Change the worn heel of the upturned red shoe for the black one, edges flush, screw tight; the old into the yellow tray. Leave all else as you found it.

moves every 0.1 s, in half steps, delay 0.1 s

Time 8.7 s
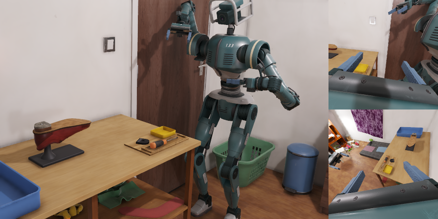C517 R521557763485550414401495514110e540515883 L590598695419509558558517580110e676628716

hold
R500494500 L500494500
R500480500e500482500 L500480500e500482500
R500466500e500464500 L500464500e500464500
R500456500e500458500 L500454500e500456500
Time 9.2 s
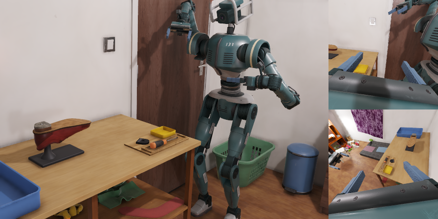C517 R521554763485549414401494514110e540514883 L590594695419508558558517580110e676626716

R500454500e499462502 L500454500e500458497
R500456500e499462502 L500458500e500460497
R500468500e501460498 L500468500e500464503
R500484500e503468497 L500486500e500476506
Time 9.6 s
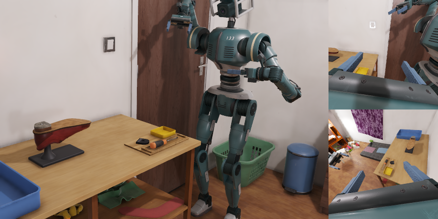C517 R521544763485550414401494514110e539505883 L590585695419509558558517579110e676617715

L500498500
R500502500
hold
hold
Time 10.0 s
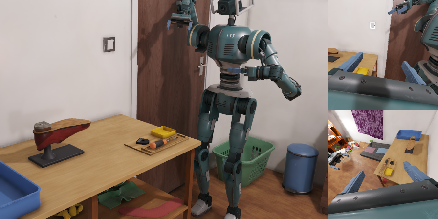C517 R521544763485550415401495514110e540501883 L590584695419508558558516580110e676614716

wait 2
B500502499
B501504497
B501505496
B502506495
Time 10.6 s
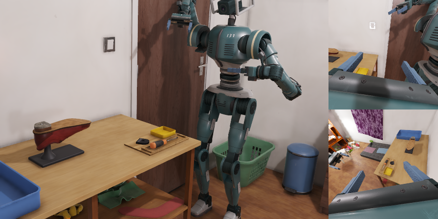C517 R521543763484549414401495515110e541501883 L590584694419509558559517579110e676614715

B502507494
B502508492
B502510491
B503511490
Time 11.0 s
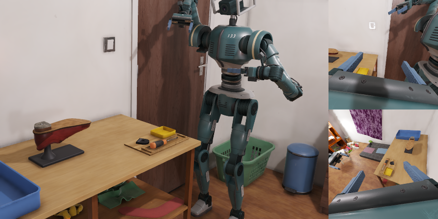C517 R522543762483550415402495517110e544501881 L590584692420509560560517578110e676614711

B504512490
B504514489
B504515487
B504516486
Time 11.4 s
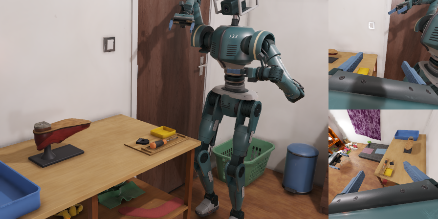C517 R524543760480550415402495520110e549501878 L589584688422509562563517576110e676614704

B504518485
B505519484
B505520483
B506521482
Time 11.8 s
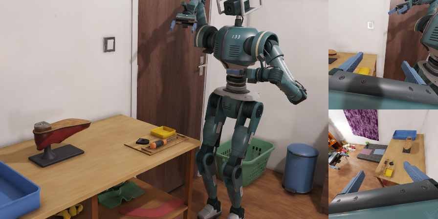C517 R526543758477549416403495524110e557501874 L588584683425509565566517574110e675614694

B506522481
B506523480
B506525479
B507526478
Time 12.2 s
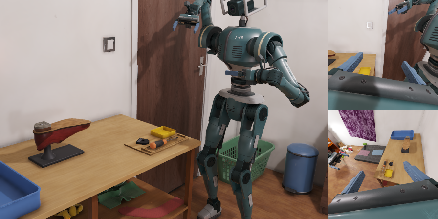C517 R529543754471550418405495530110e567501869 L586584675429509570570517569110e674614682

B507527477
B508527476
B508528475
B508529475
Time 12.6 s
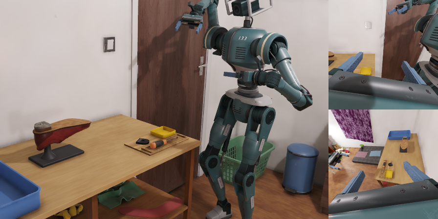C517 R532543749466550420407495536110e578501861 L584584667433509574574517565110e672614667

B508531474
B508532473
B509532473
B509533472
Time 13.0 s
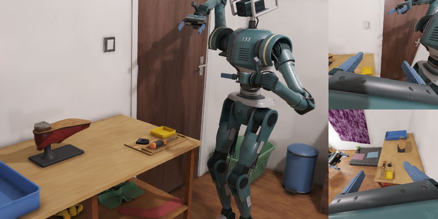C517 R535543744460549423410495543110e590501851 L580584658440509579579517559110e668614651

B509534471
B510534470
B510535470
B510536470
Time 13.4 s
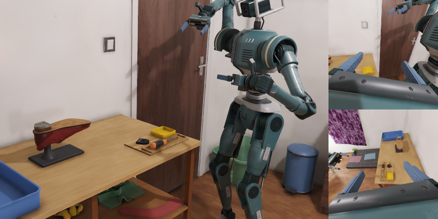C517 R538543737453549427415494552110e602501840 L575584647448509585585517550110e662614633

B510536469
B510537468
B510537468
B511538468
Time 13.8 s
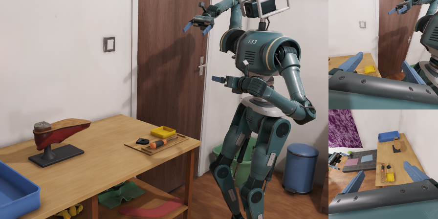C517 R540543730447549431419494559110e614501826 L569584638455509589589517543110e654614614

B511538467
B511539466
B511539466
B511540466
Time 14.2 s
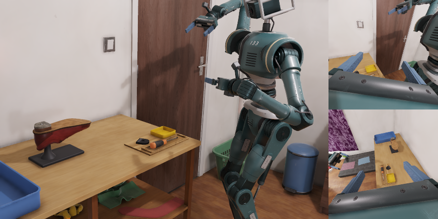C517 R542543722439550438427495568110e625501810 L560584626466509593593517533110e643614595

B511540466
B511540466
B511540466
B511540465
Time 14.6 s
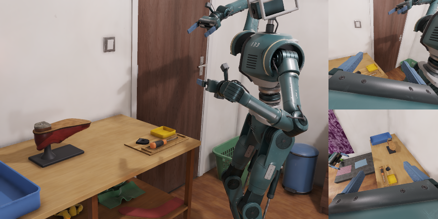C517 R543543713433550445434495575110e635501792 L551584616476509597596517523110e630614577

B511540465
B512540465
B512540466
B511540466
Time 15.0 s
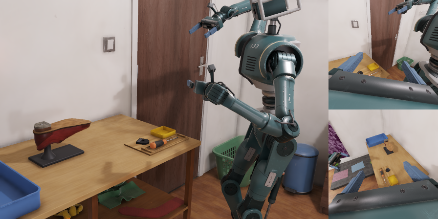C517 R543543705427549452443495582110e643501774 L541584608486509599598517512110e615614560

B511540465
B511540465
B511540466
B511540466
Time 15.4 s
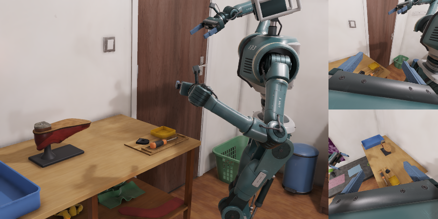C517 R542543698423549459450494587110e649501754 L531584601496509600599517503110e598614545

B511540466
B511539467
B511539467
B511538467
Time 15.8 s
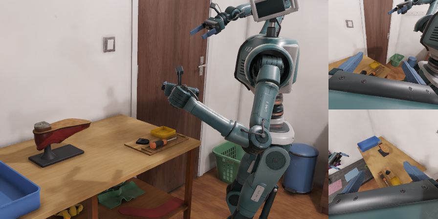C517 R541543688419550469461494592110e653501734 L518584593507509599598517491110e580614531

B511538467
B510537468
B510537468
B510536469
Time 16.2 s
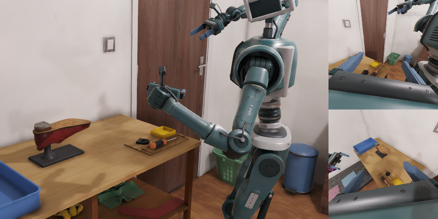C517 R538543681416550477470495595110e654501715 L506584589517509598597517482110e562614521

B510536470
B510535470
B509534470
B509534471
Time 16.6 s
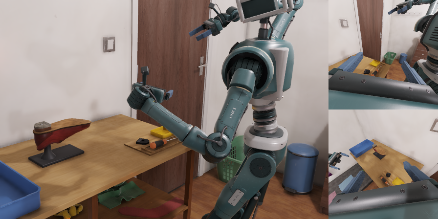C517 R535543674414550485480495598110e654501697 L494584585526509596595517472110e543614512

B509533472
B509532473
B509531473
B508530474
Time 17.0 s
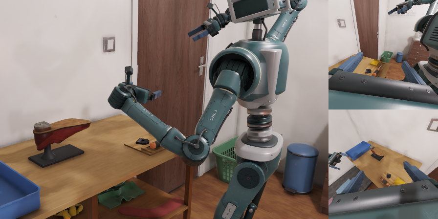C517 R532543667413550493488494599110e652501680 L483584583535508593592517464110e526614506

B508529475
B508529476
B507528476
B507526477
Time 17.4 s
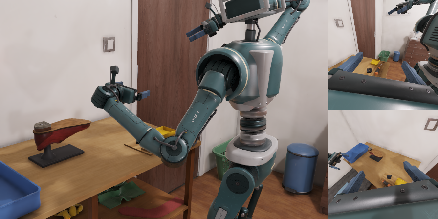C517 R528543662413549499496495600110e649501666 L474584582542509590589517457110e510614502

B507525478
B507525479
B506524480
B506522481
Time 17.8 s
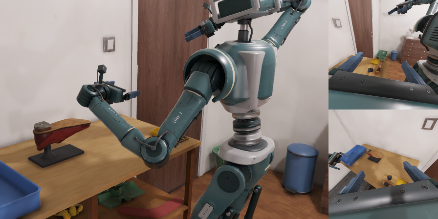C517 R525543658413550505503495600110e646501653 L465584582548509587586517451110e496614499

B505521482
B505520483
B505518484
B505517485
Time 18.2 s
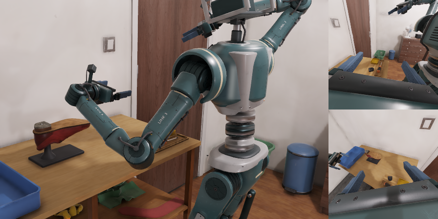C517 R522543655414550510508495600110e643501643 L459584582552509585583517447110e484614497

B504516486
B504515487
B503514489
B503513490
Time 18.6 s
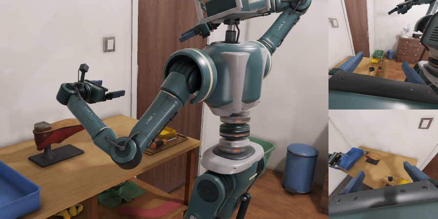C517 R520543653414550514513495599110e640501635 L453584582556509582581517443110e475614497

B503511490
B503510491
B502508493
B502507494
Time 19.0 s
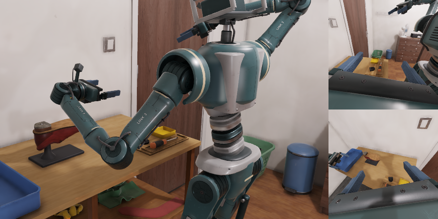C517 R518543651415550516516494599110e637501630 L449584582559508580579517441110e468614497

B501506495
B501505496
hold
B501502499
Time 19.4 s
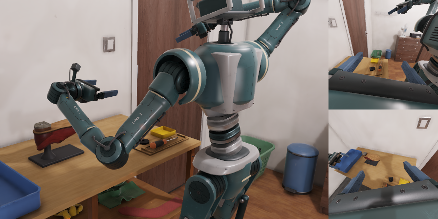C517 R517543650415550518517495598110e636501627 L447584583560509579578517439110e465614497

hold
hold
hold
hold
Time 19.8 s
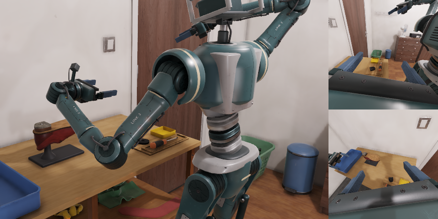C517 R517543650415550518518494598110e636501627 L446584583560508579578517439110e464614497

hold
hold
R506500500500494497493 L508508512489500491496
R511500502500486494472 L519518527477502480488
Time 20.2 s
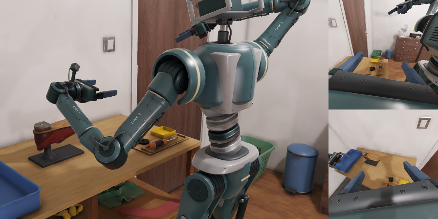C517 R517543650415550518518495598110e636501627 L446584583560509579578517439110e464614497

R523502507501474490500e533568596 L530528545463502470500
R535510509502462486460 L537538558449502461490
R539536513502454483500 L543544567442500454500
R534564516502452483470 L544546568437496453491
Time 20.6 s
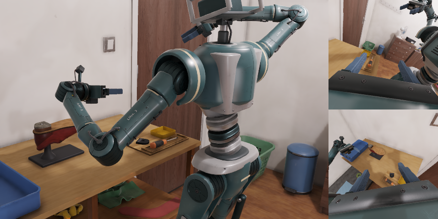C517 R522544650417556502498493600082e642515645 L452590592564516575577482438090e460611497

R522588517499458486500 L546546569434494453500
R512602516499468489486 L546546569433492455490
R505606515501476493500 L546548569432488456500
R498606514501482496500 L544546568432486459491
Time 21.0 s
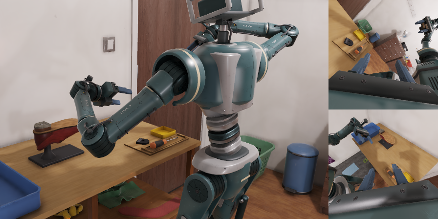C517 R527565654427564476465495593050e642536664 L463601609569529566561427468071e453608505

R495606514500488497500 L543544567434486463500
R495598514500490497500 L538540560441486470500
R498560509500494497500 L524524534465490483500
R500520503e498530509 L508508509
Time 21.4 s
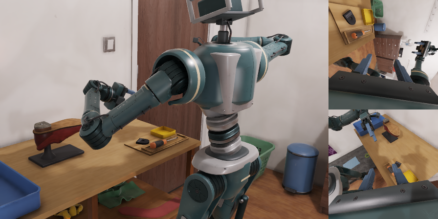C517 R526584657431565469456496590050e639548671 L472610621572539558542410509063e449607519

R501502498e499534507 L501500498498498499497e505504504
R499534504501496498500 L506506508491498495500
R495580512500490497500 L513514522479496490500
R494604516498488499500 L511512520481494491500
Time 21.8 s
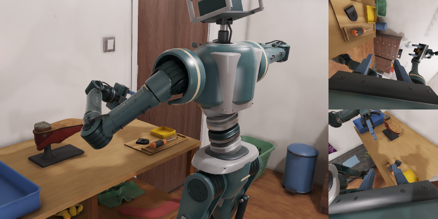C517 R526590658432566468454496589050e638557673 L473611623572541556538409517060e449608522

R495608514498488499500
R495604512500488497500 L501498498500500500500
R495604512500488497500
R495606514500488497500
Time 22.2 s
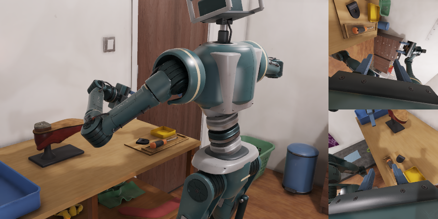C517 R524616661437566460445497583050e634577674 L475613625572542555534409526060e449608524

R495606514500488497500
R495604514498488499500
R495602514498488499500
R495600514500490497500
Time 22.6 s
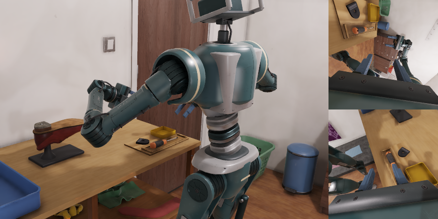C517 R523636664441567454438499578050e628593672 L475613626572542555534409525060e449608524

R495594512501490498500
R496574510500492500500
R499552507500494500500
R499528504
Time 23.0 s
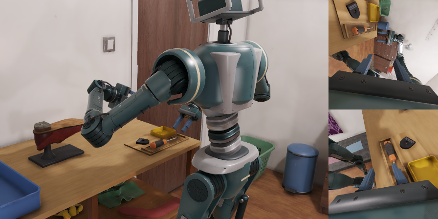C517 R522657667446567449432500573050e621605669 L475613626572542555534409525060e449608524

hold
hold
hold
R500500500
B501501502
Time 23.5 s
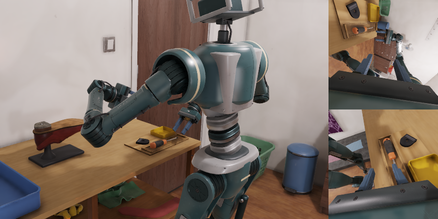C517 R522660667446567449431500572050e620606668 L475613625572542555534409525060e449608524

B507507511
B514516523
B518521531
B516519529
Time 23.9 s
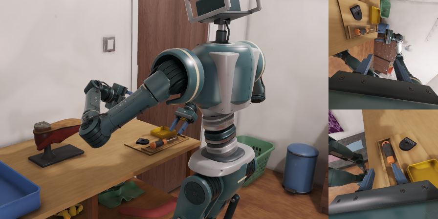C517 R517660667447567448430499571050e612606670 L471613624571543556534410526060e446608520

B510511518
hold
hold
hold
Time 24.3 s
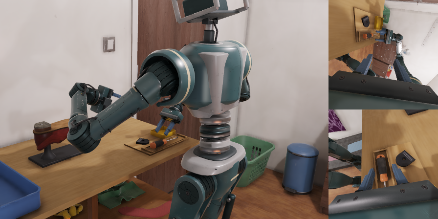C517 R500660662451567444425500566050e598606672 L457613616567542561531409528060e441608513

hold
hold
hold
R494512489
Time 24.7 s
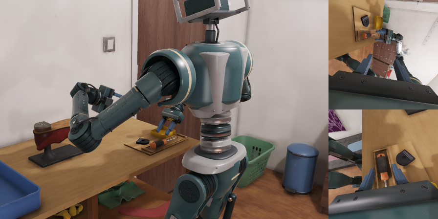C517 R501660662451567444425500566050e599606672 L458613616567542561531409528060e441608513

R486528477
R481542467
R481548467
R487544478
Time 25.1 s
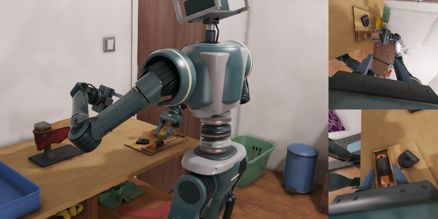C517 R498665658451567444425500566050e596610670 L458613616567542561531409528060e441608513

R495532490
R500516497
R500506500
hold
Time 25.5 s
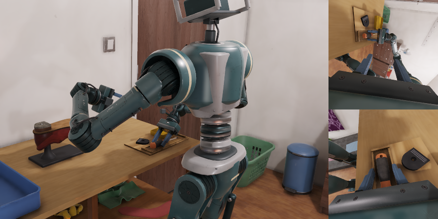C517 R497672655451567444425499566050e594614668 L458613616567542561531409528060e441608513

hold
R500502500
R500500500498500499460
R503500500498500499460
R502500501501500498460
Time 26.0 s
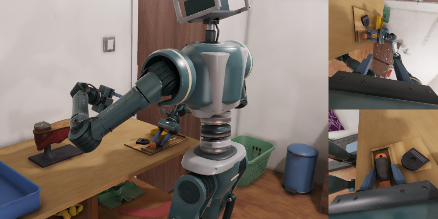C517 R496672655451567444425500566041e593614668 L458613616567542561531409528060e441608513

R500498500500500500463
R500498500500500500500
R500500500
hold
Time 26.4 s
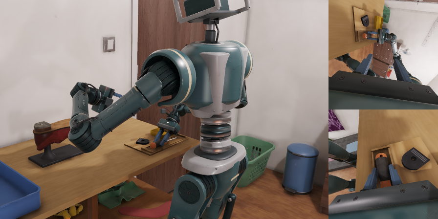C517 R497672655451567444425500566033e594614668 L458613616567542561531409528060e441608513

hold
R500484500
R498466499
R496444499499500502500
R491428492497500503500
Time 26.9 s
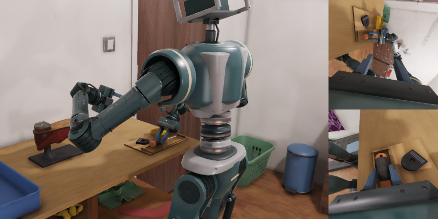C517 R497669655451567444425500566033e594612669 L458613616567542561531409528060e441608513

R482418481492502506500
R471416469488506511500
R465414461485508514500
R463416457485506514500
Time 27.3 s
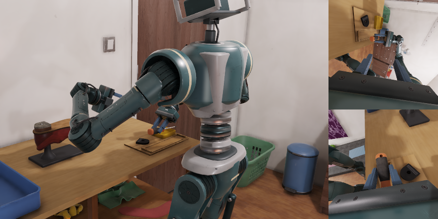C517 R494654652448563442426500567033e596609671 L458613616567542561531409528060e441608513

R460414457484506515500
R460414457484506515500
R462416459484506515500
R462422459487506515500
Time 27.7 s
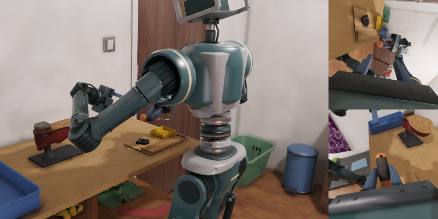C517 R485635643439550439429500571033e594609672 L458613616567542561531409528060e441608513

R457442458489506512500
R456466456491504508500
R463490463
R473506474
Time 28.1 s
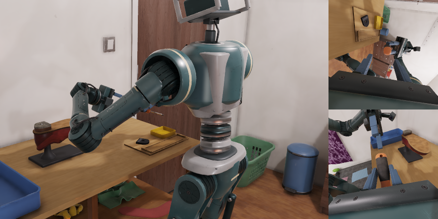C517 R475619632431537437433500574033e587613671 L458613616567542561531409528060e441608513

R485508487
hold
hold
hold
hold
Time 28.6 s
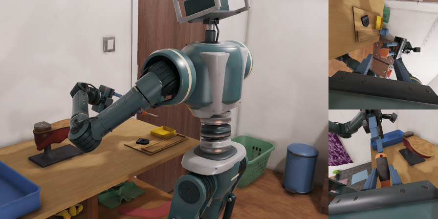C517 R471620629431536437433500574033e583615669 L458613616567542561531409528060e441608513

L512506511
L524512524
L538518539499500502500
L547524546
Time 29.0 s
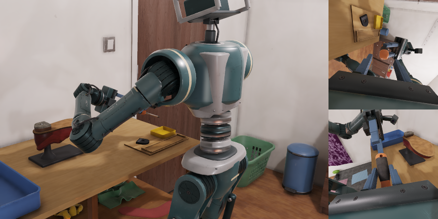C517 R471620629431536437433500574033e583615669 L462615620567542561532409528060e442609515

L550528546
L545528542
L536524534
L527518524
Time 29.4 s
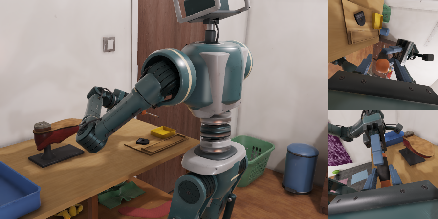C517 R471620629431536437433500574033e583615669 L471620629567543561532410529060e444613523

L514510512
L505502504
hold
L500500500499500502460
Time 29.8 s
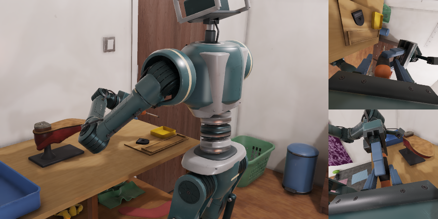C517 R471620629431536437433500574033e583615669 L475622632567543561532410529060e446614526

L500500500499500502460
L500500500500500500460
L498500499500500500460
L498500499500500500460
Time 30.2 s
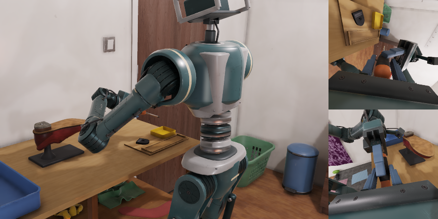C517 R471620629431536437433500574033e583615669 L475622632567544560532410529042e446614526

L500500500500500500467
hold
hold
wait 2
R500500500500500500525
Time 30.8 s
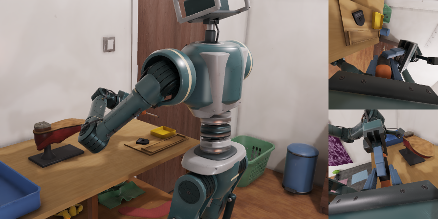C517 R471620629431536437433500574033e583615669 L475623632567544560532410529029e446614526

hold
hold
hold
hold
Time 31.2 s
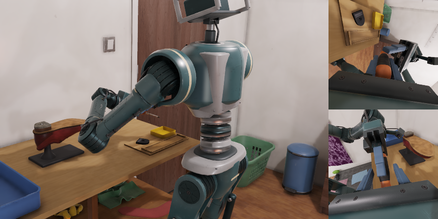C517 R471620629431536437433500574058e583615669 L475623632567544560532410529029e446614526

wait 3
R503498503500500500460
R511494509500500500460
R523488520500500500471
R530484529
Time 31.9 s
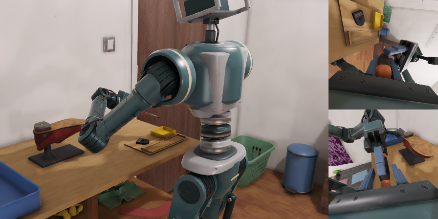C517 R472620629431536437433500574044e584615670 L475622632567544560532410529029e445614526

R536480534500500500507 L494496495
R539478537 L481488486503502503500
R546480548500498500526e544474507 L462482480508508515500
R550482565503496497500 L442478478515518534500
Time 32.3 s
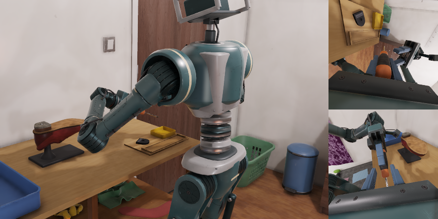C517 R480616637431536437433500574042e592609672 L473621631566544560533410528029e445613525

R551492582505492494514 L428474479520526550500
R546504593506488490500 L422474480522532557500
R541514599508486488503 L421474481524538558500
R538516602509486487500 L419474483522540557500
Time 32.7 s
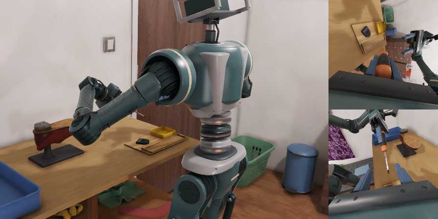C517 R491614654436542435429501570064e600602675 L458616626560557556565425507029e438605524

R540516604509490487500 L418474482519542557500
R538518605510496485500 L418474482518546555500
R536520605512506484504 L421474481516550554500
R533520605510518482500 L421474481514552554500
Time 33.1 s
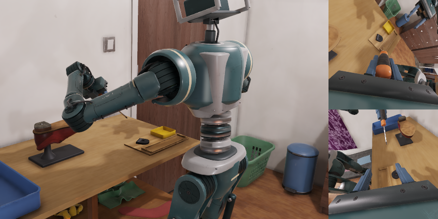C517 R499617674445551434424504565067e597597679 L442611622550571549586455477029e432595528

R531520607511530481500 L419472480511552552500
R530518609513544482500 L418470482509554548500
R528516604513554485500 L418472482507558546500
R527516597512558489500 L419472480505560546500
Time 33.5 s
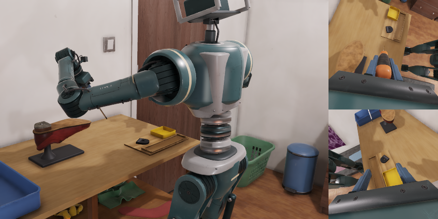C517 R507622700441565451441507581071e600591681 L422604618535585538577497436029e428584532

R523514592511562494500 L419472480502562544500
R523512592508562497500 L419470480499562541500
R523510589507560501500 L418470479496564539500
R523510586507558504500 L416470480494566537500
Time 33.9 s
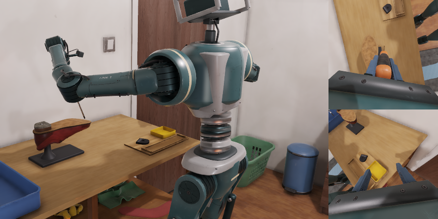C517 R513625719431570482478504598071e609583680 L406599614522593528543517411029e427572538

R519508572506550505500 L418468479490566536500
R515504553503536505500 L419468480487566534500
R511502533502522504500 L421472481485564529500
L424480484485562527500
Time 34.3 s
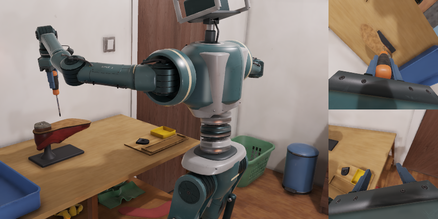C517 R517626736428568513518500598071e613578679 L388592610506599515491516402029e428560546

L440498487487548521500
L467520495494524510500
L487528499497508503500
L497516500499502502500
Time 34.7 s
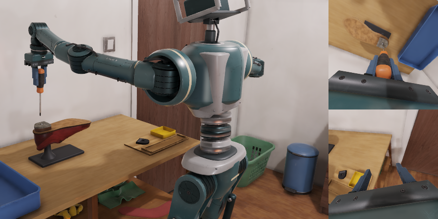C517 R518626739428567518524500597071e613578679 L374590607493600505452502412029e431553554

hold
hold
hold
L503512505500502500500
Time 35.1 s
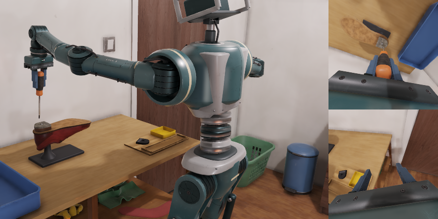C517 R518626738428567518524500597071e613578679 L373593607492600505451500413029e431554554

L505522510500504500500
L505530512500506500500
L505534515500506500500
L504530511
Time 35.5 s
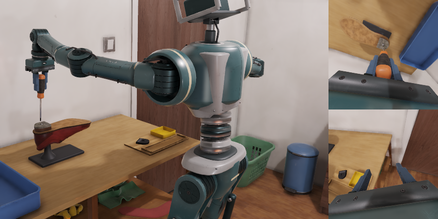C517 R518626738428567518524500597071e613578679 L374597608492600505448500414029e431557554

L502520504
hold
L499512502
hold
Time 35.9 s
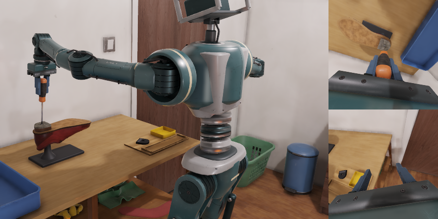C517 R518626738428567518524500597071e613578679 L375600610492600504447499415029e431559555

hold
L498510499501486498500
L497510497504464498500
L495508496507434495500
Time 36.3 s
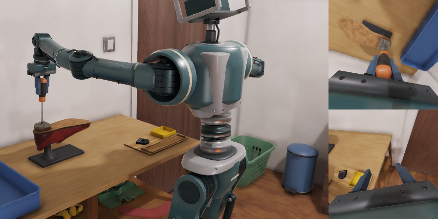C517 R518626738428567518524500597071e613578679 L375600610492600504451500413029e431559555

R499500502 L494508495510408495500
L495508496510394495500
L495508496508392494500
L495508496508392494500
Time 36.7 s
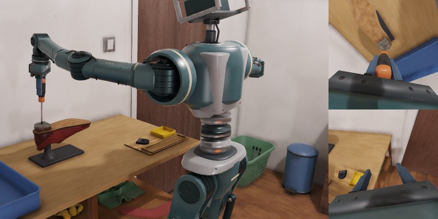C517 R518626739428567518524500597071e613578679 L374600609492600505501505400029e430559554

L497508495508392497500
L498508493508392497500
Re500500500 L498506493510392495500e497516495
L500508494510392495500
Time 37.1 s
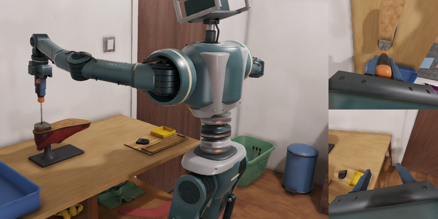C517 R518626739428567518524500597071e613578679 L373600608492600505579509440029e430559553

L501508496508392497500
L501508496508392497500
L501508496510392495500
L503508497508392497500
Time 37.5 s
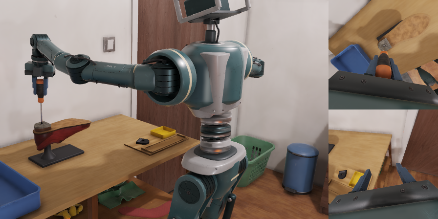C517 R518626739428567518524500597071e613578679 L374600606492600505598507517029e430562552

L504508498508392497500
L504508498508392497500
L503508500507392495500
L503508500507392495500
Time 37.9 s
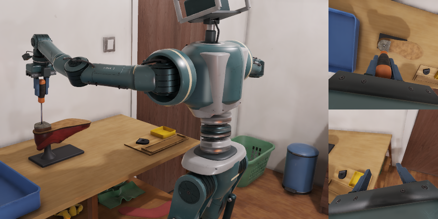C517 R518626739428567518524500597071e613578679 L375600606492600505556500583029e429564550

L504508501507392495500
L503508503507392495500
L503508503507392495500e505516510
L502508504507392495500
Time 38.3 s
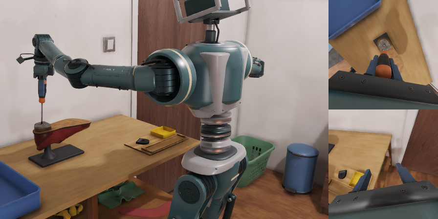C517 R518626739428567518524500597071e613578679 L376600607492600505489494599029e429565551

L500508503508392494500
L499508504508392494500
L499508504508398494500
L499508502504436495500
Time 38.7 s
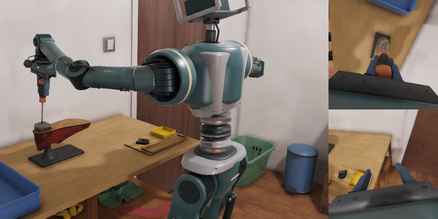C517 R518626739428567518524500597071e613578679 L376600608492600505420490560029e430567553

L500508500
L500508500500496497500
hold
hold
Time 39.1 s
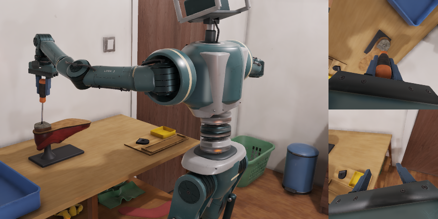C517 R518626739428567518524500597071e613578679 L376600608492600505404491526029e431567554

L501498498
L503490497498506499500
L504488495497546500500
L502492494493588502500
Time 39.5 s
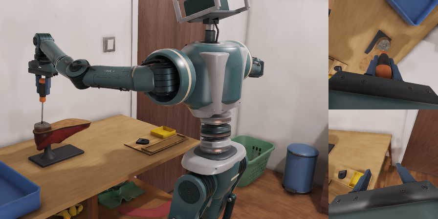C517 R518627739428567518524500597071e613578679 L376599608492600505406491532029e431566554

L501498493492606503500
L498500493493608505500
L495500493492608506500
L497498495490608505500
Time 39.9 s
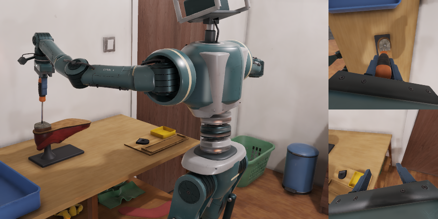C517 R518626739428567518524500597071e613578679 L377599607493600505448492585029e430565551

L495498496492610503500
L495500496492610503500
L494500498493610505500
L493498499493610505500
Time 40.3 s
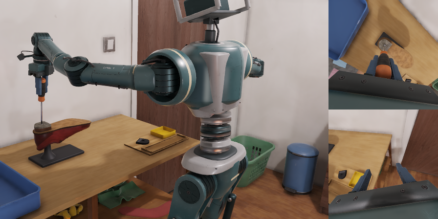C517 R518626739428567518524500597071e613578679 L376599606493600505537499593029e429563550

L493498499490608505500
L495500503490610505500
L495498503493610505500
L495498503493610505500
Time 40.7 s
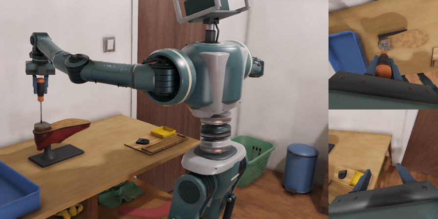C517 R518626739428567518524500597071e613578679 L374599606492600504590505544029e429561551

L495498503492610503500
L498498506492608503500
L499498507490608505500
L500500506490610505500e505500510
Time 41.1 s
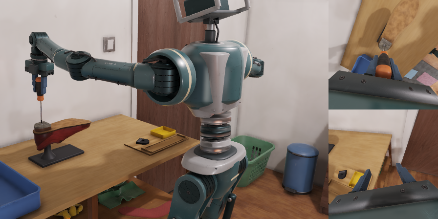C517 R518626739428567518524500597071e613578679 L373599607493600505593509463029e430559553

L500500506492610503500
L502500507492610503500
L503498505490610505500
L505500504492610503500
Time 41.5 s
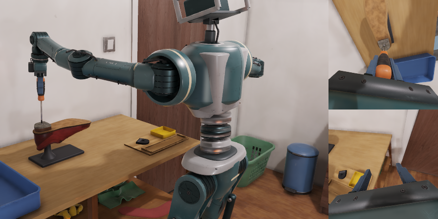C517 R518626739428567518524500597071e613578679 L373599609492600505525507403029e431558555

L506500502492610503500
L506502502493600505500
L502510501496548502500
L497516500501488498500
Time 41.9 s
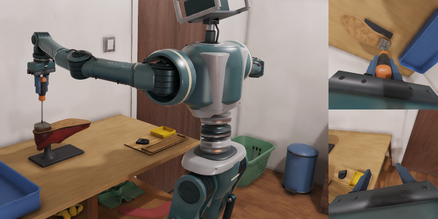C517 R518626739428567518524500597071e613578679 L375599609492600505452501412029e430558554

L497512500505438497500
L496506499508406497500
L494506498508394497500
L495506496508392497500
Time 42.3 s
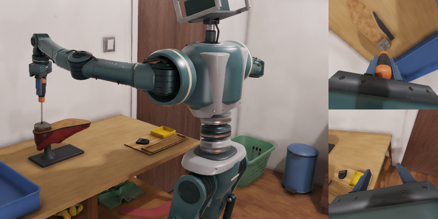C517 R518626739428567518524500597071e613578679 L374600609492600505491504400029e431559554

L495506496508392497500
L497506495510392495500
L497506495510392495500e497514495
L498506493508392497500
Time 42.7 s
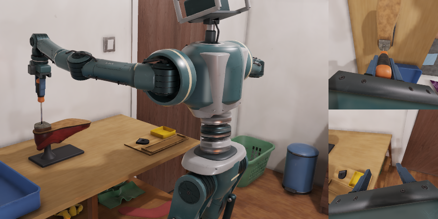C517 R518626739428567518524500597071e613578679 L373600608492600505573509432029e431559554

L500508494508392497500
L500508494508392497500
L501508496508392497500
L502508494508392497500
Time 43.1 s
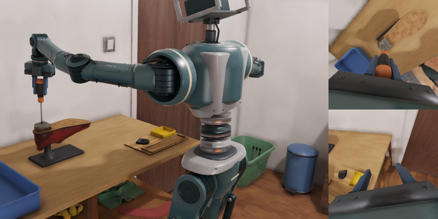C517 R518626739428567518524500597071e613578679 L374600606492600505600507507029e430561553

L503508497508392497500
L503508497507392495500
L504508498507392495500
L506508500507392495500
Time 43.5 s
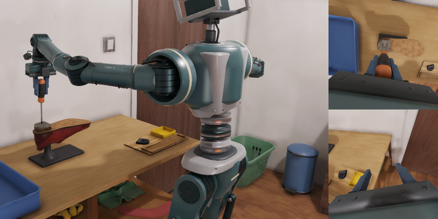C517 R518626739428567518524500597071e613578679 L375600606493600505564501577029e429563551

L504508501507390495500e503516503
L504508501507390495500e503518505
L503508503507392495500
L503508503507392495500
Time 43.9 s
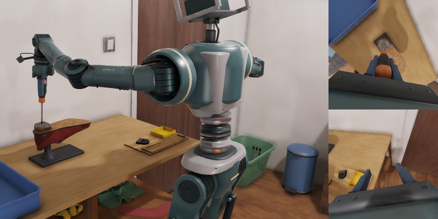C517 R518626739428567518524500597071e613578679 L376600607492600505498494600029e429565551

L502508504507392495500
L502508504508392494500
L499508504508392494500
L499508504508398494500
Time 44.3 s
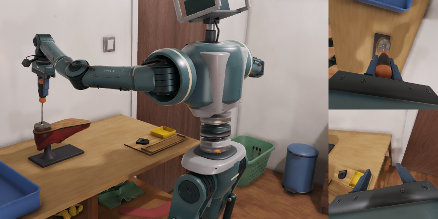C517 R518626739428567518524500597071e613578679 L376600608492599505427490567029e430566552

L500508503504436495500
hold
L500508500500496497500
L500508500500498497500
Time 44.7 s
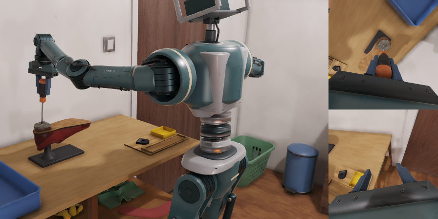C517 R518626739428567518524500597071e613578679 L376600608491599505404490526029e430566553

hold
L501506498
L501498498
L503490497498506499500
L504488495494546500500
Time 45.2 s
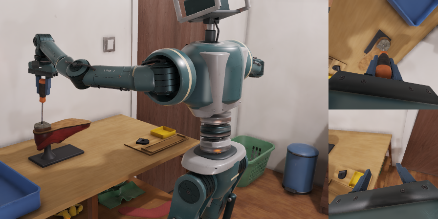C517 R518626739428567518524500597071e613578679 L376600608492600505404491525029e430566553

L502492494493588502500
L500498494492606503500
L498500493493608505500
L497500495493608505500
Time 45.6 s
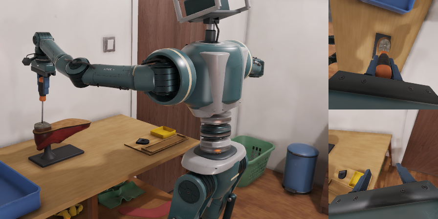C517 R518626739428567518524500597071e613578679 L377599607493600504431492572029e430565552

L497500495492610503500
L497500495490610505500
L495498496493608505500e498502499
L494498498493608505500
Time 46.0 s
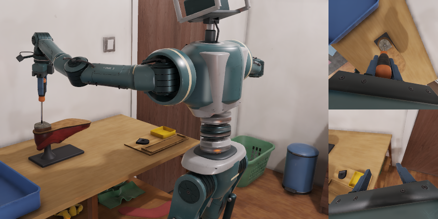C517 R518626739428567518524500597071e613578679 L376599606492600504507496600029e429563550

L494500500492610503500
L492498501490610505500
L493498502492610506500
L495498503493610505500
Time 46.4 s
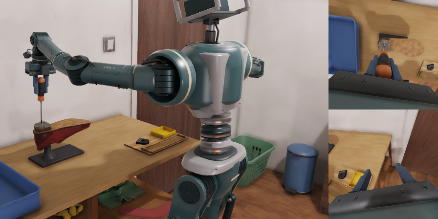C517 R518626739428567518524500597071e613578679 L374599606492600505578503562029e429562551

L495498503492610503500
L496498505490610505500
L498500506490610505500
L499500507492608503500
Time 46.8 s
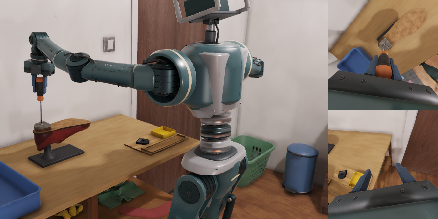C517 R518626739428567518524500597071e613578679 L373599607492600505598509483029e430560553

L500498506492608503500
L500498506492610503500
L502500504492610503500
L503500505492610503500
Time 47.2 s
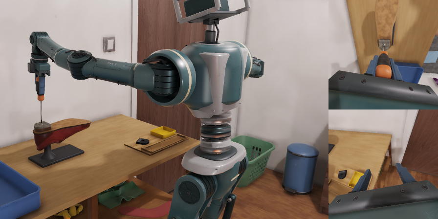C517 R518626739428567518524500597071e613578679 L373598608492600505553508416029e431558555

L505498504492610506500
L506498505493610505500
L506502502492600503500
L502510501496548502500
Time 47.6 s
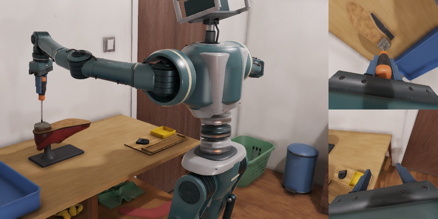C517 R518626739428567518524500597071e613578679 L374598609492600505483504402029e431558554

L497518500500488500500
L496512499505438497500
L496506499507406495500
L494506498510394495500
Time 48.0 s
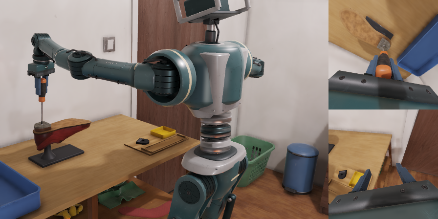C517 R518626739428567518524500597071e613578679 L374600609492600505464502407029e431558554

L495506496508394497500
L497506495510392495500
Re500498500 L497506495510392495500e498514496
L498506496508392497500
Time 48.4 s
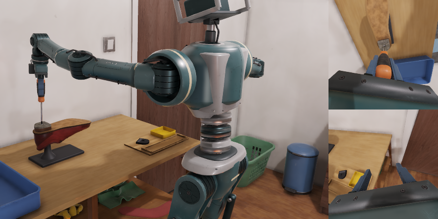C517 R518626739428567518524500597071e613578679 L373600608492600505549508413029e431559554

L498506496508392497500
L500508494508392497500
L500508494508392497500
L501508496508392497500
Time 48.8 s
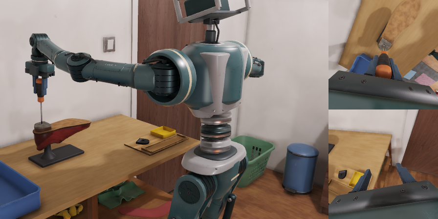C517 R518626739428567518524500597071e613578679 L374600607493600505597508476029e430560553

L502508494508390497500
L503508497508392497500
L503508497508392497500
L504508498507392495500
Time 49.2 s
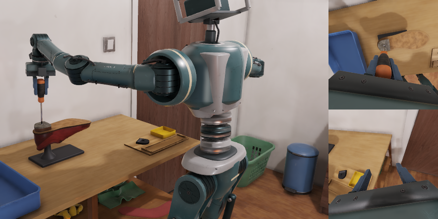C517 R518626739428567518524500597071e613578679 L375600606493600505584503554029e429562551

L503508500507390495500
L504508501507390495500e503520505
L504508501507392495500e502518504
L503508503507392495500
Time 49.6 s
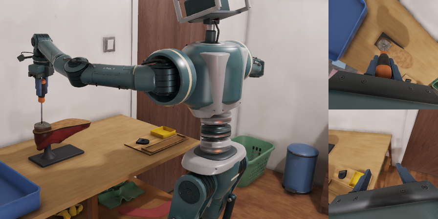C517 R518626739428567518524500597071e613578679 L376600606492600506518496598029e429565551

L503508503507392495500
L502508504507392495500
L502508504508392494500
L499508504507392492500
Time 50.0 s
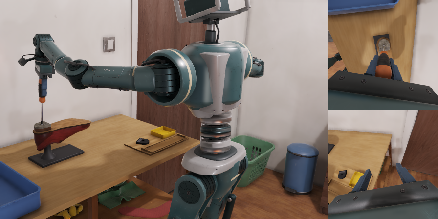C517 R518626739428567518524500597071e613578679 L376600607492599506442491581029e430566551

L499506504505398494500
L500508503504436495500
hold
L501508498500496497500
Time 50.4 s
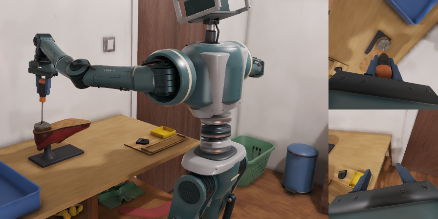C517 R518626739428567518524500597071e613578679 L376600608491600505405490529029e430566554

hold
L501506498
L501498498
L503490497498506499500
L504488495494544500500
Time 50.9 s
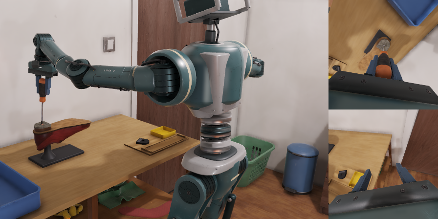C517 R518627739428567518524500597071e613578679 L376600608492600505404491525029e430566554

L502492494493586502500
L501498493492606503500
L498502493492610503500
L497500495493610505500
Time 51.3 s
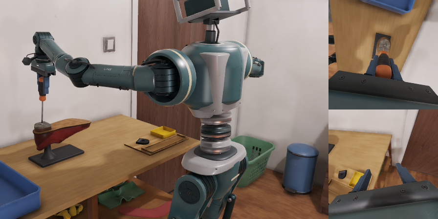C517 R518626739428567518524500597071e613578679 L377599607493600504431492572029e430564552

L498498496493608505500
L497498495492608503500e501500498
L494500495492610503500
L494500498490610505500
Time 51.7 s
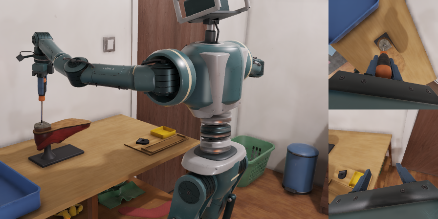C517 R518626739428567518524500597071e613578679 L376598606493600505507496600029e429564551

L493498499492610506500
L493498502493610505500
L493500502492608503500
L495500503492610503500
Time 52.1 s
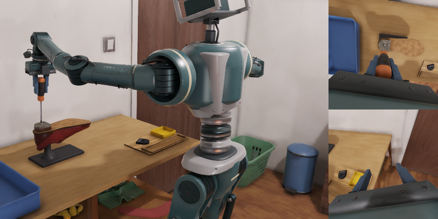C517 R518626739428567518524500597071e613578679 L374598606492600505579503562029e429562551

L496498505493610505500
L496498505492610506500
L496498505490610505500
L499498507492610503500
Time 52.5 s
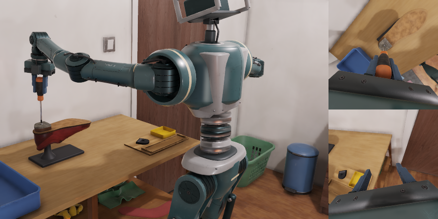C517 R518626739428567518524500597071e613578679 L374598607492600505599508494029e430560552

L500498506492608503500
L500500506490608505500
L502500507492610503500
L503498505492610503500
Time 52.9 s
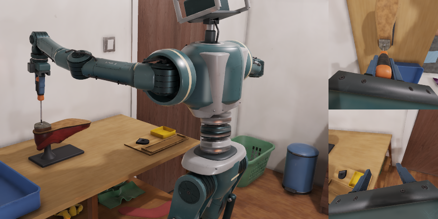C517 R518626739428567518524500597071e613578679 L373598608492600505553508416029e431558554

L505498504490610505500
L506500502492610503500
L506502502492600503500
L502510501496548502500
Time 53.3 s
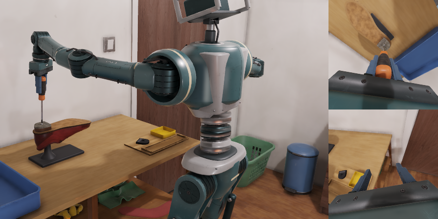C517 R518626739428567518524500597071e613578679 L374598609493600505473503404029e431557555

L499516502501488498500
L496512499505438497500
L496506499508408497500
L494506498508396497500e501510498
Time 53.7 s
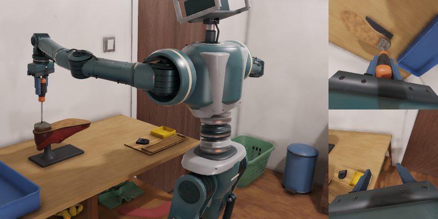C517 R518626739428567518524500597071e613578679 L374600609492600505472502404029e431558555

L495506496508392497500
L495506496508390497500
L497506495510392495500
L497506495508392497500
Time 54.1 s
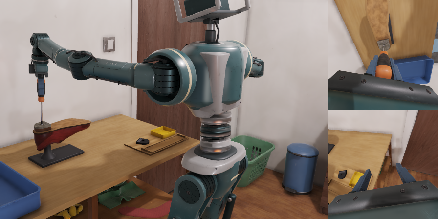C517 R518626739428567518524500597071e613578679 L374600608492600504549508413029e431559555

L498506493508392497500
L500508494508392497500
L500508494508392497500
L501508496508392497500
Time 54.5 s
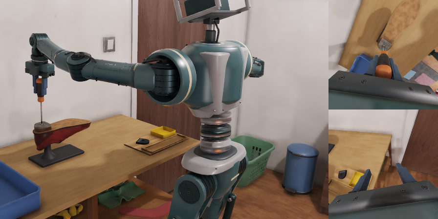C517 R518626739428567518524500597071e613578679 L374600607493600505597508476029e430560553

Re500502500 L502508494508392497500e496520489
L504508495508390497500
L503508497507390495500
L504508498507392495500
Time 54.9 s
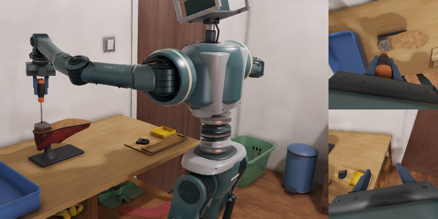C517 R518626739428567518524500597071e613578679 L375600606492600506584503554029e429563551

L504508498505392497500
L504508498507392495500
L503508500507390495500
L504508501507390495500
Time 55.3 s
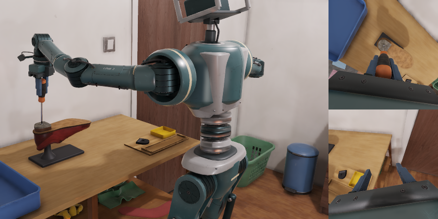C517 R518626739428567518524500597071e613578679 L376600606492600506519496598029e429564550

L503508503505392494500
L502508504507392492500
L502508504507392492500e509512514
L502508504508392494500
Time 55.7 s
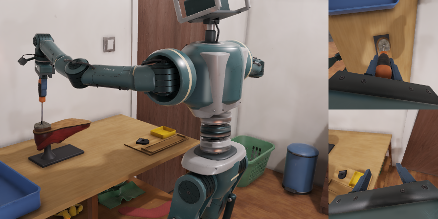C517 R518626739428567518524500597071e613578679 L376600607492600505442491581029e430565551

L502508504508400494500
L500508503504436495500
L500508500501476496500
hold
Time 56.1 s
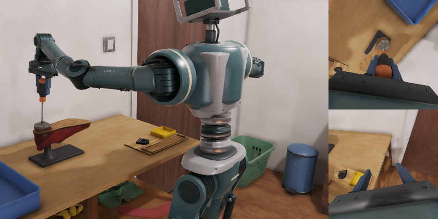C517 R518626739428567518524500597071e613578679 L376600608491599505404490527029e431566554

L501508498
L503506500
L503498500
L503490497500508497500
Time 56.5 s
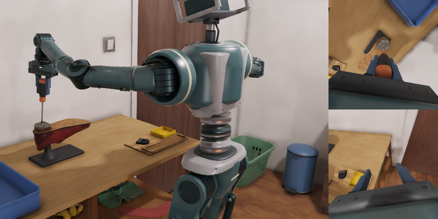C517 R518626739428567518524500597071e613578679 L376600608491599505404490525029e431566554

L504488495496546499500
L502492494493586502500
L501498493492604503500
L498500493493610505500
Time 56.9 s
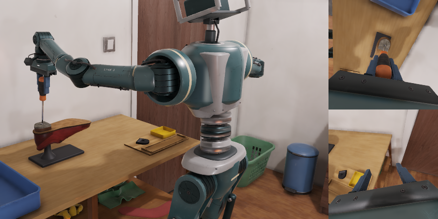C517 R518626739428567518524500597071e613578679 L377598607493600505424491564029e430565553

L497500495493610505500
L497500495492610506500
L495500496490610505500
L494498495492608503500
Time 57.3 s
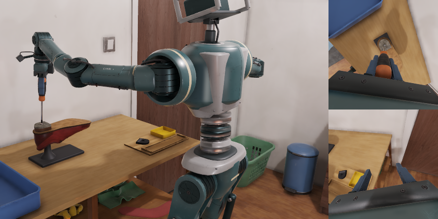C517 R518626739428567518524500597071e613578679 L376599606492600505497495600029e429564551

L494498498492608503500
L494498498493610505500
L494500500493610505500
L493498502492610506500
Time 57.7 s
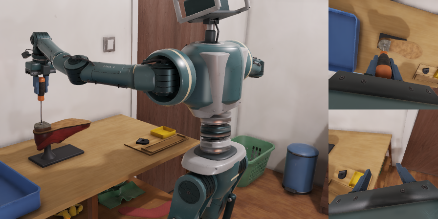C517 R518626739428567518524500597071e613578679 L375598606493600505572502570029e429562550

L495498503490610505500
L496498505492610503500
L496500505492610503500
L496498505490610505500
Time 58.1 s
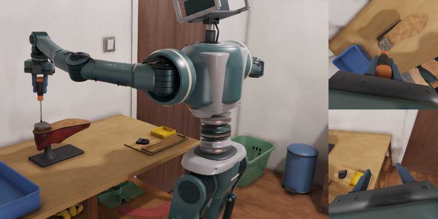C517 R518626739428567518524500597071e613578679 L374598606493600505599508493029e430560552

L498498506492608506500
L499500507493608505500
L500500506492610503500
L503498505492610503500
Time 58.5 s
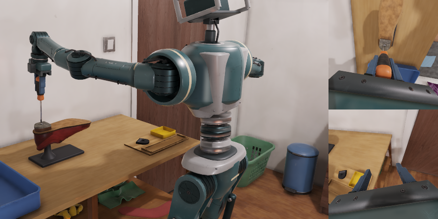C517 R518626739428567518524500597071e613578679 L373598608492600505570509429029e430558553

L503498505492610503500
L505500504490610505500e500506506
L506500505490610505500
L506502502492600503500
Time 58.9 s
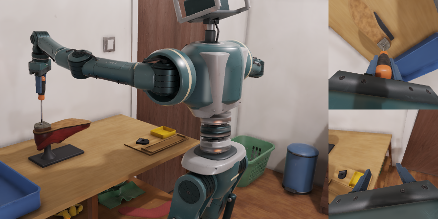C517 R518626739428567518524500597071e613578679 L374598609492600505483504402029e431558555

L502510501496548502500
L497516500501488498500
L496512499505438497500
L496508499508406497500
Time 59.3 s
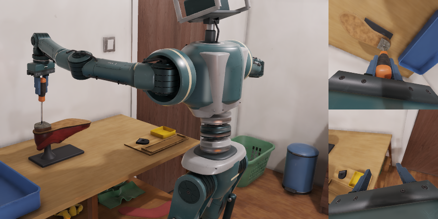C517 R518626739428567518524500597071e613578679 L374600609493600505464502407029e431559555

L494506498508394497500
L495506496508392497500
L495506496508392497500
L495506493510392495500
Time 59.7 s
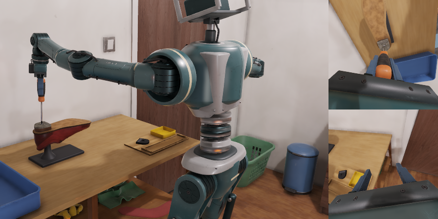C517 R518626739428567518524500597071e613578679 L374600608492600504540507409029e431559555

L497506495508392497500
L498506493508392497500
L500506494508392497500
L500508494508392497500
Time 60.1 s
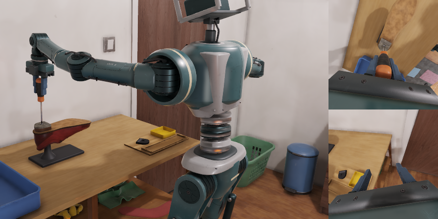C517 R518626739428567518524500597071e613578679 L374600607493600505594508467029e430559554

L501508496507392498500
Re500502500 L501508496507390498500e498520490
L501508496508390497500
L501508496508392497500
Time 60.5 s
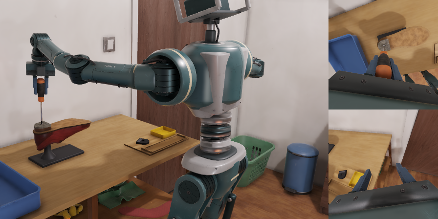C517 R518626739428567518524500597071e613578679 L374600606492600505589504546029e430562552

L503508497507392495500
L504508498507392495500
L506508500507390495500
L504508501507390495500
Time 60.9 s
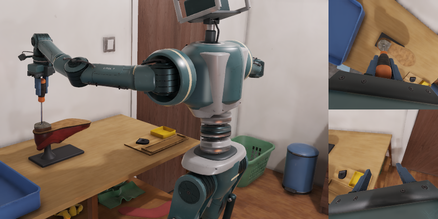C517 R518626739428567518524500597071e613578679 L375600606492600506538498592029e429564550

L503508503505392494500
L503508503505392494500
L503508503507392495500
L502508501508392494500
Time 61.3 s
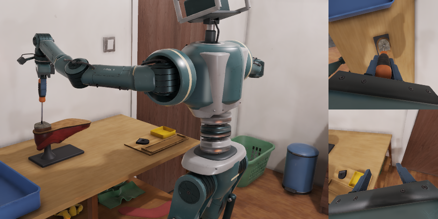C517 R518626739428567518524500597071e613578679 L376600607492600505459492591029e429565551

L500508503508392494500
L499506504507398492500e509506521
L500508503502436494500
hold
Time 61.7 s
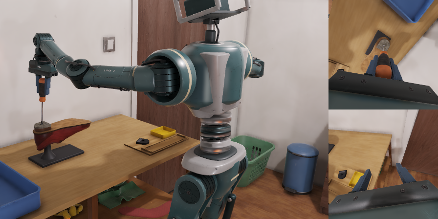C517 R518626739428567518524500597071e613578679 L376600608491599505405490529029e430566553

L501508498500496497500
hold
L501506498500498497500
L501498498
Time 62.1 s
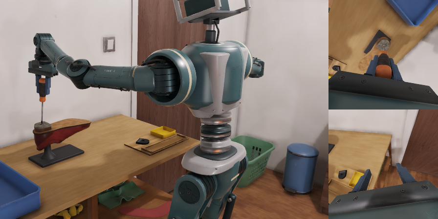C517 R518626739428567518524500597071e613578679 L376600608491599505404490525029e431566554

L503490497500506497500
L504488495496546499500
L502492494493588502500
L500498494492606503500
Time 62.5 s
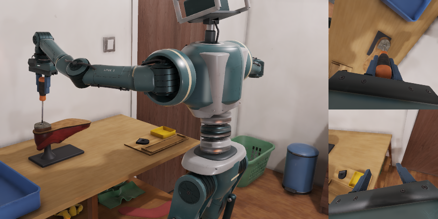C517 R518626739428567518524500597071e613578679 L377598608493600505413491548029e430565554

L498500493493608505500
L498500493493608505500
L497500495490610505500
L495498496490610505500
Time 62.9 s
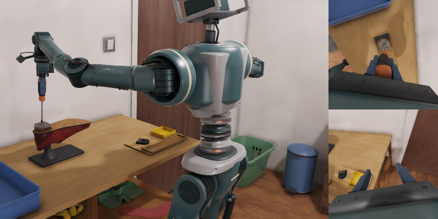C517 R518626739428567518524500597071e613578679 L376598606493600505466493594029e429564551

L495498496493610505500
L494498498493610505500
L493500499492608503500
L493500502492608503500
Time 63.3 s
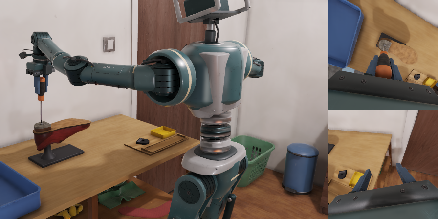C517 R518626739428567518524500597071e613578679 L375598606492600505547499588029e429562550

L495498503493610505500
L494498500492610506500
L496498502490610505500
L496498505492610503500
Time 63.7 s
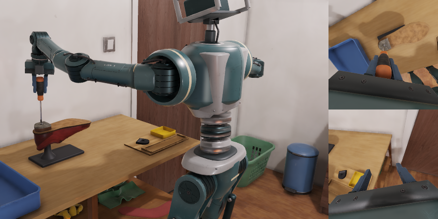C517 R518626739428567518524500597071e613578679 L374598606492600505599507514029e429560551

L496498507492610503500
L498500506490610505500
L500500506492608506500
L500498506492608503500
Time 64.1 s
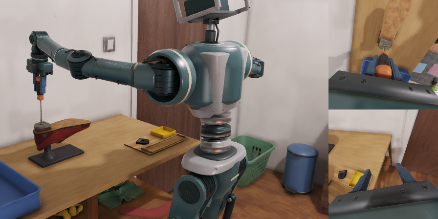C517 R518626739428567518524500597071e613578679 L373598607492600504583509444029e431558554

L502498504492610503500
L505500507492610503500
L505500504492610503500
L505500504492610503500
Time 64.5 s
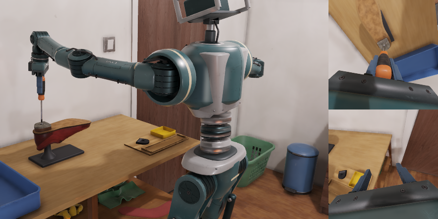C517 R518626739428567518524500597071e613578679 L374598609492600505504505400029e431557555

L506502502492598503500e501510496
L502510501496548502500
L497516500500488500500
L496512499504438498500
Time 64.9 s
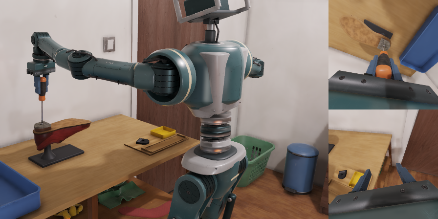C517 R518626739428567518524500597071e613578679 L374599609493600505453501412029e431558555

L496506499508408497500
L494506498510396495500
L494506498510392495500
L495506496508392497500
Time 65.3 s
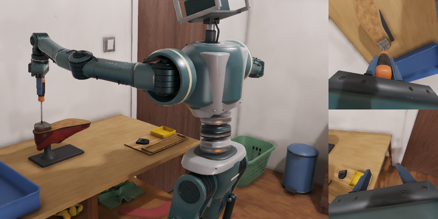C517 R518626739428567518524500597071e613578679 L374600608492600505511505401029e431558555

L497506495508392497500
L497506495510392498500
L497506495508392497500
L498506496508392497500
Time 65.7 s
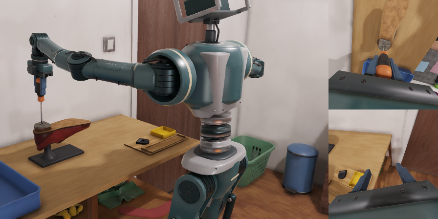C517 R518626739428567518524500597071e613578679 L373600607493600505579509440029e431559554

L500508494508392497500
L501508496508392497500
L501508496507390498500
L503508497507390498500e498518490
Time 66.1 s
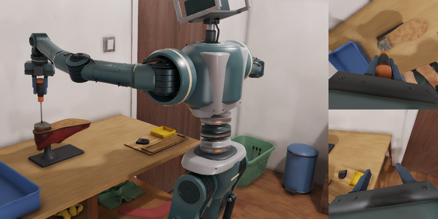C517 R518626739428567518524500597071e613578679 L374600606493600505596505526029e430560552

L503508497508392497500e497520492
L503508497508392497500e497514492
L504508498507390495500e500514497
L503508500507392495500
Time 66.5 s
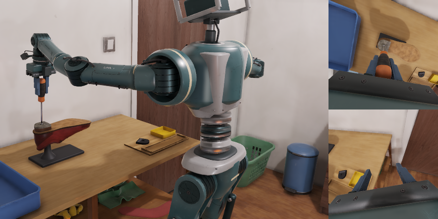C517 R518627739428567518524500597071e613578679 L375600606492600506556500583029e429563551

L503508500507392495500
L504508501507392495500
L503508503505392494500
L502508504505392494500
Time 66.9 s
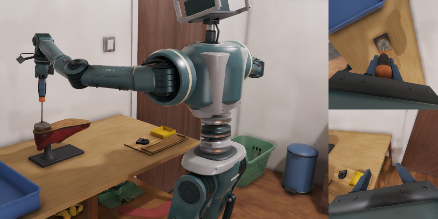C517 R518626739428567518524500597071e613578679 L376600607492599506469492595029e429565550

L502508504505390494500
L500508503508390494500
L500508503508400494500
L499508502504438495500
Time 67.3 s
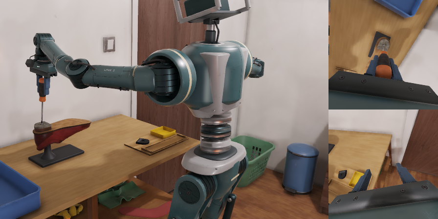C517 R518626739428567518524500597071e613578679 L376600608491599506410490543029e430566552

L500508500501476496500
hold
hold
L503498497
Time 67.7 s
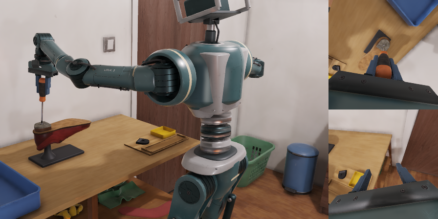C517 R518626739428567518524500597071e613578679 L376600608491599505404490525029e430566553

L504490498498508499500
L504488495496546499500
L502492494493586502500
L501498493492604503500
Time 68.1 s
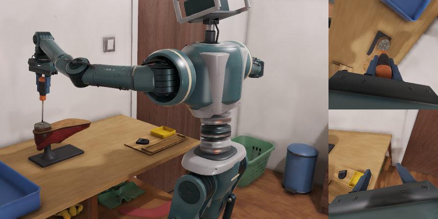C517 R518626739428567518524500597071e613578679 L377598608493600505413491548029e430565553

L498500493490608505500
L497500495493610505500e498502493
L497498495493610505500
L495500496490610505500
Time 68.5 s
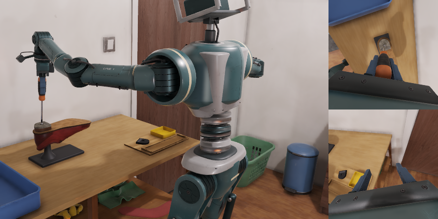C517 R518626739428567518524500597071e613578679 L376598606493600505476493597029e429564551

L494500498490610505500
L494500498492610503500
L494498498493608505500
L493498499493608505500
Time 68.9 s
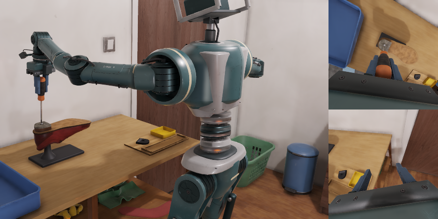C517 R518627739428567518524500597071e613578679 L375598606492600505556500583029e429562551

L493498502490610505500
L496498505490610505500
L496498505492610503500
L496500505492610503500
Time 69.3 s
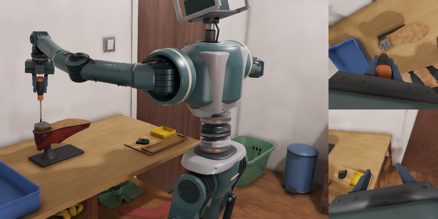C517 R518626739428567518524500597071e613578679 L374598606492600505597507525029e429560552

L496500505492610503500
L498498506492610503500
L499498507493610505500
L500500506492608506500
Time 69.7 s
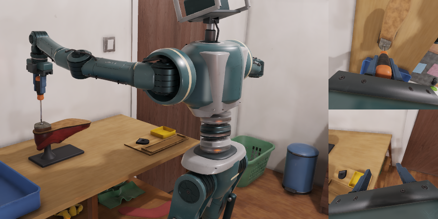C517 R518626739428567518524500597071e613578679 L373598607493600505576509436029e431558554

L503500505490608505500
L505498504492610503500
L505498504492610503500e500506506
L505500504492610503500
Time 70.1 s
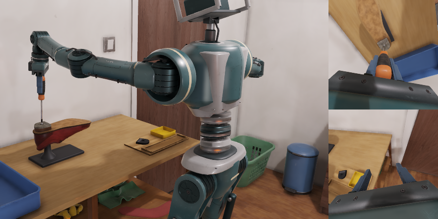C517 R518626739428567518524500597071e613578679 L374598609492600505514506401029e431557554

L506502502492600503500
L502508501496548502500
L497516500500488500500
L497514500504438498500
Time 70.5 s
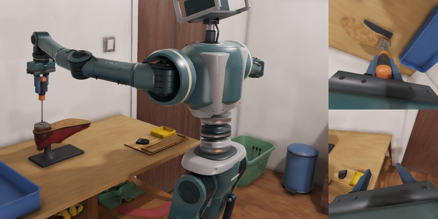C517 R518626739428567518524500597071e613578679 L374599609493600505453501412029e431558555

L496508499508408497500
L494506498510398495500
L495506496510394495500
L495506496508392497500
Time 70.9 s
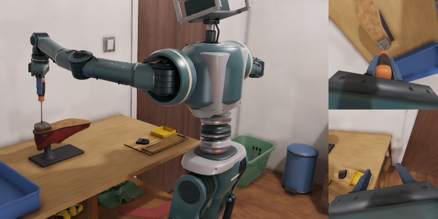C517 R518626739428567518524500597071e613578679 L374599608492600505520506402029e431558555

L497506495508394497500
L497506495508394497500
L497506495508392497500
L500508494508392497500
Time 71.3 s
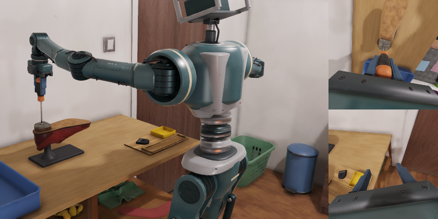C517 R518626739428567518524500597071e613578679 L373599607493600504584508447029e431559555

L500508494508394497500
L500508494508394497500
L501508496507392498500
L503508497507392498500
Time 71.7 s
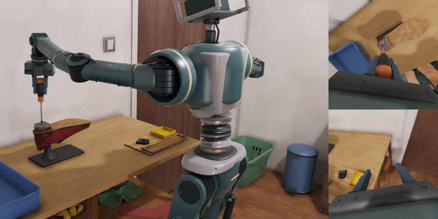C517 R518626739428567518524500597071e613578679 L374599606493600505597505524029e430560552

Re500498500 L503508497507392498500e497520492
L503508497508394497500
L503508497507394495500
L504508498507392495500
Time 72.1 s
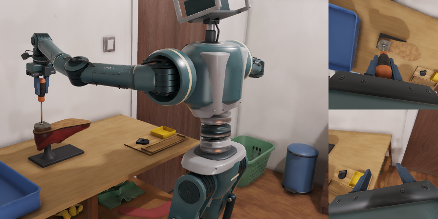C517 R518626739428567518524500597071e613578679 L375599606492600506551499586029e429563551

L503508500507392495500
L503508500507392495500
L503508503505392494500
L503508503505392494500
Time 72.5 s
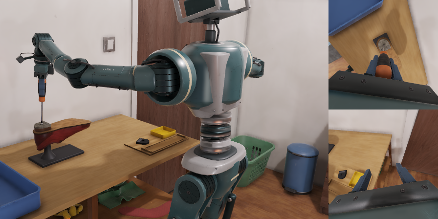C517 R518626739428567518524500597071e613578679 L376599607492599506483493598029e429565550

L503508503505394494500
L500508503507394492500
L500508503507392492500
L499506504508392494500e507508517
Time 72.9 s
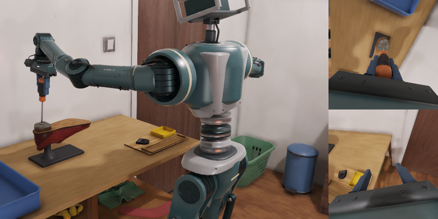C517 R518626739428567518524500597071e613578679 L376599608491599505418490556029e430565552

L497506503508394494500
L497506503508394494500
L497506503508400494500
L499506502505438494500
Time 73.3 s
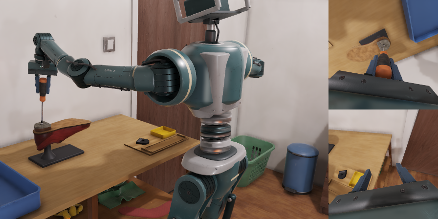C517 R518626739428567518524500597071e613578679 L376599609491599505405493470029e431566555

L500506500501478496500
hold
hold
L501492498
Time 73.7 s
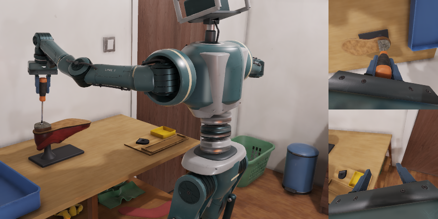C517 R518626739428567518524500597071e613578679 L375599609491600505412494453029e432565556

L504474495501500498500
L509452489503508503500
L513444482505518510500
L514462475508528518500
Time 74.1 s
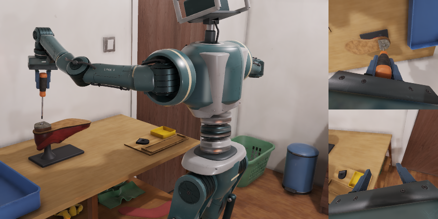C517 R518626739428567518524500597071e613578679 L376592608490599507410494457029e431564554

L515488468510536522500
L517498462509544526500
L520496459508548533500
L523496459507548538500
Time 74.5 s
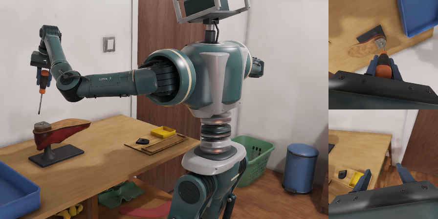C517 R518626739428567518524500597071e613578679 L380589600474595519404477484029e427573537

L523496459504546538500
L521496460501544538500e514528411
L520494462500540537500
L516494469498532530500
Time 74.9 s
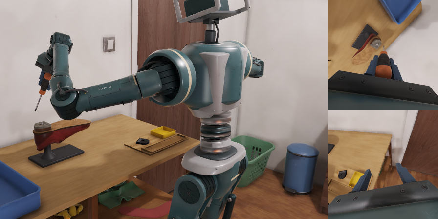C517 R518626739428567518524500597071e613578679 L385588591456583533415449514029e428581515

L513496479497522521500
L506498490499512513500
L501500496500504506500
hold
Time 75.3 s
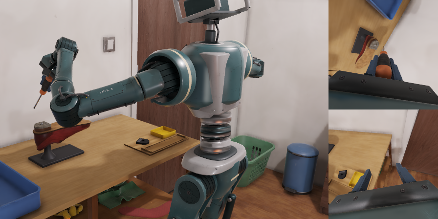C517 R518626739428567518524500597071e613578679 L387587587449577539426438527029e431582503

hold
hold
B500500502
B500500509
L500498500 B500500518
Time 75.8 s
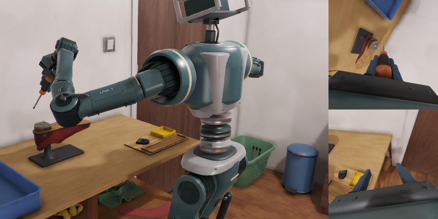C517 R517626739428567517523500597071e613578679 L387587586449577538426438526029e431583503

B500500528
B500500536
B500500544
B500500552
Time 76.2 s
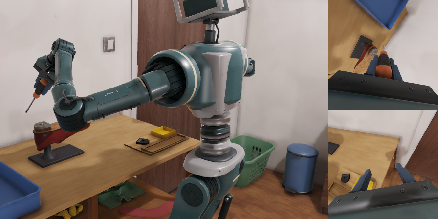C517 R504626736427567512516500599071e603578684 L385587573446577534425438520029e436582494

B500500559
B500500564
B500500569
B500500573
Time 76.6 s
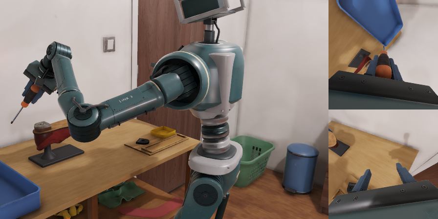C517 R470627723426567497496500600071e581578692 L386587540440577523422438505029e450582475

B500500577
B500500579
B500500580
B500500580
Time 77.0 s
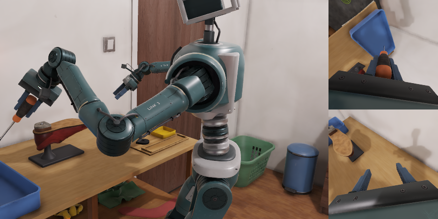C517 R433627700429567479472500596071e550578696 L396587503436577508423438486029e473582455

B500500579
B500500577
B500500574
B500500570
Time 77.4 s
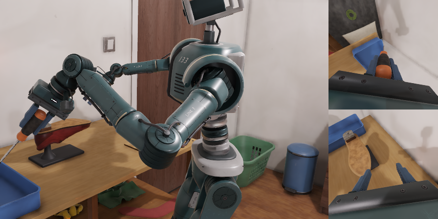C517 R407627673435567465452500588071e517578693 L412587472436577494428438470029e501582440

B500500565
B500500559
B500500552
B500500545
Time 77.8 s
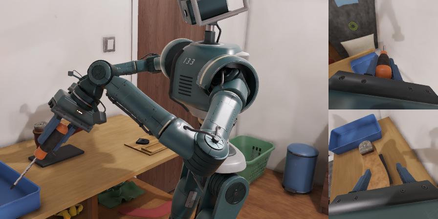C517 R386626639444567451434500575071e491578684 L435587444439577480436438455029e527582433

B500500537
B500500529
B500500520
B500500511
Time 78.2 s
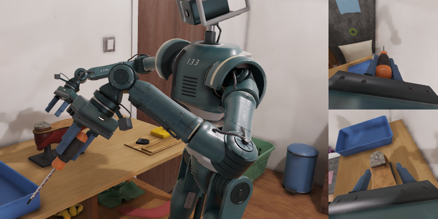C517 R378626621450567445426500568071e477578676 L449587433441577474441438448029e542582432

hold
hold
hold
hold
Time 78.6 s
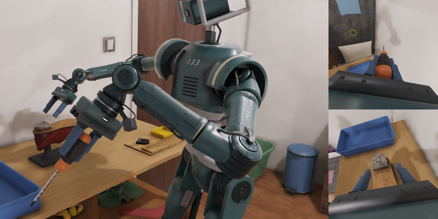C517 R378626620450567445426500567071e475578675 L450587432442577473442438448029e545582431

hold
R508492494500496500500
R513488488500494500500
R511490491
hold
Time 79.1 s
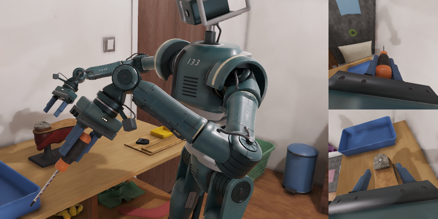C517 R379625619451567444424500565071e475577676 L450587432442577473442438448029e545582431

hold
hold
hold
R491508489
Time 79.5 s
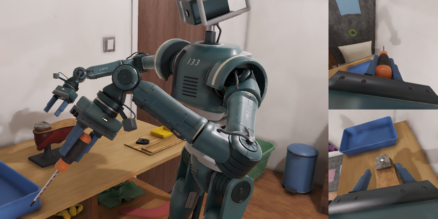C517 R380625618452567443424500565071e475576676 L450587432442577473442438448029e545582431

R480518474
R472528462
R469534457
R478534467
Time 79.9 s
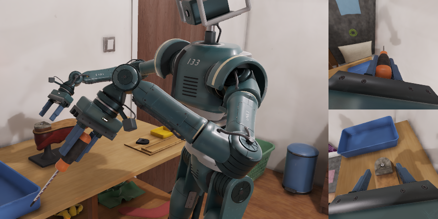C517 R376628613452567443424500565071e472584671 L450587432442577473442438448029e545582431

R490530484
R498516496
R500504500
hold
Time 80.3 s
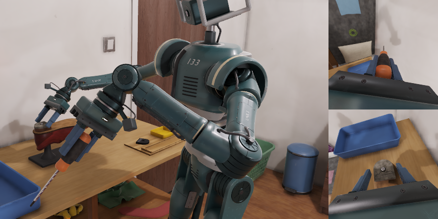C517 R373634608452567443424500565071e469590666 L450587432442577473442438448029e545582431

hold
R500500500500500500476
hold
hold
hold
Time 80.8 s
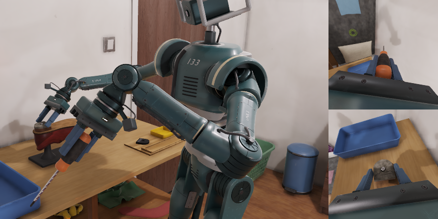C517 R373634608452567443424500565056e469590666 L450587432442577473442438448029e545582431

hold
hold
hold
R500500500500500500504
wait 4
R500496500
R500492500
R499490502
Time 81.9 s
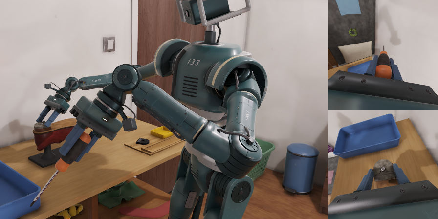C517 R373634608452567443424500565054e469590666 L450587432442577473442438448029e545582431

R499490502
R500492500
hold
R500498500
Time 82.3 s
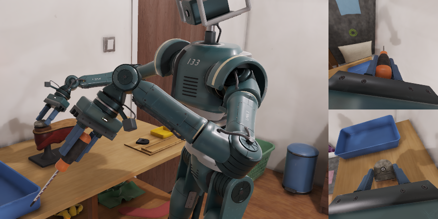C517 R373632608452567444424500565054e469589667 L450587432442577473442438448029e545582431

hold
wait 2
R500482500
R503464503
R518458521502502494500
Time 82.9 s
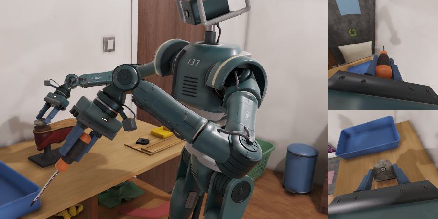C517 R372629608452567443424500565054e469589667 L450587432442577473442438448029e545582431

R540462543505504488500
R560476563509506484500
R572492573511506481500
R574498573513506479500e526334522
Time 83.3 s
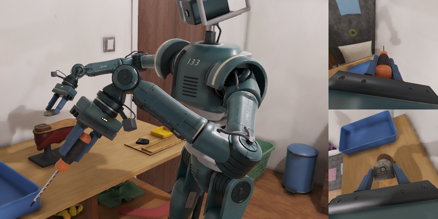C517 R383623619456574449427504568054e474575675 L450587432442577473442438448029e545582431

R574500573513506479500
R574498580514510481500
R577500583514512481500
R582506579513516482500
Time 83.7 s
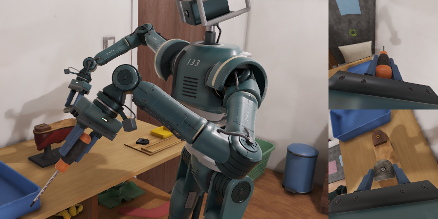C517 R400623636466585460432508573054e480542677 L450587432442577473442438448029e545583431

R584510574514520483500
R586514569515522486500
R587518565515526486500
R588522561515532489500
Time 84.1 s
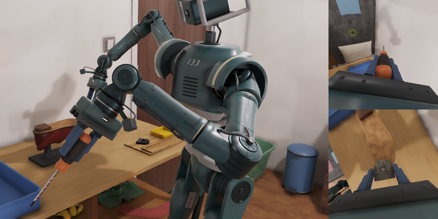C517 R419626651471592474446507584054e489527675 L450587432442577473442438448029e544583431

R592526556517536493500
R594530550515540498500
R592532546514542499500
R592536540514546502500
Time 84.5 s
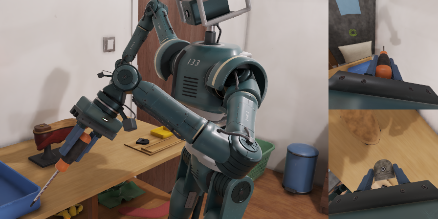C517 R437631662470595490469500595054e491514667 L450587432442577473442438448029e544583431

R592540535514548505500
R592540535513548509500
R592540535514548515500e469542521
R595540535513548519500e486560543
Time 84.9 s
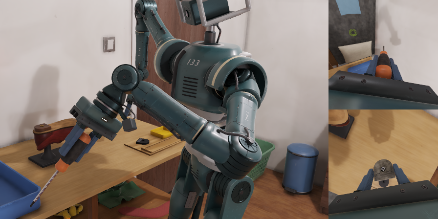C517 R460641671466593514510489599054e480513660 L450587432442577473442438448029e544583431

R595538535513548519500e489576549
R593538533511548520500e497588553
R593538533510546525500
R593538533512544529500
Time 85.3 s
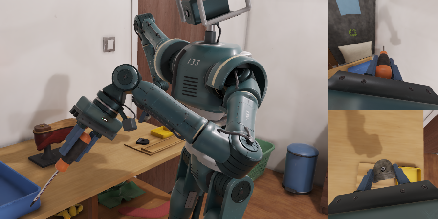C517 R478648677463587533543485589054e478529671 L450587432442577473442438448029e545582431

R593536533512542529500
R588534529509540529500
R583532527508536531500
R567524521507528525500
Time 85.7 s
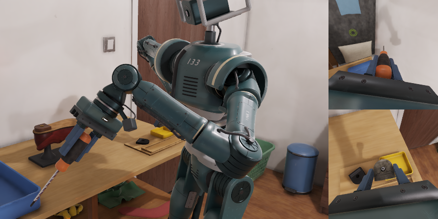C517 R501657684459574553574493567054e481556680 L450587432442577473442438448029e545582431

R546516514505520518500
R523508507
R507502504502504501500
hold
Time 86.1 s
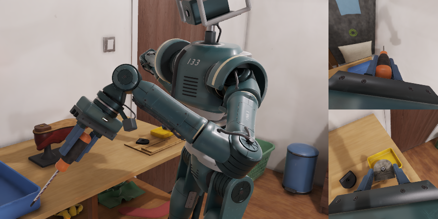C517 R510660687458567561582500557054e485572681 L450587432442577473442438448029e545582431

hold
R492506509
R485512524
R477520536500502500500
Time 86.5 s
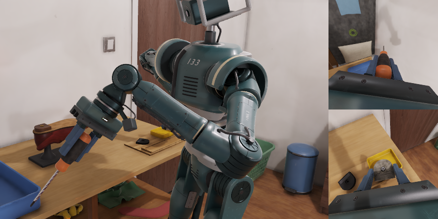C517 R509661688458567561583500556054e485572681 L450587432442577473442438448029e545582431

R473526543500504500500
R478534534
R487538518
R493536508
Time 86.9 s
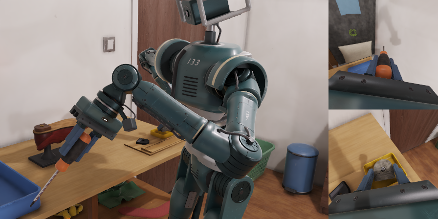C517 R504667696459567562583500555054e484571681 L450587432442577473442438448029e545582431

R497530503
R500522500
R500514500
R501510498500500500500
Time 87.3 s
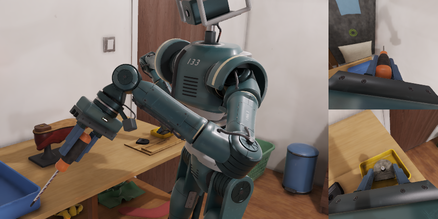C517 R503673697459567562583500555055e485576680 L450587432442577473442438447029e545582431

hold
hold
hold
R500506500498500496510
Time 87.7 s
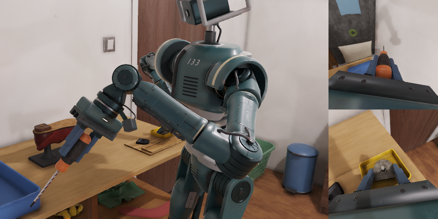C517 R503673697458566563584501555054e485577680 L450587432442577473442438447029e545582431

R500502500498500496509
R500500500
R500498500
R501486498500500500500
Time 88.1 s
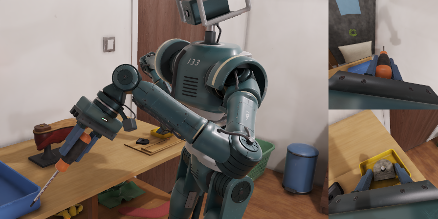C517 R503673697459567562584500555063e485576680 L450587432442577473442438448029e545582431

R500470497499502502500
R499460480489514501500
R496456462479528500503
R492468442470542501500
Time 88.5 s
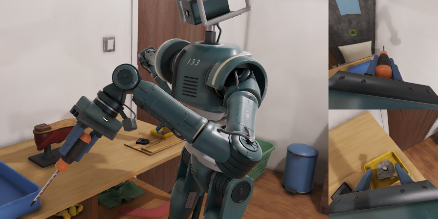C517 R503668695462569561586502551063e484570681 L450587432442577473442438448029e545582431

R491482431466554502503
R491488426466560502500
R489488424469562499500
R487488430476564497500
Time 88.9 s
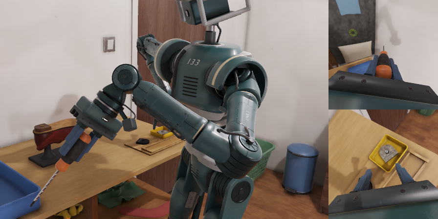C517 R501662681483583554598512513068e481554680 L450587432442577473442438448029e545582431

R486490437481566494503
R484494446485566492500
R480496453487566491500
R475498465489566488500
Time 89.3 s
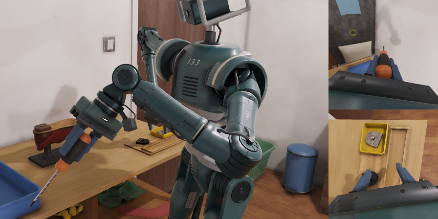C517 R498660667510590542593506464071e482544678 L450587432442577473442438448029e545582431

R470500474491566486500
R466504484492568488500e510506504
R463508491495568485500e505514507
R459512501496566483500e496526505
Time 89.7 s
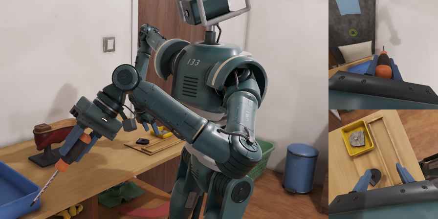C517 R490660661538590521558494419071e483542679 L450587432442577473442438448029e545583431

R455514512500566482500e493536505
R451514516504566477500
R452512519507562471500
R452512519509556468500
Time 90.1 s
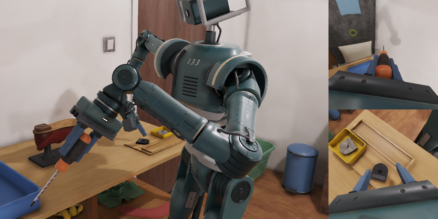C517 R480663664558582498511489401071e482550680 L450587432442577473442438448029e545582431

R455512519512550468500
R466510515511538475500
R477506512509526484500
R489502506505514491500
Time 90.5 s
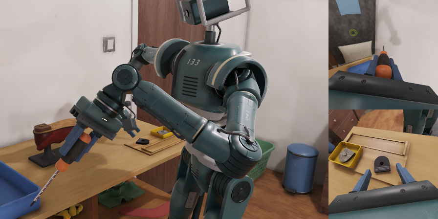C517 R471665667570568481476498403071e478566678 L450587432442577473442438448029e545582431

R497502503
hold
hold
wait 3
R500500503
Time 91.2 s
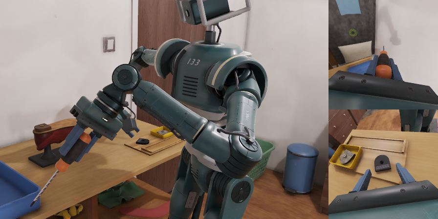C517 R470665668571567480473500404071e477569678 L450587432442577473442438448029e545582431

hold
hold
hold
R513506498
R527516494
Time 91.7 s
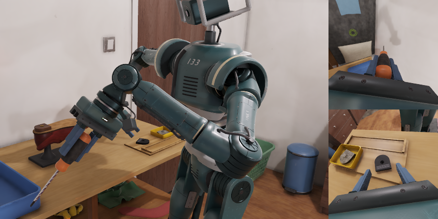C517 R470665668571567480473500404071e477569678 L450587432442577473442438448029e545582431

R539524494
R543530493
R531530495
R514526496500498500500
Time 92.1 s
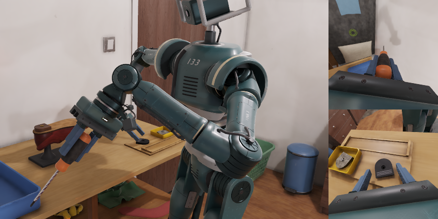C517 R478670667571567480473500404071e478569678 L450587432442577473442438448029e545582431

R504516501
hold
R500500500
hold
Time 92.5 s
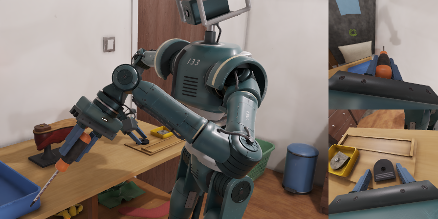C517 R480674666572567480473500404071e478572678 L450587432442577473442438448029e545582431

hold
hold
hold
R498500499
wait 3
R500500500500500500477
hold
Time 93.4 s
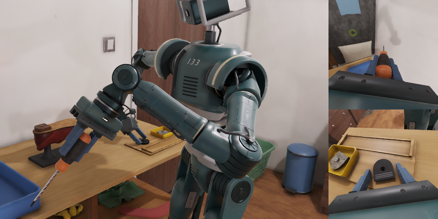C517 R480674666571567480473500404071e478572678 L450587432442577473442438448029e545582431

hold
hold
hold
hold
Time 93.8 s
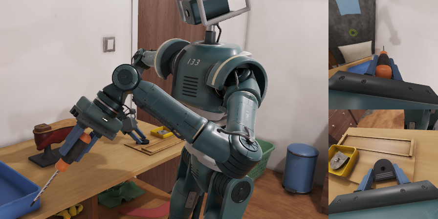C517 R479674666571567480473500404055e478572678 L450587432442577473442438448029e545582431

hold
R500500500500500500504
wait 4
R500480500
R498458499500502500500
R487436494503508503500
R473422485506516505500
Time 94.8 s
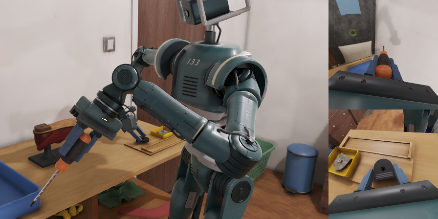C517 R479669666571567480473500404055e478567679 L450587432442577473442438448029e545582431

R453418475511526509500
R437422466512536513500
R428424464512542513500
R427424462511542512500
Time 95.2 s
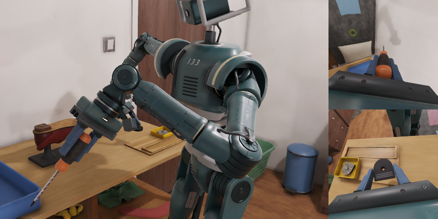C517 R472654662564573475459504409055e481552680 L450587432442577473442438448029e545582431

R427424462508542512500
R427426462506546511500
R424430460505548510500
R418434457501550508500
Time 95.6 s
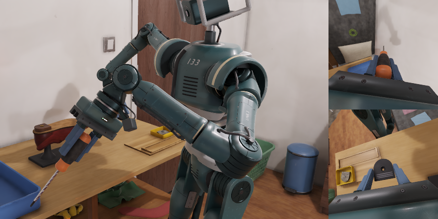C517 R456638654546581463431506427055e485541679 L450587432442577473442438448029e545582431

R410444454498556509500
R405454454496560507500
R400466453495562509500
R396480452493562508500
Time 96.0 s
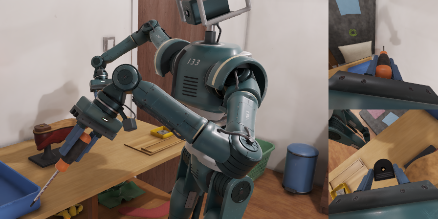C517 R434623643520583448406501466055e487538679 L450587432442577473442438448029e545582431

R395492451491564508500
R393504452489564506500
R395518453489564506500
R398528456486564507500
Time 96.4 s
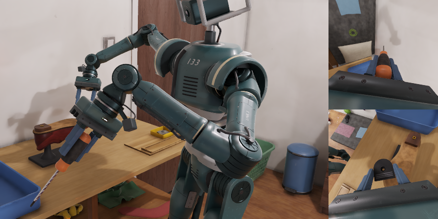C517 R411620633489580441401496513055e483544679 L450587432442577473442438448029e545582431

R404530458481558507500
R414530462479550506500
R433526471480538504500
R455518479486526504500
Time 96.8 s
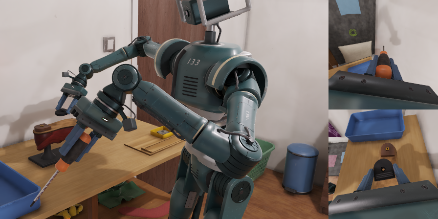C517 R392625625463573442414497551055e477559678 L450587432442577473442438448029e545582431

R476510487493514502500
hold
hold
R502502501
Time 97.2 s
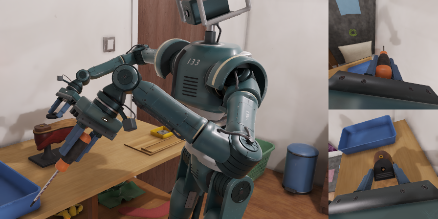C517 R383628621452567443424500565055e476566677 L450587432442577473442438448029e545582431

R498502499500500500500
R491504486
R482508471
R470512455500498500500
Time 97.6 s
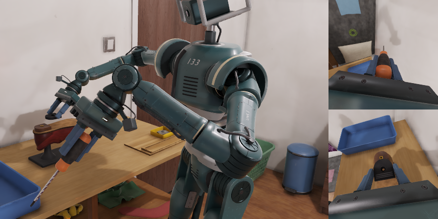C517 R381629619452567443424500565055e475568677 L450587432442577473442438448029e545582431

R464514447
R470520455
R481522473
R492514488
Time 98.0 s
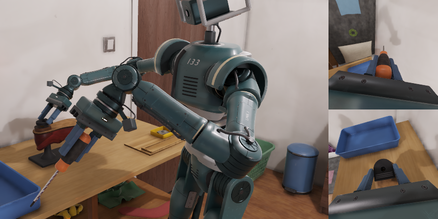C517 R375633609452567443423500564055e469581670 L450587432442577473442438448029e545582431

hold
hold
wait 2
R497504500
R494506500
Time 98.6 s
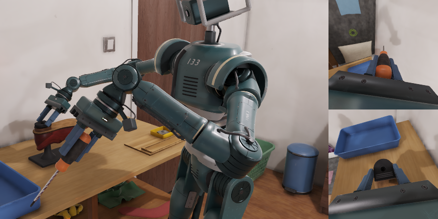C517 R374634608452567443423500564055e468583669 L450587432442577473442438448029e545582431

R496506499
R497504500
R498504499
R501504498
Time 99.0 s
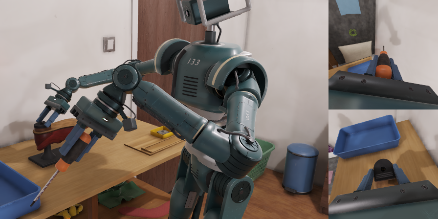C517 R373635608452567443423500564055e468584668 L450587432442577473442438448029e545582431

R502504501
R500504503
hold
R496506502
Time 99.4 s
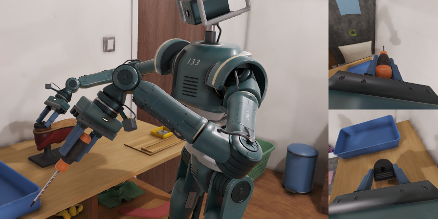C517 R373635608452567443423500564055e468584668 L450587432442577473442438447029e545582431

R497506500
R499508502
hold
R500508500
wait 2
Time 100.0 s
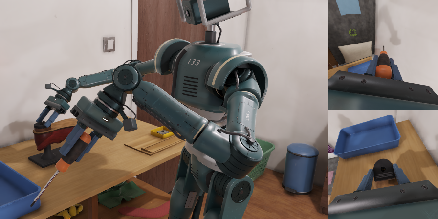C517 R373635608452567443423500564055e468584668 L450587432442577473442438448029e545582431

R500504500
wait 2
R499504502
R498504499
R500504497
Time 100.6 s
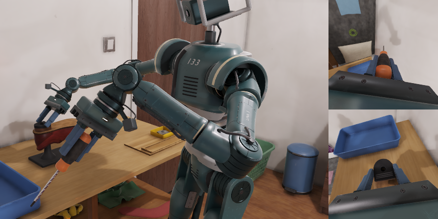C517 R373635608452567443423500564055e468584668 L450587432442577473442438448029e545582431

hold
R503504497
R503504500
R502506501
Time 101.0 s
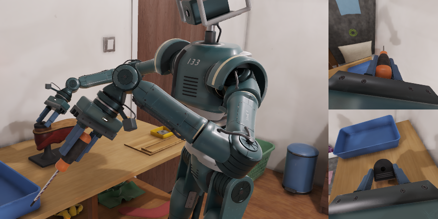C517 R373635608452567443423500564055e468584668 L450587432442577473442438448029e545582431

hold
R500508500
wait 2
R500506500
R500502500
R499502502
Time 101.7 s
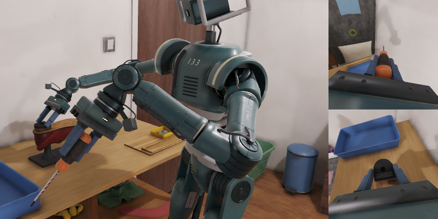C517 R373635608452567443423500564055e468584668 L450587432442577473442438448029e545582431

hold
R497504500
R497504497
R500504497
R503504497
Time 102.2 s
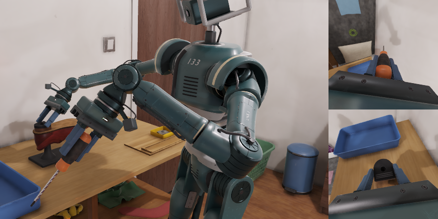C517 R373635608452567443423500564055e468584668 L450587432442577473442438448029e545582431

R503504500
R503506503
R502506501
R500508500501498498500
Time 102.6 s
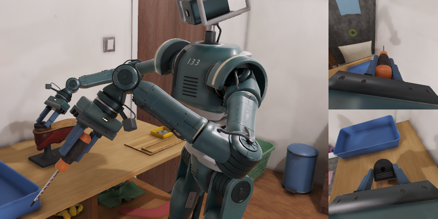C517 R373635608452566443423500564055e468584668 L450587432442577473442438448029e545582431

hold
hold
R500506500
R500502500
R499502502
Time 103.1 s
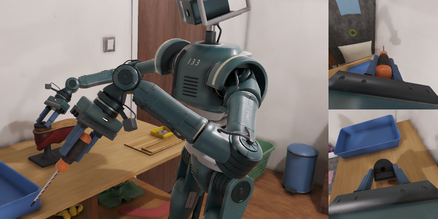C517 R373635608453567443423500564055e468584668 L450587432442577473442438448029e545582431

R496504502
R496504499
R497504497
R501504496
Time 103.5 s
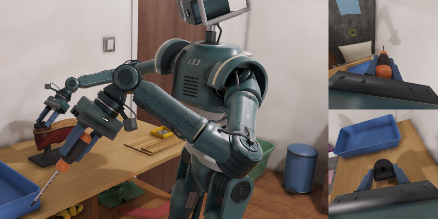C517 R373635608453567443423500564055e467585668 L450587432442577473442438448029e545582431

R503504497
R503504500
R503504503
R502506501
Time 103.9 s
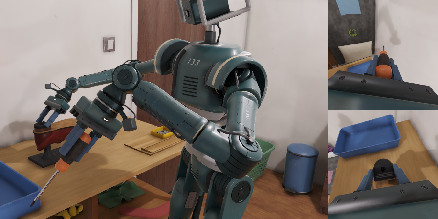C517 R373635608453567443423500564055e468584668 L450587432442577473442438448029e545582431

R500508500
R498508499
hold
hold
R500504500502500501514
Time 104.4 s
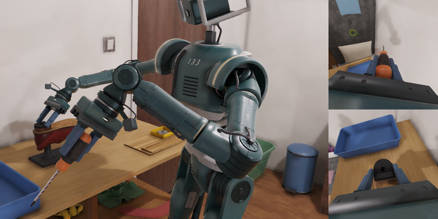C517 R373635608453567443423501564055e468585668 L450587432442577473442438448029e545582431

R500502500
R500500500500500500500
R500494500
R502482501
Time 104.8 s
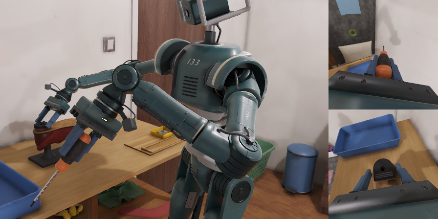C517 R373635608453567443423500564069e468584668 L450587432442577473442438448029e545582431

R505470507503498503500
R519466527517486504500
R536470547533470508495
R548478563543458511500
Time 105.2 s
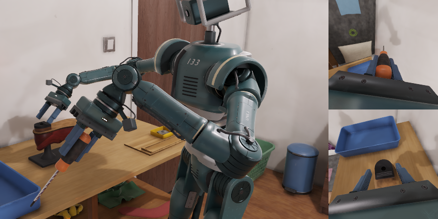C517 R375630611454570445420495560069e469580671 L450587432442577473442438448029e545582431

R556490573549450511496
R559494575550446509500
R559494575549444505497
R561494577544440501500
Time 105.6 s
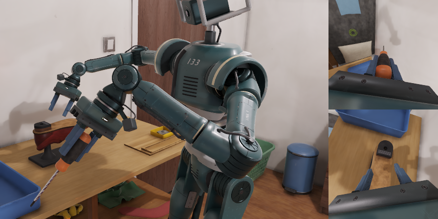C517 R386627624464582456408475529061e475566677 L450587432442577473442438448029e545582431

R562494575540436497500
R563496574535434493500
R567502572532434491496e517460504
R571506570532434488500e520464504
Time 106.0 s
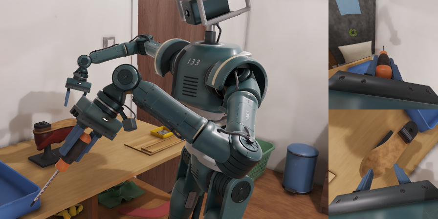C517 R401625643483595474408475469058e479554679 L450587432442577473442438448029e545582431

R576508569532432488500
R580514567530432487500
R585520564527434484497
R589524562526434483500
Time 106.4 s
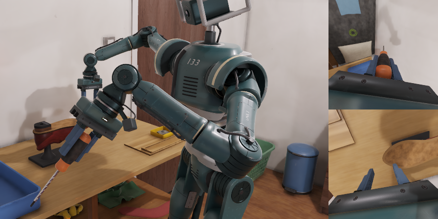C517 R418628658501600493435495424054e484544680 L450587432442577473442438448029e545582431

R592528559526434483500
R594534553526436480500
R594538547523440480500
R594542545520444477500
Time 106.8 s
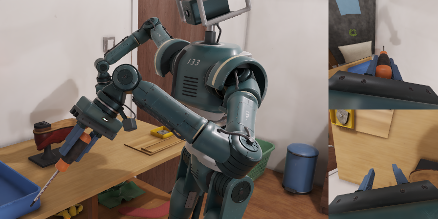C517 R438634670513598516481518404051e489534678 L450587432442577473442438448029e545582431

R595544540517446475500
R595544537515448471500
R596544536513452466500
R596546536512454465500
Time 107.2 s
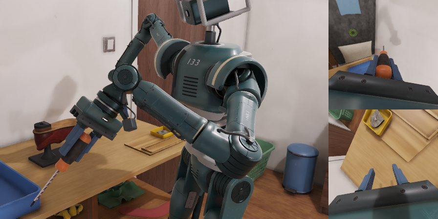C517 R460643679520591535526530408051e487531676 L450587432442577473442438448029e545582431

R596544536512454462500
R596544533510456461500
R595542535509458460500
R592540535507460458500
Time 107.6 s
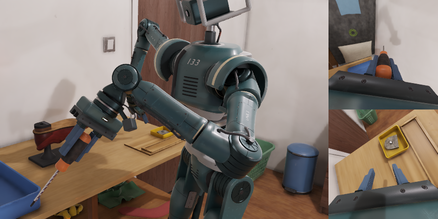C517 R481653687529581551564523427051e482538677 L450587432442577473442438448029e545582431

R584538531506464460500
R565530522505474467500
R545520515504484477500
R523508510502492489500
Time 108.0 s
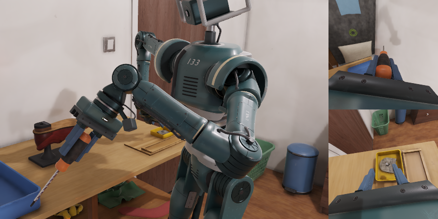C517 R498661692535570562584506446051e479551679 L450587432442577473442438448029e545582431

hold
R500500500
hold
R500502500500500500491
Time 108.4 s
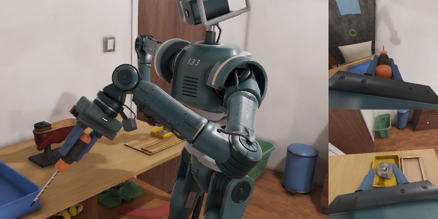C517 R502663694537567565587500450051e479553679 L450587432442577473442438448029e545582431

R503508505
R508518512500500500482
R513526519
R513530522500500500489
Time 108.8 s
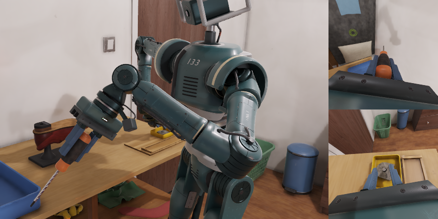C517 R503665695537567565587500450033e479555679 L450587432442577473442438448029e545582431

R508528515
R502524507
R502514501
hold
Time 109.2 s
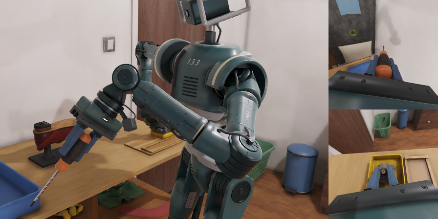C517 R504671699537566565587500450022e480561680 L450587432442577473442438448029e545582431

hold
hold
R498502499499500502485
hold
hold
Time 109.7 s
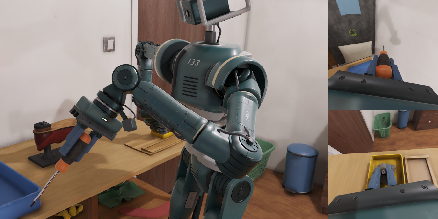C517 R504671699537567565587500451018e480561680 L450587432442577473442438448029e545582431

hold
hold
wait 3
R501486498
R498466499499502502500
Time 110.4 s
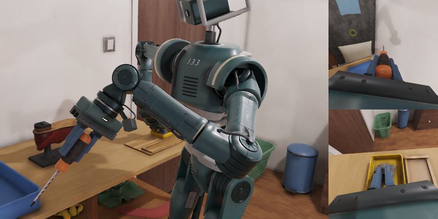C517 R504671698537567565587500451010e480561680 L450587432442577473442438448029e545582431

R487442491499508507500
R469432478497516516500
R444442464492528530500
R424456450489540540500
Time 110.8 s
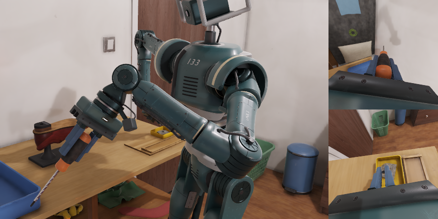C517 R500658695536571560582507443010e479548678 L450587432442577473442438448029e545582431

R415462442487546542500e523432488
R414462441487550539500e531442492
R412460442487552536500e532454494
R412460442485554535500
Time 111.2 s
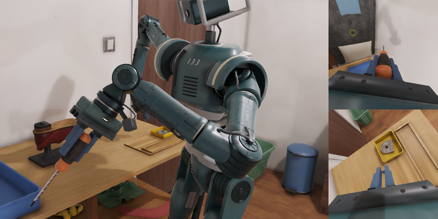C517 R481649683530586541551522417010e483532675 L450587432442577473442438448029e545582431

R414462441483556528500
R415464442480558520500
R414466441480560517500
R412468437478562516500
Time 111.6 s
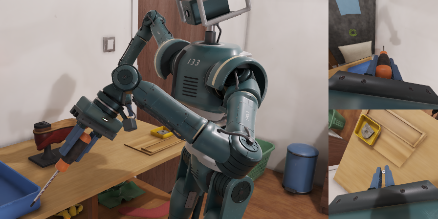C517 R462641671525595518507517402010e489527675 L450587432442577473442438448029e545583431

R412470437478562513500
R411472438478562510500
R409474437476562509500
R406478437475562507500
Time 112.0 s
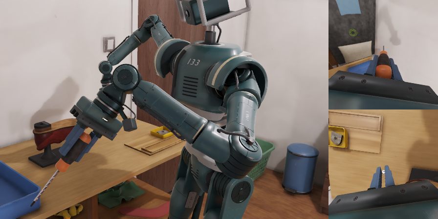C517 R442634657518598492460500409010e489532677 L450587432442577473442438448029e545582431

R406480437476564506500
R406482437475564505500
R405486438473564503500
R402488439472564499500
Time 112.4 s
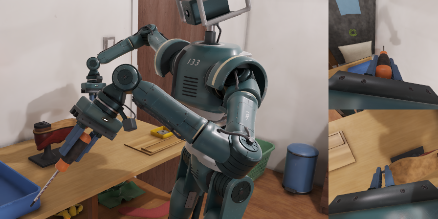C517 R421629643505595468422483440010e484543679 L450587432442577473442438448029e545582431

R404490437469562496500
R405492438467562492500
R405492438464558487500
R405494438460554481500
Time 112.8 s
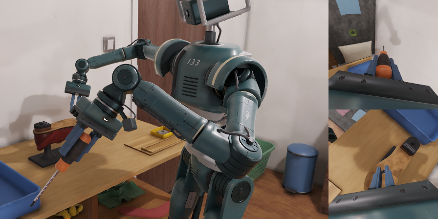C517 R399627630489584448403479487010e477560678 L450587432442577473442438448029e545582431

R411494441460550479500
R417494446462544480500
R436494458469534484500
R457496470479524487500
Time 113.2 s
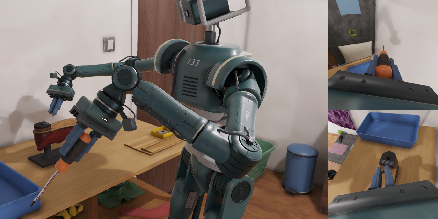C517 R382625619480570432403495523010e467580669 L450587432442577473442438448029e545582431

R476498487490512494500
R493500496
hold
hold
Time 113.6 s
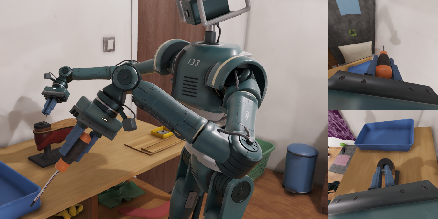C517 R376625615477564427406504533010e463585664 L450587432442577473442438448029e545582431

hold
hold
R495506490
R491510479
R488516468
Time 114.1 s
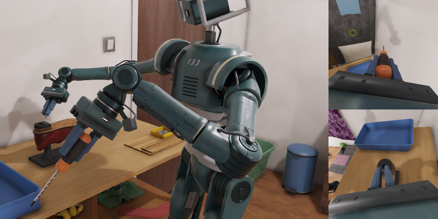C517 R375625613477565427406503533010e463585664 L450587432442577473442438448029e545583431

R488518465
R493520475
R495518488
R498512496
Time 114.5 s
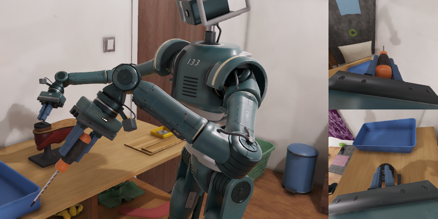C517 R373629607477565427406503533010e460588660 L450587432442577473442438448029e545583431

hold
hold
hold
R500502500
R498506499
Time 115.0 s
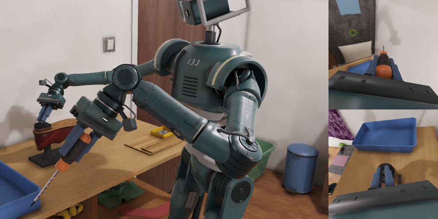C517 R373630607476565427406503533010e460589659 L450587432442577473442438448029e545583431

R498508499
R500506500
R500504500
R500504500
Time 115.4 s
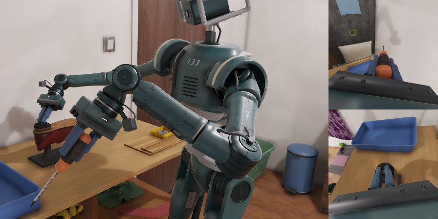C517 R373632607476565427406503533010e460589659 L450587432442577473442438448029e545583431

hold
R503502500
R502500501
R499502502
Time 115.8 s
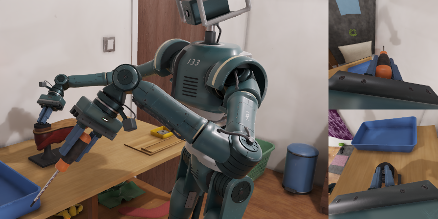C517 R373632607476564427406503533010e460590659 L450587432442577473442438448029e545582431

hold
R500502500
R500504500
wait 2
R500506500501500498516
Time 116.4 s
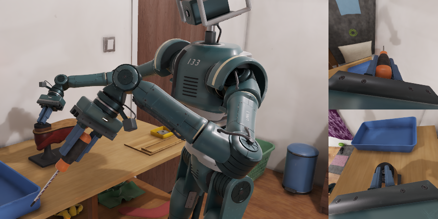C517 R373632607476564427406503533010e460590658 L450587432442577473442438448029e545582431

hold
hold
R500506500500500500500
hold
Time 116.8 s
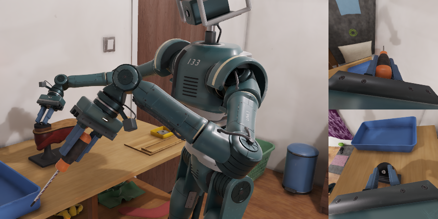C517 R373632607476565427406503533026e460590658 L450587432442577473442438448029e545583431

hold
R502494501501500498506
R505476504
R521462494510496498512e509470524
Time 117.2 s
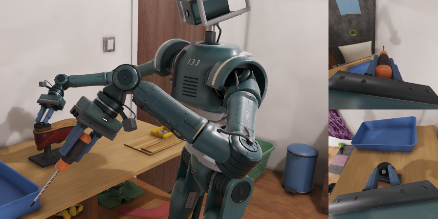C517 R373631607476565428406503533032e460589659 L450587432442577473442438448029e545583431

R549464474525490498500e514458533
R573476452538486496506e510458528
R587486443542482494500
R591488441541480493505
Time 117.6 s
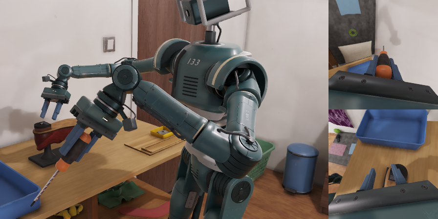C517 R385625600483579442403499526045e462582664 L450587432442577473442438448029e545582431

R591488441536478489500
R591488439526478488504
R589486434514478491500
R590484430497476492500
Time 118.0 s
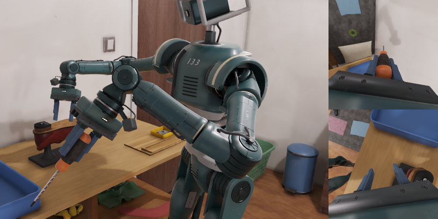C517 R402623589495591460401500512054e459580663 L450587432442577473442438448029e545582431

R592480429479476490500
R586480429464478490500
R578478432453482490500
R571478437447486494500
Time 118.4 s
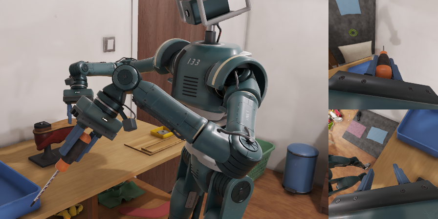C517 R422619573508586449400506494054e460582663 L450587432442577473442438448029e545582431

R567478439446486495500e527504524
R564478442446488495500
R561478445447490497500
R552480455456492499500
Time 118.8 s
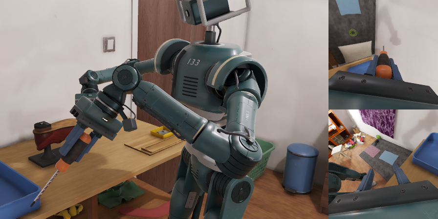C517 R439613558519555419402504480054e466583667 L450587432442577473442438448029e545582431

R539484468467496498500
R523492480480498499500
R509498492
hold
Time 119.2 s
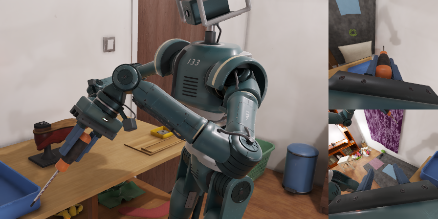C517 R447610551522536409403500476054e469588668 L450587432442577473442438448029e545582431

hold
hold
B500500495
B500500487
B500500478
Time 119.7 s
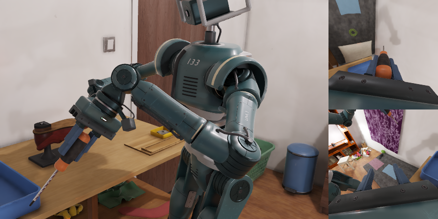C517 R447610552522536409403500477054e470588668 L449587433442577474442438448029e544582431

B500500469
B500500461
B500500454
B500500446
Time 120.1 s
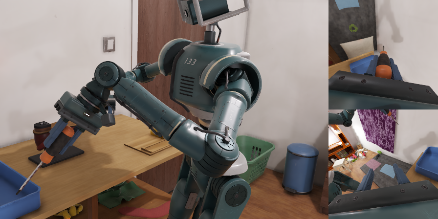C517 R446610561514536408401500485054e480588675 L438587442440577479437438453029e532582432

B500500439
B500500434
B500500430
B500500426
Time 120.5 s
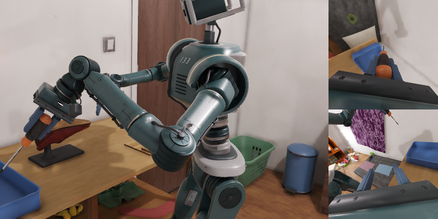C517 R448610582494536407400500506054e501588685 L415587467437577492429438467029e509582437

B500500422
B500500420
B500500420
B500500420
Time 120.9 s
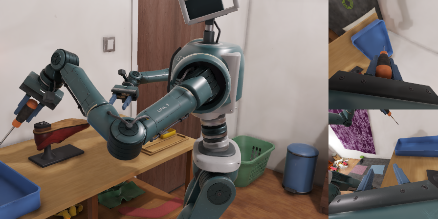C517 R454610602475536410404500527054e532588692 L398587497436577505424438483029e480582450

B500500421
B500500423
B500500427
B500500431
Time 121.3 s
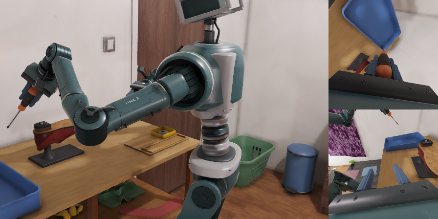C517 R469610626452536420415500552054e564588692 L386587540440577522422438504029e455582469

B500500436
B500500442
B500500449
B500500456
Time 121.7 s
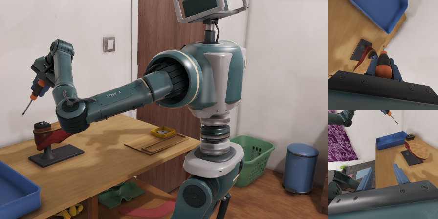C517 R482610640437536431426500567054e589588686 L385587571445577533424438519029e439582490

B500500464
B500500473
B500500481
B500500490
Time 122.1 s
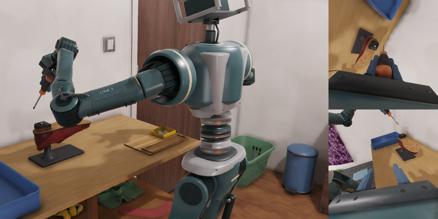C517 R491610646431536438433500575054e603588681 L387587587449577539427438527029e431582502

hold
hold
L496500507501494493500
L491498516500486482500
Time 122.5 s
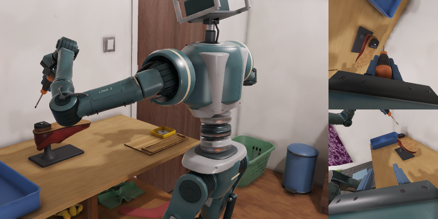C517 R492610646430536439434500575054e605588680 L387587589449577539427438527029e430582504

L486498528498474472500
L481498537499466465500
L479498540496460462500
L477496541494456461500
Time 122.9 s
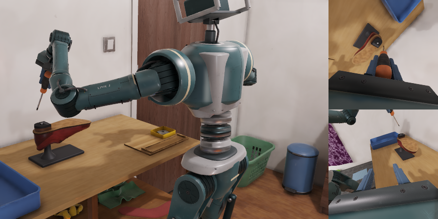C517 R492610646430536439434500575054e605588680 L383587595462588529410458510029e427580519

L477494541492454461500
L479494540489454464500
L480500535490458472500
L482506530490464478500
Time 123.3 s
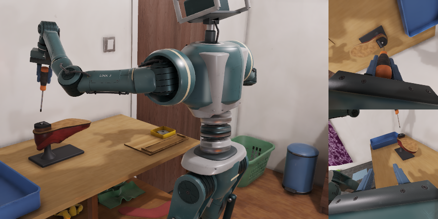C517 R492610646430536439434500575054e605588680 L379586604483598513403486479029e427570542

L486512522490472484500
L489524512494484492500
L493530505497494497500
L496520499
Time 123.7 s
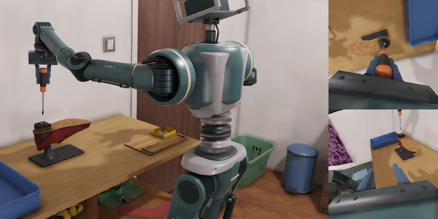C517 R492610647430536439434500575054e605588680 L377589609492600505407495464029e431560557

hold
hold
hold
hold
L497512500501494498500
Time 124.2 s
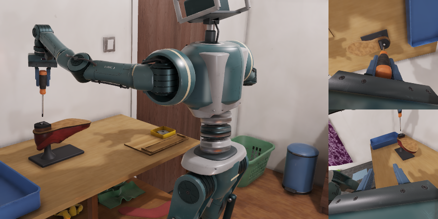C517 R492610646430536439434500575054e605588680 L376592609493600504407495463029e431561557

L496522499501488498500
L494526500500486500500
L494524500502488501500
L497514500502492501500
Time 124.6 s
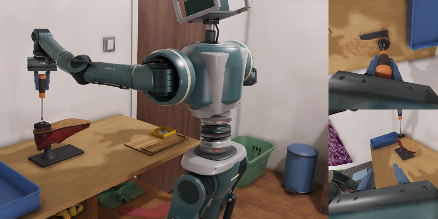C517 R492610646430536439434500575054e605588680 L375596609493600504411495455029e431563557

hold
hold
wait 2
L498502499
L498506499500502500500
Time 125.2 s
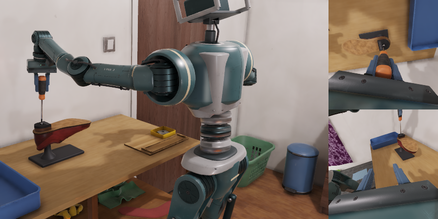C517 R492610646430536439434500575054e605588680 L375597609492600505412495453029e431564556

L498512499498516499500
L500514500497534500500
L503508500495564503500
L501506498493592505500
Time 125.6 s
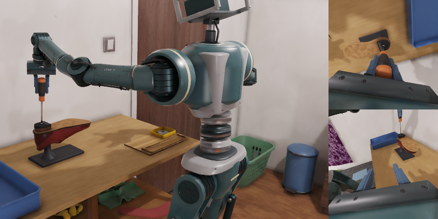C517 R492610646430536439434500575054e605588680 L375599609493600505404494471029e431565556

L501506496492604503500
L501506496492606503500
L501506496492608503500
L500506494490608505500
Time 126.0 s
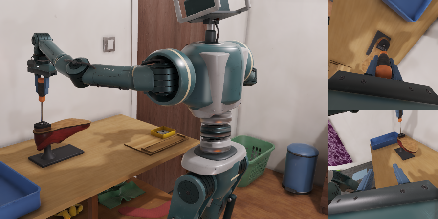C517 R492610646430536439434500575054e605588680 L375599608493600505412491547029e430565554

L500506494490608505500
L498506493490606505500
L497506495490606505500
L497506495490606505500
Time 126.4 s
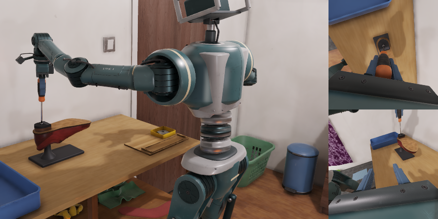C517 R492610646430536439434500575054e605588680 L375599607493600506474493596029e429564552

L494506495490608505500
L494506495490608505500
L493506496490606505500e503500503
L493506496489606506500e502502504
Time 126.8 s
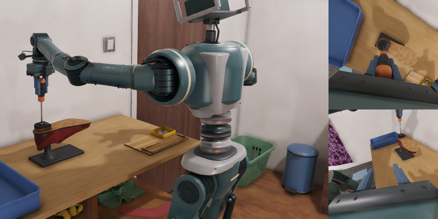C517 R492610646430536439434500575054e605588680 L375599607493600506544498590029e428563551

L494506498489606506500
L491506498490606505500
L491506498490608505500
L493506499491608508500
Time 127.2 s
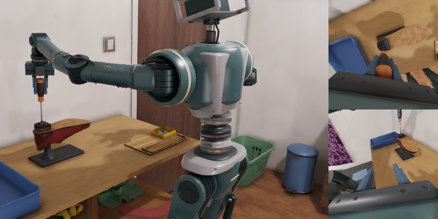C517 R492610646430536439434500575054e605589680 L374600607494600506595504531029e429562552

L493506502491606508500
L493504502491606508500
L495504503491606508500
L495504503492606506500
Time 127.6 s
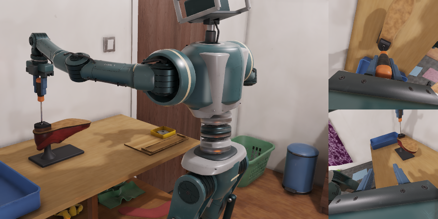C517 R492610646430536439434500575054e605589680 L374600607493600505587508452029e429560553

L495504503492606506500
L496504505492600506500
L497504503493564505500
hold
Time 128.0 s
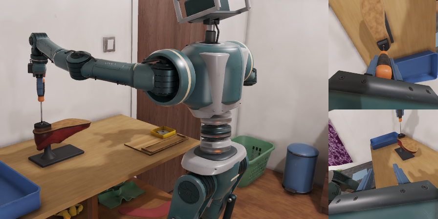C517 R492610646430536439434500575054e605589680 L373600608494600505527507404029e430559554

hold
hold
L496496499
L497490497500492503500
L498488499503454500500
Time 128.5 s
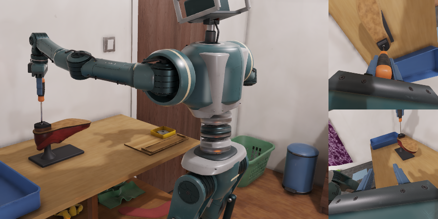C517 R492610646430536439434500575054e605589680 L373599608494600505518506402029e430558554

L500494497507414498500
L500498497508394497500
L501500496508390497500
L501500496508390497500
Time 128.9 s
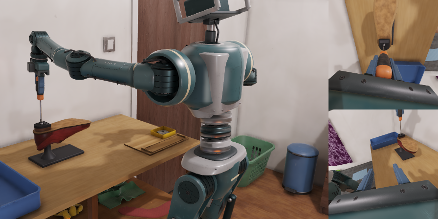C517 R492610646430536439434500575054e605589680 L373598607492600505566509426029e429558553

L502500494508392497500e495514496
L504502495510392495500
L504502498510390495500
L506500500507390495500
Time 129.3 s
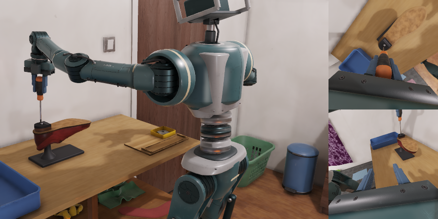C517 R492610646430536439434500575054e605588680 L373598606492600505600508500029e429561552

L506500500507392495500
L504500501508392497500
L504500501508390497500
L506498502508390497500
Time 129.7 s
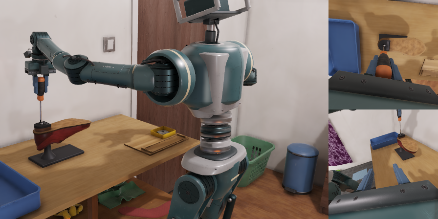C517 R492610647430536439434500575054e605588680 L374598606493600505568502574029e429562551

L503500503507390495500
L503500503508390494500
L503500505508390497500
L502500504508390497500
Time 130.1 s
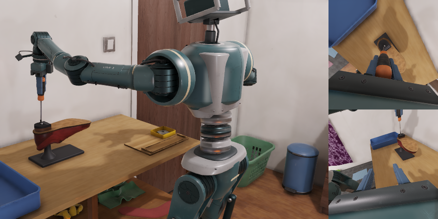C517 R492610646430536439434500575054e605588680 L375598607493600505491495599029e429563552

L502498504508390497500e502506510
L499498504507392495500
L499500504507392495500
L499498504508390497500
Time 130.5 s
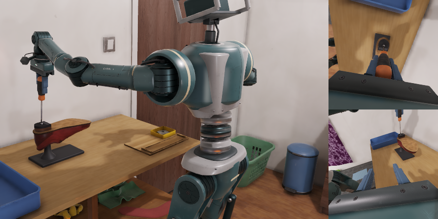C517 R492610646430536439434500575054e605589680 L375598608493600505420492560029e430564554

L497500503508390497500
L496500502508390497500
L496500502508400497500
L499508502504452498500
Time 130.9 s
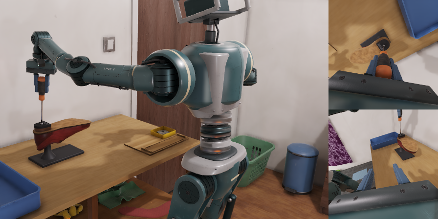C517 R492610646430536439434500575054e605589680 L375598608493600505401493491029e430564555

L499516502499512502500
L500514500495562503500
L503508497493592502500e500508497
L501508496492606503500
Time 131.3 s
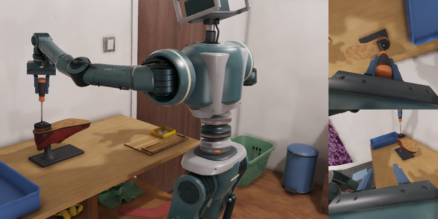C517 R492610646430536439434500575054e605588680 L375600609492600505404494471029e430565555

L501510496492608503500
L501510493490608505500
L500510494490608505500
L498508493489608504500
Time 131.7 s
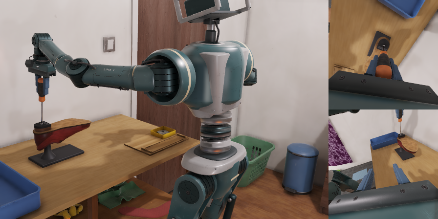C517 R492610646430536439434500575054e605588680 L375600608493600506418491556029e430565553

L495508493490608505500
L495508493490608505500
L495508493490608505500
L492508493490606505500
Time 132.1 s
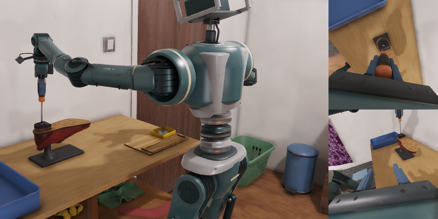C517 R492610646430536439434500575054e605588680 L376600607493600506484493599029e429564552

L492508493490606505500
L491508495492608506500
L493508496491608508500
L491508498491608508500
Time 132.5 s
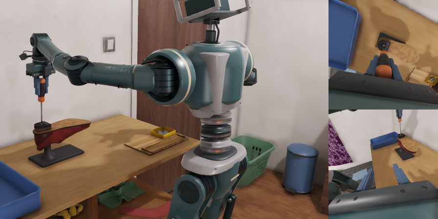C517 R492610646430536439434500575054e605588680 L375600607494600506561499580029e429562551

L490508499492608506500
L490508499492608506500
L490508502491608508500
L492508503491608508500
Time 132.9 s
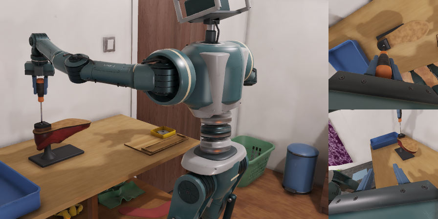C517 R492610646430536439434500575054e605588680 L374600606494600505599506511029e429561552

L492508503492608506500
L492508503492608506500
L495508503492608506500
L496508505492606506500
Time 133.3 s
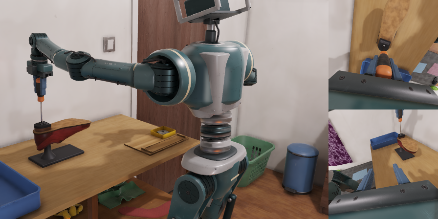C517 R492610646430536439434500575054e605588680 L373600607494600505576508435029e430559553

L496508505493600505500
L496508502496564505500
hold
hold
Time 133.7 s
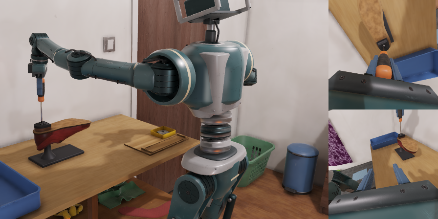C517 R492610646430536439434500575054e605588680 L373600608493600505519506402029e430558554

hold
L497498500
L498490499500494500500e500502503
L498488499503454500500
L500494497507412498500
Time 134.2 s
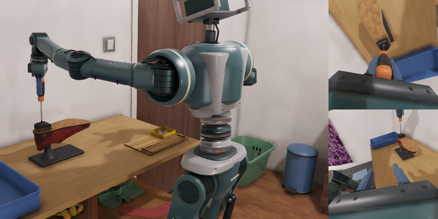C517 R492610647430536439434500575054e605588680 L373599608493600505520506402029e430559554

L501498496508396497500
L500500494508392497500
L501500496507390495500
L504500495510390495500
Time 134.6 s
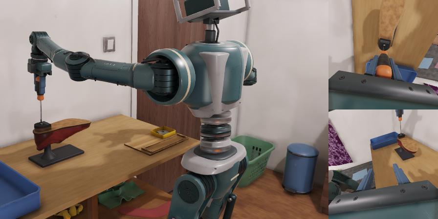C517 R492610646430536439434500575054e605588680 L373598607492600505580509441029e429559553

L504500498508390497500
L503500497508390497500
L506500500508392497500
L504502498508390497500
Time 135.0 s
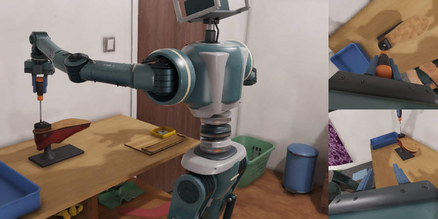C517 R492610646430536439434500575054e605588680 L374598606493600505599507510029e429561551

L504500501508390494500
L504500501508390494500
L504500501508390497500e500514503
L504500501507392498500
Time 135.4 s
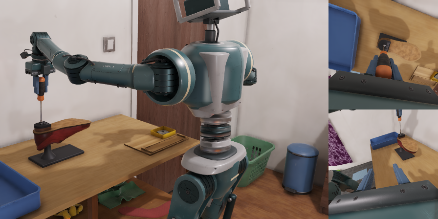C517 R492610646430536439434500575054e605588680 L375598606493600505550499586029e429562551

L505500504508392497500
L503498505508390497500
L502500504507390495500
L500500506507390495500
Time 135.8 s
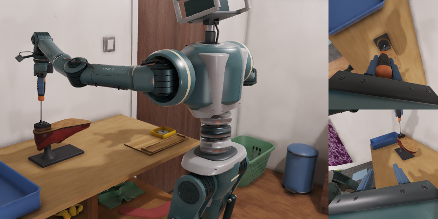C517 R492610646430536439434500575054e605589680 L375598607492600505470493595029e429564552

L499498504508390497500
L499498504508390497500
L499500504508390497500
L499498504508392497500
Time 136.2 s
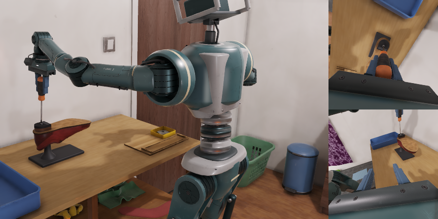C517 R492610646430536439434500575054e605589680 L375598608493600504409491541029e430564554

L496500502508392497500
L496502502508400497500
L497510500504452498500
L500516500500512500500
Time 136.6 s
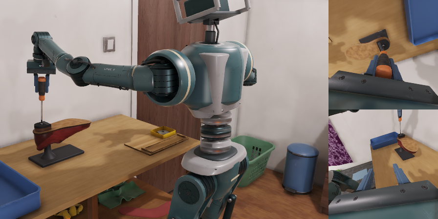C517 R492610646430536439434500575054e605589680 L375598608492600505407495463029e430564555

L501512498496562502500
L503508497492592503500e497506500
L503508497490604502500
L501508496490608502500
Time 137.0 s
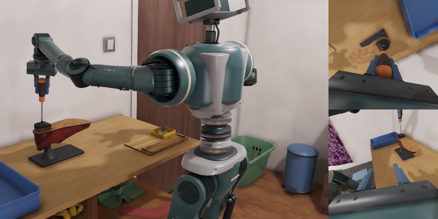C517 R492610646430536439434500575054e605589680 L375600609492600506400492499029e430566555

L501508493492608503500
L501508493492608503500
L500508494490608505500
L498508493489608504500
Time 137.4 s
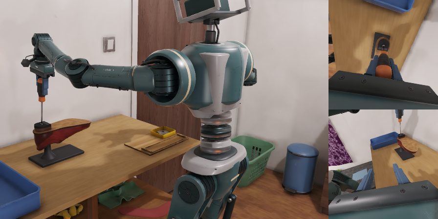C517 R492610646430536439434500575054e605589680 L376600608493600506431491571029e429565552

L497508492490608505500
L495508493490606505500
L494508495490608505500
L494508495489608506500
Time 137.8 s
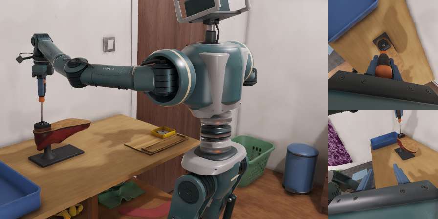C517 R492610646430536439434500575054e605589680 L376600607493600506494494600029e429564551

L493508496490608505500
L491508495490608505500
L491508498492608506500
L491508498492608506500
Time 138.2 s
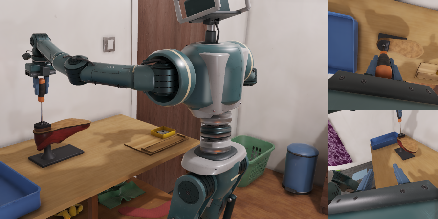C517 R492610646430536439434500575054e605589680 L375600607494600505575501566029e429562551

L492508501492608506500
L492508501491606508500
L492508503491608508500
L492508503492608506500
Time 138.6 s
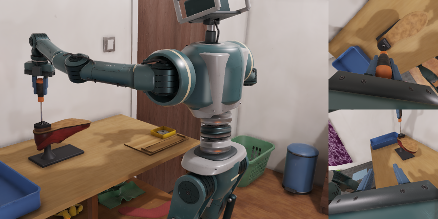C517 R492610646430536439434500575054e605589680 L374600607493600505599507491029e429561552

L493508505492608506500
L495508503492608506500
L496508505492608506500
L496508505493600505500
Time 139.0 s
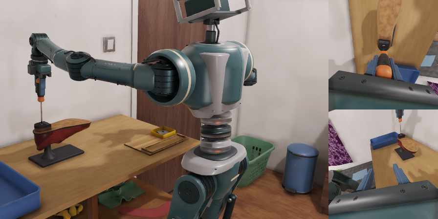C517 R492610646430536439434500575054e605589680 L374600607493600505561508421029e429559553

L497508503495564503500
hold
hold
hold
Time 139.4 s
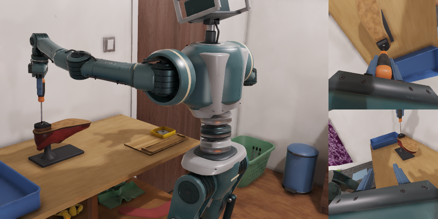C517 R492610646430536439434500575054e605589680 L374600608493600505518506402029e430559554

L497498500
L498490499500494500500
L497488497504454498500e500502503
L498492496507412498500
L501500496508394497500
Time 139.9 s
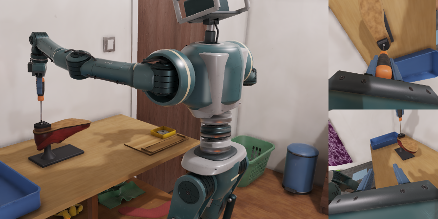C517 R492610647430536439434500575054e605588680 L373598608493600505532507406029e430558554

L501500496508392497500
L501500496508392497500
L504500495507390495500
L504500495507390495500
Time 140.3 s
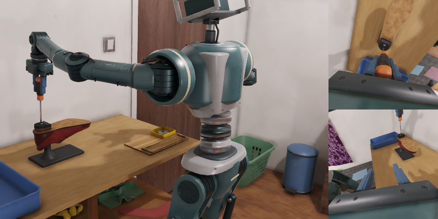C517 R492610646430536439434500575054e605588680 L373598607492600505586509450029e429560552

L504500498508390497500
L504500498508390497500
L506500500508392497500
L504500501508392497500
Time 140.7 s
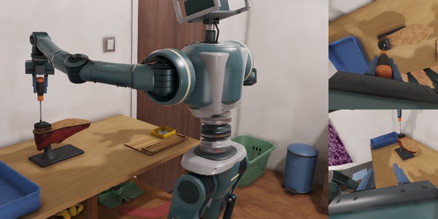C517 R492610646430536439434500575054e605588680 L374598606493600504591505540029e429561551

L504500501508390497500
L504500501510390495500
L503500503510390495500e502512507
L503500503507390495500
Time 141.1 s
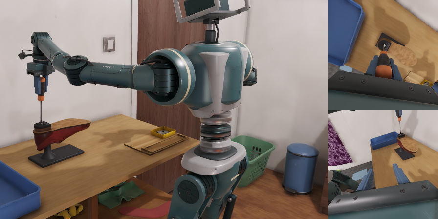C517 R492610646430536439434500575054e605588680 L375599606493600505532498595029e428563550

L503500505507390495500
L503500505508390497500
L502500504508390497500
L499500504507392495500
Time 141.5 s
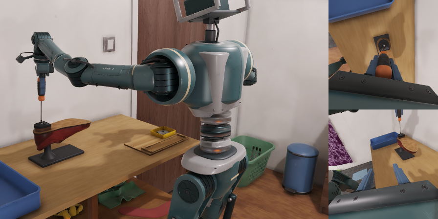C517 R492610647430536439434500575054e605588680 L376599607493600505451492587029e429564552

L499498504507392495500
L499498504508390497500
L497500503508390497500
L496500502508390497500
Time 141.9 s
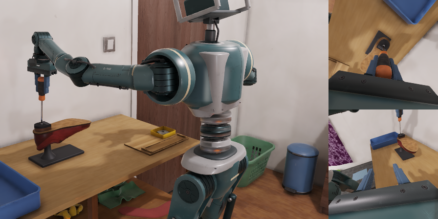C517 R492610647430536439434500575054e605588680 L375598608493600505406492532029e430564554

L496500502508400497500
L497508503504452498500
L499516502497512500500
L501514498496562502500
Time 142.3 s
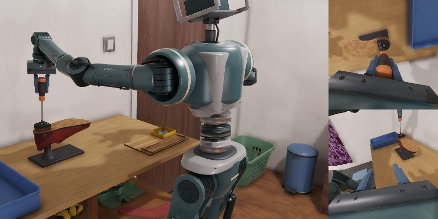C517 R492610646430536439434500575054e605588680 L375599609493600505409495459029e430565556

L503508497493594502500
L504510495492606503500
L502510494492608503500
L501510493490608502500e498506496
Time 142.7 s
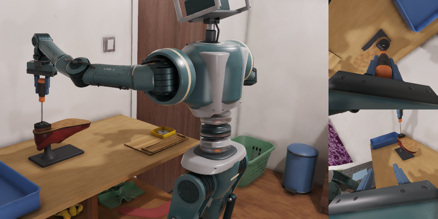C517 R492610646430536439434500575054e605588680 L375600609492600505401492509029e430565554

L500510494489608504500
L500510494489606504500
L498508493490606505500
L497508492492608503500
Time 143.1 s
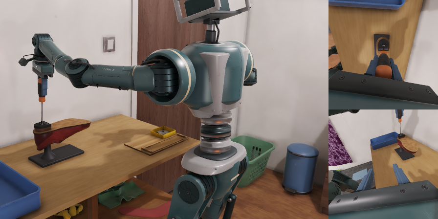C517 R492610646430536439434500575054e605588680 L376600608493600505446491584029e429565553

L494508492490608505500
L494508495490608505500
L494508495490608505500
L493508496489608506500
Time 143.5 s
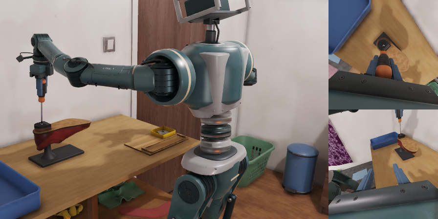C517 R492610646430536439434500575054e605588680 L375600607493600506514495599029e429564551

L493508496490608505500
L491508498492608506500
L491508498492608506500
L490508499492606506500
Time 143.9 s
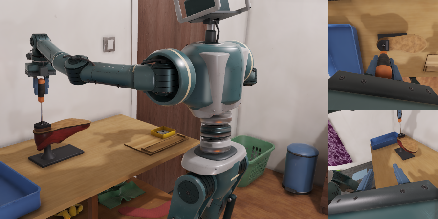C517 R492610646430536439434500575054e605588680 L375600607494600505587503549029e429562551

L492508501492608506500
L493508502491608508500
L493508505492608506500
L493508505492608506500
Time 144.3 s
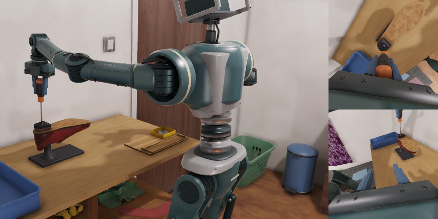C517 R492610646430536439434500575054e605588680 L374600607494600505598507480029e429560552

L495508503492608506500
L496508505492608506500
L496508505493600505500
L497508503495564503500
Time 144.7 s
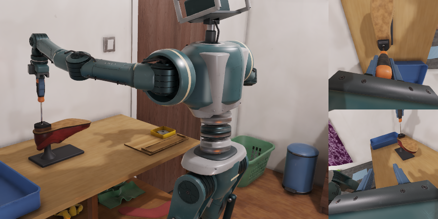C517 R492610646430536439434500575054e605588680 L373600607493600505553508416029e429559553

L497508500499524502500
L497508500
hold
L497506500
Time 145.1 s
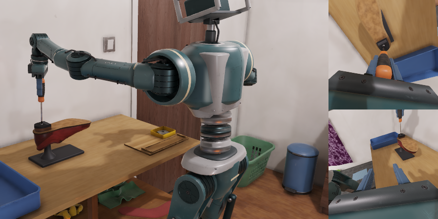C517 R492610646430536439434500575054e605588680 L373600608493600505518506402029e430559554

L497498500
L498490499502492501500
L498488499503454500500
L500492497507414498500e498508499
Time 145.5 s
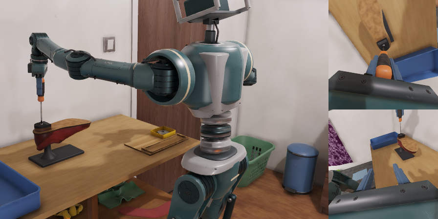C517 R492610646430536439434500575054e605588680 L373599608493600505525507403029e429558553

L501498496508394497500
L500502494508390497500
L501500496507390495500
L503500497508392494500
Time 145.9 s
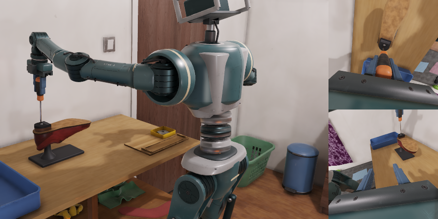C517 R492610646430536439434500575054e605588680 L373599607492600505580509441029e429560553

L504500498508392497500
L504500495508390497500
L504500498508390497500
L506500500508390497500
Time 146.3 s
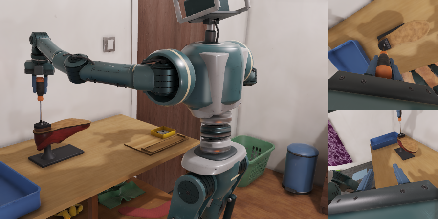C517 R492610646430536439434500575054e605588680 L374599606493600505595505530029e429561551

L506500500507390495500
L504500501507390495500
L503500503508390497500
L503500503508392497500
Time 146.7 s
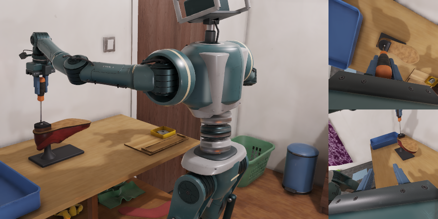C517 R492610646430536439434500575054e605588680 L375599606493600504541499591029e429562551

L503500503508392497500e503512505
L503500505508390497500
L503500505508390497500
L502500504507390495500
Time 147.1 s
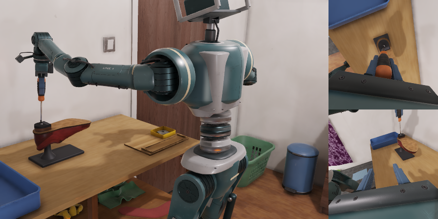C517 R492610646430536439434500575054e605588680 L375599607492600505460493592029e429564552

L499500504507390495500
L499498504508390497500
L499498504508392497500
L497500503508392497500
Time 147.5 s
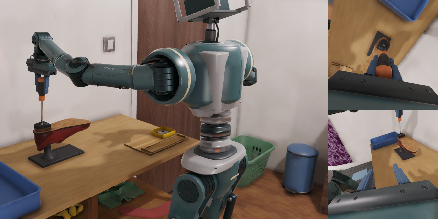C517 R492610646430536439434500575054e605588680 L375599608493600504406492532029e430564554

L496500502508390497500
L496502502508400497500
L499508502504452498500
L500516500500512500500
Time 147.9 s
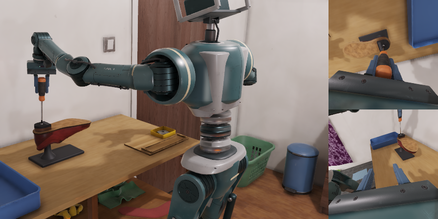C517 R492610646430536439434500575054e605588680 L375599609493600505409495459029e430564555

L501512498496562502500
L503508497492592503500
L503508497490604502500
L501508496490608502500e500504494
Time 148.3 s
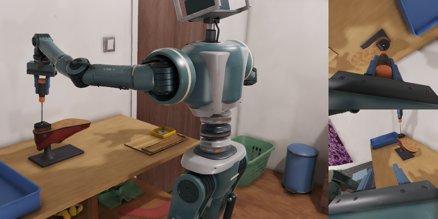C517 R492610646430536439434500575054e605588680 L375600609492600505401492508029e430565554

L502510494492608503500e497510492
L501510493492608503500
L498510493489608504500
L498510493489608504500
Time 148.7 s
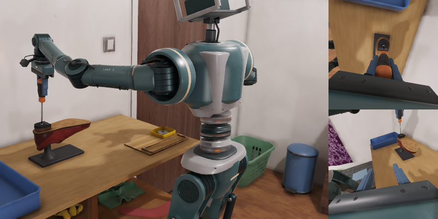C517 R492610646430536439434500575054e605588680 L376600608492600506431491571029e429565552

L495508493490608505500
L495508493490608505500
L492508493490606505500
L492508493490608505500
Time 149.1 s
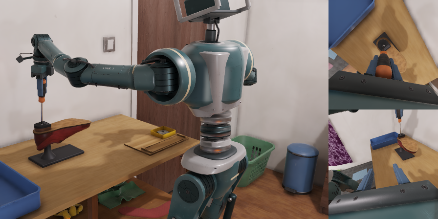C517 R492610646430536439434500575054e605588680 L375600607493600506514495599029e429564551

L493508496490608505500
L493508496489608506500
L491508498491608508500
L491508498492608506500
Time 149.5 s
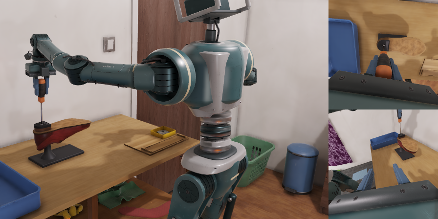C517 R492610646430536439434500575054e605588680 L375600607493600505582503558029e429562551

L490508499492606506500
L492508501492606506500
L492508503492608506500
L492508503492608506500
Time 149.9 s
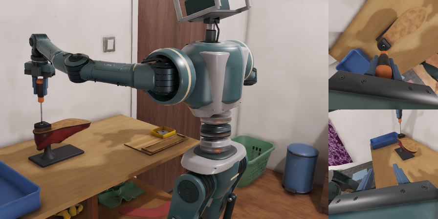C517 R492610646430536439434500575054e605588680 L374600607494600505598507481029e429561551

L493508505492608506500e503504505
L496508505492608506500e501504508
L496508505492608506500e500502503
L496508505493602505500
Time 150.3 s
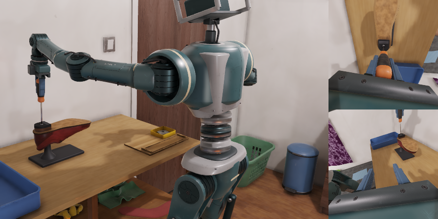C517 R492610646430536439434500575054e605588680 L373600608493600505553508416029e430560553

L497508503495564503500
hold
hold
hold
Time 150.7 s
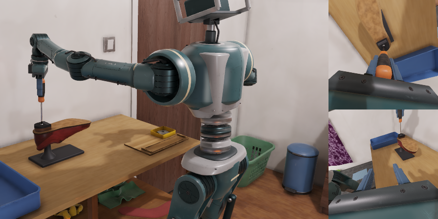C517 R492610646430536439434500575054e605588680 L374600608493600504518506402029e430559554

L497498500
L497490497502494501500
L498488496504456498500
L498492496507412498500
L500498497508394497500
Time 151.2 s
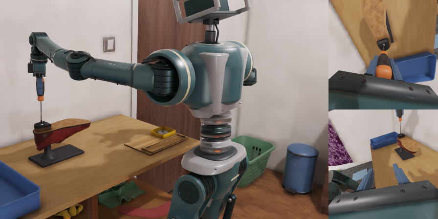C517 R492610646430536439434500575054e605589680 L373599607493600505541507409029e429559553

L501502496508392497500
L502502494508390497500
L503500497508390497500
L504498498510390495500
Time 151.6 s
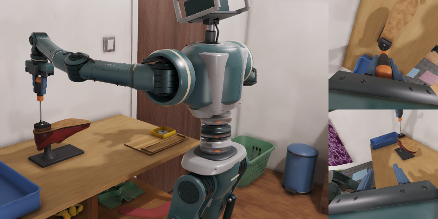C517 R492610646430536439434500575054e605588680 L373599607492600505595509469029e429560552

L504500498508392494500
L504500498507392495500
Re500498500 L504500498508390497500e500514500
L506500500508390497500
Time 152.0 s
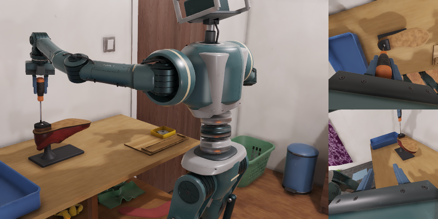C517 R492610646430536439434500575054e605588680 L374599606493600505592505540029e429561551

L504502501507390495500
L504500501507390495500
L505500504508390497500
L503500503508390497500
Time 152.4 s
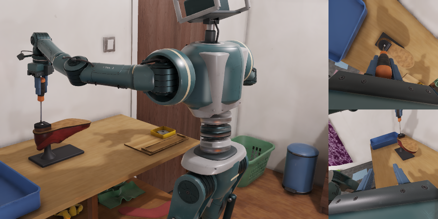C517 R492610647430536439434500575054e605588680 L375599606493600505522497598029e429563551

L502500504508392497500
L500498506508392497500
L502498507507390495500
L502500504507390495500
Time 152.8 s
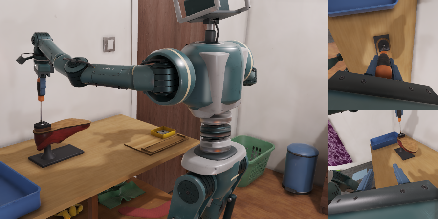C517 R492610646430536439434500575054e605588680 L375599607493600505443492582029e429564552

L500500503508390497500
L497500503508390497500
L497498503508390497500
L497498503508392497500
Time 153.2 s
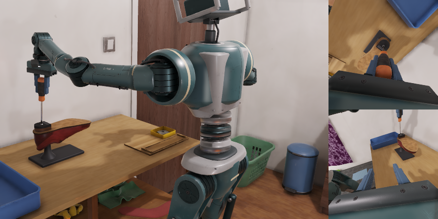C517 R492610646430536439434500575054e605588680 L375599608493600505401492511029e430564554

L496502502507402495500
L497510500504452498500
L499516502499512502500e503516503
L501514498496560502500
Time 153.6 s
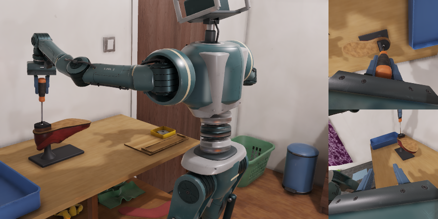C517 R492610646430536439434500575054e605588680 L375600609492600505408495462029e430564555

L503508497493592502500
L503510497492606503500
L502510494490608502500
L501510493490608502500
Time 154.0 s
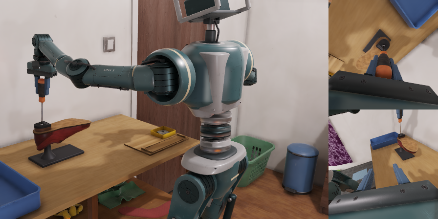C517 R492610646430536439434500575054e605588680 L375600608492600506405491529029e430566554

L501510493489608504500
L500510494489608504500
L497510492489606504500
L497508492490606505500
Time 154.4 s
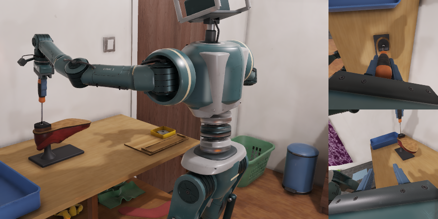C517 R492610646430536439434500575054e605588680 L376600608493600506447491584029e429565552

L494508492490608505500
L492508493490608505500
L492508493489608506500
L493508496489608506500
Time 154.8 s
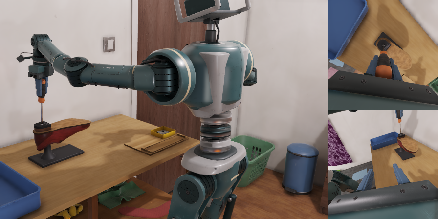C517 R492610646430536439434500575054e605588680 L375601607493600506524496597029e429564551

L491508495490608505500
L490508496490606505500
L491508498491606508500
L492508501491608508500
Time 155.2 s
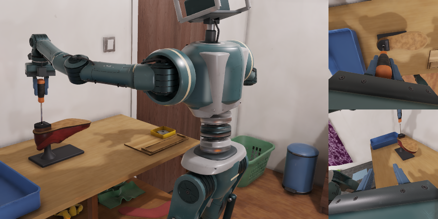C517 R492610646430536439434500575054e605588680 L374601607494600505591503540029e429562551

L492508501492608506500
L492508501492608506500
L492508503492608506500
L493508505492608506500
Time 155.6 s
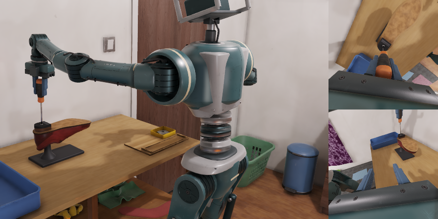C517 R492610646430536439434500575054e605588680 L374601607494600505592508461029e429560552

L493508505492608506500
L496508505492608506500e500506503
L496508505493600505500e503508500
L497508503496562505500
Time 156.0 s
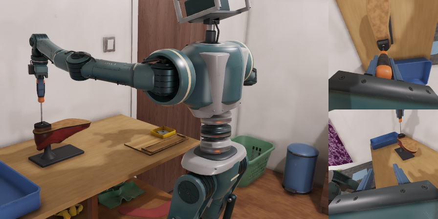C517 R492610646430536439434500575054e605588680 L373601608493600505536507407029e430559554

L496508502499524502500
hold
hold
L497498500
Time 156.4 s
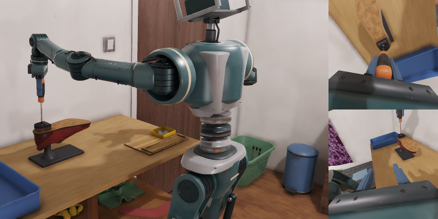C517 R492610646430536439434500575054e605588680 L373601608493600505518506402029e430559554

L498490499502492501500
L498488496504454501500
L500492497507412498500
L501498496508394497500
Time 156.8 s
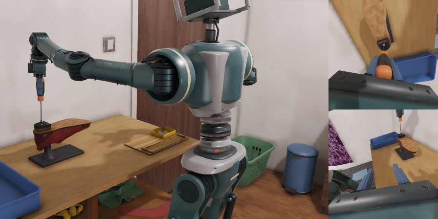C517 R492610646430536438434500575054e605588680 L373599607492600505541508409029e429559553

L501500496508392497500
L500500494508392497500
L503500497508390494500
L504502498508390494500
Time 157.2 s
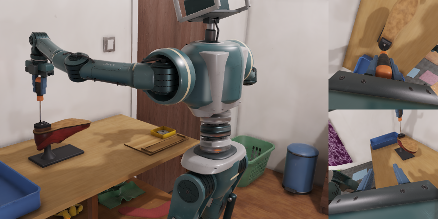C517 R492610646430536439434500575054e605588680 L373599607492600505591509459029e429560552

L504502498508390497500
L504500498508390497500
L504498498508392497500
L506500500507392495500
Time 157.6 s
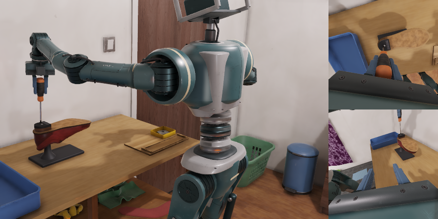C517 R492610646430536439434500575054e605588680 L374599606493600505587504550029e428561551

Re502500501 L504500501507390495500e500512503
L503500503508390497500
L505500504508390497500
L505498504508390497500
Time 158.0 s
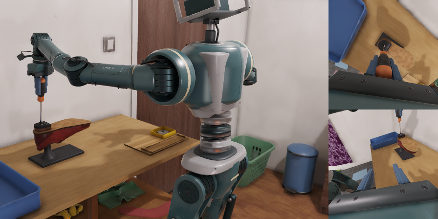C517 R492610646430536438434500575054e605588680 L375599606493600505522497598029e429563551

L503500505508390497500
L502500504507390495500
L502500504508392494500
L499498504508392497500
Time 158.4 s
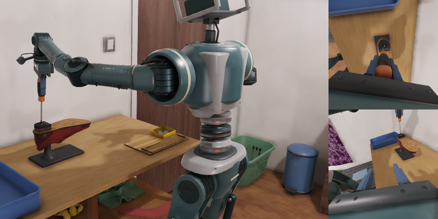C517 R492610646430536439434500575054e605588680 L376599607493600504442492581029e429564552

L497500503508390497500
L499500504508390497500
L497500503507390495500
L497500503507390495500
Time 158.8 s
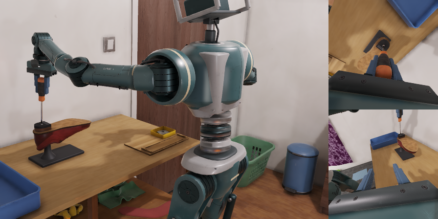C517 R492610646430536439434500575054e605588680 L375599608493600505401492512029e430564554

L496500502508400497500
L497510500504452498500e505514504
L500518500499512502500
L503514500495562503500
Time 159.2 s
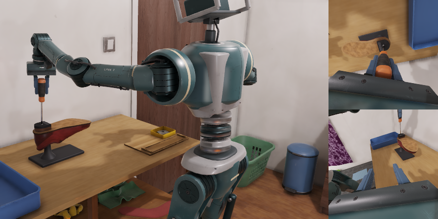C517 R492610646430536439434500575054e605588680 L374600609492600505408495461029e431565556

L503512497493592502500
L501510496492604501500
L501510496490606502500
L502510494492606503500
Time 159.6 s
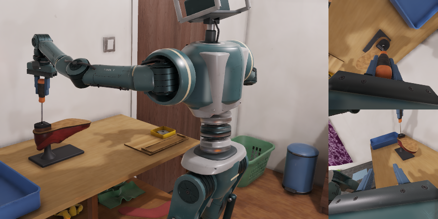C517 R492610646430536439434500575054e605588680 L375601608492600505402491518029e430566554

L501510493492608503500
L498510493489608504500
L498510493489606504500
L497510492489606504500
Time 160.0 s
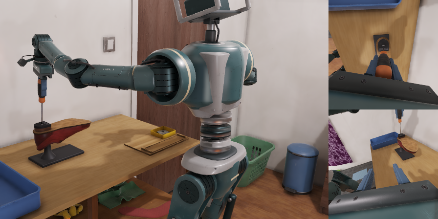C517 R492610646430536439434500575054e605588680 L376601608493600506454491588029e429565552

L495510493490606505500
L495510493490606505500
L492510493490608505500
L491510495490606505500
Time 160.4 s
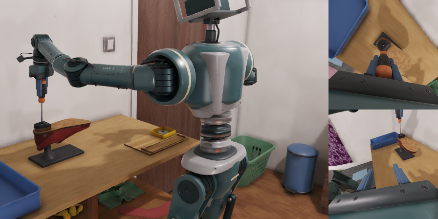C517 R492610646430536439434500575054e605588680 L375601607493600506531496595029e428564550

L491510495489606506500
L491510498489606506500
L491510498489606506500
L490510499491606508500
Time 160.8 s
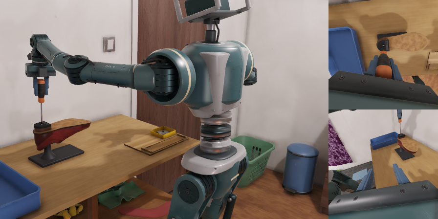C517 R492610646430536439434500575054e605588680 L375601607494600505590503544029e429562551

L490510499492600506500
L491510498495562503500
L493510499497522503500
hold
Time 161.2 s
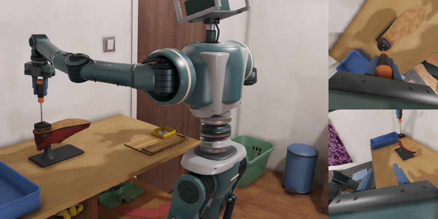C517 R492610646430536439434500575054e605588680 L374601607494600505599507489029e429561552

hold
L494510500496532505500
L493510502495564506500
L493510502493574505500
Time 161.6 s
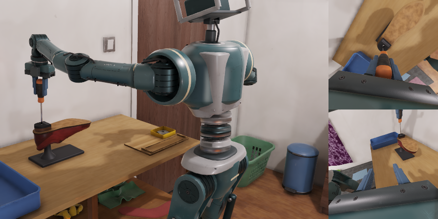C517 R492610646430536439434500575054e605588680 L374601607494600505597507479029e429560552

L493510502493574505500
L495508503495576506500
L495508503495572506500
L496508502496546505500
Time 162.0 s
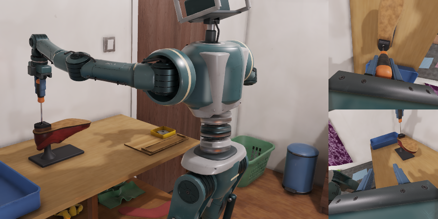C517 R492610646430536439434500575054e605588680 L374601607494600505572508431029e429559553

L496510502497520503500
hold
hold
L494510500499534502500e500512497
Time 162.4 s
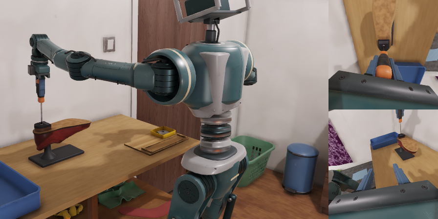C517 R492610646430536439434500575054e605588680 L374601608493600504558508419029e429559553

L496508502497562503500
L497508503495570503500
L499508504495568503500
L497508503496546505500
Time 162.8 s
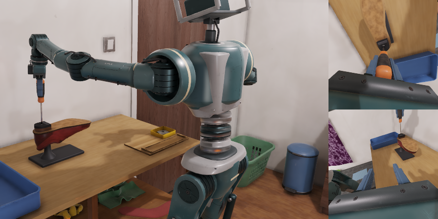C517 R492610646430536439434500575054e605588680 L373601608493600505524506403029e430560554

L499508502499522502500
hold
hold
L500498500500498500500
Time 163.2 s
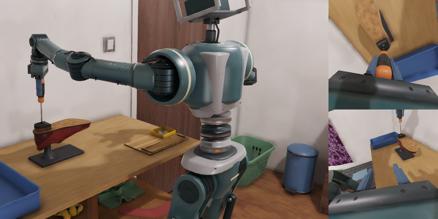C517 R492610646430536439434500575054e605588680 L373601608493600505513506401029e430559554

L503484500500488500500
L517460502504480495500
L539448504509474489500
L566478512514460481500
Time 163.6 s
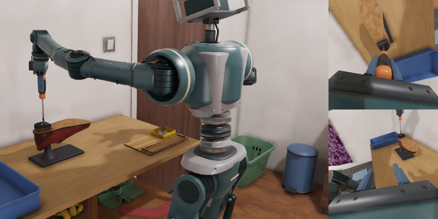C517 R491610647430536438434500575054e605588680 L375597608494600505521506403029e429558553

L589516519518446470500
L599532520517442465500
L601532521516440461500
L602532523511440457500
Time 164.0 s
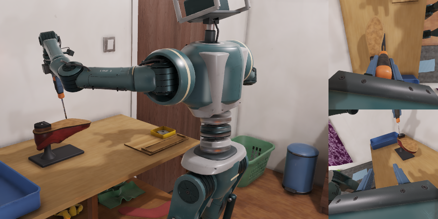C517 R492610646430536438434500575054e605588680 L395597612511597520561509421029e426566542

L602532523508442454500
L602532523505444454500
L601530521502446452500
L601530521499448449500
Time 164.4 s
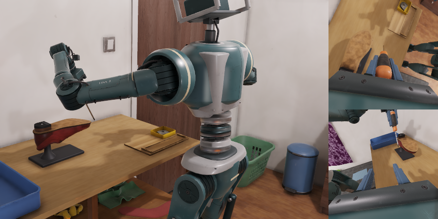C517 R492610646430536438434500575054e605588680 L417604616531589534588486455029e427579534

L599528523496450446500
L599528523493452444500
L598528522490454444500
L598526519487456441500
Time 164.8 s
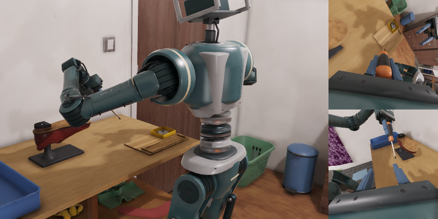C517 R492610646430536438434500575054e605588680 L439611621550573546585449490029e431592528

L598526519486460440500e534562482
L596526520483464440500
L595526522482470442500
L585526527487478454500
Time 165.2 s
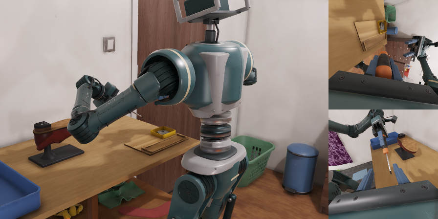C517 R492610646430536438434500575054e605588680 L458616625562556555558420516029e438605524

L573528532489486470500
L556524530495494485500
L534520525498498496500
L517512514
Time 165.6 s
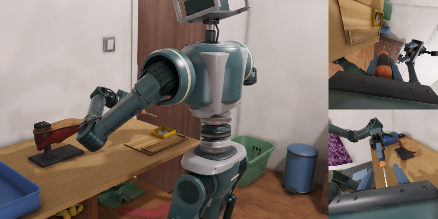C517 R492610646430536439434500575054e605588680 L475622632569544558533410529029e444613526

hold
hold
L498500499501500498500
hold
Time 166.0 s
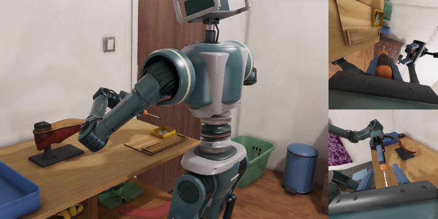C517 R492610646430536439434500575054e605588680 L477623633568544558533410529029e445614528

hold
R489506488
R475516473
R460524457
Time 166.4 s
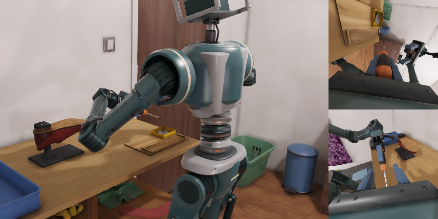C517 R490611645430536438434500575054e605589680 L477623633569544558533410529029e445614528

R451530447499498502500
R446532443
R449532445
R460524457
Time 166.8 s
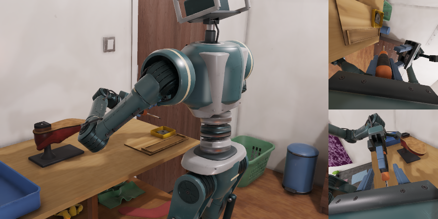C517 R479618633430535438433500574054e593599679 L476623633569544558533410529029e445614528

R473516474
R486508488
hold
hold
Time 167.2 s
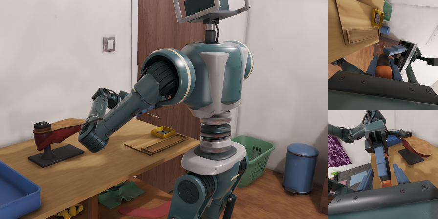C517 R474621628430535438434500575054e586604678 L476623633569544558533410529029e445614528

R502498501500500500460
R500500500500500500460
R500500500500500500460
R500500500500500500460
R501500498500498500466
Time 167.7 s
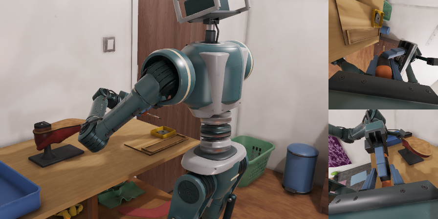C517 R474621629430535438434500575034e586604678 L477623633569543558533410529029e445614528

hold
hold
hold
L499500502500500500526
hold
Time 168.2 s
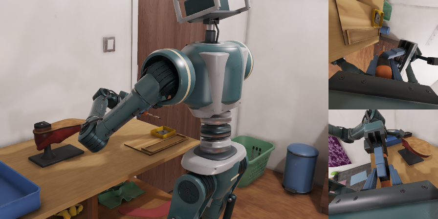C517 R474621629430535438434500575033e586604678 L477623633569543558533410529029e445614527

hold
hold
hold
hold
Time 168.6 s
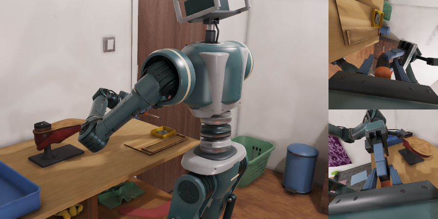C517 R474621628431535437433500574033e586604678 L476623633569543558533410529055e445614528

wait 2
L497496495500500500460
L491492489500500500460
L482488484500500500470
L473484479
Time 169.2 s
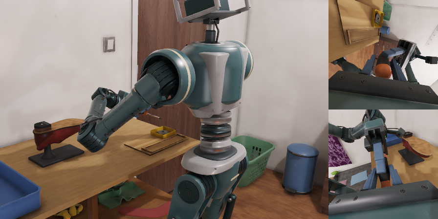C517 R474621628430535437433500574033e586604678 L475622631569543558533410529039e445613527

L467480471500500500505
L458476466
R507506504501500498500 L458474463500500500520
R515518513504500495500 L455470461
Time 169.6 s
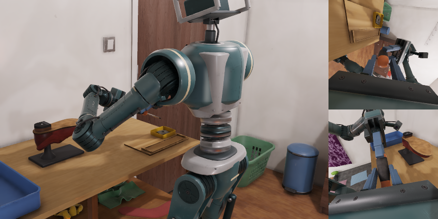C517 R474621628430535437433500574033e586604678 L469618626568543559533410529039e442611522

R529534525508498494500 L447466454500500500519
R541550535511494491500 L440462447
R551562542513494488500 L446464453500500500504
R557568547516494485500 L461474466
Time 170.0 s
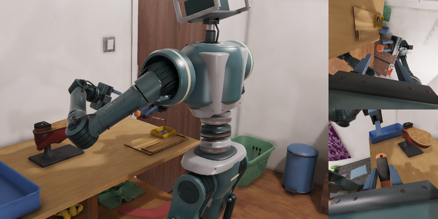C517 R481630635434543438431499573033e591602678 L455609614568544559533410529070e439605514

R559572551516492485500 L477486480
R560572553514492483500 L488494492
R557570550514492483500
R556566546515492486500
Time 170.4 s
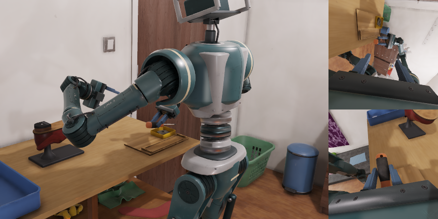C517 R494646646444558441427500569033e598598678 L451607611568544559533410529070e438602510

R547556538512494489500
R533540529508496491500
R520524517505498494500
R509510508
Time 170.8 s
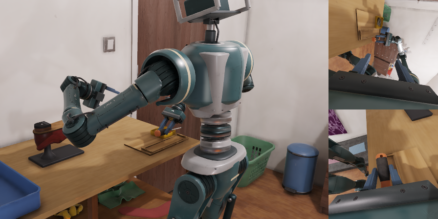C517 R503656653450565443425500566033e601596678 L451607611568544559533410529070e438602511

R502502501501500498500
hold
hold
R492512501
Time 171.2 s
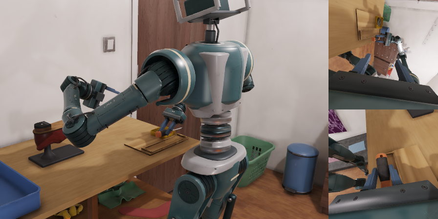C517 R504657654451567444424500566033e601596678 L451607611568544559533410529070e438602511

R482528503501498498500
R475542505
R473548506503498500500
R485542502
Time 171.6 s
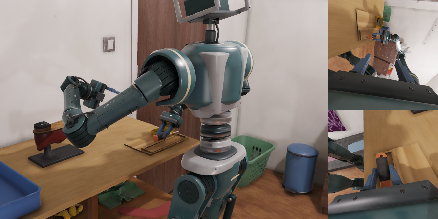C517 R499664654453567443424501565033e597601677 L451607611568544559533410529070e438602511

R494532500
R500528500
R500524500
R500514500
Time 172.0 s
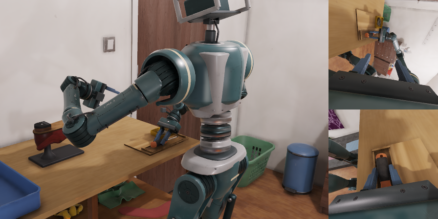C517 R498671654453568444423500564033e593605675 L451607611568544559533410529070e438602511

hold
hold
hold
R502502501501500498513
R500500503 L500500500
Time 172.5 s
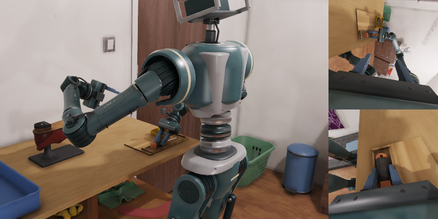C517 R498672654452567444423500564033e593606675 L451607611568544559533410529070e438602511

hold
R500496500500500500504
R502484501
R503468505500500500506
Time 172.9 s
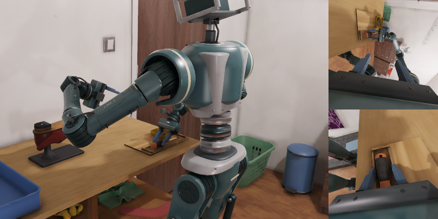C517 R498672655453568444423500564048e593606675 L451607611568544559533410529070e438602510

R508450509
R512434513498500499507
R517424523
R522420530500500500506
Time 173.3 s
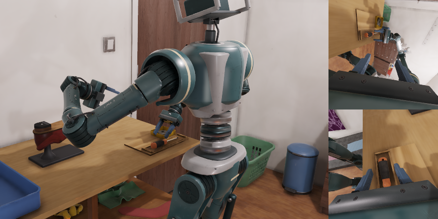C517 R500659657453568444423500564061e596600677 L451607611568544559533410529070e438602510

R523422528
R520430526499500502503
R515448519
R511464512500500500500
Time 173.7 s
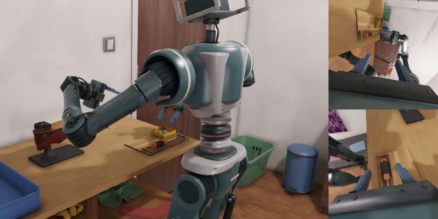C517 R505645663453568444424500564070e603590680 L451607611568544559533410529070e438602510

R505480507
hold
hold
hold
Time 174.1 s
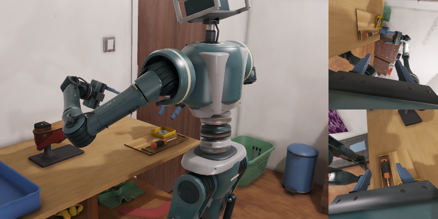C517 R506640664453568444424500565070e605587681 L451607611568544559533410529070e438602510

hold
hold
hold
hold
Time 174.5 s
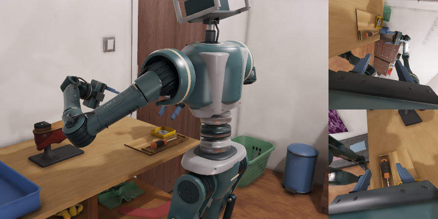C517 R506640664453568444424500564070e605587681 L451607611568544559533410529070e438602510

hold
hold
hold
hold
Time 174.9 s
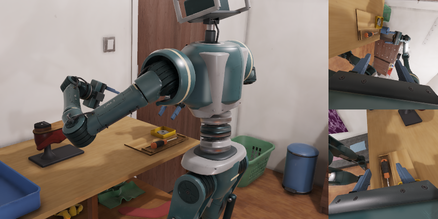C517 R506640664453568444424500564070e605587681 L451607611568544559533410529070e438602510

done
